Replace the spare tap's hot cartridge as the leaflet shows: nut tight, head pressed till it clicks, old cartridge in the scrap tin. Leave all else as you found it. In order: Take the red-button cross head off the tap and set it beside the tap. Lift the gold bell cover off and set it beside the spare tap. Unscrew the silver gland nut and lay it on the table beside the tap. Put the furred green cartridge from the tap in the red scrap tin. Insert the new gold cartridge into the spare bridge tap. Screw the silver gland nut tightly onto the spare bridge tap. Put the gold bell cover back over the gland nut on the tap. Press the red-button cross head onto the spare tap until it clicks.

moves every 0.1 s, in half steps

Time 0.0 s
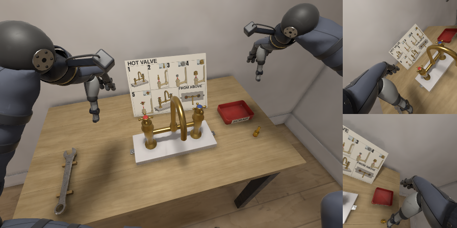C547 R572586386500600500508500600096t515488623i521606624m504606625r487607622l472604602e631570319 L453575333500600500492500400096t515512623i521394624m504394625r487393622l472396602e416578259

hold
R500496500 L500496500
R500484500e500486500 L500484500e500486500
R500470500e500470500 L500470500e500470500
R501458498e500458500 L501458498e500458500
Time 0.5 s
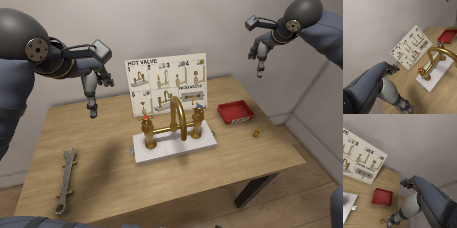C547 R572582386500600500508500600096t515488623i521606624m504606625r487607622l472604602e631567319 L453570333500600500492500400096t515512623i521394624m504394625r487393622l472396602e416574259

R501448498e498452499 L501448498e501448498
R501444498e496450498 L501446498e503446499
R500456500e498458499 L500456500e500456500
R500462500e500462500 L500462500e500462500
R500462500e500462500 L500462500e500462500
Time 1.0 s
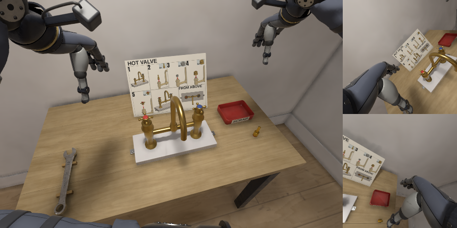C547 R572569386500600500508500600096t515488623i521606624m504606625r487607622l472604602e630555318 L453558333500600500492500400096t515512623i521394624m504394625r487393622l472396602e416562258

R500464500e500462500 L500464500e500464500
R500464500e500464500 L500464500e500464500
R500464500e502464501 L502464501e500464500
R500460500e500460500 L500458500e500460500
R500462500e502460501 L500460500e500462500
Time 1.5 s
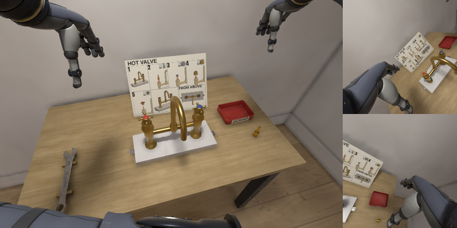C547 R572559386500600500508500600096t515488623i521606624m504606625r487607622l472604602e630544318 L453547333500600500492500400096t515512623i521394624m504394625r487393622l472396602e416551258

R501466498e504462502 L501466498e497466501
R501476498e505470503 L501476498e496478503
R500488500
hold
hold
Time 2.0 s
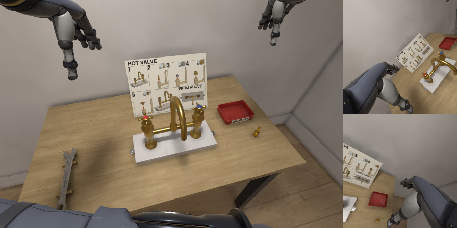C547 R572555386500600500508500600096t515488623i521606624m504606625r487607622l472604602e631538319 L453543333500600500492500400096t515512623i521394624m504394625r487393622l472396602e416547259

hold
hold
B500500501
B502500507
B507500519
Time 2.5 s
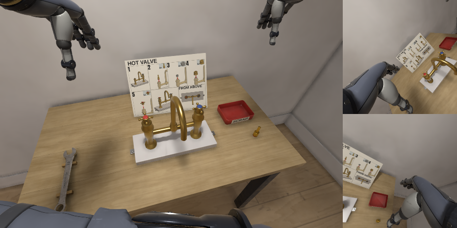C547 R570555387500600500506500600096t515488623i521606624m504606625r487607622l472604602e630538319 L452543332500600500494500400096t515512623i521394624m504394625r487393622l472396602e416547258

B512500533
R496502505 B516501545
R494502504 L495502502 B520501556
B524501564
B526502570
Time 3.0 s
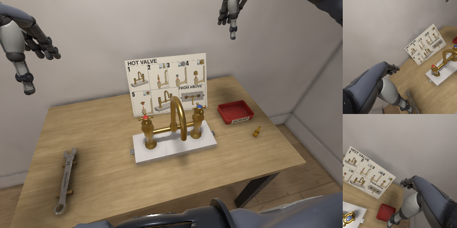C547 R538555398500600500487500599096t515488623i521606624m504606625r487607622l472604602e613538341 L433543321500600500513500401096t515512623i521394624m504394625r487393622l472396602e413547243

B527502575
R498500499 B527502575
B527502573
B526502571
B524502564
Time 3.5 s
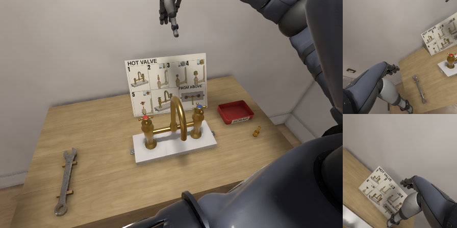C547 R491555402500600500460500592096t515488623i521606624m504606625r487607622l472604602e579538368 L412543300500600500540500408096t515512623i521394624m504394625r487393622l472396602e414547219

B520501555
B516501544
B512501533
R507498499 L504498500 B507500520
R506498501
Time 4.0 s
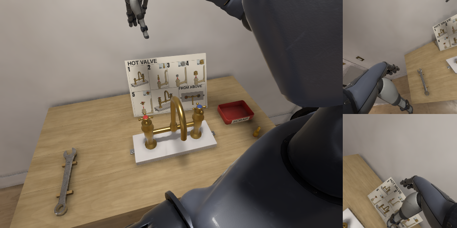C547 R470555400500600500449500586096t515488623i521606624m504606625r487607622l472604602e558538379 L404544288500600500551500414096t515512623i521394624m504394625r487393622l472396602e417547206

L504498502
hold
hold
hold
hold
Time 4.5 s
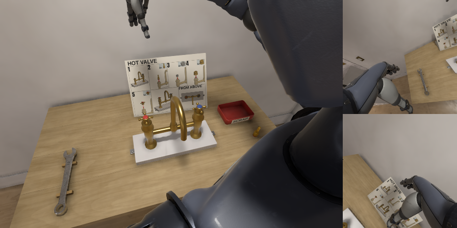C547 R471555400500600500449500586096t515488623i521606624m504606625r487607622l472604602e558538379 L404543288500600500551500414096t515512623i521394624m504394625r487393622l472396602e417546206

hold
Li501500500r500513502l500503502
Li502500500m501500500r501546492l502524507
Li502500500m502500500r502560468l506556494
Lr502547450l507559464
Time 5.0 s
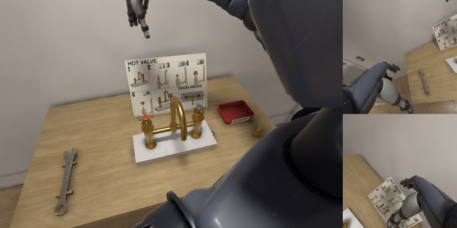C547 R471555400500600500449500586096t515488623i521606624m504606625r487607622l472604602e558538379 L404543288500600500551500414096t515512623i523395624m505394625r488451600l476442604e417546206

Lr502518457l504535454
Lr501503478l501507469
Ll500499487
Lt500499501i500503501m500502500r500500497
R506488501 L500516500500504500500t500490501i500513501m500510500
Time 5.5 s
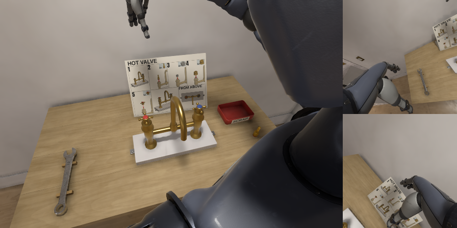C547 R471555400500600500449500586096t515488623i521606624m504606625r487607622l472604602e558538379 L404543288500600500551500414096t515511623i523397625m506395625r490460567l478461560e417546206

R515474501500502500500 L500540500500508500500t500488501i500514501m500512500
R540466504500506500500 L500570500500514500500t500486501i501511500m500512500
R570466507500508500500 L502594501500520500500t500487500i501510500m500512500
R592474511500508500500 L505606503500522500500t500494500i500504500m500510500
R603488511500508500500 L508608506500524500500t500495500i500504500m500505500
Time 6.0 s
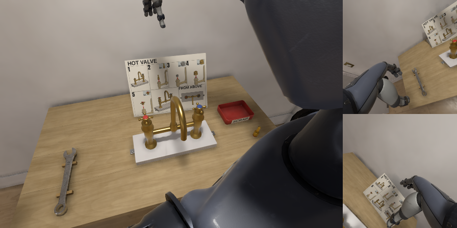C547 R487547401500600500454499589096t515488623i521606624m504606625r487607622l472604602e569536381 L404566288500600501536501407063t515493624i524414626m506415625r490460566l479461560e414571210

R606498510498510499500 L512608512498524499500i499500500m501500500e516614518
R603504511498510499500 L515608516497522501500t500490500i500504500m500503500r500500498l500499498e524598509
R602508509500508500500e596504499 L525602523499522502500t499500500i500499500m500501500r500500499l500500499e529582505
R602512509501508498500e598502494 L535596534500524500500t500501500i500501500m500501500r500500501
R602514509498510499500 L548580549500524500500r500500501
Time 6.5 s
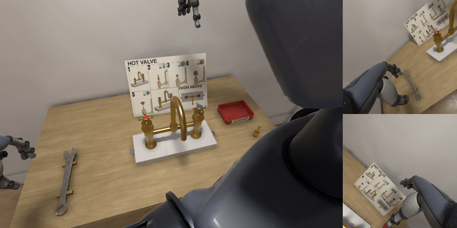C547 R515549404500600501462499592096t515488623i521606624m504606625r487607622l472604602e594538382 L411594295500600500515500401058t515489625i524416626m506416625r490460566l478461559e420596213

R601520510498510499500 L559566563500524500500
R600524512498508499500 L565548573500522500500
R599528511498508499500 L570532577500522500500e473482538
R597532511500508500500 L573520579503522499500e472492564
R595536510501510498500 L576514583503522499500e478514589
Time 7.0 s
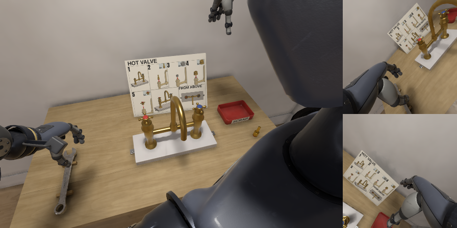C547 R542557407499600501470499595096t515488623i521606624m504606625r487607622l472604602e618546377 L429604315500600499494499400058t515490625i523417626m506416625r490460566l478461559e415595221

R589544509499510497500 L576508583503524499500e488532609
R582552508498508499500 L576504583503524499500
R561552507500506500500 L574506582500522500500
R534544503500504500500 L574506582500522500500
R513528502 L574506582503524499500
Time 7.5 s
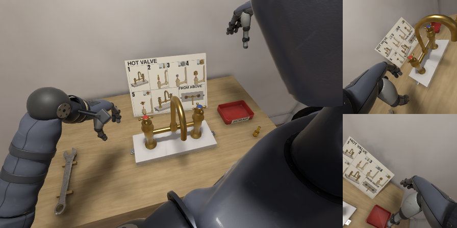C547 R558569408500600500475500597096t515488623i521606624m504606625r487607622l472604602e635554368 L450606337500600499472499404058t515490625i523417626m506416625r490460566l478461559e415603253

R502510501500502500500 L572510581503524499500
R498502499 L573516579500522500500
L574522577500522500500
L562530565503520499500
L544540547503516499500
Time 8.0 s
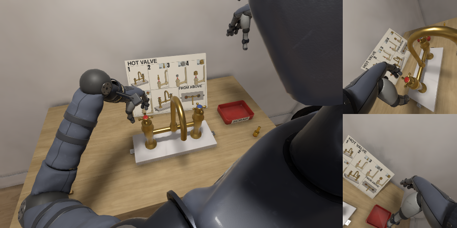C547 R558570409500600500476500597096t515488623i521606624m504606625r487607622l472604602e636555368 L468612357500600499453499412058t515490625i523417626m506416625r490460566l478461559e424606277

L523534526503510499500
L507518508
L498506499500502500500
hold
hold
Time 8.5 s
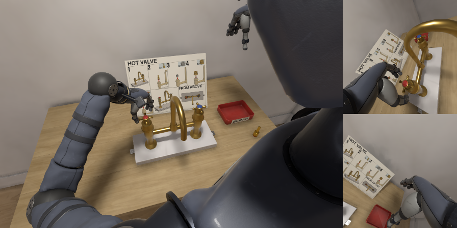C547 R558570408500600500476500597096t515488623i521606624m504606625r487607622l472604602e636555368 L470616359500600499450499414058t515490625i523417626m506416625r490460566l478461559e426608279

L502514501
L504528500
L504536500
L504532500t500496500i500503500m500504500
L502522501t500488500i500511500m500512500
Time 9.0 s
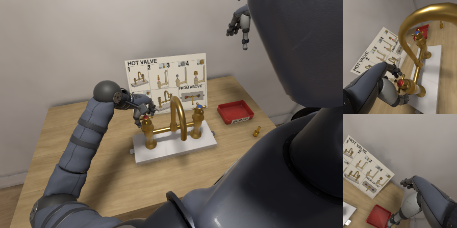C547 R558570408500600500476500597096t515488623i521606624m504606625r487607622l472604602e636555368 L471623359500600499450499414054t515487625i523419626m506419625r490460566l478461559e427611277

L500510500i500511500m500512500
L500506500t500489500i500512500m500512500
L500504500t500490500i500513500m500512500
L500502500t500490500i500507500m500507500
Lt500496500i500507500m500506500
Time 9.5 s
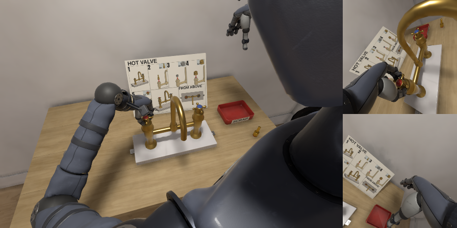C547 R558570409500600500476500597096t515488623i521606624m504606625r487607622l472604602e636555368 L471624360500600500450500414021t515471625i524435626m506435626r490460566l478461559e428612276

Lt500500499i500504499m500502499
Lt500496498i500505498m500503498r500500499
L499498497t501491498i499507498m500504498r500500497l501499498
L499488497t501488497i499508498m500506498l501499497
L499474497r500500497
L496464498i499509497r500500497l501500498
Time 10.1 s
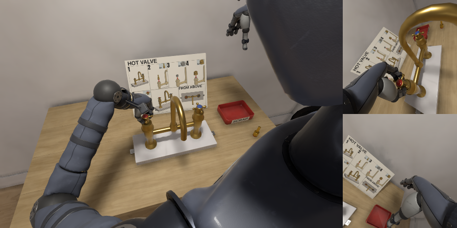C547 R558570409500600500476500597096t515488623i521606624m504606625r487607622l472604602e636555368 L471621360500600499450499414019t515470624i524436626m507437625r490460562l479460556e427611277

L489468499r500500497l501500498
L461492497i499507498m499505498r500500497l500500498
L436520496r500500497l500500498
L418548495
L416564495t501488497r500499498l500499498
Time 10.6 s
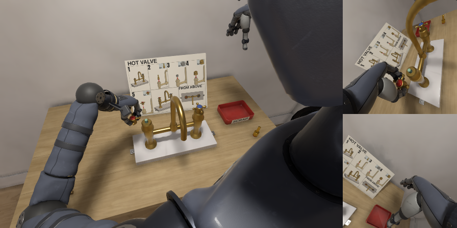C547 R558570408500600500476500597096t515488623i521606624m504606625r487607622l472604602e636555368 L456626359500600499450499414018t515471624i524437626m506438625r490460559l479460553e424610272

L420576495
L428582497502502501500
L435588498r500499499l500499499
L440592496
L449596496500500500500
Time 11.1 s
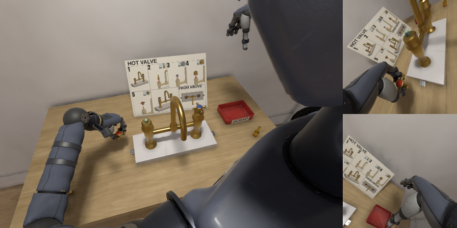C547 R558570408500600500476500597096t515488623i521606624m504606625r487607622l472604602e636555368 L438649358500600500449500414018t515471624i524437626m506438625r490459557l478459551e424614262

L459598498t502488497r499499499
L474594499
L485586499
L494562499
L498540499502502501500
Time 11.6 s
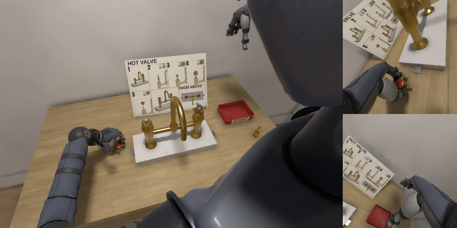C547 R558570409500600500476500597096t515488623i521606624m504606625r487607622l472604602e636555368 L433671358501600500448500414018t515471624i524437626m506438625r490458556l478458551e428619261

L500520500
L501510498
hold
hold
L500502500500496500500t501494498i499504499m500502499
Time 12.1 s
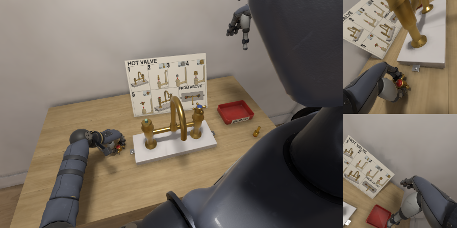C547 R558570408500600500476500597096t515488623i521606624m504606625r487607622l472604602e636555368 L433673358500600500448500414018t515471624i524437626m506438625r490458556l478458551e429620261

L500500500500494500500t501500500i500500501m500501500
L500500500500498500500t500501500i500498500m500499500
L500500500500504500500t500502500i500497500m500497500
L500498500t500503500i500496499m500496500
L500494500t500508500i500491500m500491500r500501502l500501501
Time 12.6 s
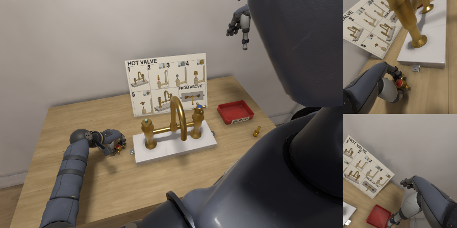C547 R558570408500600500476500597096t515488623i521606624m504606625r487607622l472604602e636555368 L433673358500600500448500414026t515475624i524433626m506434625r490458556l478459551e429620261

L500478500t500515500i500484499m500481499r501503503l500501504
L500460500t500514500i500485500m500481499r500501506l500501503
L500442500m500490500r500500504l501501505
L504428500m500499501r500501503l501501504
L513414500r500500502l501501504
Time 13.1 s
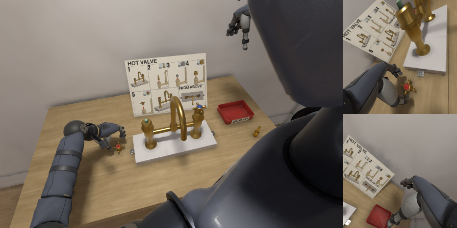C547 R558570408500600500476500597096t515488623i521606624m504606625r487607622l472604602e636555368 L434659358500600501448500414058t515490624i524416626m506416625r490460563l479461558e426617260

L522406500m500501500r500499503l500500502
L532402502r500500502
L543406503i499500500r500500502
L552412503
L558418503
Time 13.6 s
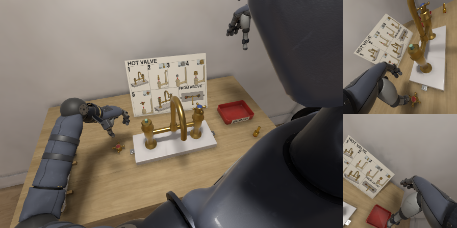C547 R558570408500600500476500597096t515488623i521606624m504606625r487607622l472604602e636555368 L445634358500600501448500414059t515490624i523416626m506417625r490460566l478461559e422611264

L564422504
L572428503
L580436505
L584450505
L574482502
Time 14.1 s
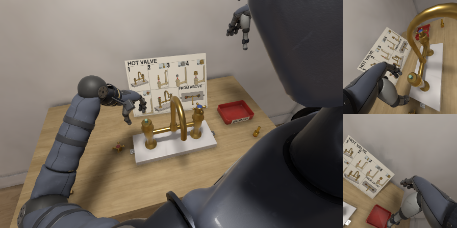C547 R558570408500600500476500597096t515488623i521606624m504606625r487607622l472604602e636555368 L465617359500600501448500414059t515490624i523416626m506417625r490460566l478461559e424608275

L559514501t500501500m500499500
L535538501
L513550502
L500550500
L498542499t500495500i500504500m500504500
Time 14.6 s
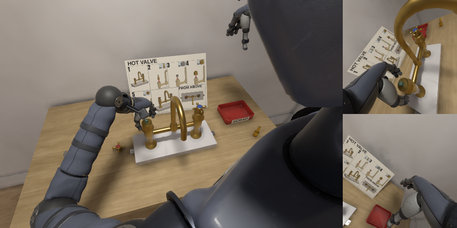C547 R558570408500600500476500597096t515488623i521606624m504606625r487607622l472604602e636555368 L471628360500600500448500414059t515491624i523416626m506416625r490460566l478461559e428613275

L501526498t500488500i500511500m500512500
L500512500t500488500i500512500m500512500
L500506500t500489500i500512500m500512500
L498504499t500499500i500501500m500501500
L499504497t500497499i500502499m500500499r500500499
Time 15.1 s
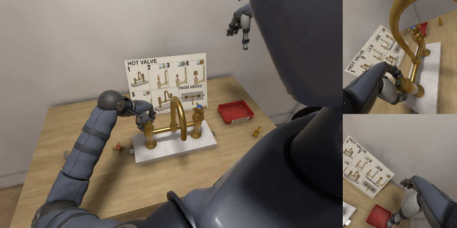C547 R558570408500600500476500597096t515488623i521606624m504606625r487607622l472604602e636555368 L471631360500600500448500414039t515481625i524426626m506427626r490460566l478461559e428614273

Lt501491498i499504498m500502498r500500497l501500498
Lt501489498i499506499m500505499
Li499506499m500505499r500500497l501500497
L500498500t501489498i499508499m500507499r500500497
L500484500r500500497l500500498
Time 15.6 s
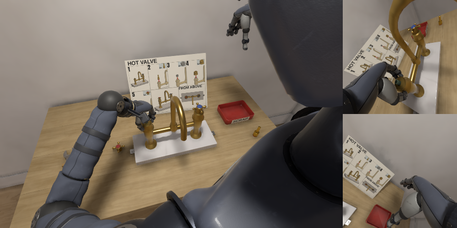C547 R558570408500600500476500597096t515488623i521606624m504606625r487607622l472604602e636555368 L471631359500600500448500414037t515479624i524427625m506428625r490460561l479460556e428614273

L500466500t501488498r500500497l500500498
L500452500l500499498
L500450500r500499497l500499498
L498450499
L492456494l500499498
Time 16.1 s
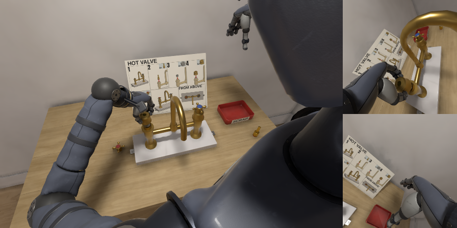C547 R558570408500600500476500597096t515488623i521606624m504606625r487607622l472604602e636555368 L471619359500600500448500414037t515480624i524427625m506428625r490459558l479459553e427610277

L473486478
L452524462r499499499
L442556450e484520417
L436572448e488522408
L440578449r500498499
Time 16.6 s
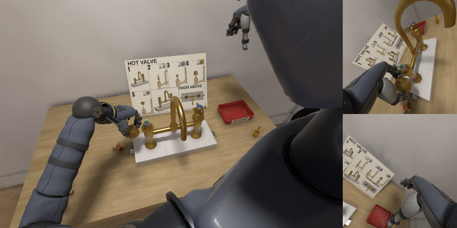C547 R557570408500600500476500597096t515488623i521606624m504606625r487607622l472604602e636555368 L457629348500600500448501414037t515480624i524427625m506428625r490458557l478459552e423612262

L443582453
L445586456
L447588457
L451592459
L455592463
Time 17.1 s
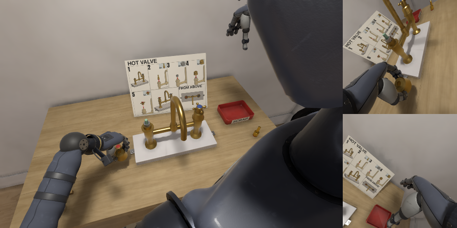C547 R558570408500600500476500597096t515488623i521606624m504606625r487607622l472604602e636555368 L443653337501600500448501414037t515480624i524427625m506428625r490457556l478459551e422614241

L466588473
L475582482499500502500
L489562490
L497540496
L501522498
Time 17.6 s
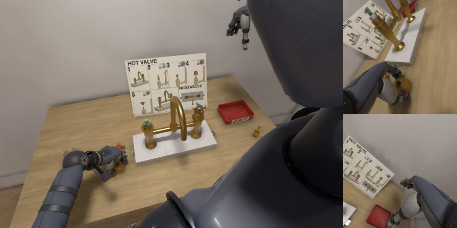C547 R558570408500600500476500597096t515488623i521606624m504606625r487607622l472604602e636555368 L439670334500600500448500414037t515480624i524427625m506428625r490457556l478459551e425617236

L503510499
hold
hold
hold
L500500500500496500500t501494499i500503499m500503499
L500500500500494500500t499500500i500501500m500501500
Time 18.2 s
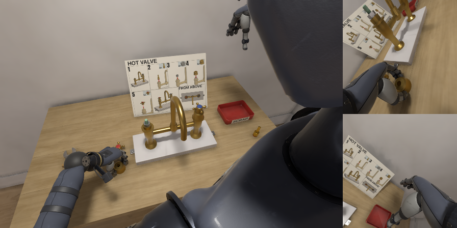C547 R558570408500600500476500597096t515488623i521606624m504606625r487607622l472604602e636555368 L439671334500600500450500414038t515480624i524427625m506428625r490457556l478459551e426617235

L500500500500500500500t500501500i500498500m500498500
L500498500500504500500t500502500i500497500m500497500
L500482500500504500500t500503500i500496500m500496500
L500462500500504500500t500508500i500493500m500492500r500501502l500501502
L508442497500512500500t500508500i500492500m500491500r500503503l500501504
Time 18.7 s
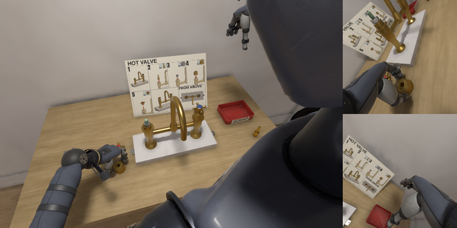C547 R558570408500600500476500597096t515488623i521606624m504606625r487607622l472604602e636555368 L439666334500600500447500415051t515487624i524420625m506421625r490458557l478459553e425616236

L519430493498522499500r500501505l500501503
L532426493500530500500r500501503l501502503
L545430495501534498500l501502503
L555434497498536499500r500500502l501501503
L558434503498536499500r500500502
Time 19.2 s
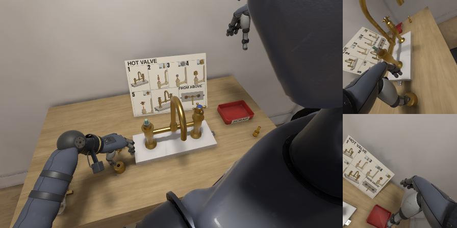C547 R558570408500600500476500597096t515488623i521606624m504606625r487607622l472604602e636555368 L450647332500600500424500434059t515491624i524416625m506416625r490459562l479462558e420611241

L557436510500538500500r500500502l500500502
L556438518501538498500r500500502
L554438526499536497500r500500502l500499501
L551440533498536499500r500500502
L546442544500536500500
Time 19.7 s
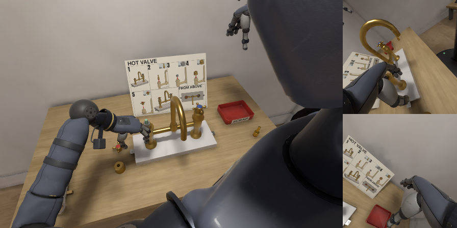C547 R558570408500600500476500597096t515488623i521606624m504606625r487607622l472604602e636555368 L464630339500600500407500464059t515491624i524416625m506416625r490459565l478461559e420610260

L539446554500536500500
L532450564500536500500
L525458569500536500500
L513476570500534500500
L505494564500532500500t500495500i500504500m500504500
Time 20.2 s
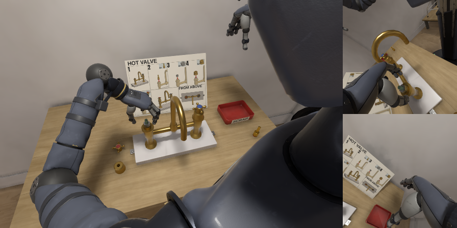C547 R558570409500600500476500597096t515488623i521606624m504606625r487607622l472604602e636555368 L471620356500600500400500497059t515490624i524416625m506416625r490459566l478461559e427602287

L502512538500532500500i500505500m500505500
L500526513500534500500t500495500i500505500m500505500e513484528
L499532502500534500500t500496500i500505500m500505500e503482517
L497532501502534501500t500496500m500504500e501478516
L497532501503534499500m500501500e501478516
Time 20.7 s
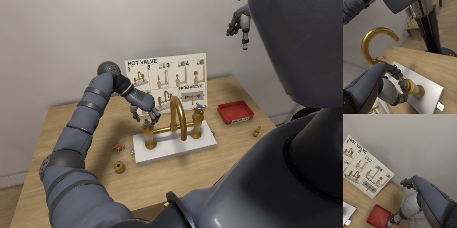C547 R558570408500600500476500597096t515488623i521606624m504606625r487607622l472604602e636555368 L471627360500600500404500528044t515483624i524424625m506424625r490459566l478461559e431597296

L499528502501538498500t501490499i499505499m500505499r500500499l501500498e503472521
L502518501500556500500t500498500i500502500m500502500r500500501l501500500e510450540
L502504501500576500500t500501500i500499500m500500501e517428552
L502498501500586500500m500498500l500500501e528422558
L502498501500588500500e534420554
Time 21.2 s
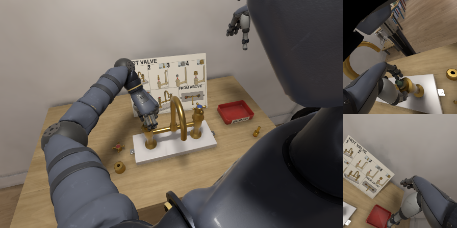C547 R558570409500600500476500597096t515488623i521606624m504606625r487607622l472604602e636555368 L471630360500600500439500579041t515481624i524425625m506425625r490459566l479461559e435583307

L503498499500588500500e539422549
L501498498500584500500t500496500i500504500m500504500e538430540
L500500500500562500500t500488500i500512500m500511500
L500500500500536500500t500488500m500511500e516482512
L498500499500516500500t500499500i500501500m500501500
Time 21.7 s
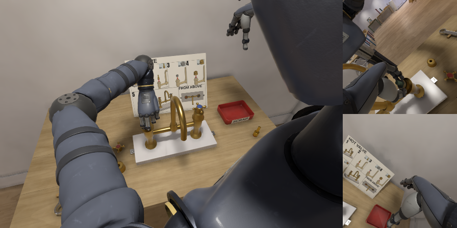C547 R558570408500600500476500597096t515488623i521606624m504606625r487607622l472604602e636555368 L472630360500600500491500600023t515472625i524434626m506433626r490459566l479461560e442569316

L500500500t500496498i499501499m500501499r500500498l500500499
Lt501495498r500500497l500500498
Lt501491498i500505499m500505499r500500497l500500497
L500500500500492500500m500506499r500500497
L498500499500454500500t501491498i500504499r500500497l501499498
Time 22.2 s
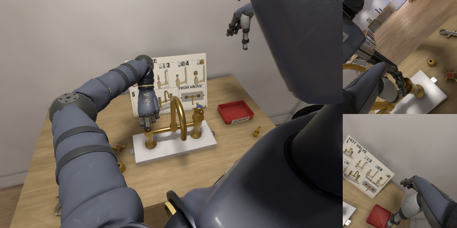C547 R558570408500600500476500597096t515488623i521606624m504606625r487607622l472604602e636554368 L472630360500600500486500599021t515471624i524436625m506433625r490459562l478461556e443568316

L498502499502412501500t501490498m500507498r500500497l501499498e458512471
L496502500500392500500t502488497i499504499m499507497r500500497l500499498
L496502500501388498500t503487497m499509497l500500498e431514441
L496502500501386498500t504486496i499505499r500499498l500499498
L496504500502386501500t504485496i499506499m500510496e424504417
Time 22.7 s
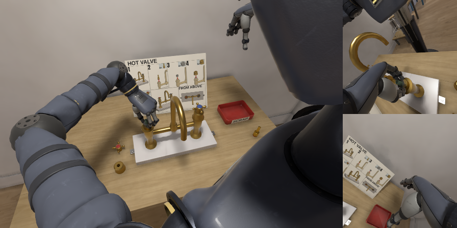C547 R558570408500600500476500597096t515488623i521606624m504606625r487607622l472604602e636554368 L471630360500600500409500542020t514470624i524436625m506433626r490459559l479459553e428572303

L496502498502386501500t504484496m500511496
L496504498500388500500t504484495i498507498m500512495r499499499e437490413
L496504500501394498500t504482494i498507498l500500499
L496504500502402501500t505481494i498508498m499513495r500499499e463460438
L496504498502414501500t505480493i498509497r500499499l500500499
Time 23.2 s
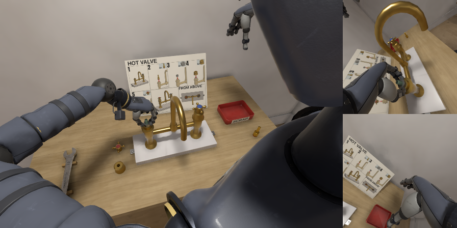C547 R558569408500600500476500597096t515488623i521606624m504606625r487607622l472604602e636554368 L471630360500600499413499450020t515469624i524435625m506433626r490458557l478459552e413567283

Re501498498 L494504499502426501500e485448471
L496504498500434500500
L497504496500436500500e495468487
L497504496499436502500e494506488
Re500498500 L497504496499436502500e495542491
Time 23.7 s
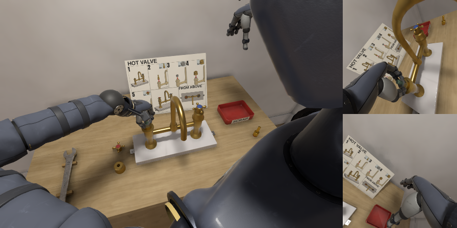C547 R558570408500600500476500597096t515488623i521606624m504606625r487607622l472604602e636554368 L471630359500600500457500410019t516468624i523435625m505434626r490457557l478459552e411559278

L499504497499434502500e501566498
L498504499500440500500t501491497i499505499m500507497
L498504499500456500500t499500500i501500500m500501500
L496504498499492502500t500501500i500498500m500499500
L498504499498538504500t500502500i500497500m500497500e495470496
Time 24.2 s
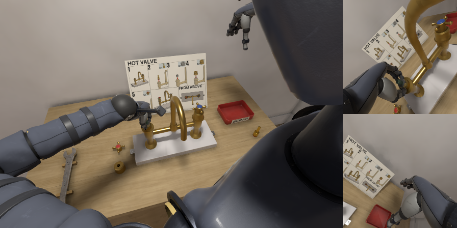C547 R558570408500600500476500597096t515488623i521606624m504606625r487607622l472604602e636554367 L471630359501600500485500401022t515470624i524433625m505433626r490457557l478459552e411569278

Re500502500 L498504499499568502500t501503500i499496500m500495500e499430502
L498502499500572500500t500508500i500493500m500493500r500500502l500500501e505422509
Re499504502 L497500501500564500500i500493501r500502503l501502503
L499500502500560500500t500505501i501494501m501498500r500501503l500501503
L498500504500562500500t500503501i500499501r500502504l501502504
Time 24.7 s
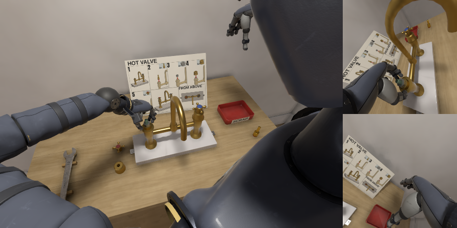C547 R558570408500600500476500597096t515488623i521606624m504606625r487607622l472604602e636555368 L470630359499600500431499427039t515479624i524424626m506426626r490459560l478460555e411558279

L498498504500570500500i500502500r500502504l501502503
L500500500501580498500l501501503
L503500499501588498500r500500502e523538544
L504500502500598500500i500501500r500500502
L503498504500608500500l500500501
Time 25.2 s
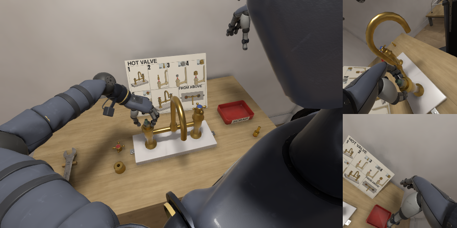C547 R558570408500600500476500597096t515488623i521606624m504606625r487607622l472604602e636555368 L471630360500600500400500499038t515480625i524427626m506426626r490460565l479461558e416568289

L504500502500612500500r500500502l500500501e562510585
L502500501500612500500
L502500501501612503500e576494583
L502500501501614503500
L502500501501614503500e573486561
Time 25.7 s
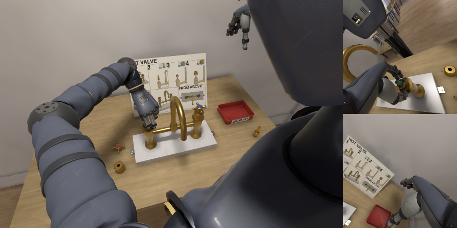C547 R558570408500600500476500597096t515488623i521606624m504606625r487607622l472604602e636555368 L471630360502600500449501586038t515480625i524427626m506426626r490460566l479461559e434569310

L501500498500602504500t500493500i500507500m500506500
L500498500500570504500m500507500
L500500500500538504500t500492498i500504499m500504499r500499499
Lt500496500i500505500m500504500r500499500
L498500499500504500500t500501500i500501500m500505500
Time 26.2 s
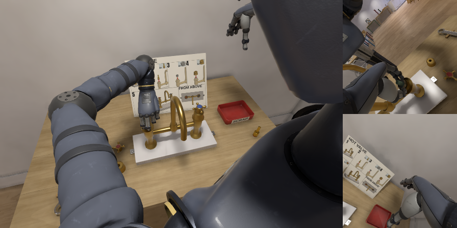C547 R558570408500600500476500597096t515488623i521606624m504606625r487607622l472604602e636554368 L472630360500600500491500600024t515473624i524434626m506434625r490459566l479461559e443567316

Lt500502500i500499500
Lt500496499i500503499m500501499
Lt500491498i500505499m500503498r500500498l500499499
Lr500500497l500499498
L500500500500486500500t501492498i499504499m500505498r500500497l501500497
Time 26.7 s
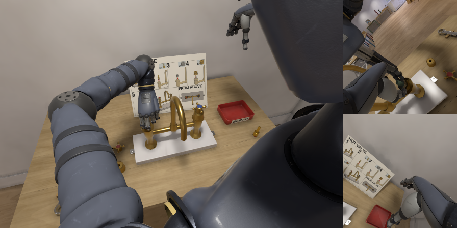C547 R558570408500600500476500597096t515488623i521606624m504606625r487607622l472604602e636554368 L472630360501600500491500600022t515472624i524436625m506434625r490459564l478460557e443567316

L497502501502444501500t501491498r500500497l501499498e477502487
L497502501502406501500t501490498i499504499m499506498r500500497l501499498
L497502501500390500500t501490498m499507498r500500497l500500498
L497502501501388498500t501490497i499505499m499509497r500500497l500500498e428510437
L497502501500388500500t502489497l500500498
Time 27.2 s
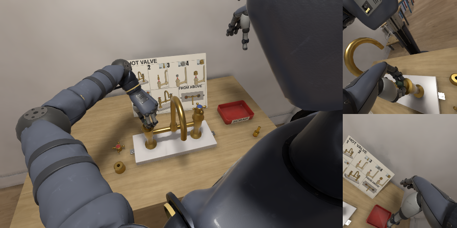C547 R558570408500600500476500597096t515488623i521606624m504606625r487607622l472604602e636555368 L471630360500600500418500557019t514469624i524437625m506433625r490459559l479460554e431569306

L497502501500386500500i499506499r500499497l500499498e428500419
L496502503503386499500t503489497m500511496l500499498
L496504500503388499500e439482414
L496504500502396501500r500499499l500499499
L495502502502406501500e467454444
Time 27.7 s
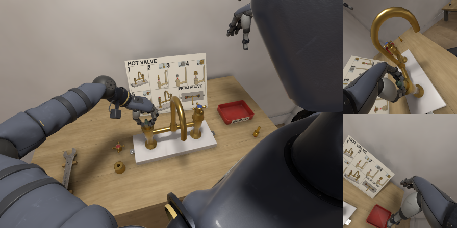C547 R558569408500600500476500597096t515488623i521606624m504606625r487607622l472604602e636555368 L471630359500600499407499462019t515469624i524438625m506434626r490458557l478458551e415566286

L495504502502418501500
L493504501502432501500r499499499e492442479
L494504499500440500500
L494504499500444500500
L495504497499442502500e497488492
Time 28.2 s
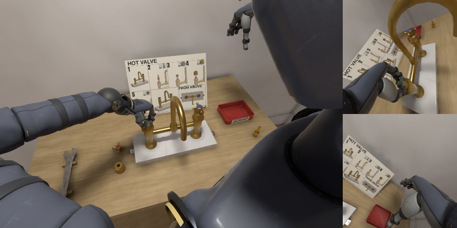C547 R558570408500600500476500597096t515488623i521606624m504606625r487607622l472604602e636555368 L472630359501600500445500417019t515469624i524437625m507434626r490457556l478458551e413552281

L495504497499440502500e492528489
L495504497499438502500e491558491
Re500500500 L495504497499440502500t502492498i499504499m499508497e495564497
L495504497501452503500t500497499i500501499m500503499
L495504497501472503500t500501500i500499500m500499500
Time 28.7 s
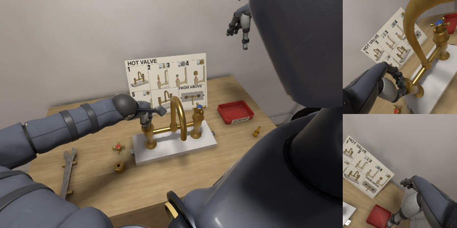C547 R558570408500600500476500597096t515488623i521606624m504606625r487607622l472604602e636555368 L472630359501600500490500400020t515470624i524436625m506433626r490457556l478458551e411563280

Re500500500 L495504497499514502500t500502500i500499500m500497500e499486497
L495504497497554501500t500504500i499497500m500496500
L496504500497572501500t500505500i499497500m500495500e501454498
L497502501500570500500t500507501i499492500m500495500r500502504l501502503e507446508
L497502501502562501500i500492500m500497500r500501503l500501503
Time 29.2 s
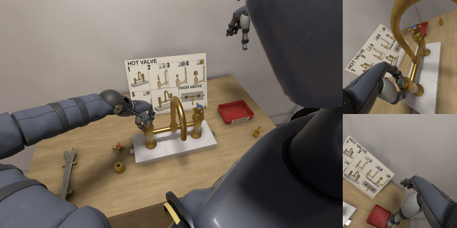C547 R557570408500600500476500597096t515488623i521606624m504606625r487607622l472604602e636555368 L471630359500600499445499417034t515477624i523428625m506427626r490459558l478459553e412555280

L499500502502558501500i500493500r500500505l500502505
L499500502500560500500t500502500i500498500r500501505l500501503
L497500501500570500500i500502500r500500504l500500503
L500500500501578498500r500500502l501500502e514546531
L504500502501586498500r500500502
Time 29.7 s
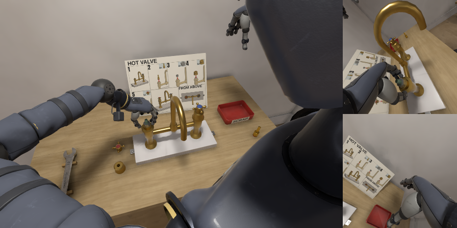C547 R557569408500600500476500597096t515488623i521606624m504606625r487607622l472604602e636555368 L470630359500600500406500466038t515479624i524426625m506426626r490459564l478460558e413564284

L503500504500600500500l501500501e542528571
L503500504500610500500l500500501
L503498504500612500500r500501501
L502502501499612502500e572502585
L503500499501612503500
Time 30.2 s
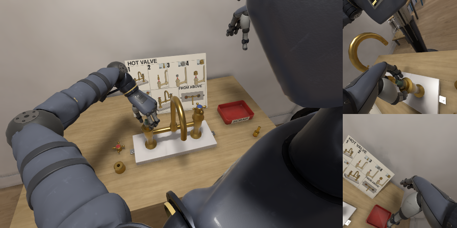C547 R558570409500600500476500597096t515488623i521606624m504606625r487607622l472604602e636555368 L471630360501600500421501561038t515479624i524427625m506426626r490460566l478461559e428569304

L502498501501612503500l501500501e576486569
L500498500501614503500
L500500500501598503500t500492500i500508500m500508500
L500502500500562504500t500496500i500504500m500504500
L497500501500532504500t500494499i500503500m500504499r500500499l500500499
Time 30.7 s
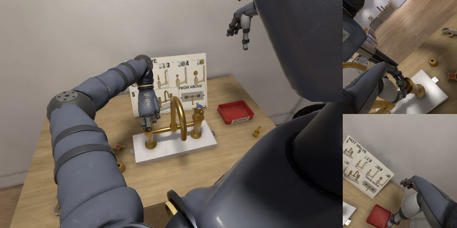C547 R558570408500600500476500597096t515488623i521606624m504606625r487607622l472604602e636554368 L472630360501600500489500599028t515474624i524432625m506431626r490460566l479461560e442567316

Lt500496500i500505500m500506500r500499500l500501500
L498500499m500505500
Lt500497500i500501500m500505500r500500501
L500500500500500500500t500498499i500502499m500502499
L499500502500480500500t501493498i499505499m500504498r500500498l500499498e492498494
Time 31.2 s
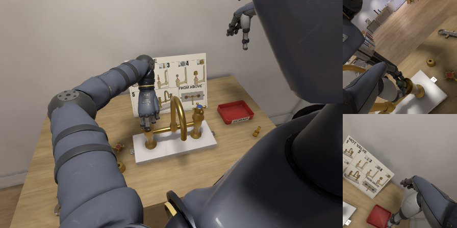C547 R558570408500600500476500597096t515488623i521606624m504606625r487607622l472604602e636554368 L472630360500600500490500600022t515471624i524435625m506435626r490460566l479461560e443567316

L497502501500436500500t501492498i499506499m500505498r500500497l501500497
L495500502500400500500t501491498m500506498r500500497l501500497e452510466
L495502502500388500500t502490498i499505499m499507498r500500497l501499497
L496502500502386501500t503489497i499506498m499509496r500500497l501499497e425506434
L496502500503386499500t504489497m499510496r500500497
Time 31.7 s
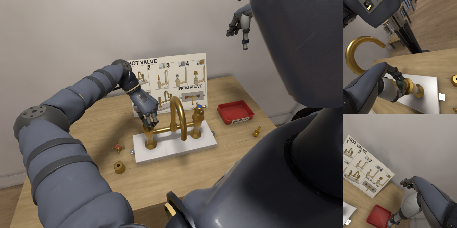C547 R558570408500600500476500597096t515488623i521606624m504606625r487607622l472604602e636555368 L471630360499600500415499553019t512470624i523437625m506434626r490460561l479460555e430568306

L496502500501386498500t505487496i499507498m500511496r500500497l500500498e425498416
L494502499501386498500l500500498
L495502497500390500500r500499497l500500498e444478418
L495502497502398501500
Re501496498 L495504497502406501500e470448446
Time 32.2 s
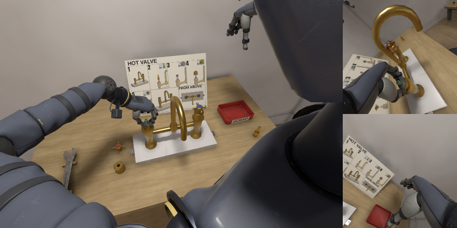C547 R558570408500600500476500597096t515488623i521606624m504606625r487607622l472604602e636554368 L471630360500600500409499459019t514469624i524437625m507434626r490459557l479460552e414564286

L495504497502422501500t505488497r500499499l500499499
L495502496500438500500e495444482
L497502496500446500500
L497504496500446500500r499499499l500499500
L498504495500446500500e502478496
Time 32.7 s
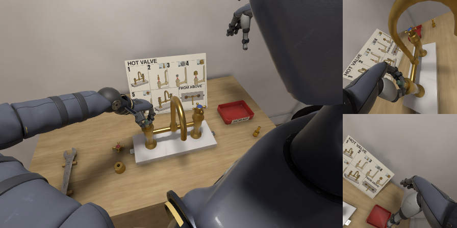C547 R558570409500600500476500597096t515488623i521606624m504606625r487607622l472604602e636554368 L471630360500600500445500417019t515469624i524436625m507434626r490458556l478459551e413550281

L498504495500446500500e492522489
L498504495500444500500e489550490
L498504495499442502500r500499500e493564497
L500502496499450502500t502495499i499503499m500505498
L500502496500462500500t500501500i500500499m499500500r500501500
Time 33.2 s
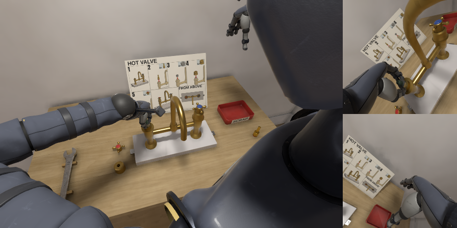C547 R558570409500600500476500597096t515488623i521606624m504606625r487607622l472604602e636555368 L471630359500600500489500401020t515469624i524436625m507434626r490457556l478458551e412560280

L499504497500494500500t500502500i500499500m500499500r500501500
L499504497497536501500t500503500i500498500m500497500e498478495
L499502497497562501500t500504500i500497500m500496500
L498502499500566500500t500507500i500493500m500492499r500501502l500501502
L500502500500562500500t500507500i500493500m500493499l501502503
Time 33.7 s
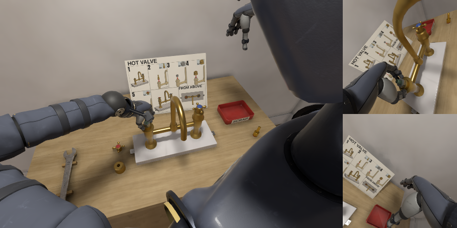C547 R558570408500600500476500597096t515488623i521606624m504606625r487607622l472604602e636554367 L471630359500600499452499412033t514476624i524428625m506427626r490459558l478459552e412555279

L499498502500560500500r500501506l501503504
L498498504501560498500t501502500i500499500m500500499r500501504l501501505e503516508
L499500502501564498500i500501500m500502500
L501498503500574500500r500500502l500500503
L502500501500584500500r500500502
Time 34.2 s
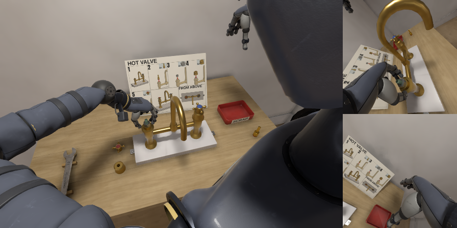C547 R558569408500600500476500597096t515488623i521606624m504606625r487607622l472604602e636554368 L471630360500600500410499456038t515479624i524426625m506427625r490460563l479461558e413562283

L502500501501594498500r500500502e530538554
L502500501500604500500r500500502l500500501
L503500504500612500500r500500502
L504500502500614500500e568508585
L504500502500612500500
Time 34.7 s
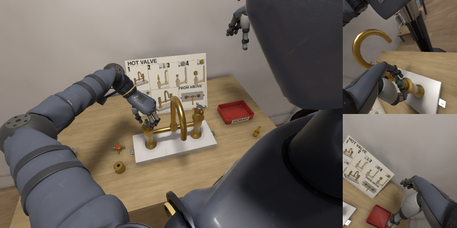C547 R558570409500600500476500597096t515488623i521606624m504606625r487607622l472604602e636555368 L471630360501600500414501551038t515479624i524426625m506427625r490460566l478461560e425569301

L502500501501612503500e577490576
L501500498501614503500
R501500498 L500498500501610503500t500499500i500503500m500502500
L500500500500584504500t500490500i500511500m500511500e547486536
L498500499500550504500t500489500i500512500m500511500
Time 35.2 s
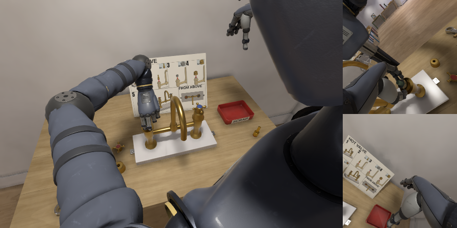C547 R558570409500600500476500597096t515488623i521606624m504606625r487607622l472604602e636554368 L472630360501600500486500599025t515474624i524433626m506433625r490460566l478461560e442567315

L496500500501522503500i500506500m500505500
L497500501t500501500
Lt501496499i499503499m500503499r500500499l501500499
Lt501490497i499506498m500507497r500500497l501500497
L500502500499498502500t501487497i499507498m500508497
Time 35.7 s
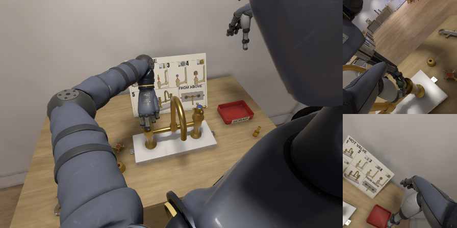C547 R558570408500600500476500597096t515488623i521606624m504606625r487607622l472604602e636554367 L472630360501600500491500600020t515471624i524437625m506435626r490460564l479461558e443566316

L497502501502464501500r500500497l501500497
L497502501502418501500t502487496i499507498m499510496r500500497l501499497e460512472
L496502500500394500500
L496502500500388500500t504487496r500500497l500500498e434508447
L496502500500386500500l500500498
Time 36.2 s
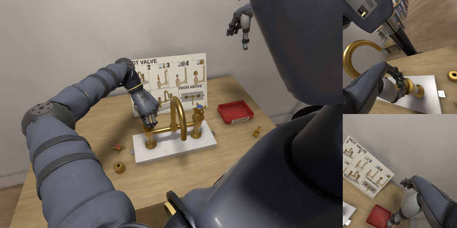C547 R558569408500600500476500597096t515488623i521606624m504606625r487607622l472604602e636554367 L472630360499600499423500564020t513471624i524438625m506434626r490460560l479461554e433568308

L496502500503384499500r500499497l500500498e422502421
L494502499503384499500
L494502499500386500500e437484415
Re499504502 L494502499500394500500t505487497r500499499l500499499
Re499508502 L495502497503402499500e462458435
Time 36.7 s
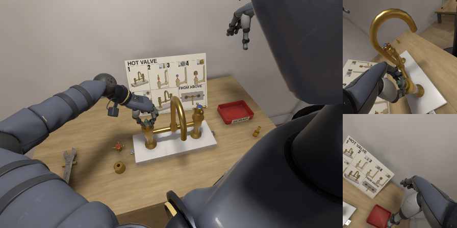C547 R558570408500600500476500597096t515488623i521606624m504606625r487607622l472604602e636554368 L471630360500600499405499469019t514470624i524437625m506434626r490459557l479460552e416566288

L495502496503412499500
L495502497500428500500t504488497m500511496r499499499l500499499e489442472
L497502496500442500500
L497502496500446500500
L498502495500446500500e508456502
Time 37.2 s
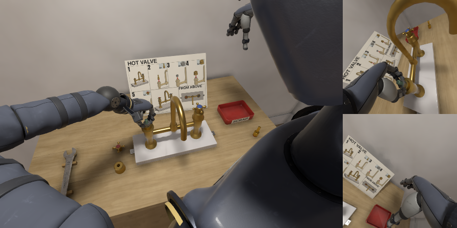C547 R558570408500600500476500597096t515488623i521606624m504606625r487607622l472604602e636554368 L471630360500600500440500420020t515470624i524437625m507434626r490458556l478459551e413552281

L498504495499446502500e500488496
L500504496500444500500e493528492
L500502496500444500500e487556490
L498502495500444500500t502491498i499506499m500508497r500499500e493562497
L500502496500454500500t501497499i499502499m500503499
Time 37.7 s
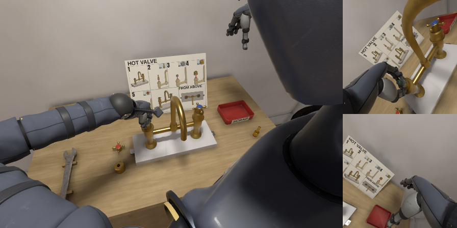C547 R558570408500600500476500597096t515488623i521606624m504606625r487607622l472604602e636554368 L471630359501600501485501401020t515470624i525436626m507434626r490458556l478459551e412558280

L500502496499472502500t500501500i500499500m500499500r500501500
L499504497497512501500t500502500i500498500m500498500r500501500
L499504497497548501500t500503500i500497500m500497500e499472493
L498502499500564500500t500505500i500496500m500496500
L500500500500564500500t500507500i500492499m500492499r500500503l501502502
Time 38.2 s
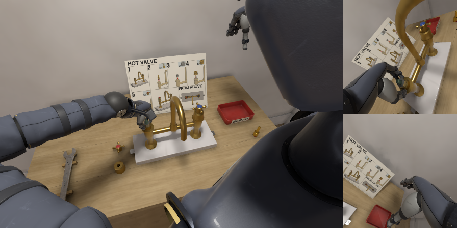C547 R558570408500600500476500597096t515488623i521606624m504606625r487607622l472604602e636555368 L471630359500600499458499409030t515475624i524431626m507430626r490458556l478459551e412556279

L499500502500562500500i499493500r500501503l501502505
L499500502500560500500m500497499r500501507l500501504e503504508
L499500502501560498500i499500500m500501500l500501503
L499498502501568498500r500500504l500499503
L500500500501578498500r500500502l500500503
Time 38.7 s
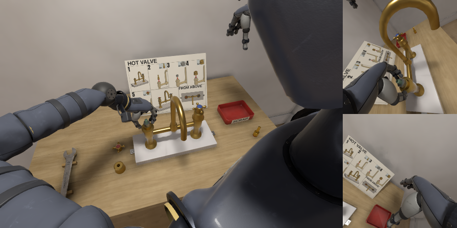C547 R558570408500600500476500597096t515488623i521606624m504606625r487607622l472604602e636555368 L470630360500600500415500448038t515479624i523426625m507426625r490459564l478460557e412560281

L502500501500588500500r500500502e524542547
L502500501500598500500
L504500502500608500500r500500501l501500501e550522577
L504502502500612500500l501500501
L503498504500614500500e573500588
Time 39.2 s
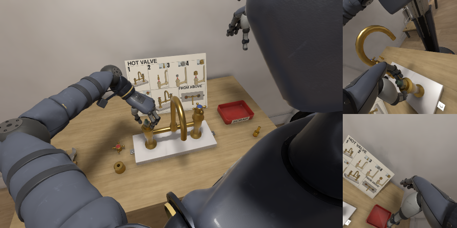C547 R558570409500600500476500597096t515488623i521606624m504606625r487607622l472604602e636555368 L471630360501600500408501539038t515479624i523426625m507427625r490460566l479461559e423569298

L502498501499614502500
L502500501501612503500
L503502499501612503500e571490560
L500500500501602503500t500496500i500505500m500506500
L498498499500570504500t500489500i500511500m500512500
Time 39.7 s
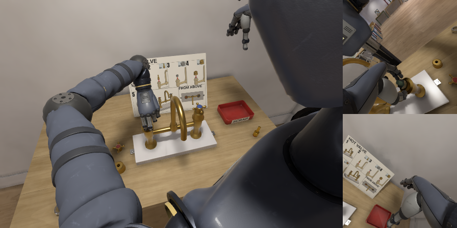C547 R558570409500600500476500597096t515488623i521606624m504606625r487607622l472604602e636555368 L472630360502600500481501598032t515477624i523429625m507430626r490460566l479461559e441567315

L498498499500538504500i500511501
L497500501501516503500t500497500i500505500
L497500501i500501500m500502499
Lt500494498i500503498m500505497r500500499l500500499
Lt501488497i499506498m499507497r500500497l500500497
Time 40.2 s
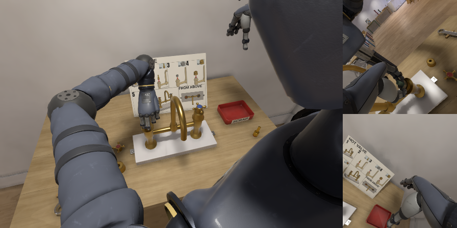C547 R558570408500600500476500597096t515488623i521606624m504606625r487607622l472604602e636555368 L472630360500600500492500600022t515472624i524436625m507435626r490460565l479461559e443567316

L497500501500486500500t501487497i499507498m499509497
L497500501500444500500r500500497l501499497e475502482
L497502501502406501500m500510496r500500497
L497502501502390501500t502487497l501499498e438510453
L497502501500388500500t502488497m500511496r500500497l500500498
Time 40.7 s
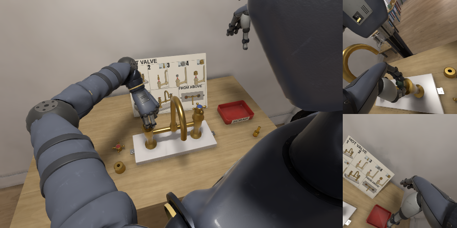C547 R558569408500600500476500597096t515488623i521606624m504606625r487607622l472604602e636555368 L471630360500600500431500572019t514470624i524437625m506434626r490460561l479460554e434568310

L497502501500388500500e425504425
L496502503503386499500t503489497m499510496r500499497l500500498
L495502502503386499500e429490411
L496502500501388498500t503489497m499512495r500499498l500499498
L496502500500398500500e454470425
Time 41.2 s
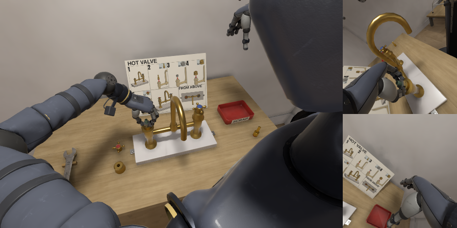C547 R558569408500600500476500597096t515488623i521606624m504606625r487607622l472604602e636555368 L471630359500600499402500478019t515470624i524437625m506434626r490459557l478459551e417567290

L496502500502406501500e469446443
L496502500502420501500r499499499
L494502499502434501500
L494502499500444500500e502444492
L494502499500448500500
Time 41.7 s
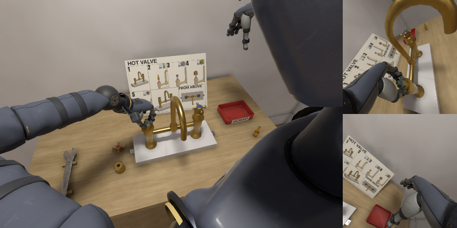C547 R558570408500600500476500597096t515488623i521606624m504606625r487607622l472604602e636555368 L471630360501600500435500424019t516470624i524437625m506434626r490458556l478459551e413553281

L495502497499448502500e504468497
L495502496499446502500e494512490
L495504496499444502500e489542490
L495502497501442503500e490562493
L495502497501448503500t500494499i499503499m500507498
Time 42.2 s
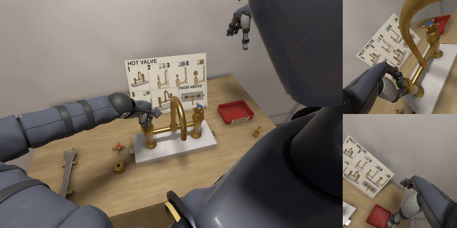C547 R558570409500600500476500597096t515488623i521606624m504606625r487607622l472604602e636555368 L472630359501600500480500402019t516470624i524437625m506434626r490458556l478459551e412557280

L495502497500460500500t499500500i500501500m500501500
L495502497499486502500t499502500i500499500m500499500
L495504497499526502500t500503500i500498500m500497500e498484495
L495504497499556502500t500504500i499497500m500496500
L496502498500568500500t500507500i499493500m500492500r500501502l500501501
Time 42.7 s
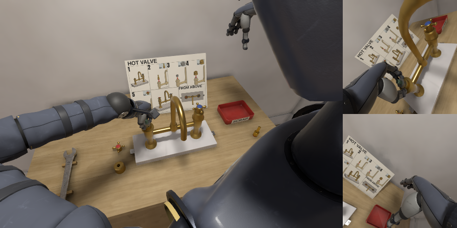C547 R558570408500600500476500597096t515488623i521606624m504606625r487607622l472604602e636554368 L471630359500600499466500406028t515474624i524432626m506430627r490458556l478459551e411557279

L497502501500566500500t500506500i499493499m500495499r500500504l500501503
L499500502502562501500i500494499r500501503
L501500503502558501500t500502500i500497500m500500499r500501506l501501505
L499500502500562500500i500500501
L499500502500572500500r500500504l500500503
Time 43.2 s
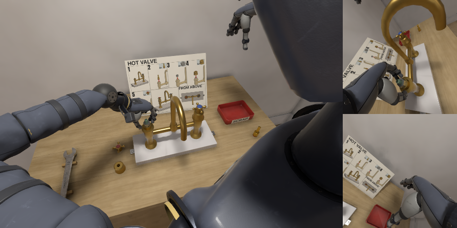C547 R558570408500600500476500597096t515488623i521606624m504606625r487607622l472604602e636554368 L470630360499600500420499441038t515479624i523425626m506426625r490460564l479461557e412559281

L502498501501582498500r500500502l500500502e518544537
L504500502501592498500r500500502
L504500502500604500500
L504500502500610500500l501500501e558518587
L504500502500612500500
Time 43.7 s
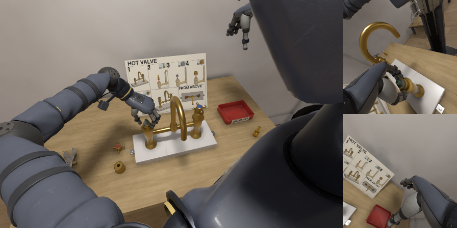C547 R558570408500600500476500597096t515488623i521606624m504606625r487607622l472604602e636554368 L471630360501600500404501528038t515479624i523426626m506426625r490460566l479461559e421568295

L502500501499612502500e573498583
L502500501501614503500
L500498500501614503500e573488566
L501500498501612503500i501502499
L500500500500590504500t500492500i501510499m500509500
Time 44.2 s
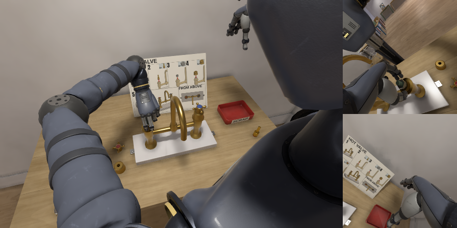C547 R558570409500600500476500597096t515488623i521606624m504606625r487607622l472604602e636555368 L472630360502600500474500596036t515479624i524428625m506427625r490460566l479461559e439568313

L499498502500556504500t500489500i500512500m500512500
L497498501501528503500t500498500i500502500m500502500e514486509
Lt500497499i499500499m500500499r500500499l500500499
Lt501493498i499503498m500501498r500500497l500500497
Lt501487497i499507499m500507498
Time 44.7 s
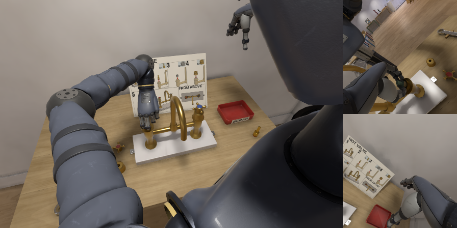C547 R558570408500600500476500597096t515488623i521606624m504606625r487607622l472604602e636554368 L472630360501600500492500600021t515470623i523434625m506434624r490460564l479461557e443566316

Lt501492498i500505499m500504499r500500497l501500497
L500500500500470500500t500496500i500504500m500502500r500500497
L498502499500426500500t500495499i499505499m500503499l501499498
L496502500500398500500r500500497l500500498e446512459
L496502500500388500500t502492498i499506499m500503500l500500498
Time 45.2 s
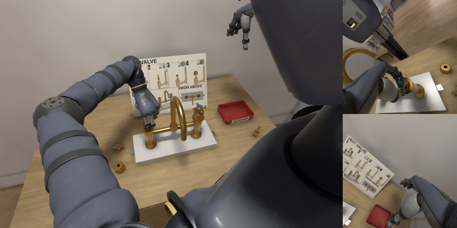C547 R558570409500600500476500597096t515488623i521606624m504606625r487607622l472604602e636555368 L471630360500600500441500580018t513469623i524435625m506436624r490460560l479460554e437568312

L496500498500386500500t504491497m500504499r500499497l500500498e428506437
L496500498500386500500t504490497i499507498l500499498
L495502497501388498500t504489497r500499498e426494414
L495502496501388498500i499508498m500505499r500499498l500499499
L495500496500392500500l500499499
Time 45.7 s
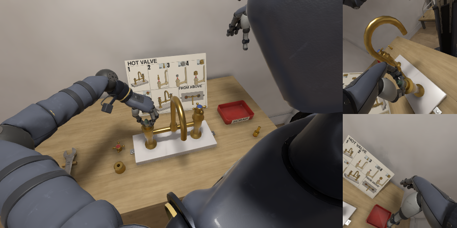C547 R558570408500600500476500597096t515488623i521606624m504606625r487607622l472604602e636555368 L471630360500600500401500490017t514468623i524435625m506437624r490458557l478459551e418567292

L497500496500402500500r500499499e459464432
L497502496503410499500e476442453
L497502496503426499500
L500502496500440500500t504489497i498509497r499499500
L499502497500446500500
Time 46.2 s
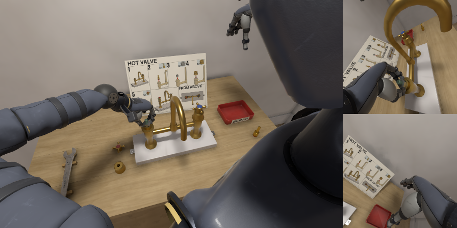C547 R558570408500600500476500597096t515488623i521606624m504606625r487607622l472604602e636555368 L471630360500600500431500427016t515468623i524435625m506438625r490457556l478458551e412555281

L500502496500448500500
L501502494500448500500e503484499
L502502496500446500500e493526492
L502502496500444500500e487554490
L502502496500444500500t503491498i499508498m500503499e491562496
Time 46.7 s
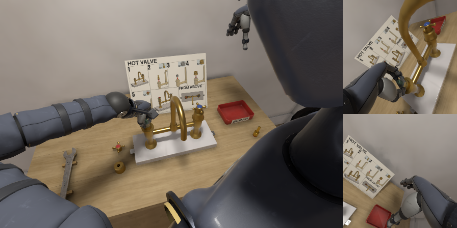C547 R558569408500600500476500597096t515488623i521606624m504606625r487607622l472604602e636555368 L471630359501600500474500403016t515468623i524435625m506438625r489457556l478458551e412555280

L501502498500454500500t501496499i499503499m500501499
L501502498499468502500t500501500i500499500m500499500
L501502498499504502500t500502500i500498500m500498500
L501502498499542502500t500503500i500497500m500497500e499480493
L498502499500564500500t500504500i500496500m500496500
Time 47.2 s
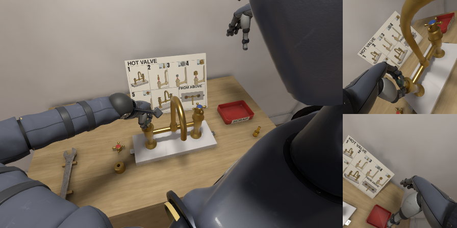C547 R558570408500600500476500597096t515488623i521606624m504606625r487607622l472604602e636555368 L471630359499600500472499404022t514471624i524432625m506436624r489457556l478458551e412558280

L498500499500566500500t500507500i500493500m500490501r500501502l500501503
L500500500500562500500t501507501i499493500m501488502r500502506
L501500503500560500500i499497500m501489502r500501505l501502506e503500508
L500500504501560498500t500503501i500501500m500498501
L499500502500566500500m500502500r500500502l500500503
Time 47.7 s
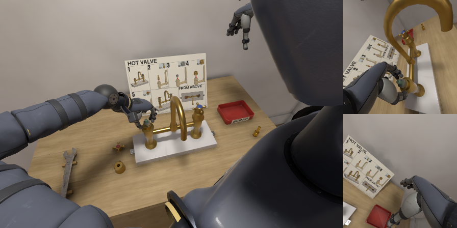C547 R558570408500600500476500597096t515488623i521606624m504606625r487607622l472604602e636554368 L471630360500600500424500435039t515479625i524426625m506424626r490459562l478461557e412557280

L500502500500576500500t500501500r500500502l500500502
L502498501501584498500r500500502e521542543
L502500501500596500500r500500502
L503500504500606500500l501500501e547524573
L504500502500612500500
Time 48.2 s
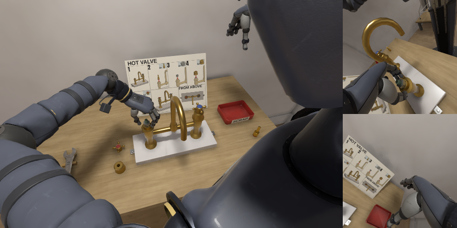C547 R558570408500600500476500597096t515488623i521606624m504606625r487607622l472604602e636555368 L471630360500600500401500515038t515480625i524427625m507426626r490459565l479461559e419568293

L504500502500614500500r500501501e569506584
L502500501499614502500
L500500500499612502500e578490574
L503500499501612503500
L502500501501608503500t500495500i500504500m500505500
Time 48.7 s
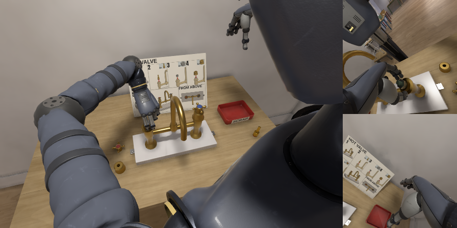C547 R558570408500600500476500597096t515488623i521606624m504606625r487607622l472604602e636554368 L472630360502600500463500593038t515480625i524427625m507426626r490460566l479461559e437568312

L500500500500578504500t500488500i500512500m500513500
L497498501500542504500t500495499i500502500m500503499e519486511
L496500498501518503500t500498500i500502500m500503500
Lt500498499i499503499m500503499
L498500499t501492499i499507499m500506499r500500499l500500499
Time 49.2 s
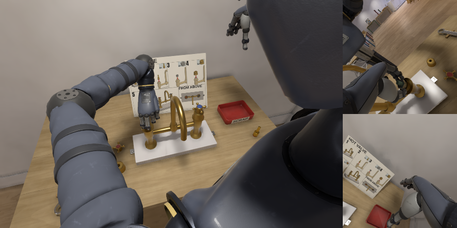C547 R558570408500600500476500597096t515488623i521606624m504606625r487607622l472604602e636555368 L472630360501600500492500600023t515473624i524435625m507435626r490460566l479461559e443566316

Lt501487497i499508499m499508498r500500497l500500497
L499500502499498502500i499506499
L497498501500484500500t502487496m500508497r500500497l501499497
L497498501500466500500i499506498r500500497
L497498501502434501500t502487496m500509496l501499498e468508478
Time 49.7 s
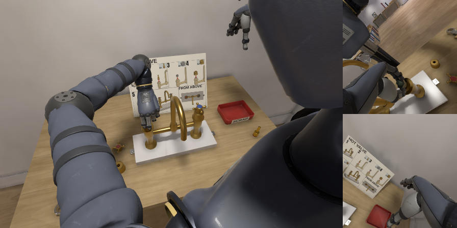C547 R558570408500600500476500597096t515488623i521606624m504606625r487607622l472604602e636555368 L472630360500600499474501597020t514471624i524437625m507434626r490460561l479460555e442567315

L497498501502404501500t503486497i499507498m499510496r500499497l500500498
L496498500500392500500l500500498e434506444
L496498500501388498500r500499497l500500498
L496498500500388500500e426500423
L496498498502388501500t504487496m500511495r500499498l500499498
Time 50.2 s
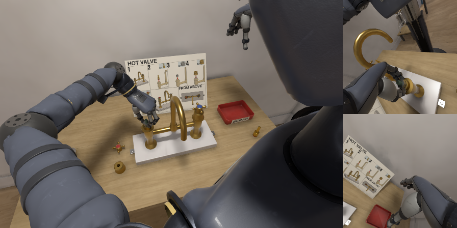C547 R558569409500600500476500597096t515488623i521606624m504606625r487607622l472604602e636555368 L471629360499600499405500531020t514470624i524436626m506434626r490459557l478459552e425569301

L496498498502388501500e435486414
L495498497503390499500e444476418
L496498498503400499500m499512495r500499499
L496498498503410499500e472444447
L496498498500420500500
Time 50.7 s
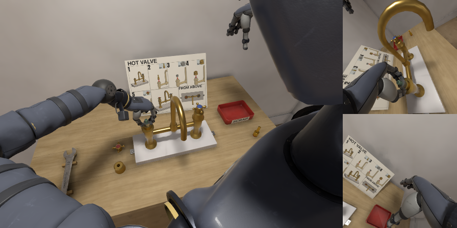C547 R558569408500600500476500597096t515488623i521606624m504606625r487607622l472604602e636554368 L471629360500600500418500443018t515470624i524436626m506437625r490457556l478459551e413561283

L497500496500432500500e500430487
L497500496502442501500i498510497m500504499
L500498496500446500500e503468495
L501500494500444500500e494512490
L500502496500438500500e486550487
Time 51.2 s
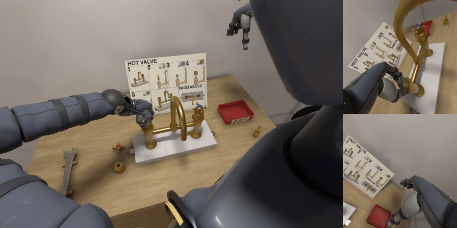C547 R558570409500600500476500597096t515488623i521606624m504606625r487607622l472604602e636555368 L471629359500600499460500408017t516469624i523435626m506438625r490457556l478459551e413551280

L500500496500432500500e493572497
L502498496500434500500e496572503
L501496498502460501500t500489497
L501494498501486503500
L501492498
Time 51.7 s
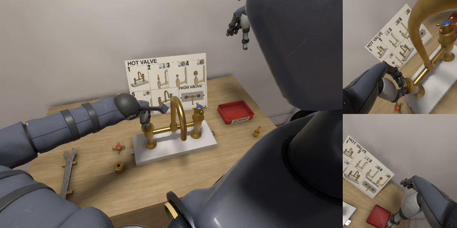C547 R558570409500600500476500597096t515488623i521606624m504606625r487607622l472604602e636555368 L471628359500600500496500400017t515469624i523436626m506438625r490457556l478459551e412563280

hold
hold
L500496500
L500482500
L500466500
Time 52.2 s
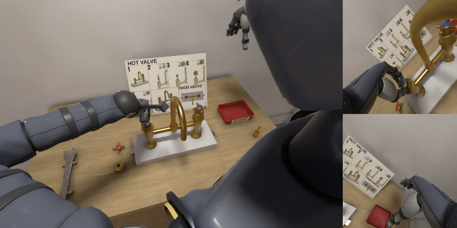C547 R558570409500600500476500597096t515488623i521606624m504606625r487607622l472604602e636555368 L471626359500600500496500400017t515469624i523436626m506438625r490457556l478459551e412562280

L501456498
L501458494500502500500
L507484472500508500500
L512518451500516500500
L516552434498520499500
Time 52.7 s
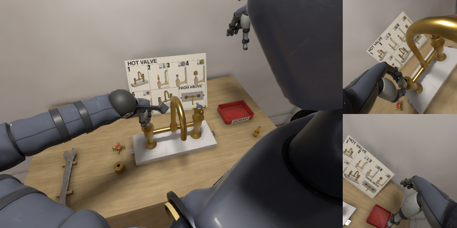C547 R558570409500600500476500597096t515488623i521606624m504606625r487607622l472604602e636555368 L473623352500600500488500401017t515469624i523436626m506438625r490457556l478459551e410560276

L516572428498522499500
L517582426500524500500t500488497m500502500
L517584431500524500500e492544461
L517588435498524499500e493542463
L518592440501524498500e498544468
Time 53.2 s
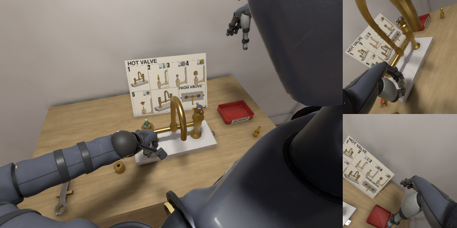C547 R558570408500600500476500597096t515488623i521606624m504606625r487607622l472604602e636555368 L477645333500600500466500406017t514469624i523436626m506438625r490457556l478459551e407572265

L515594445501524498500e502548472
L511594450500524500500e504546478
L509590462500522500500
L506580474500518500500
L503560488500510500500
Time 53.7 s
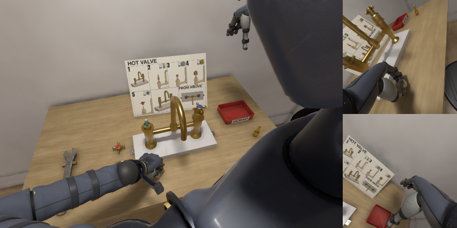C547 R558570408500600500476500597096t515488623i521606624m504606625r487607622l472604602e636555368 L480669323500600500449500414017t514469624i523436626m506438625r490457556l478459551e408584260

L502540496500504500500
L500520500
L500508500
L500504500
hold
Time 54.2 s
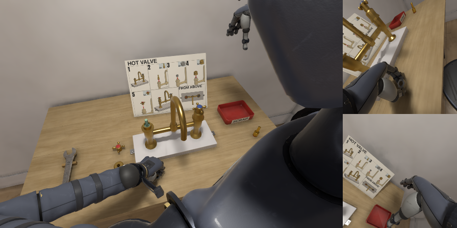C547 R558570408500600500476500597096t515488623i521606624m504606625r487607622l472604602e636555368 L480673323500600500448500414017t514470624i523436626m506438625r490457556l478459551e409587261

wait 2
Rr500499500
Ri501500500m501500500r500480501l501492504
Ri502500500m502500500r501448487l503463506
Ri502500500r502439457l507439486 Lt502488497i499510497
Rr502461448l506449460
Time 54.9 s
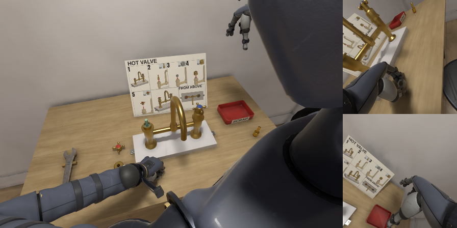C547 R558570408500600500476500597096t515488623i523605624m506606625r489544592l477550598e636555368 L480673323500600500448500414017t514470624i524436626m506438625r490457556l478459551e409587261

Rr502488463l504476457
Rr501499489l500497473
Rr500500498l500501490
R498498499t500504501i500493501m500496500r500500497l500501496 Lt502491497i499508497m500502499
R489486495500504500500t500512501i500485501m500488500 L500500500500496500500t501497499i500503499m500501500
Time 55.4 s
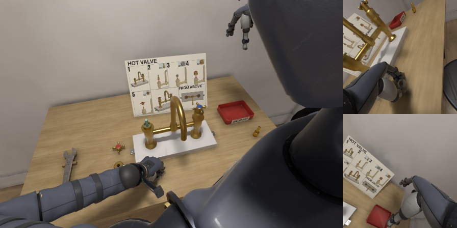C547 R558569408500600500476500597096t515491624i523600625m506603625r490540567l479539560e636555368 L480673323500600500449500414018t514470624i524437625m506438625r490457556l478459551e409587261

R474474485500508500500i501486500m500488500 L500500500500494500500t500501500i500499500m500499500
R442478468500512500500t500513500i501489500m500488500 L498500499500500500500t500502500i500497500m500497500
R416492453500516500500t500512500i500488500m500488500 L498498499500504500500t500503500i500496500m500496500
R403510447500518500500t500513500i500487500m500488500e414460541 L497480501500504500500t500504500i500496500m500495500
R403522447498518499500t500513500i500488500m500488500e413442530 L494458499t500507500i499493500m500491500r500500503l500500503
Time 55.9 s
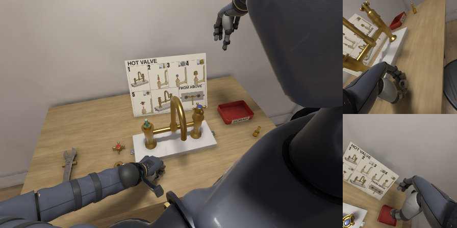C547 R539567398500600500490500599054t515511624i524578625m506583625r490540566l478539560e620548377 L480670323500600500448500414028t514475624i524431625m506433625r490457556l478459551e409586260

R407528445498518499500t500511500i500488500m501488500e411432520 L470440493r500501504l500501503
R409532446500518500500t500510500i500495500m501488500e405432513 L447434486t501504500r500502507l501502506
R409536446500518500500t500509500i500495500m500495500e399432503 L443450484i500499500r500501504l500501504
R408540447500518500500t500503500m500495500e393430493 L455474488r500499503
R410544451500518500500t500503500e387440486 L476492495r500500502l500500502
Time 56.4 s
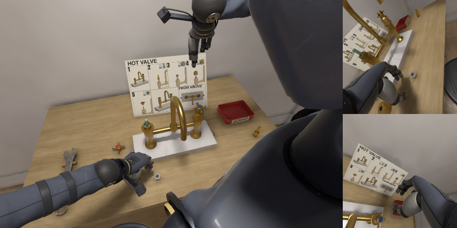C547 R514577384501600500507500600030t515524624i524568625m506569625r490540566l479539560e594530379 L468658320500600500448500414038t515480624i524427625m506427625r490458563l478460557e405571251

R412546452499518502500t500504499i500497499m500496499r500500499l500500499e383452480
R416550453499518502500t500502500i499500500m500499500r500501500e381476481
R416552453500518500500i500501500 Lr500501502l501500501
R417558452500518500500
R419562452499518502500
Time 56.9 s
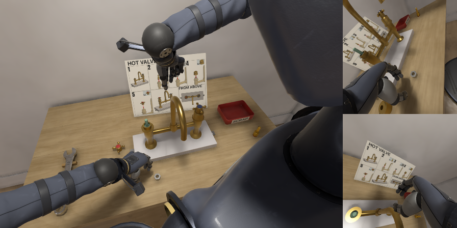C547 R491592371501600500524500597027t515526624i524568625m507568625r490541566l478539559e561525374 L468658320500600500448500414038t515480624i524427625m506427625r490460566l479460559e405570251

R421566456499518502500 Ll500501501
R427570459500518500500
R434578462502518501500r500499500e409564472
R441582465501518503500e424590482
R458580476499516502500e448604493
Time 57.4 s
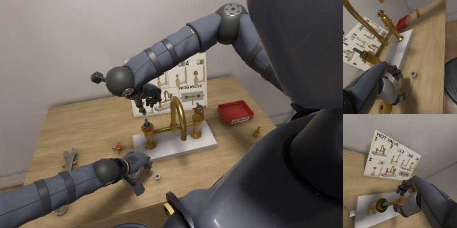C547 R473612360500600500540500592027t515526624i524568625m507568625r490540566l478539559e535542368 L468658320500600500448500414038t515480624i524427625m506427625r490460566l479461560e405571251

R477568487499512502500e470596499
R493542497e488566503
R498518499502502501500e498536504
Re498510499
R501500498500500500500
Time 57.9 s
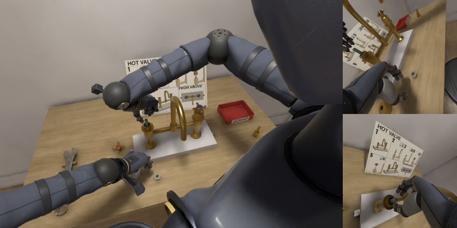C547 R471620359500600500544500590027t515526624i524568625m507568625r490540566l478539559e531557367 L468658320500600500448500414038t515480624i524427625m506427625r490460566l479461560e405570251

hold
hold
hold
hold
hold
R502502501
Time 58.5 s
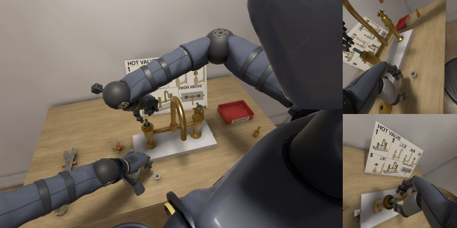C547 R471620359500600500544500590027t515526624i524568625m507568625r490540566l478539559e531556368 L468658320500600500448500414038t515480624i524427625m506427625r490460566l479461560e405571251

hold
hold
L500498500
R501498498
R501506498e503516504
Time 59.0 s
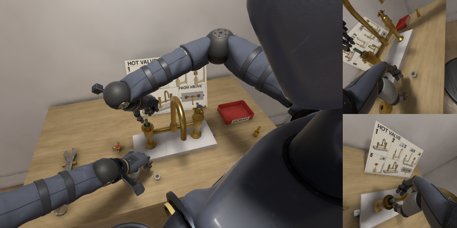C547 R471620359500600500544500590027t515526624i524568625m507568625r490540566l478539559e531556368 L468658320500600500448500414038t515480624i524427625m506427625r490460566l479461560e405571251

R503522499e502536505
R504534502e502540505
R504536502
R504528502t500508500i500492500m500491500
R502514501t500502500i500499500m500499500
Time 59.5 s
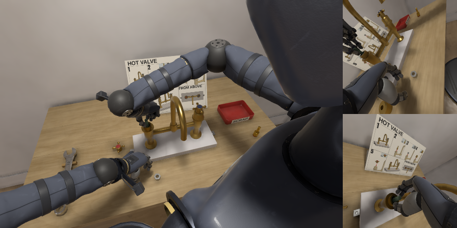C547 R472628360500600500544500590019t515530624i524564625m507563626r490540566l478539559e532564368 L468658320500600500448500414038t515480624i524427625m506427625r490460566l479461560e405570251

R500508500t500507498i499497499m500497498r500501498l501500499
R500504500t500504500i500495500m500494500r500501500l501500500
R500504500t500503500i500496500m500496500
Rt500501501i500496501m500496501r500500501
Rt500503500i500495500m500495500
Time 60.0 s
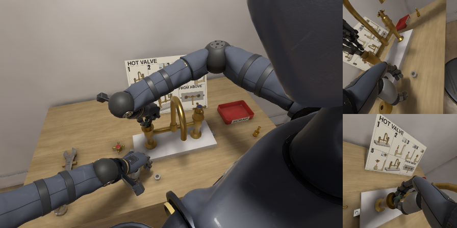C547 R472629360500600500544500590011t515534624i524560626m507558626r490541566l479539559e532565368 L468658320500600500448500414038t515480624i524427625m506427625r490460566l479461560e405570251

Rt500504500i500495500
Rt500505500i500494500m500494500
Rt500502499i500498499m500499499
Rt500506497i499497498m499498498r500500498l500500499
Rt501509497i499497498m499498498r500500497l500500497
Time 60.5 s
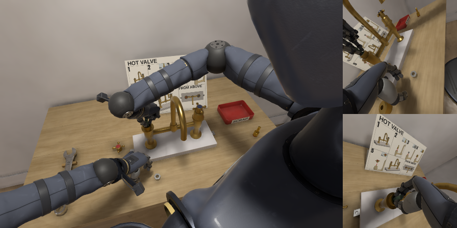C547 R472629360500600500544500590005t515536624i524556625m506554625r490540565l479539558e532565368 L468658320500600500448500414038t515480624i524427625m506427625r490460566l479461560e405570251

hold
R503490499t501507498i499496499m500497499r500500497l500500498
R503476499r500500497l500500498
R500464500i499495498l501501498
R500458500r500500497l501501498
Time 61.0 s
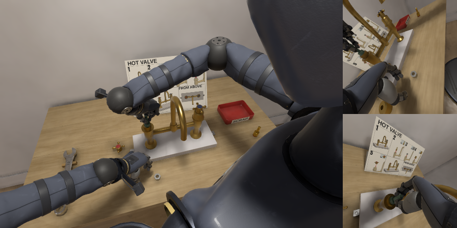C547 R472624360500600500544500590004t515537624i524556625m506554625r491540561l479540555e532562369 L468658320500600500448500414038t515480624i524427625m506427625r490460566l479461560e405570251

R502454501
R503450504500498500500m500498499r499501497l500500498
R513444515500494500500
R533440538500492500500e544436523
R555448557500490500500r500501499l500501499e568414530
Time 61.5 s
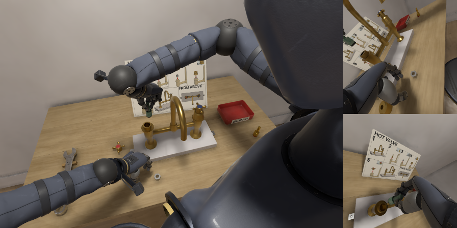C547 R476609365500600500540500592004t515537624i524556625m506554625r490541558l479541552e537552372 L468658320500600500448500414038t515480624i524427625m506427625r490460566l479461560e405570251

R570464567500488500500e584412529
R578482568500488500500e592436530
R583496568500488500500e596450526
R585506564498488499500e599468525
R587510559498488499500
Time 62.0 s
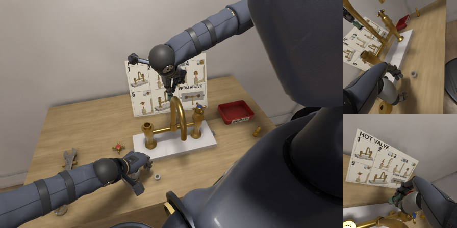C547 R498607383500600500529501596004t515537624i524556625m506554625r490542557l478541552e562536379 L468658320500600500448500414038t515480624i524427625m506427625r490460566l479461560e405570251

R590514554500488500500
R591520550501488498500
R593524546501488498500e609526512
R592528544500488500500e613530505
R592532539500488500500e614528497
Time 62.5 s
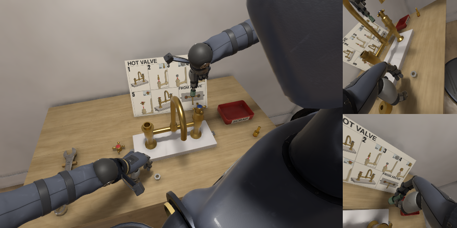C547 R523613396500600500518500598004t515537624i524556625m506554625r490542557l478541552e592540383 L468658320500600500448500414038t515480624i524427625m506427625r490460566l479461560e405570251

R594534536502488501500e608526487
R595538529500488500500e610530479
R594540527500488500500e607532471
R593544522500488500500e604538463
R591546519500488500500e606554455
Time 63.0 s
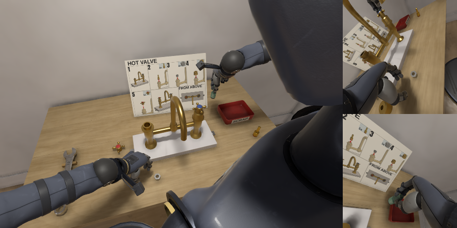C547 R548625404500600499506501600004t515537624i524556625m506554625r490542557l478541552e621549377 L468658320500600500448500414038t515480624i524427625m506427625r490460566l479461560e405570251

R591552514500488500500e598560447
R590558512503488499500e590556441
R585562507503488499500
R576570503500488500500
R562572501500490500500
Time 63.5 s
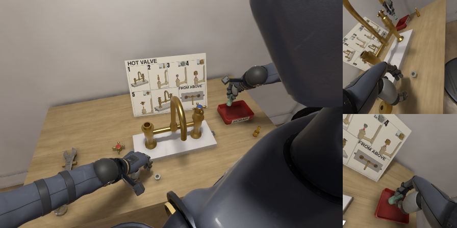C547 R570642406500600500495500600004t515537624i524556625m506554625r490542557l478541552e643562362 L468658320500600500448500414038t515480624i524427625m506427625r490460566l479461560e405570251

R541568497500492500500
R521550499500494500500
R507526499i498494498r500501499e503510495
Re503510495
R500500500
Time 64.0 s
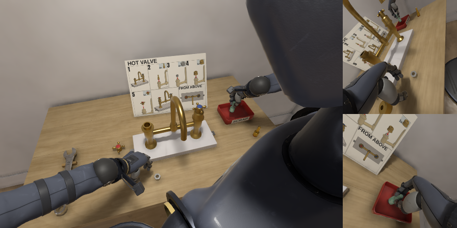C547 R574651406500600500491500600004t515537624i524556625m506554625r490542556l478541552e646565359 L468658320500600500448500414038t515480624i524427625m506427625r490460566l479461560e405570251

hold
hold
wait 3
R498498499
R498498499
R498498499
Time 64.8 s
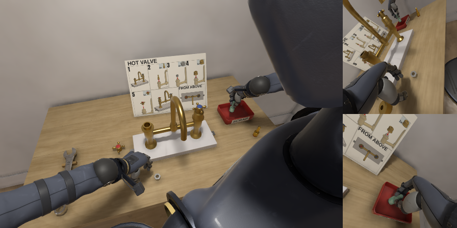C547 R574651406500600500491500600004t515537624i524556625m506554625r490543556l478541552e645566359 L468658320500600500448500414038t515480624i524427625m506427625r490460566l479461560e405570251

hold
hold
R500514500500498500500
R500528500
R501538498
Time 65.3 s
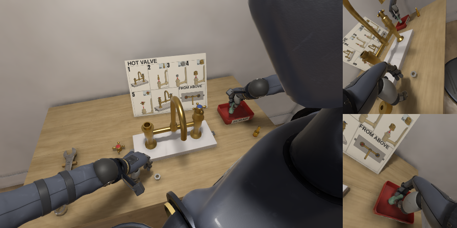C547 R574654406500600500490500600004t515537624i524556625m506554625r490543556l478541552e644566360 L468658320500600500448500414038t515480624i524427625m506427625r490460566l479461560e405570251

R500542500
R500540500m500499500
R500532500
R501518498
R501506498
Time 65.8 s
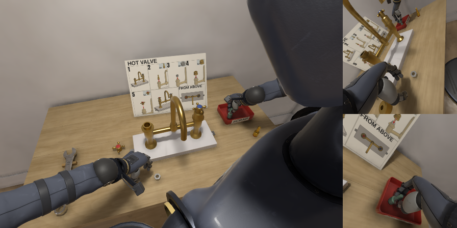C547 R574663406500600500490500600004t515537624i524556625m506554625r490543556l478541552e641568364 L468658320500600500448500414038t515480624i524427625m506427625r490460566l479461560e405570251

hold
hold
R500500500500498500500t500503499i499497499m500499500
R500500500500494500500t500501500i500499500m500499500
R500498500500498500500t500499500i500502500m500502500
R500496500500504500500t500497500i500503500m500504500
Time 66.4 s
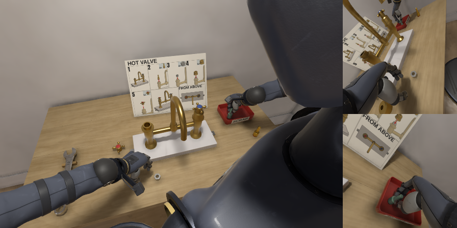C547 R574663406500600500489500599006t515535624i524558626m506554625r490543556l478541552e641568363 L468658320500600500448500414038t515480624i524427625m506427625r490460566l479461560e405570251

R500478500t500496500i500504500m500505500
R500460500500504500500t500501500i500499500m500499500
R504450495500510500500t500493500i500507500m500509500r500499502l500499502
R507452490500520500500t500492500i500507500m500510500r500499504l500499504
R516462481500530500500t500493500i500507500l500499503
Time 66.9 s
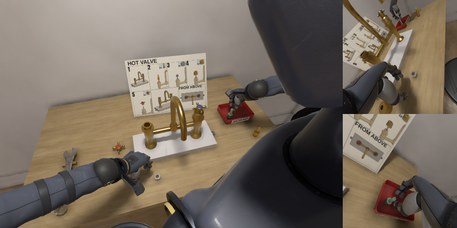C547 R575653405500600500498500600021t515528624i524565626m506564625r490542559l478541554e644566360 L468658320500600500448500414038t515480624i524427625m506427625r490460566l479461560e405570251

R522474473500536500500t500498500m500504500r500499506l501498503
R526484468500538500500l501498503
R530490465500538500500r500499504
R530492465500538500500l500500502
R530494465498538499500
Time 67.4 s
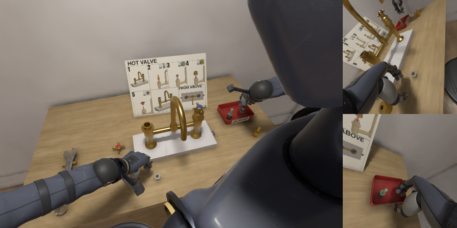C547 R582648396500600501532500595027t515526624i524568626m506568625r490540565l479538558e646566358 L468658320500600500448500414038t515480624i524427625m506427625r490460566l479461560e405570251

R530498465498540499500r500500501
R529500463500540500500l500500501
R528502465500538500500
R530502465498538499500
R530504465498538499500
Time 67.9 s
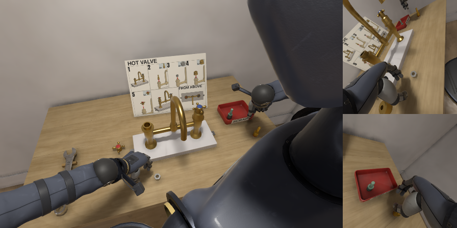C547 R590648387499600500564500577027t515526624i524568626m506568625r490540566l479539559e647567358 L468658320500600500448500414038t515480624i524427625m506427625r490460566l479461560e405570251

R530508465498538499500
R530512465499538497500
R527514466501538498500
R523520471500538500500
R520526476500536500500
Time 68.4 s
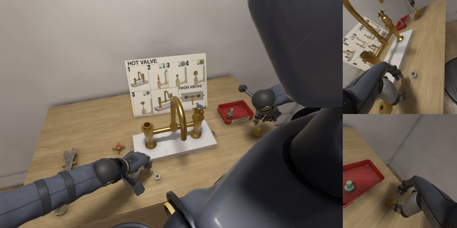C547 R597652378500600501587500549027t515526624i524568626m506568625r490540566l479539559e646568358 L468658320500600500448500414038t515480624i524427625m506427625r490460566l479461560e405570251

R511520485498524499500
R504510495498510499500
R500502500500504500500
hold
R500500500
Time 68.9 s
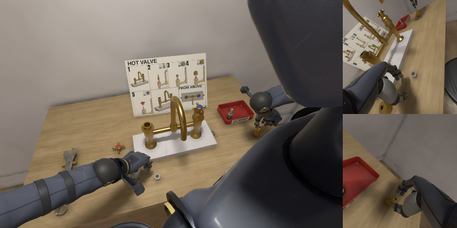C547 R599654376500600500592500539027t515526624i524568626m506568625r490540566l479539559e645569360 L468658320500600500448500414038t515480624i524427625m506427625r490460566l479461560e405570251

hold
hold
hold
R501516498
R503532499
R504538500
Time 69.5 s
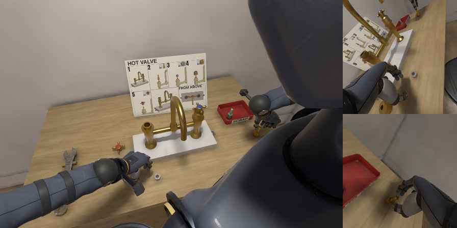C547 R599659376500600500592500539027t515526624i524568626m506568625r490540566l479539559e644570361 L468658320500600500448500414038t515480624i524427625m506427625r490460566l479461560e405570251

R504536500t500503500i500495500m500496500
R503524499t500511500i500489500m500489500
R501510498t500504499i500497499m500498499r500500499l500501500
R498504499t500501500i500496500m500498500r499500500
R500504500t500503500i500495500m500495500
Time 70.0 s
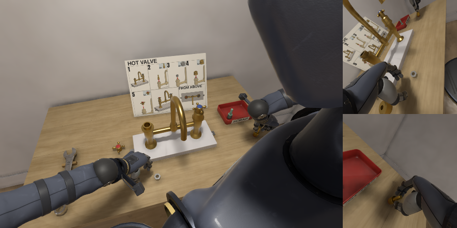C547 R600664376500600500592500539015t515532624i524560626m506562625r490540566l478539559e642572362 L468658320500600500448500414038t515480624i524427625m506427625r490460566l479461560e405570251

Rt500502501i500495500m500496501r500500501
Rt500504501i500493500m500495500
R500500500t500499500i500494500m500495500
Ri499498499m500494499
Rt500502499i499498499m500497500
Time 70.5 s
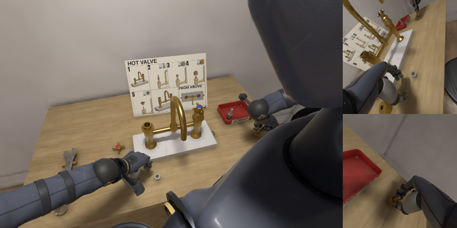C547 R600664376500600500592500539006t514532625i524554626m506553625r490540566l478539559e642572362 L468658320500600500448500414038t515480624i524427625m506427625r490460566l479461560e405570251

Rt501509498i499496499m500499499r500500499
Rt501510498r500500497l501500498
Ri499495498
R500498500i499494498m500498499r500500497l501500497
R500484500t501506498r500500497
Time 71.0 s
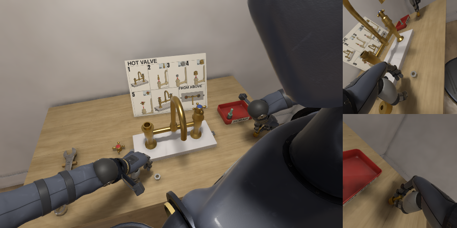C547 R600664376500600500592500539004t514535624i525554626m506554625r490540563l479540557e642572362 L468658320500600500448500414038t515480624i524427625m506427625r490460566l479461560e405570251

R496466503500498500500r500500497l500500498
R482444514500494500500
R466428524500490500500t502507498i498495498m500497498r500501498l500501498e498480504
R445424536500486500500t502508498e481480522
R431430543500486500500t502509498r500501498l500501498
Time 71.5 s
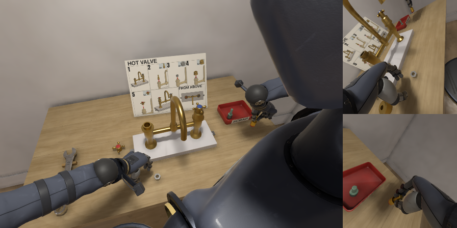C547 R591647382500600500589500546003t514535624i525553626m507553625r490541560l479541554e642568363 L468658320500600500448500414038t515480624i524427625m506427625r490460566l479461560e405570251

R421436545500486500500i498494498m499497499
R416440542498486499500r499501498l500501498
R411444538500486500500t503508498
R407446533500486500500r500501499
R405450528500486500500e418472547 Le500500500
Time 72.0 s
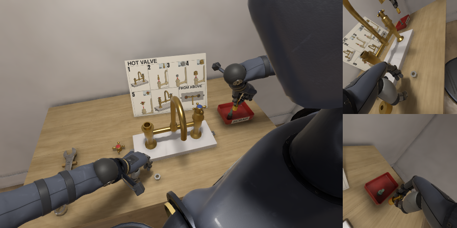C547 R567631392500600500582500557003t515536624i525554626m506553625r490542557l478542552e626565375 L468658320500600500448500414038t515480624i524427625m506427625r490460566l479461560e405570251

R403452523500486500500e409448543
R399454516500486500500e405432537
R397456511502486501500e397426526
R398458505502486501500e399434516
R398458500500486500500e403452509
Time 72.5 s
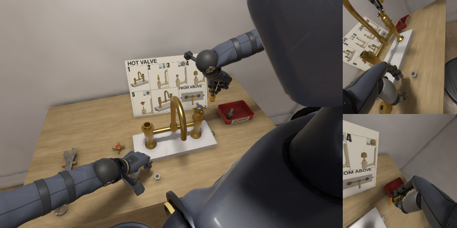C547 R540620396500600500574499568003t515536624i525554626m506553625r490542557l478542552e599548384 L468658320500600500448500414038t515480624i524427625m506427625r490460566l479461560e405570251

R398462491500486500500e404452501
R397466484499486502500e403458494
R396466477499486502500e405470490
R397468471500486500500t502508498i498492497m500499499r499501499e403462481
R400474464500486500500e406466475
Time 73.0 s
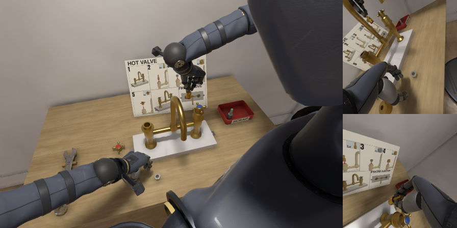C547 R512611390501600500564500576003t515536625i525553626m506553624r490543557l478542552e573537382 L468658320500600500448500414038t515480624i524427625m506427625r490460566l479461560e405570251

R401478457501486503500
R402484449501486503500
R408488443500486500500
R410494437500486500500
R413500432499486502500
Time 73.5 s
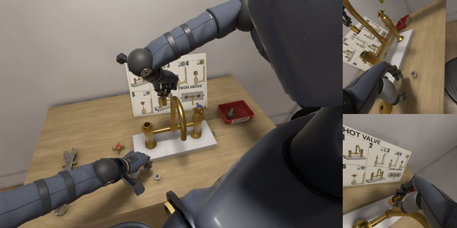C547 R486608375500600500554500584003t514536625i525553626m506553624r489543557l478542551e549536374 L468658320500600500448500414038t515480624i524427625m506427625r490460566l479461560e405570251

R420514427499486502500e422524463
R428526428500486500500e431558474
R448540442500488500500e447580486
R467546462499490502500e466574493
R486534482501494503500e488554501
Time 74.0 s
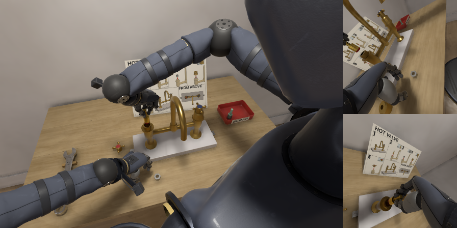C547 R471617360500600500545500590003t514536625i525553626m506553624r489543557l478542551e532550368 L468658320500600500448500414038t515480624i524427625m506427625r490460566l479461560e405570251

R498514495e498530504
Re501512503
hold
hold
hold
hold
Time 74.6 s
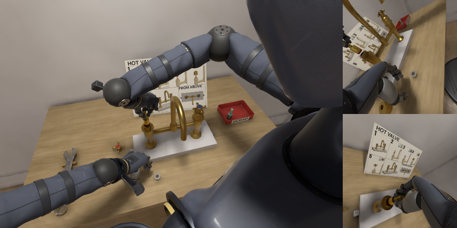C547 R472618360500600500544500590003t514536625i525553626m506553624r489543557l478542551e532555368 L468658320500600500448500414038t515480624i524427625m506427625r490460566l479461560e405570251

R502500501
R502500501
R502500501
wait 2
R500506500
R500512500e499520502
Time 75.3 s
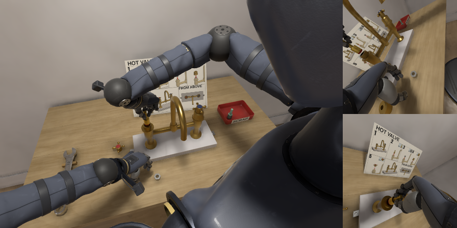C547 R472618360500600500544500590003t514536625i525553626m506553624r489543557l478542551e532555368 L468658320500600500448500414038t515480624i524427625m506427625r490460566l479461560e405570251

R500514500e501526503
R500514500t503509498i497492497m500499500e501526503
R500508500
hold
hold
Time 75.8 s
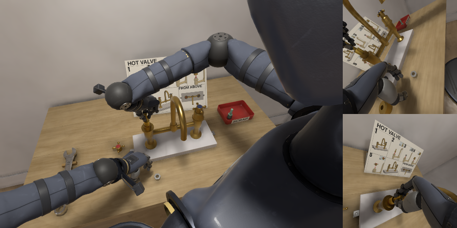C547 R472621360500600500544500590003t514536625i525553626m506553625r489543557l478542551e532560369 L468658320500600500448500414038t515480624i524427625m506427625r490460566l479461560e405570251

R500500500
R500502500
R500510500
R501518498
R501524498
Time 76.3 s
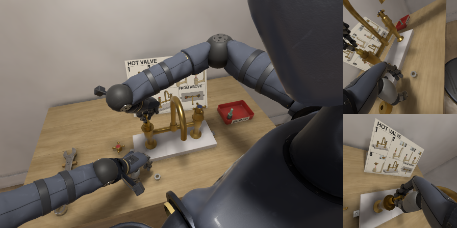C547 R472623360500600500544500590003t514536625i525553626m506553625r489543557l478542551e532561369 L468658320500600500448500414038t515480624i524427625m506427625r490460566l479461560e405570251

R501526498
R500526500e502522501
R500522500e500524500
R501512498e500518500 Le501498503
hold
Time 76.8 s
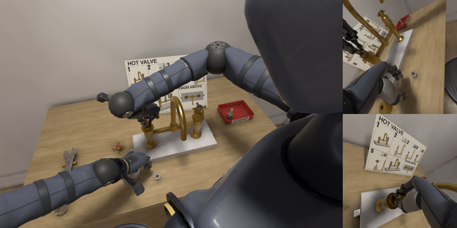C547 R472629360500600500544500590003t514536625i525553626m506553625r489543557l478542551e532566368 L468658320500600500448500414038t515480624i524427625m506427625r490460566l479461560e405570251

hold
hold
R502502501498496499500t503507498i498494498 L512500503
R502502501498494499500t501502499i499498499m500499500 L523504507
R502502501500498500500t500499500i500501500m500501500 L541520511
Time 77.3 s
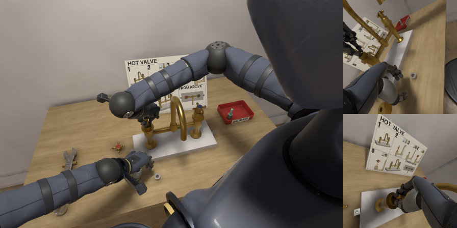C547 R472629360500600500542500591003t514535625i524554626m506553625r489543557l478542551e532566369 L470658321500600500448500414038t515480624i524427625m506427625r490460566l479461560e405572253

R502500501500504500500t500498500i500502500m500503500 L553534514
R500484500t500497500i500503500m500504500 L548540512
R499462502t500496500i500504500m500505500 L533536509
R506442507t501490499i499513499m500512500r500500502l500500502 L518522504
R509438513500498500500t501488500i499516500m500515501r500498506l501498505 L506510501
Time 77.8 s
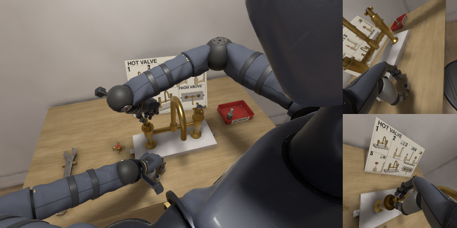C547 R472622361500600500544500590017t514529625i524561626m506561625r489543557l478542552e533562369 L480667323500600500448500414038t515480624i524427625m506427625r490460566l479461560e408583261

R508458511t501492500i499512500r500499505l500499503
R503486504500498500500i500505500r500500502l501497504
Rr500500502l501498503 L500500500
hold
R500500500r500500502
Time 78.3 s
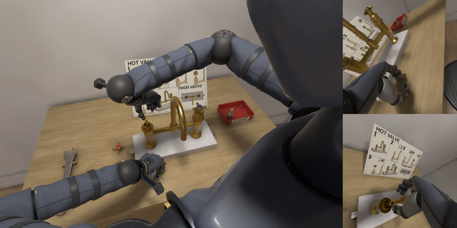C547 R473617362500600500543500590036t515521625i524572626m506572626r490541563l479538558e535559370 L480667323500600500448500414038t515480624i524427625m506427625r490460566l479461560e409584261

Rr500500502l500501501
R514488518500498500500e515480510 L503504499
R535470548500494500500l500501501e544438523 L501512498
R556460569500492500500r500499501e569408528 L500518500
R569462575500490500500e581422530 L502518501
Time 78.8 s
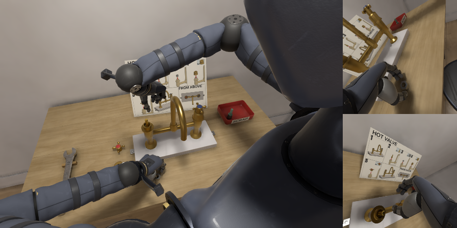C547 R479612370500600500539500592036t515521625i524572626m506572626r490541565l479539559e543547374 L480670323500600500448500414038t515480624i524427625m506427625r490460566l479461560e409585261

R575470571500490500500e592446530 L501516498t500492500i500508500m500508500
R577476570500490500500e591450523 L501510498t500489500i500512500m500512500
R579482566500492500500e595460519 L500506500t500495500i500505500m500505500
R584484562500492500500 L500504500t500495499i500502499m500502499r500500499l500499499
R589488555501490498500 L500504500t501491497i499504498m500503498r500500497l501500497
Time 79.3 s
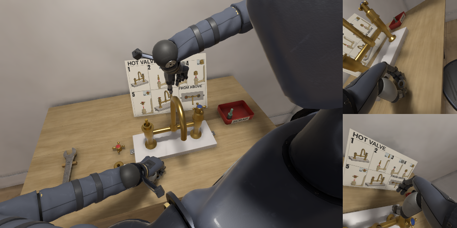C547 R500606389500600500531500595036t515521625i524572626m506572626r490540566l479539560e569536381 L481672323500600500448500414022t515472624i524435625m506435625r490460566l479461560e409587261

R591490552500490500500 Lt501487496i499507498m500506497l501500497
R594494549500492500500 Lt501489497m500505498r500500497l501500497
R596496545500492500500 Lm500504499r500500497l501500497
R597498537501490498500 Lr500500497
R600502532501490498500 Li499507498r500500497l500500498
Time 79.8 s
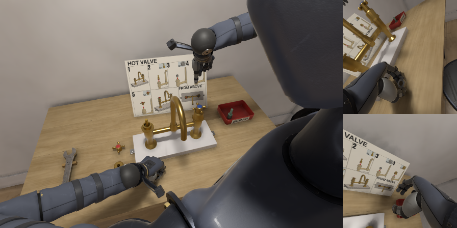C547 R526604401500600500522500597036t515521625i524572626m506572626r490540566l479539560e599538381 L481673323500600500448500414018t515469623i524436625m506437624r491460561l480461555e409587261

R602506528500490500500 Lt501489497r500500497l500500498
R602512522500492500500
R601520517500492500500 Lr499499498l500499498
R597530511500492500500
R578534504500492500500
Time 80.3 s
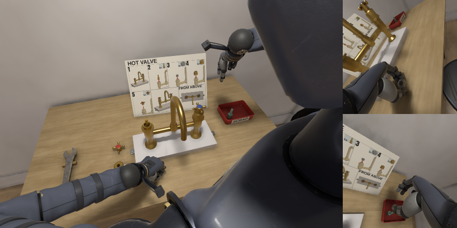C547 R553609407499600500514500599036t515521625i524572626m506572626r490540566l479539560e629548371 L481673323500600500448500414018t515469623i524436625m506437624r490460557l479460552e409587261

R548536501501494498500 Lm500504498r500499499l500499499
R522528500501496498500
R506514501
R500504500 Lm500504499r500498499l500499500
hold
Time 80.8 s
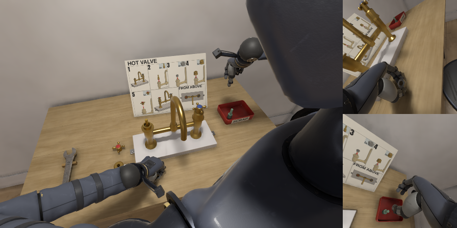C547 R560614407500600500511500599036t515521625i524572626m506572626r490540566l479539560e636552367 L481673323500600500448500414018t515469623i524436625m506437624r490458556l478459551e409587261

hold
R500498500
hold
R498498499
hold
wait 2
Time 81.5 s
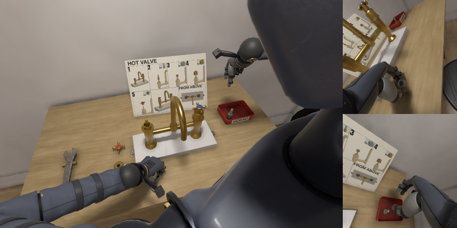C547 R560614407500600500511500599036t515521625i524572626m506572626r490540566l479539560e636552367 L481673323500600500448500414018t515469623i524436625m506437624r490457556l478458551e409587261

L500488500
L500470500500498500500e495478502
L498448504500492500500
R500500500 L498430510500486500500
L496416518500482500500
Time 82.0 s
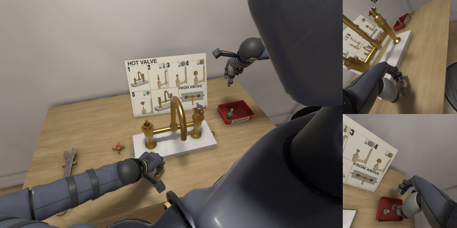C547 R560614407500600500511500599036t515521625i524572626m506572626r490540566l479539560e636552367 L480662324500600500453500412018t515469623i524436625m506437624r490457556l478458551e408582260

L493408528500482500500
L491408538500480500500e493448519
L489410546500480500500
L487416551500480500500
L487418556500480500500
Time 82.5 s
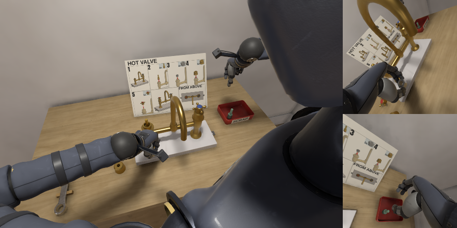C547 R560614407500600500511500599036t515521625i524572626m506572626r490540566l479539560e636552367 L478638335500600500470500405018t515469623i524436625m506437624r490457556l478458551e407570264

L484422561499478502500
L484426566500478500500
L482432571500480500500e513456542
L481442573500480500500
L484462566500484500500
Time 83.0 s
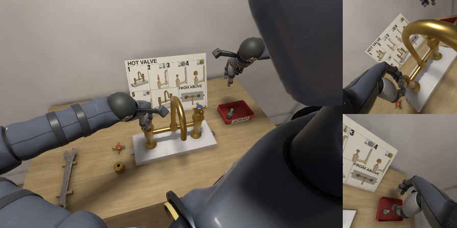C547 R560614407500600500511500599036t515521625i524572626m506572626r490540566l479539560e636552367 L473620352500600500489500401018t515469623i524436625m506437624r490457556l478458551e410559275

L487484551500488500500
L493498530502492501500
L498504510
hold
hold
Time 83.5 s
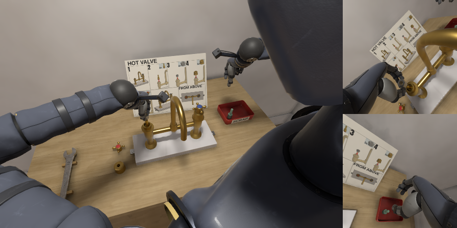C547 R560614407500600500511500599036t515521625i524572626m506572626r490540566l479539560e636552367 L471618360500600500496500400018t515469623i524436625m506437624r490457556l478458551e412559280

hold
hold
L497506496
L496514494
L498518495m499505498
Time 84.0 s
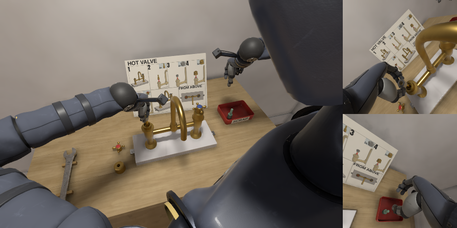C547 R560614407500600500511500599036t515521625i524572626m506572626r490540566l479539560e636552367 L471620359500600500496500400018t515469623i524436625m506437624r490457556l478458551e411560279

L501520498
L500526500
L500536500
L500534500e504514506
L500530500
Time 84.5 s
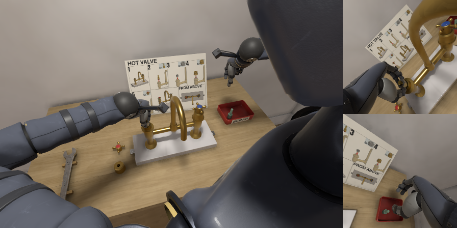C547 R560614407500600500511500599036t515521625i524572626m506572626r490540566l479539560e636552367 L471628359500600500495500400017t515469623i524436625m505438624r490457556l478458551e411564280

L500516500
hold
hold
hold
Re500498500 L501504498498528499500e496478494
L501504498497556501500e497448492
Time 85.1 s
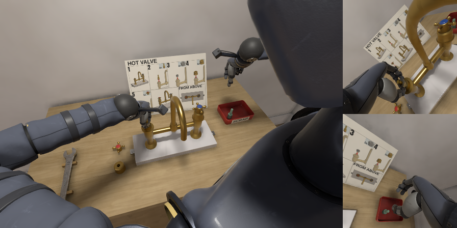C547 R560614407500600500511500599036t515521625i524572626m506572626r490540566l479539560e636552367 L471629359500600500488500401016t515468623i524435625m505438624r490457556l478458551e411563279

L499504497498568499500e503442499
L499504497500566500500e505452503
L498502499500560500500t501491498i499509498
L498502499500558500500
L500504500500560500500
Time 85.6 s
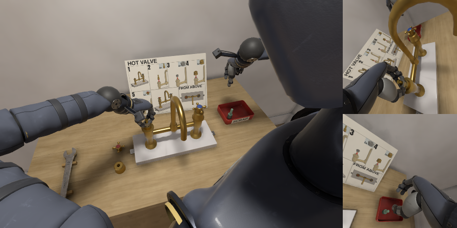C547 R560614407500600500511500599036t515521625i524572626m506572626r490540566l479539560e636552367 L471629360499600500436500423016t515468623i524435625m505438624r490457556l478458551e412554280

L499504497500568500500
L499504497498578499500
L501504498498586499500e521544541
L501504498498598499500
L501504498498608499500e551526579
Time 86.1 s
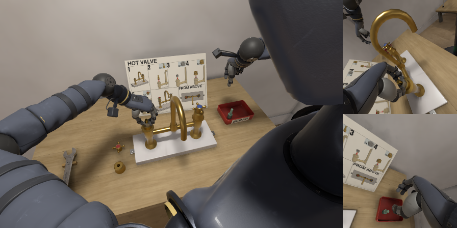C547 R560614407500600500511500599036t515521625i524572626m506572626r490540566l479539560e636552367 L471629360499600500401499486016t514468623i524435625m505438624r490457556l478458551e416566289

L501504498498614499500
L501502498500614500500e570508586
L501502498500614500500
L499502497500614500500e573496570
L499502497499614502500
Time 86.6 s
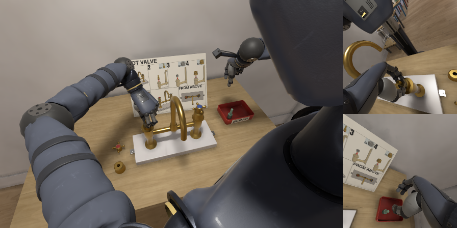C547 R560614407500600500511500599036t515521625i524572626m506572626r490540566l479539560e636552367 L472629360501600501438500578016t514469624i524436625m505439624r490457556l478458551e434568309

L499502497499606502500t502493498i499505498m501502499e561486549
L499502497497576501500t501498500i500501500m500501500
L499502497497532501500t500501500i500499500m500499500
L496502498499466502500t499502500i500498500m499497500
L496502500500414500500t500502500i500496500m500496500e457512469
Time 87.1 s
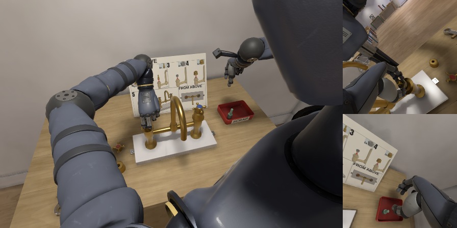C547 R560614407500600500511500599036t515521625i524572626m506572626r490540566l479539560e636552367 L472630360500600500476500597020t514471624i524435625m505437624r490457556l478458551e441567315

L494500499500392500500t500504500i500495500m500495500
L496498498500386500500t501508500i500494500m501492501r500502503l500500503e428506437
L498498499501386498500t501507500i500495500m501491501r500502506l501502505
L498498499501386498500t501504500r500501504l501503504e427498421
L498498499501386498500m500498501r500500502l500502504
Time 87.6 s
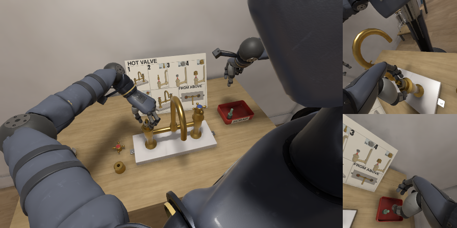C547 R560614407500600500511500599036t515521625i524572626m506572626r490540566l479539560e636552367 L471630360499600500405499530038t514479624i524427625m506426625r490459561l479460556e423569299

L499496497501388498500r500500502l500501504e440480416
L499498497501396498500l500500503
Re500500500 L501496498503404499500r500500502e468452443
L503498499503418499500r500500502
L503496499503434499500r500500502e491442476
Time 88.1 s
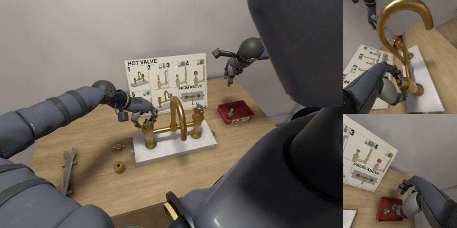C547 R560614407500600500511500599036t515521625i524572626m506572626r490540566l479539560e636552367 L471630359499600499418499443038t515480624i524427625m506427625r490459564l478461559e413559282

L501498498501446498500r500500502
L501498498500448500500
L502500496500448500500e506466501
L504498497500446500500e496506494
L501500498500442500500r500501501e489544490
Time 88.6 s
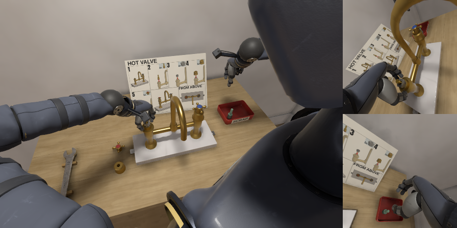C547 R560614407500600500511500599036t515521625i524572626m506572626r490540566l479539560e636552367 L471630359500600499455499411038t515480624i524427625m506427625r490459566l478461559e413550280

L499500502500442500500e488560492
L497500501501448498500t500493500i500507500m500508500e497558501
L497500501502460501500t500489500i500511500m500512500
L499500502502474501500t500492500i500508500m500507500
L502500501500488500500t501499500i499500500m500500499r500500499
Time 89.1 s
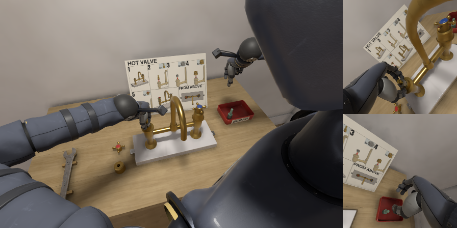C547 R560614407500600500511500599036t515521625i524572626m506572626r490540566l479539560e636552367 L471630359500600500494500400022t515471624i525434626m506435626r490460566l478461559e412561280

Lt501497499i499500499m500500498r500500497l501500498
Lt501491497i499503498m500503497
Lm500504498r500500497l501499497
L501500498500514500500t501491497i499507498m500507498r500500497e501488498
L501500498500540500500t500492498i499507499r500500497l501500498
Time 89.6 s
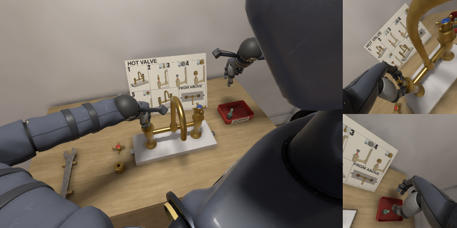C547 R560614407500600500511500599036t515521625i524572626m506572626r490540566l479539560e636552367 L471630359500600500492500400019t516468623i524434625m506434624r490460562l479460556e412561280

L501500498498560499500r500500497l500500498e495468487
L501500498498566499500r500500497l500500498
L501500498500564500500l500500498
L502500496500562500500r500499498l500499498e501496503
L502500496500562500500
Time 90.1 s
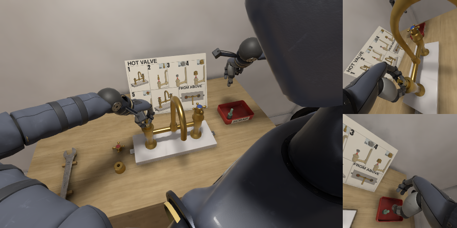C547 R560614407500600500511500599036t515521625i524572626m506572626r490540566l479539560e636552367 L470630360499600500440499420019t516468623i524433625m505435625r491460558l479460553e412555280

L502502496500564500500r499499498l500499498e502532510
L502502496499572497500t500492498i499508498m500506499
L501500498499582497500t501491498i499509498r500499499l500499499
L501502498498592499500r500498499e527538550
L501502498500604500500
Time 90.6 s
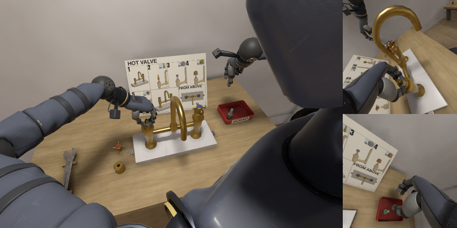C547 R560614407500600500511500599036t515521625i524572626m506572626r490540566l479539560e636552367 L471630360500600500403500477016t514467623i523433625m506438624r490458556l478458551e415566287

L502502496500612500500e557520585
L502502496497614501500t502491497
L500502496497612501500
L500502496499612502500e572496572
L500500496499612502500
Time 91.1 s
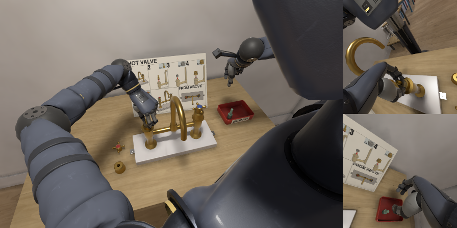C547 R560615407500600500511500599036t515521625i524572626m506572626r490540566l479539560e636552367 L472630360501600501431500572016t513469623i523435625m505439624r490458556l478458551e432568308

L497500496499612502500t504490497i500506498m500502499e565486551
L497500496499590502500t502495499i500503499m500501499
L496500498501556503500t500499500i500499500m500499500
L495500497501498503500t500501500i499498500m500498500
L495500497499436502500t500502500i500497500m500497500e471506477
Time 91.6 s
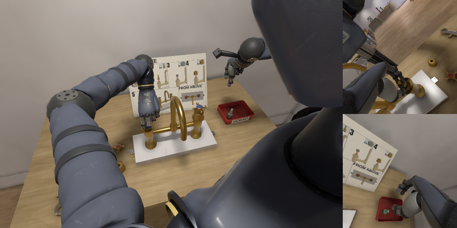C547 R560614407500600500511500599036t515521625i524572626m506572626r490540566l479539560e636552367 L472630360500600500484500599019t513470624i523434625m505438624r490457556l478458551e442567315

L494502499500398500500t500503500i500496500m500496500
L496500500500386500500t501507500i500493500m500492501r500501502l500501502e434508447
L498500499500384500500t502508500i500495500m501491501r500501504l500501503
L500500500501384498500t502505500m501491501r500503505l501502506e425502425
L498500499501384498500m501496500r500501506l500501504
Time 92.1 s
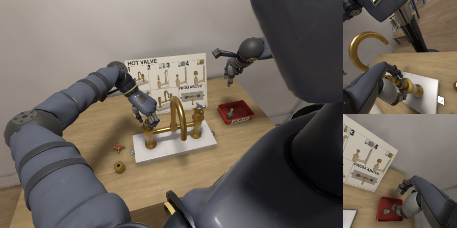C547 R560614407500600500511500599036t515521625i524572626m506572626r490540566l479539560e636551367 L471630360499600499409500541037t514479624i523427625m506427625r490459560l478460554e425569301

L498498499503384499500m500500501l500500503e433486413
L498496499503390499500m500501500r500499503l500500502
L501494498502400496500m500501500r500500502e458464434
L503496499501408498500t500500501r500500502e476442453
L502498501501424498500l500500501
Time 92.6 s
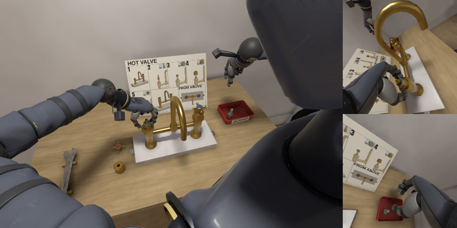C547 R560614407500600500511500599036t515521625i524572626m506572626r490540566l479539560e636552367 L470630359499600499414499449038t515479624i523427625m506427625r490460565l478460558e413560283

L502498501503440499500
L501498498503446499500
L501498498501448498500l501501501
L502500496498448499500e501486498
L504500497500446500500e491530491
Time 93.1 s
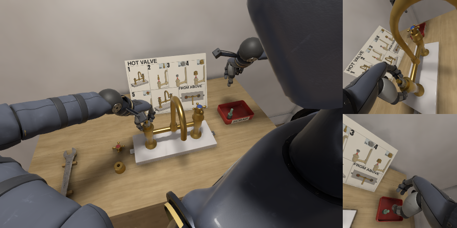C547 R560614407500600500511500599036t515521625i524572626m506572626r490540566l479539560e636552367 L471630359500600499450499413038t515479625i523427625m506427625r490460566l479461560e413550281

L500500500500444500500e489554490
L497498501500444500500t500496500i500501500m500502500e495562497
L497498501502452501500t500488500i500510500m500511500
L500498500502464501500t500494499i500511500m500511500
L502500501500482500500t500494500i500506500m500505500
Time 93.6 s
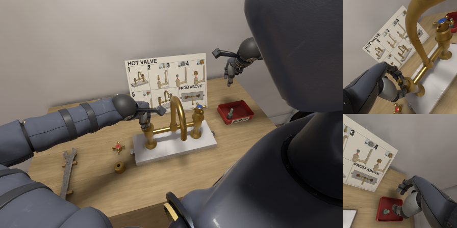C547 R560614407500600500511500599036t515521625i524572626m506572626r490540566l479539560e636552367 L470630359500600500493500400023t515471625i524433626m506434626r490460566l479461560e412561280

L503502499500494500500t500499499i500501499
Lt501494499i500502499m500502499r500500499l500500499
Lt501489497i499505499m500505498r500500497l500500497
L501500498500502500500t501487496i499507498m500507497l501500497
L501502498498524499500t501489497i499508498m499508497r500500497e498480495
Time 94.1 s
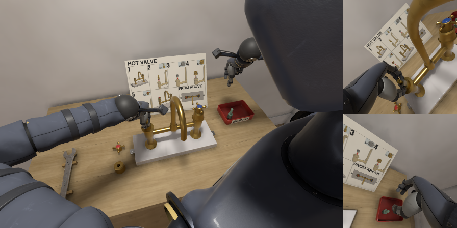C547 R560614407500600500511500599036t515521625i524572626m506572626r490540566l479539560e636552367 L471630359500600501495501400019t515468624i524434625m506434626r490460564l479461557e412561281

L501502498498550499500t501489497i499508498m499509497r500500497l501499497
L502502496498566499500r500500497
L502502496500566500500r500500497l500500498
L504502497500564500500i499509498r500500497l500500498
L504502495500562500500
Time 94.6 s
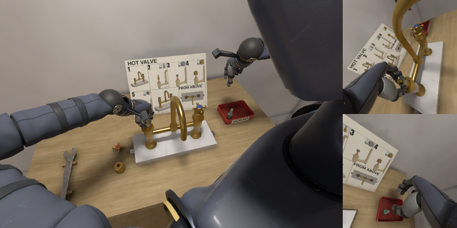C547 R559614407500600500511500599036t515521625i524572626m506572626r490540566l479539560e636551367 L470630360499600500446500416017t516467624i524433625m505437625r491460559l479460554e412555279

L504502495498562499500e504518511
L505502494498568499500t498489497m502505498r499499498l500499499
L508502493498578499500
L509502491498586499500
L503502495498598499500i498511497m500503498r500499499l500499499e533536560
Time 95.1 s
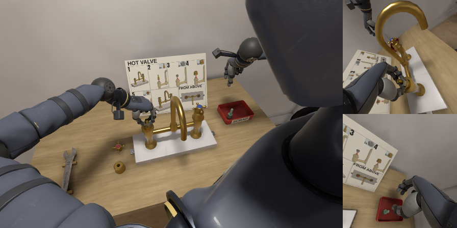C547 R560614407500600500511500599036t515521625i524572626m506572626r490540566l479539560e636552367 L470630360499600501406500466014t512466624i524433626m506440624r490459557l479459552e414565285

L503502495498610499500
L503502495498614499500t505491497i499510497m500505498r500498499e562518585
L501502494498614499500
L499502493499614502500e573498579
L499502493499614502500t506489497m500503499
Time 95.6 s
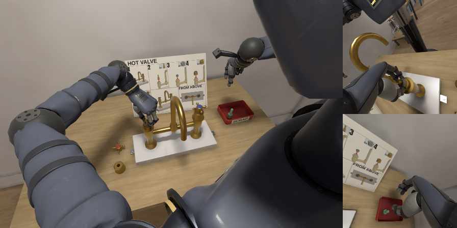C547 R560615407500600500511500599036t515521625i524572626m506572626r490540566l479539560e636551367 L472630361501600501422500562014t512467623i524435625m506441624r490457556l478458551e430569306

L496500494499614502500e569488559
L494500493499608502500t505491498i499505499m500502499
L494500495499578502500t501497500i500502500m500501500
L493500497499538502500t499500500i500499500m500499500
L492502498499474502500t500501500i500498500m500497500e489500490
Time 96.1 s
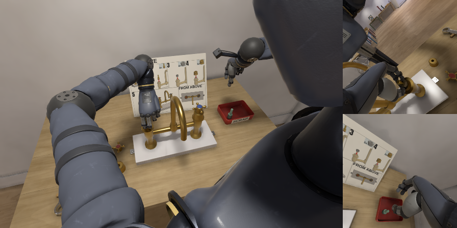C547 R560614407500600500511500599036t515521625i524572626m506572626r490540566l479539560e636552367 L472630360501600500487500599017t511469624i524435625m506441624r490457556l478458551e442567316

L492502498499418502500t500502500i500496500m500496500e461506470
L491502500500392500500t501503499i500495500m500496500e439510451
L494500499501386498500t503509500i500493500m500489501r500502504l501502502e430508442
L496500500501386498500t504510500i500496500m501488501r500501503l501502505
L497502501501386498500t503506500m501489501r500501507l500501504e427502421
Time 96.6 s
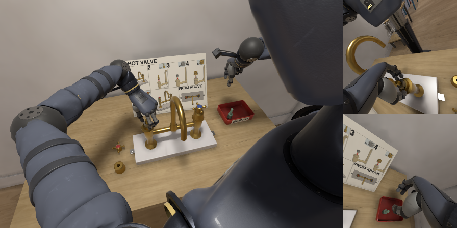C547 R560614407500600500511500599036t515521625i524572626m506572626r490540566l479539560e636551367 L471630360499600500414499551036t513478624i524427625m506428624r490459559l479460554e427569303

L498500499501386498500m500497501r500501505l500501503
L497498496501388498500m500502500r500501505l500500502e438482415
L497496496501394498500m500503500r500500502
Re500498500 L499498497501402498500r500500502l500500502e467456440
L500498500503416499500
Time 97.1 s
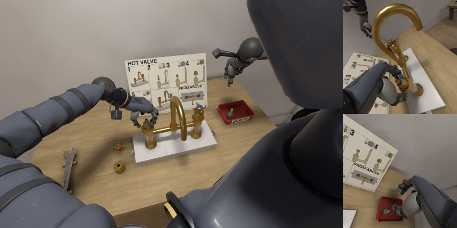C547 R560614407500600500511500599036t515521625i524572626m506572626r490540566l479539560e636552367 L470630359499600499410499457038t515480624i524427625m506427625r490459565l478461557e413563284

L500498500503434499500l500500502e491442476
L503498499501444498500l501500501
L501498498500448500500
L501500498500448500500e504468500
L501500498500446500500e494510493
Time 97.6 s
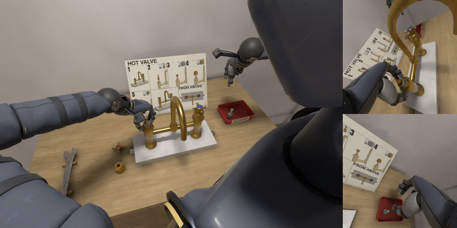C547 R560614407500600500511500599036t515521625i524572626m506572626r490540566l479539560e636552367 L471630359500600500445499416038t515480624i524427625m506427625r490460566l479461559e413549281

L501500498500442500500e489542490
L500500500500440500500e490558493
L499500502502446501500t500494500i500506500m500506500e493558497
L499498502502458501500t500489500i500511500m500511500
L500498500500474500500i499510500m500510500
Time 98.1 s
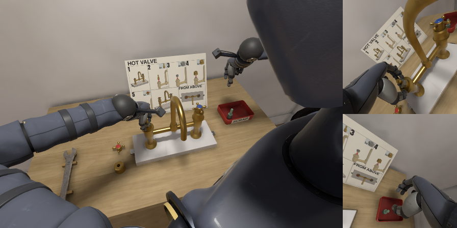C547 R560614407500600500511500599036t515521625i524572626m506572626r490540566l479539560e636552367 L471630359500600500490500400028t515475624i525431626m506433625r490460566l479461559e412561280

L500500500500488500500t500496501i499499500m500501500
Lt500501500i499502499m500501499
Lt501496498i499504498m500502498r500500497l500500498
Lt501491497i499507498m499506498
Li499507498r500500497l501500497
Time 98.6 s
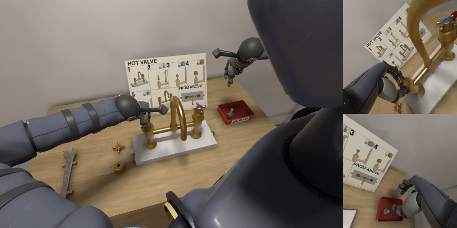C547 R560614407500600500511500599036t515521625i524572626m506572626r490540566l479539560e636552367 L471630359500600500496500400020t515469623i524434625m506434625r490460564l479461558e412562281

L501502498500512500500t501491498i499509499m500507498r500500497e499490497
Re500502500 L502502496498538499500t501493498i499507499r500500497l501499498
L502502496498560499500t501491498i499508498r500500497l500500498e495468487
L502502496498568499500r500500497l500500498
L502502496498566499500t499491498l500500498
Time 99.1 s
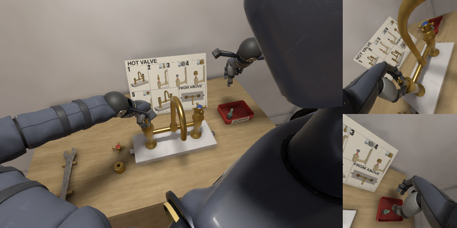C547 R559614407500600500511500599036t515521625i524572626m506572626r490540566l479539560e636552367 L470630360500600500460500408019t517468623i524434625m506435625r490460560l479460554e411556279

L503502495500564500500r500499497l500499498
L505502494500562500500t498491497i499510498m501507498e504514511
L505504494498564499500m501506498l500499499e503530512
L505504494498574499500i499511497r499499499l500499499e508548521
L503504493498584499500e514550531
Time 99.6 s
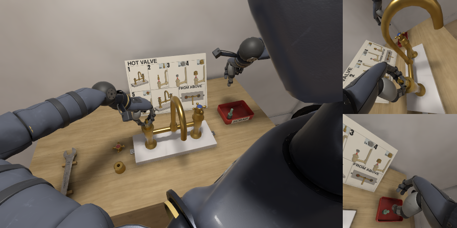C547 R560614407500600500511500599036t515521625i524572626m506572626r490540566l479539560e636551367 L470630361499600501416500446017t515468623i524434626m506437625r490459557l478459552e412561282

L503504493498594499500e530542554
Re500498500 L502504490498606499500i498510498r500498499e543532569
L504504486497614501500e557520585
L502502487499616502500t503493499e564514584
L500504491497616501500t507492498e572506581
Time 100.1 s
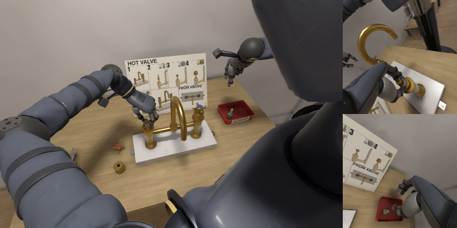C547 R560614407500600500511500599036t515521625i524572626m506572626r490540566l479539560e636552367 L472630361500600501407500537015t510468623i523435626m506441624r490457556l478459551e424568300

L497504492497614501500e574498573
L494504493499614502500t509490497
L493504492499614502500t508490498e566488553
L492504494499592502500t503495499i500504499m500501500
L491504496498556504500t499500500i500499500m500499500
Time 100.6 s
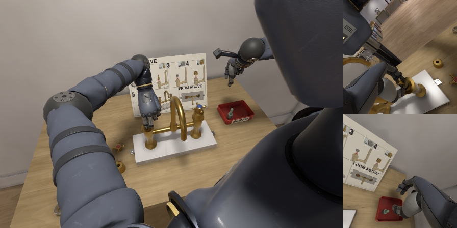C547 R560614407500600500511500599036t515521625i524572626m506572626r490540566l479539560e636552367 L473630360501600500480500598015t511469623i523436626m506442623r490457556l478459551e441567315

L487502498499498502500t499501500i500498500m500498500
L489502499500436500500t500502500i500497500m500496500e470506479
L489502499500400500500t501503500i500496500m500495500e446510459
L491502500500388500500t502508500i500492500m500488501r500502502l500501502e434510447
L494502499500386500500t503507501i500494500m500488501r500501504l500501503e427508434
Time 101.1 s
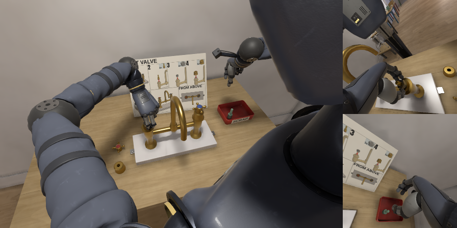C547 R560614407500600500511500599036t515521625i524572626m506572626r490540566l479539560e636551367 L471630360500600500433500574027t510474623i523430626m506434623r490457556l478459552e433568309

L497502501500386500500t504505501m500488502r500503504l501503504
R502500501 L500500500501386498500r500501505l501501505e429498417
L500498500503386499500m500500501r500500504
L499498497503392499500i500501500m500503500r500500504l500500503e446476421
R499500497 L499496497501400498500r500500502
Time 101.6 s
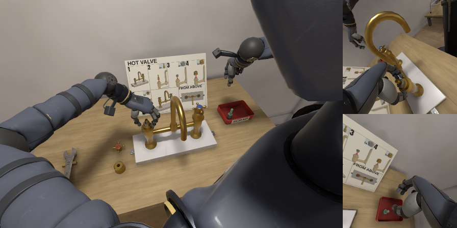C547 R560614407500600500511500599036t515521625i524572626m506572626r490540566l479539560e636551367 L471631360499600499402499481038t514479624i523426626m506425626r490459564l479461558e416566288

L498496499501410498500r500500502l500500502e475446450
L500498500503426499500r500500502
L500498500503440499500
L501498498501446498500
L502500496500448500500
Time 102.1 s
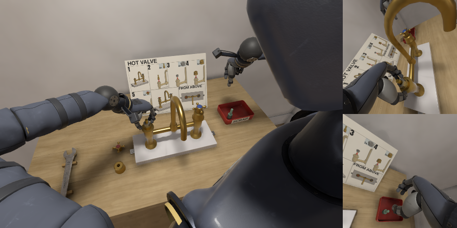C547 R560614407500600500511500599036t515521625i524572626m506572626r490540566l479539560e636552367 L470630359500600500435500424038t514479624i523427626m506426625r490459566l478461560e413552281

L502500496500448500500e501482498
L503500499500446500500e491526491
L500500500500444500500e487556490
L497500501500444500500t501498500i500504500m500502500e490564493
L497498501502452501500t501489500i500512500m500511500
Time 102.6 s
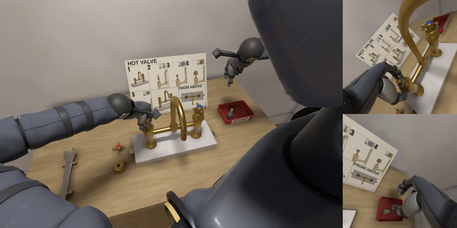C547 R560614407500600500511500599036t515521625i524572626m506572626r490540566l479539560e636552367 L471630359500600499479499402036t515479624i523428626m506427625r490459566l478461560e411559279

L500500500502464501500i500506500m500512500
L502500501500480500500t500500499i500502499m500499500
L501502498t500499499i499503498m500497499r500500498l500500498
Lt501497498m500498498r500500497l501500497
Lt501491498i499507498m500505498r500500497
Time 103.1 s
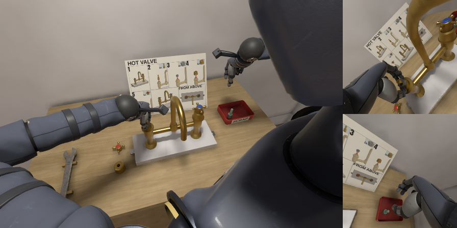C547 R560614407500600500511500599036t515521625i524572626m506572626r490540566l479539560e636552367 L471630359500600500496500400024t515471623i524432625m506432625r490459564l479461558e412562281

Lt501492499i499508499r500500497l501499497
L500500500500502500500t500493498i499509498m500504499r500500497
L501502498500524500500t500491498i499509498m500505499r500500497l500500498e500486496
L499502497498550499500r500500497l500500498
L499502497498564499500i499509498l500500498
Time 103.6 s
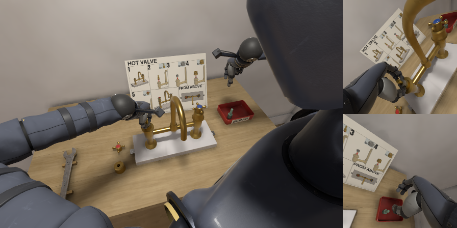C547 R560614407500600500511500599036t515521625i524572626m506572626r490540566l479539560e636552367 L471630359500600500478500402020t515468623i524433625m506434625r490460560l479460554e411559279

L499502497500566500500t501491497m500506498r500499497l500499498
L501502498500564500500l500499498
L501502498500562500500e503504508
L499502497500560500500r499499499l500499499e505516513
L499502497498566499500
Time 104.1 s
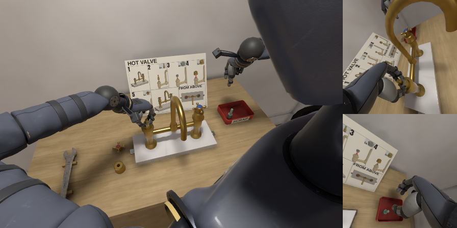C547 R560614407500600500511500599036t515521625i524572626m506572626r490540566l479539560e636552367 L470630360500600500429500430019t516468623i524433626m505435624r490459557l478459552e412557280

L502502496498578499500
L503502495498586499500r500499499e521546543
L503504493498598499500
L502504496500608500500e548526576
L502504496500614500500t502491498i499510498
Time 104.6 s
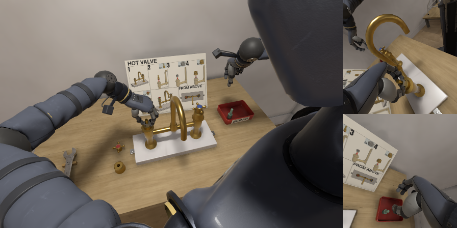C547 R560614407500600500511500599036t515521625i524572626m506572626r490540566l479539560e636552367 L471630360500600501400500504017t514468623i524434625m506438623r490457556l478458551e419568293

L500504496499616502500t503491498e570506586
L500502496499614502500t503490498m500502500
L498504495499614502500t504488497m500502500e576494574
L497504496499614502500
L497504496498608504500t503490498i499507499
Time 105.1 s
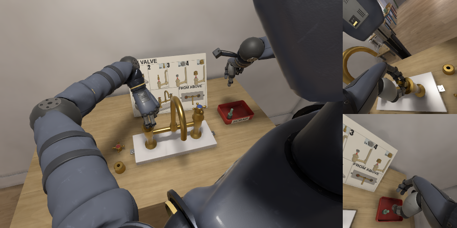C547 R560614407500600500511500599036t515521625i524572626m506572626r490540566l479539560e636551367 L472630360501600501454500589017t514469623i524435626m506438624r490457556l478458551e437568312

L497504496498578504500t501497499i500502499m500501499e540488528
L495504497499538502500t500501500i500499500m500499500
L494504499500474500500t500502500i500497500m500497500
L494502499500418500500t500503500i500496500m500496500
L494502499500392500500t500503500i500495500m500495500e440512454
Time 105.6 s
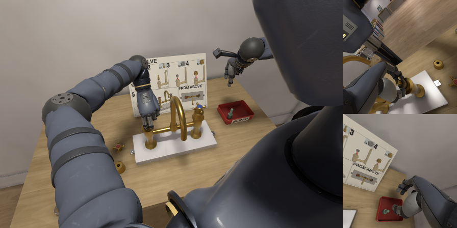C547 R560614407500600500511500599036t515521625i524572626m506572626r490540566l479539560e636552367 L472630360500600500460500592022t513472624i524433626m506436623r490457556l478458551e438568313

L494502499500386500500t501508500i500493500m500490502r500500503l501502502
L496500498500386500500i500495500m501489503r500501504l500501503e426502432
L498502499500386500500i500498500m501489503r500502507l500502506
L498500499500386500500t501501501m500497501r500501504e431492416
L498498499501388498500m500502500r500499503l500500503
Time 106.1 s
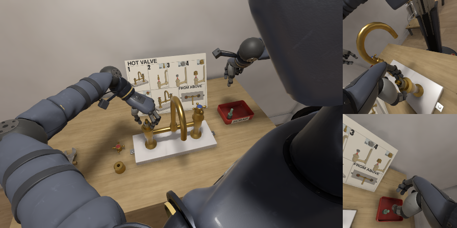C547 R560614407500600500511500599036t515521625i524572626m506572626r490540566l479539560e636552367 L471631360499600499401499512040t514480624i524427626m506423626r490459563l478461557e420568295

L499496497503394499500t501500500r500500502l501500502e449474421
L499498497503402499500r500501503e467452440
L501498498503416499500
L500498500501434498500l500500501e492444479
L501498498501444498500
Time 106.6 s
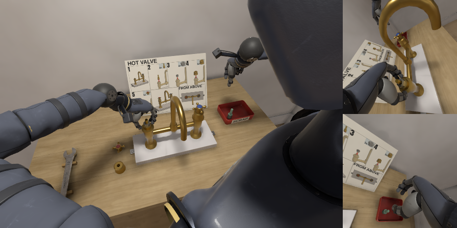C547 R560614407500600500511500599036t515521625i524572626m506572626r490540566l479539560e636552367 L471630359500600499424499436038t515480624i524427626m506426626r490460566l479461559e412556281

L500498500500448500500
L502500496500448500500e504468497
L502500496500446500500e496508494
L501500498500444500500e488542488
L499500502500444500500e490560493
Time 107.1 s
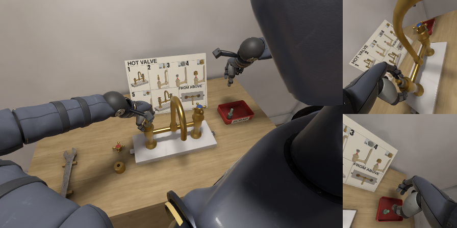C547 R560614407500600500511500599036t515521625i524572626m506572626r490540566l479539560e636552367 L471630359500600499463499407038t515480624i524427626m506426626r490460566l478461560e412553280

L499500502502446501500t500495501i500507500m500507500e493562497
L499498502502458501500t500489501i500512500m500512500
L500500500500472500500t500494500i500503500m500505500
L501502498500486500500t500499499i499501499m500499499r500500499l500500499
Lt501498498i499501498m500499498r500500497l500500497
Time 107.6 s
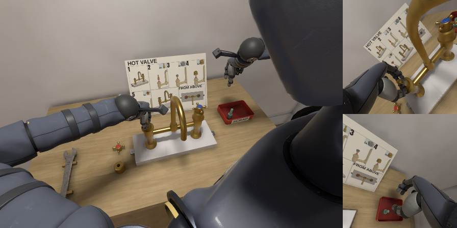C547 R560614407500600500511500599036t515521625i524572626m506572626r490540566l479539560e636552367 L471630359500600500496500400025t515472624i524432626m506433626r490460566l478461559e412562280

Lt500499499m500499499
Lt500494499i499507499m500505499r500500497l501499497
L500500500t500494499m500506499r500499497
Lt500494499i499508499l500499498
L499502497500508500500t501493498r500499498l500499498e502488501
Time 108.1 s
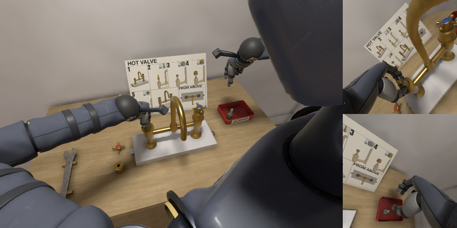C547 R560614407500600500511500599036t515521625i524572626m506572626r490540566l479539560e636552367 L471630359500600500496500400021t515470624i523433625m506434625r490459561l479460555e412562281

L499502497498534499500t501491497i499507498m500506498r500499497l500499498e497472492
L499502497498558499500t501490497i499508498l500500498
L502502496500568500500t500490497i499509498m500507498r500499498l500500498
L502502496500566500500r500499498
L504502497498562499500l500499499
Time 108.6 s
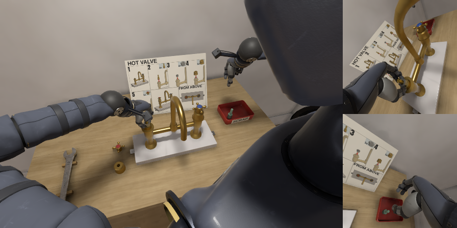C547 R559614407500600500511500599036t515521625i524572626m506572626r490540566l479539560e636552367 L470630360500600500452500413018t516468623i523434625m506436625r490458557l478459552e411556279

L504504495498560499500e504508511
L505504494498564499500
L506504492500572500500
L506504492498578499500
L504504491497588501500e523540544
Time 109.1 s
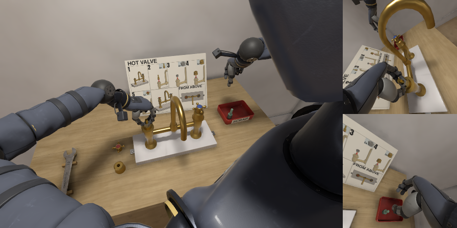C547 R560614407500600500511500599036t515521625i524572626m506572626r490540566l479539560e636552367 L470630361500600501410500456017t516468623i523434625m505437625r490457557l478458551e413564283

L504506491497602501500t501490498i499510498r499499499l500500499e538528565
L503506493497610501500e552522578
L501506494497614501500t505491498m500503499e565518586
L499506493497616501500
L499506493500616500500t506489497e575498580
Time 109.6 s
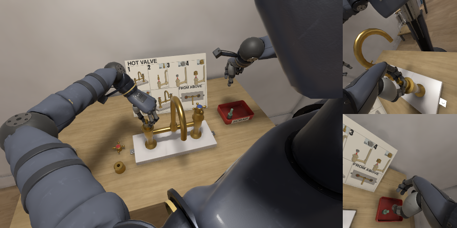C547 R560614407500600500511500599036t515521625i524572626m506572626r490540566l479539560e636551367 L472630361500600501413500550015t513468623i523435626m506440624r489457556l478458551e427569303

L496506494499614502500
L496504494499614502500
L494504495499600502500t504493498i500505499m500501500e555488544
L493504497499568502500t500499500i500501500m499500500
L493504497499518502500t499501500i500499500m500498500
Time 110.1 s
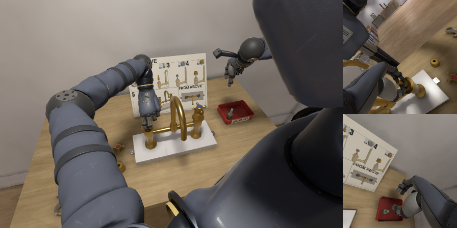C547 R560614407500600500511500599036t515521625i524572626m506572626r490540566l479539560e636552367 L473630360501600500485500599016t514469624i523435626m506440624r489457556l478458551e442566316

L492504498499454502500t500502500i500497500m500497500
L491504500500408500500t501503500i500496500m501496500e453512464
L493504501500390500500t501505500i500493500m500492501r500501501l500501501e436508448
L496504500500386500500t502508500i500494500m500489501r500500503
L498502499500386500500m500489502r500501504l501502505e422506421
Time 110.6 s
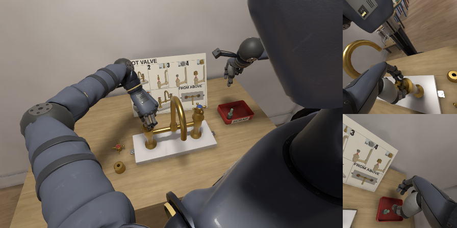C547 R560614407500600500511500599036t515521625i524572626m506572626r490540566l479539560e636552367 L471630360500600500423500563031t514476624i523428626m506433623r490457557l477459551e430569306

R502500501 L499502502500386500500t501503500m500489502r501504505l501501504
L497500501503386499500m500498501r500502506l501501506e431486412
R500498500 L499498497503390499500m500502500
L498496495503398499500r500499503l501501503
L499498497503406499500m500502500r500500502e471452444
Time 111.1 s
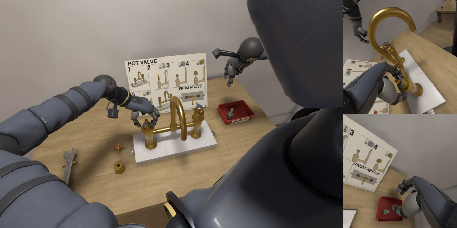C547 R560614407500600500511500599036t515521625i524572626m506572626r490540566l479539560e636552367 L470631359499600499405499468038t514479624i523426626m506426625r490459565l479461559e414565286

L500498500501420498500
L502498501501438498500l500500501e496442485
L502500501501446498500
L501498498503448499500
L502498496500448500500e502476496
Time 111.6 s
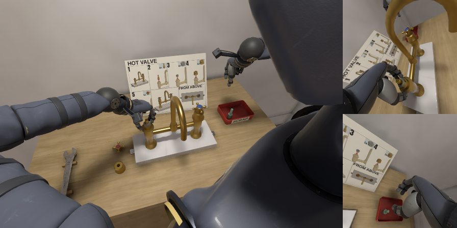C547 R560614407500600500511500599036t515521625i524572626m506572626r490540566l479539560e636552367 L470631359500600500440500420038t514479624i523426626m506427625r490460566l479461560e413550281

L502498496500446500500e494522493
L500500500500444500500e489550490
L499500502500442500500e490560493
L499500502500448500500t501493500i501510499m500508500e496554500
L499500502502462501500t501489500i501512499m500512500
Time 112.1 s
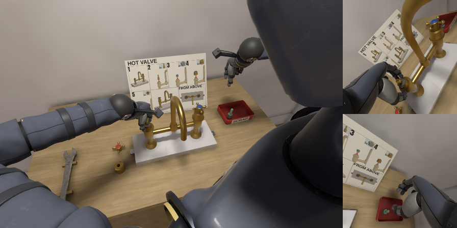C547 R560614407500600500511500599036t515521625i524572626m506572626r490540566l479539560e636552367 L471630359500600499485499401034t515478624i524429626m506429625r490460566l479461560e411560280

L500500500502476501500t500495500i500503500m500505500
Lt500500499i499500499m500497499r500500499l500500499
Lt500499499i499500499m500498499r500500497l501500498
Lt500499499m500499499l501500497
Lt501494499i499506499m500504499r500500497
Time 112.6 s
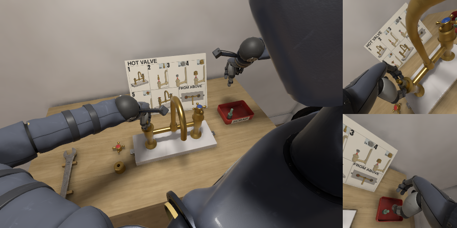C547 R560614407500600500511500599036t515521625i524572626m506572626r490540566l479539560e636552367 L471630359500600500496500400024t515471623i524431625m506432625r490460564l479461558e412562281

Lt501494499m500505499r500500497l500500498
Lt500494499i499507499r500500497l500499498
L499502497500516500500t500494499m500504499
L499502497498544499500t501492498i499507499m500505499r500499498l500499498e496470489
L499502497498564499500t500491497i499508498m500506498
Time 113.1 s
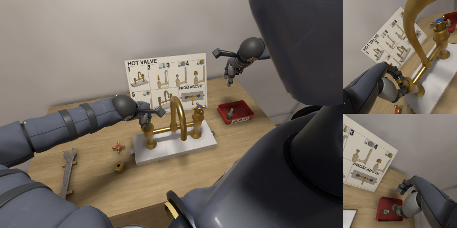C547 R560614407500600500511500599036t515521625i524572626m506572626r490540566l479539560e636552367 L471630359500600500481500402020t516468623i524433625m506434625r490459560l479460555e411560279

L501504498500568500500t500490498i499510498m500507498r500499499
L502502496500564500500t499489497m500508497
L502504496500560500500t499488496r500499499
L503504499498560499500t500487496i499510498m500508497l500499499e501540507
Re500504500 L502504496497568501500t500485495i499510497e501578507
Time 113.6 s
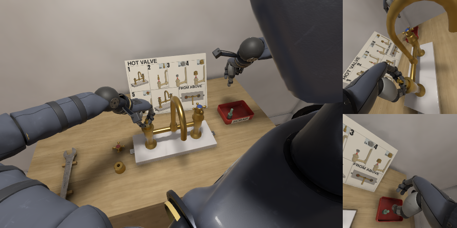C547 R560614407500600500511500599036t515521625i524572626m506572626r490540566l479539560e636552367 L470630360500600501431500427018t518468623i523435625m505436625r490458559l478460553e411559280

L503504495498580499500e510598516
L503506495498588499500t498483494i499512497m501507498r500500499e523580535
L503506495498598499500t498481493i499515496m501506498l501500499
L503506493497600501500t497486496i500511498m500504499l500500499
L504504491497574501500t497496499i500504499m500500499l500500501
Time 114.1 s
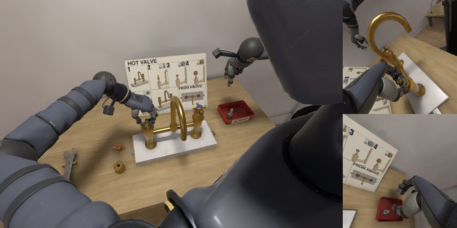C547 R560614407500600500511500599036t515521625i524572626m506572626r490540566l479539560e636552367 L471630361500600501400500498016t523468623i523432626m505441623r490458558l478459552e418575291

L501504489t496501500i499500499m500497500r500500501l500500501
L498504495499470502500t496502500i499495500m500497500
L497504496499420502500t497503500i500494500m500497500e460486439
L495504496500404500500t498505500i500495500m500495500
L496504498500406500500t497508500i501495500m501492501r500500502l501501502e466466442
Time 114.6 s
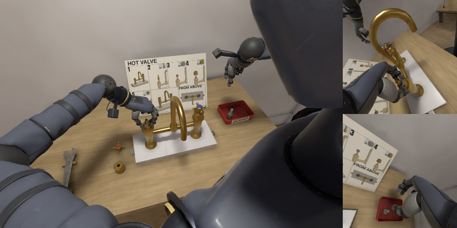C547 R560614407500600500511500599036t515521625i524572626m506572626r490540566l479539560e636552367 L471630359500600500405499468026t519472624i522429625m505433623r490458559l478459553e414573284

L497504501500414500500i501498500m501492502l500501504
L497504501502422501500t497504500m501492503l500500503
L501502498503428499500t498502501m501496502r500500502l500500503e491486478
L504498497501430498500m500501500e496518485
L504498497500426500500r500500502e501552489
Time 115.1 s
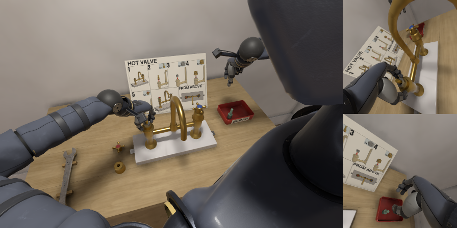C547 R560614407500600500511500599036t515521625i524572626m506572626r490540566l479539560e636552367 L471631359500600499450499413038t516479625i523426625m507425626r490458562l478460558e410569276

L501498498500424500500t499497500i500502500m500503500r500502504l501501502e510574498
L499498502502438501500t500488500i500510500m500510500
L499500502502458501500t500489500i501511500m500512500e509530509
L499500502500478500500t500495500i500498500m500506500
Lt500497499i499502499m500501499
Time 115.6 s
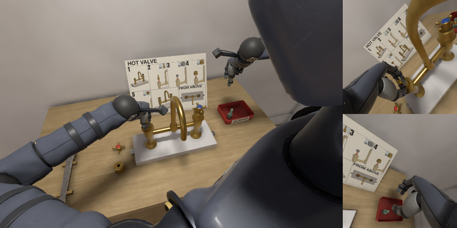C547 R560614407500600500511500599036t515521625i524572626m506572626r490540566l479539560e636552367 L471630359501600500496500400023t515471625i524432626m506434626r490460566l479461560e412580277

Lt501493498i499504499m500502498r500499499l500500499
Lt501492498i500507499m500504498r500499498l500500498
L501502498500504500500r500500497l500500497
L501502498499530502500t501493498i499506499m500505499r500500497e492484489
L501504498497562501500t501491498i499506499l500499498
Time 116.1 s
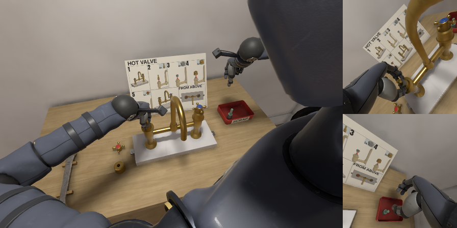C547 R560614407500600500511500599036t515521625i524572626m506572626r490540566l479539560e636552367 L471630359500600500487500401021t516469624i524432626m506434625r490460563l479461557e412579276

L501504498498580499500t499490497i499507498m500506498r500499498l500499498
L501504498501582498500t497489497i499508498
L501504498501582498500t496488496i499508498m500508497
L501504498501568498500t498493498i500503499m500504498
L502504496498542499500t503501500i501500500m500499500
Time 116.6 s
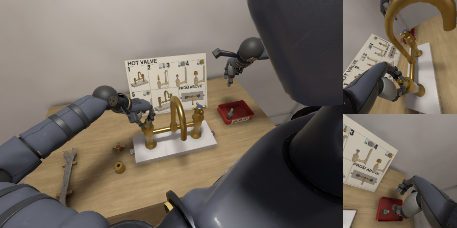C547 R560614407500600500511500599036t515521625i524572626m506572626r490540566l479539560e636552367 L470630360500600501427501431018t515467624i523434625m506435625r490459561l478460555e411576276

L503504495498518499500t503503501i500497501m500497501r500500501l500500501
Lt502504501i500496501m500496501
Lt501505500i500496500m500496500
Lt500510500i500493500m500493500
Lt498512500i500490500m501490500r500500502l500500501
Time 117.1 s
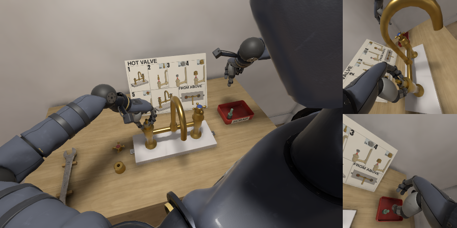C547 R560614407500600500511500599036t515521625i524572626m506572626r490540566l479539560e636552367 L471630359501600500422501437031t518475624i524428625m506428626r490459562l478460556e412577277

Lt498508500m501493500r500501503l500500502
Lt498504500i500499500m500498500
L500496500r500500502
L500480500m500502500l501501502e498482504
L502462501i500501500
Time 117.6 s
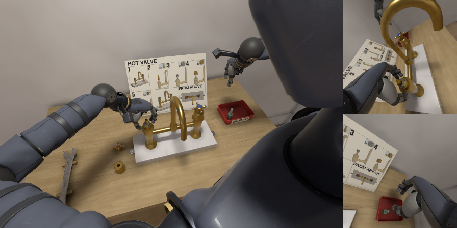C547 R560614407500600500511500599036t515521625i524572626m506572626r490540566l479539560e636552367 L471629359501600500422500437045t516483625i523423626m506423626r491459565l478460558e411575277

L502444501
L499432497499498502500t499503500i500497500m500497500
L486434487500494500500t499508500i500492500m500492500r500501501
L470448475500490500500i500493500
L450488461500488500500
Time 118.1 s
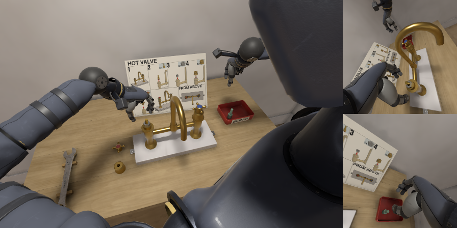C547 R560614407500600500511500599036t515521625i524572626m506572626r490540566l479539560e636552367 L468613357500600500425500434057t515489625i523417626m506417626r491460566l479461560e409568274

L439530451500488500500
L438562448498488499500e483518423
L441576452498486499500e490520429
L445582458500486500500e493520435
L450586461500486500500
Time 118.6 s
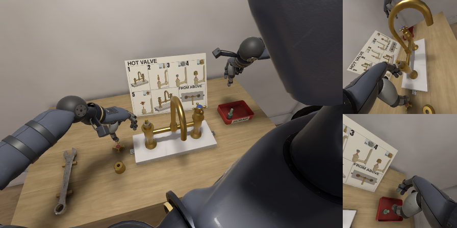C547 R560614407500600500511500599036t515521625i524572626m506572626r490540566l479539560e636552367 L452629344501600500433500425060t514491625i523416626m506416626r491460566l479461560e405572255

L454588462500486500500
L457590464499486502500
L460594468499486502500
L465596472500486500500
L475584479500488500500
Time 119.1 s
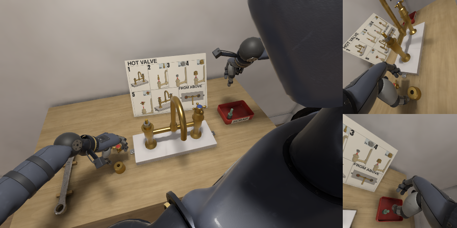C547 R560614407500600500511500599036t515521625i524572626m506572626r490540566l479539560e636552367 L441653336501600500444500417060t514491625i523416626m506416626r491460566l479461560e406580244

L485568486502490501500
L492542494502494501500
L497518496
L500504500e498494504
hold
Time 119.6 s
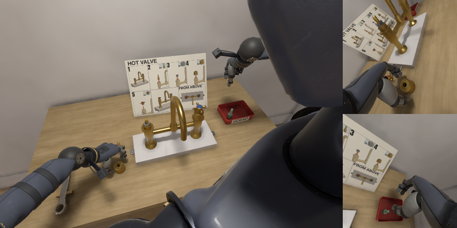C547 R560614407500600500511500599036t515521625i524572626m506572626r490540566l479539560e636552367 L438664333500600500448500415060t514491625i523416626m506416626r491460566l479461560e407583244

hold
hold
L502512501
L503524499
L503530499
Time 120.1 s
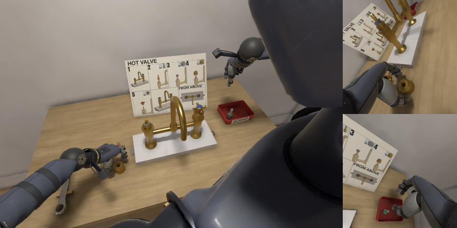C547 R560614407500600500511500599036t515521625i524572626m506572626r490540566l479539560e636552367 L439666334500600500448500415060t514491625i523416626m506416626r491460566l479461560e407584245

L502528501t501495500i500503500m500505500
L501520498t501487500i500511500m500512500
L501510498t500487500i500512500m500513500
L500504500t500489500i500512500m500511500
L500504500t500502500i500506500m500501500
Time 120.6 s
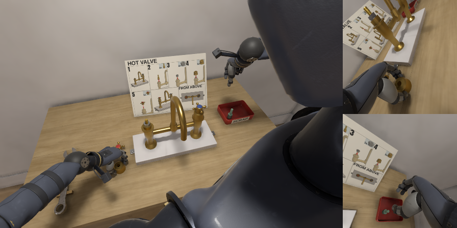C547 R560614407500600500511500599036t515521625i524572626m506572626r490540566l479539560e636552367 L439670334500600500448500415038t515481625i524427626m506427626r491460566l479461560e408586246

L500504500t500497499i500501499m500502498r499500499
Lt501491498i499503499m500504498r499500498l500500498
Lt501487498i499503499m500505499r500500497
Lt501490498m500504499r500500497l501500497
L500498500t501489498i500505499m500505499r500500497
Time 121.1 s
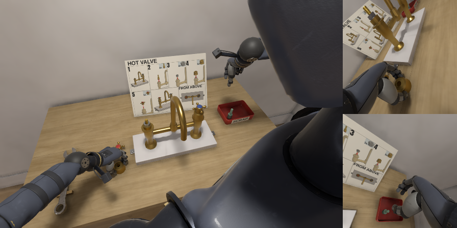C547 R560614407500600500511500599036t515521625i524572626m506572626r490540566l479539560e636552367 L439671333500600500448500415037t515480624i524428625m506428625r490460563l479461557e408586246

L500488500t501488498m500506498r500500497l501499497
L501472503r500500497
L506448507i499505499r500500497l500500498
L515430511r500499497l500500498
L525418518t501487498l500500498
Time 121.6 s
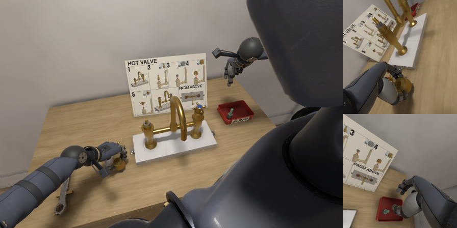C547 R560614407500600500511500599036t515521625i524572626m506572626r490540566l479539560e636552367 L440661335500600500448500415037t515480624i524428625m506428625r490460559l479460553e407582245

L534414527r500499498l500499498
L541414535e494472531
L545416537
L546418538i499506499r500499499l500499499
L550422539
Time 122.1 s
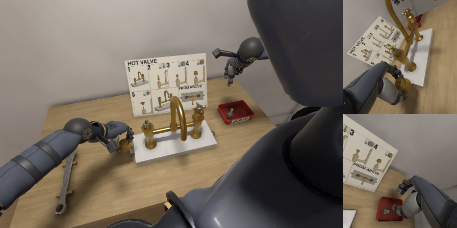C547 R560614407500600500511500599036t515521625i524572626m506572626r490540566l479539560e636552367 L451639343500600500448500415037t515480624i524428625m506428625r490459557l478459551e406576252

L551424542
L553426543r499498499
L556428544
L556434544e515472571
L550454539e514476560
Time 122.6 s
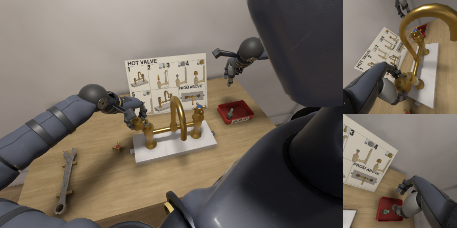C547 R560614407500600500511500599036t515521625i524572626m506572626r490540566l479539560e636552367 L466619355500600500448500415037t515480624i524428625m506428625r490457556l478458551e408570269

L540476532
L523492517
L508498506
hold
hold
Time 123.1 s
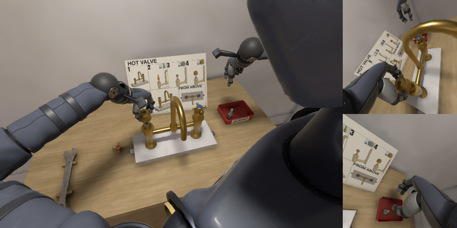C547 R560614407500600500511500599036t515521625i524572626m506572626r490540566l479539560e636552367 L471616360500600500448500415037t515480624i524428625m506428625r490457556l478458551e410569275

hold
L500500500
L500502500
L500506500
L500512500
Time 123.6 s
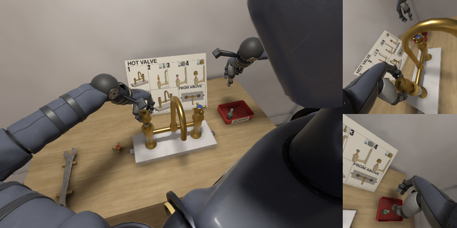C547 R560614407500600500511500599036t515521625i524572626m506572626r490540566l479539560e636552367 L471618360500600500448500415037t515480624i524428625m506428625r490457556l478458551e410569275

L500516500
L500520500
L501526498
L501530498
L500532500
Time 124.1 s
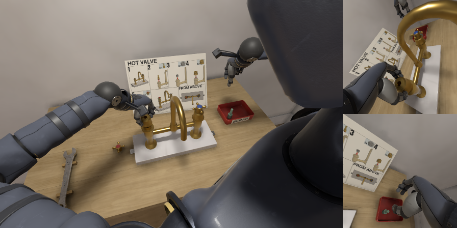C547 R560614407500600500511500599036t515521625i524572626m506572626r490540566l479539560e636552367 L471624360500600500448500415037t515480624i524428625m506428625r490457556l478458551e410572275

L500534500
L500534500
L501530498
L501516498
hold
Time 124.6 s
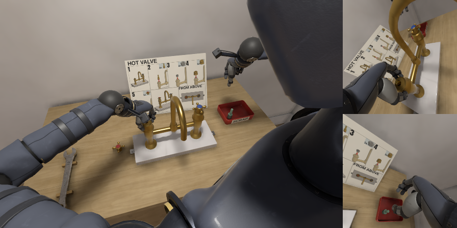C547 R560614407500600500511500599036t515521625i524572626m506572626r490540566l479539560e636552367 L471631360500600500448500415037t516480624i524428625m506428625r490457556l478458551e411576275

hold
L500502500
Lt500491498i499505499m500505499
L500502500500496500500t500497500i500502500m500502500
L500502500500494500500t500501500i500499500m500499500
L498502499500498500500t500502500i500497500m500498500
L498500499500504500500t500503500i500496500m500496500
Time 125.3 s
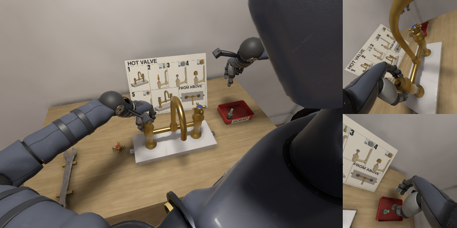C547 R560614407500600500511500599036t515521625i524572626m506572626r490540566l479539560e636552367 L471631360500600500449500414041t515482624i524425625m506426625r490457556l478458551e411577275

L500482500t500504500i500496500m500496500
L498462499i500497500m500496500r500502502l500501502e498474504
L492446498t500506500i500493500m500493500r500501504l500501503
L479442499r500503505l501502506
L452468499r500501506
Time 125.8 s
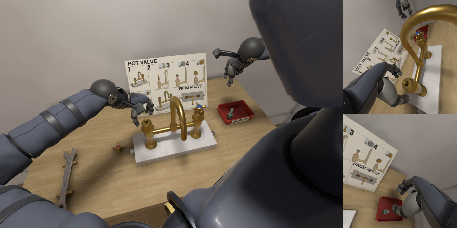C547 R560614407500600500511500599036t515521625i524572626m506572626r490540566l479539560e636552367 L468620359500600501448501414057t515489625i524417626m506417625r490460561l478460556e410571274

L424502497r500500504l500500503
L414534495r500499503l500500502
L416554495r500500502l500500502
L423570494r500500502
L429576495
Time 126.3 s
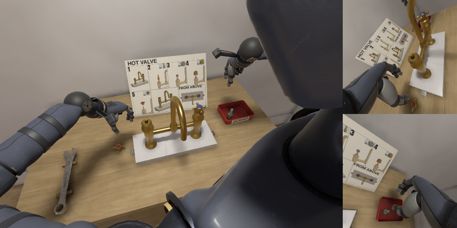C547 R560614407500600500511500599036t515521625i524572626m506572626r490540566l479539560e636552367 L446633358501600500448501414058t515490624i524417625m506417625r490459565l478460559e407575264

L437584497499500502500r500500501e502526490
L444590498
L454594498
L466594497500500500500
L479582499
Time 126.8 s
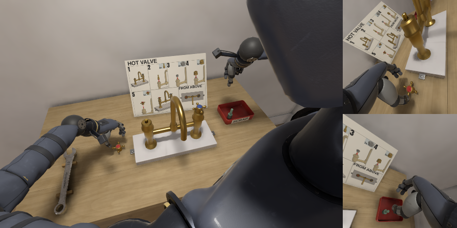C547 R560614407500600500511500599036t515521625i524572626m506572626r490540566l479539560e636552367 L434657358501600499448500415058t515490624i524417625m506417625r490459566l478460559e409585263

L489566499
L496540500
L500516500
L500502500
hold
hold
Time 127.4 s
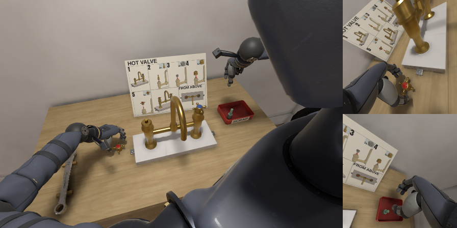C547 R560614407500600500511500599036t515521625i524572626m506572626r490540566l479539560e636552367 L433664358500600500448500415058t515490624i524417625m506417625r490459566l478460559e411590264

L500516500500502500500
L500530500500504500500
L500536500500504500500e508514511
L500532500500504500500t500496500i500504500m500504500
L502522501t500488500i500512500m500512500
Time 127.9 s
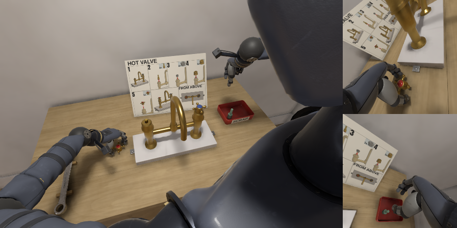C547 R560614407500600500511500599036t515521625i524572626m506572626r490540566l479539560e636552367 L433672358500600500445500416053t515487625i524419626m506419625r490459566l478460559e413593266

L500510500i500512500m500512500
L500504500t500489500i500513500m500512500
L500504500t500490500i500513500m500512500
L500504500t500490500i500506500m500506500
Lt500496500i499506500m500506500
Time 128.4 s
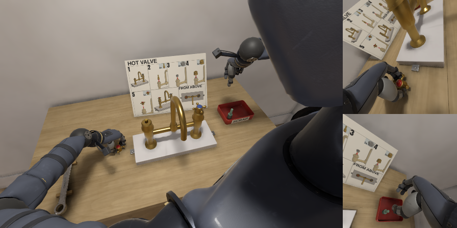C547 R560614407500600500511500599036t515521625i524572626m506572626r490540566l479539560e636552367 L433673358500600500445500416021t515472625i524436626m506436626r490459566l478460559e413594267

Lt500498499i499503499m500502499
Lt501494498i499505498m500503498r500500499l501500499
L500498500t501489497i499506498m500504498r500500497l501500497
L500486500t501488497i499506498
L500470500i499507498m499505498r500500497l501500498
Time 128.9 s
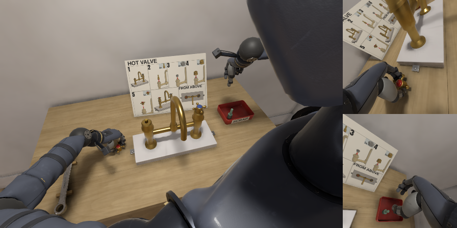C547 R560614407500600500511500599036t515521625i524572626m506572626r490540566l479539560e636552367 L433671358500600500445500416019t515472624i524437625m507438625r490460563l479460556e413594266

L504446500r500500497l501500498
L509426500l500500498
L520414500500498500500r500500497l500500498e482454487
L530408501e484452492
L541406502m500504499r500499497l500499498e487456498
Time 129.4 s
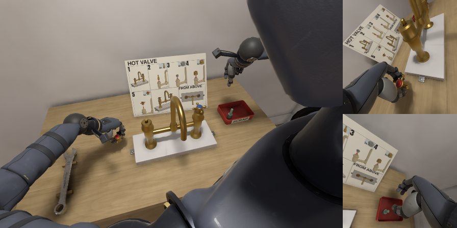C547 R560614407500600500511500599036t515521625i524572626m506572626r490540566l479539560e636552367 L438650358500600500446500416018t515472624i524438625m506439625r490460559l479460554e409584264

L546410502e490458502
L554416503500498500500
L558418503t501488497r500499498l500499499
L565422502
L570426502
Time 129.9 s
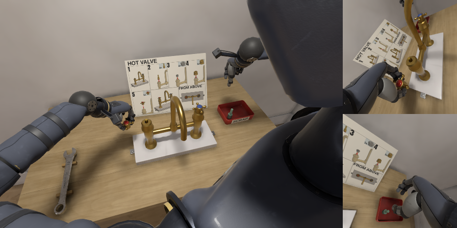C547 R560614407500600500511500599036t515521625i524572626m506572626r490540566l479539560e636552367 L454629359500600500447500415018t515472624i524438625m506438625r490458556l478458552e408574266

L575432505498498499500r499498499l500500499
L575440505
L570462502
L555486502e509490528
L530500501e504492515
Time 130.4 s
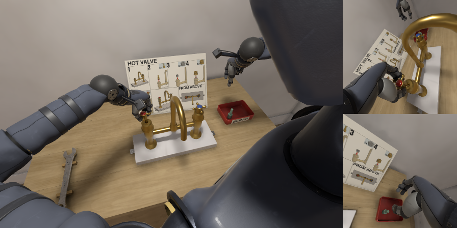C547 R560614407500600500511500599036t515521625i524572626m506572626r490540566l479539560e636552367 L471618360500600499448499415018t515472624i524438625m506438625r489457555l478459551e410570275

Le502500505
hold
L498500499
hold
hold
L502506501
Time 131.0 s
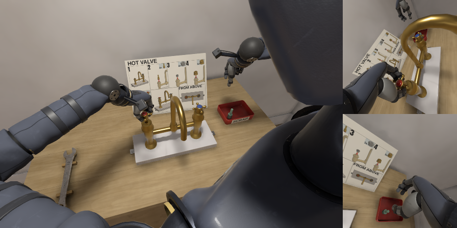C547 R560614407500600500511500599036t515521625i524572626m506572626r490540566l479539560e636552367 L471619360500600499448500415018t515472624i524438625m506438625r489457555l478459551e410570275

L502514501
L501520498
L501520498
L500524500
L499530497
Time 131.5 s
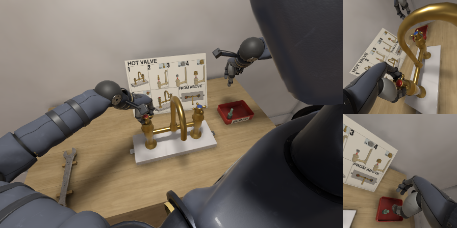C547 R560614407500600500511500599036t515521625i524572626m506572626r490540566l479539560e636552367 L472624360500600500448500415018t515471624i524438625m506438625r489457555l478459551e410572276

L499518497
L499510497500500500500
hold
hold
L499502497
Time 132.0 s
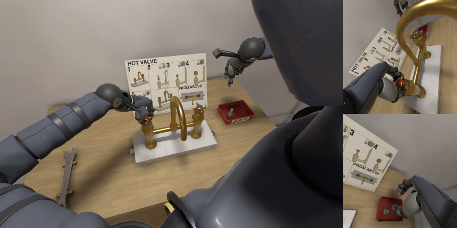C547 R560614407500600500511500599036t515521625i524572626m506572626r490540566l479539560e636552367 L472625360501600500448501415018t514471624i524438625m506438625r489457555l478459551e410573275

L499496497
L499494497
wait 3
L501496498
hold
hold
L501500498t501495499i499504499m500503499
Lt500501500i500501500m500501500
L501500498500496500500t500501500i500498500m500498500
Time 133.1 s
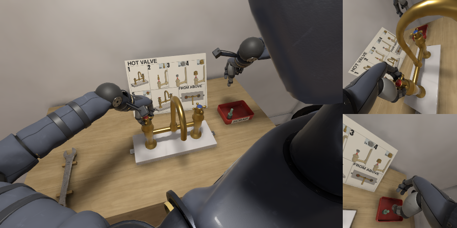C547 R560614407500600500511500599036t515521625i524572626m506572626r490540566l479539560e636552367 L471625360500600500448500415020t514472624i524437626m506437626r489457555l478459551e410573275

L499502497500494500500t500502500i500497500m500497500
L499502497500498500500t500503500i500496500m500496500
L500500500500504500500t500508500i500492500m500491500r500501502l500501501
L500498500t501515500i500485500m500481499r501503504l501502505
L500494500t501517500i500482500m500475499r500501505l501501504
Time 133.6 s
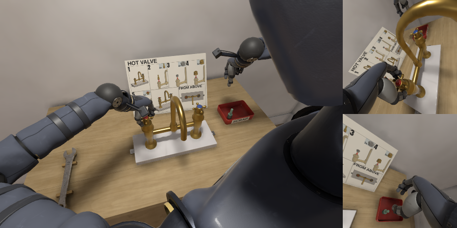C547 R560614407500600500511500599036t515521625i524572626m506572626r490540566l479539560e636552367 L471625359500600500448500414040t514481624i524426626m506425626r490458558l478460552e410573275

L500478500m500486500r500501503l501502504e496484498
L500462500m500497500r500501506l501501504e497476501
L495448497e495474496
L486442493l500499503e495472491
L458452482l500500501e485478462
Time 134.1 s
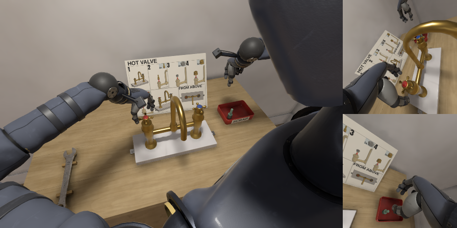C547 R560614407500600500511500599036t515521625i524572626m506572626r490540566l479539560e636552367 L470614359500600500448500414065t515493624i524413626m506413625r490460565l479461559e409567274

L430466469r500500501l500500501e483486443
L414482462e480492426
L412496461
L425508467
L443510475
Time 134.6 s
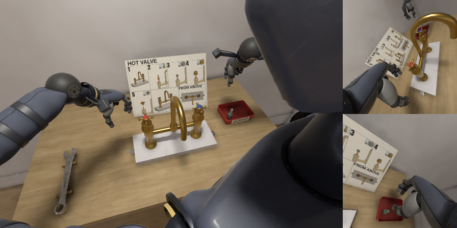C547 R560614407500600500511500599036t515521625i524572626m506572626r490540566l479539560e636553367 L450610350500600500448500414065t515493624i524413626m506413625r490460566l478461560e405566257

L469512485
L489506495
hold
L500502500
hold
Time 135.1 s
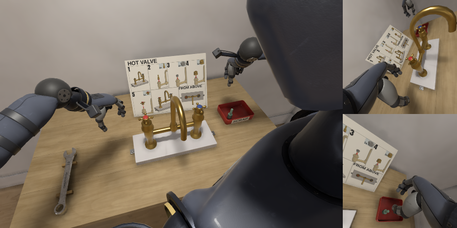C547 R560614407500600500511500599036t515521625i524572626m506572626r490540566l479539560e636553367 L445612348500600500448500414065t515493624i524413626m506413625r490460566l478461560e405567254

hold
hold
hold
hold
hold
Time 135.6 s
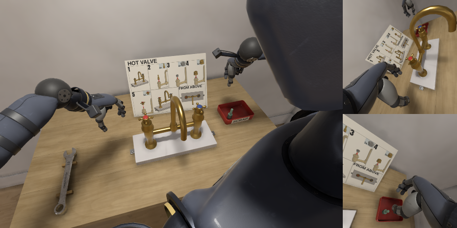C547 R560614407500600500511500599036t515521625i524572626m506572626r490540566l479539560e636553367 L445612348500600500448500414065t515493624i524413626m506413625r490460566l478461560e405567254

hold
hold
hold
hold
hold
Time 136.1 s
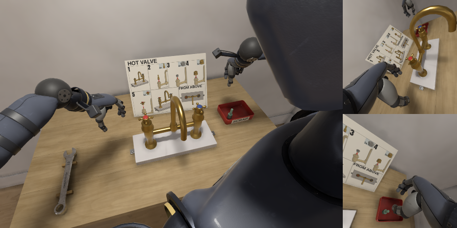C547 R560614407500600500511500599036t515521625i524572626m506572626r490540566l479539560e636553367 L445612348500600500448500414065t515493624i524413626m506413625r490460566l478461560e405567254

done
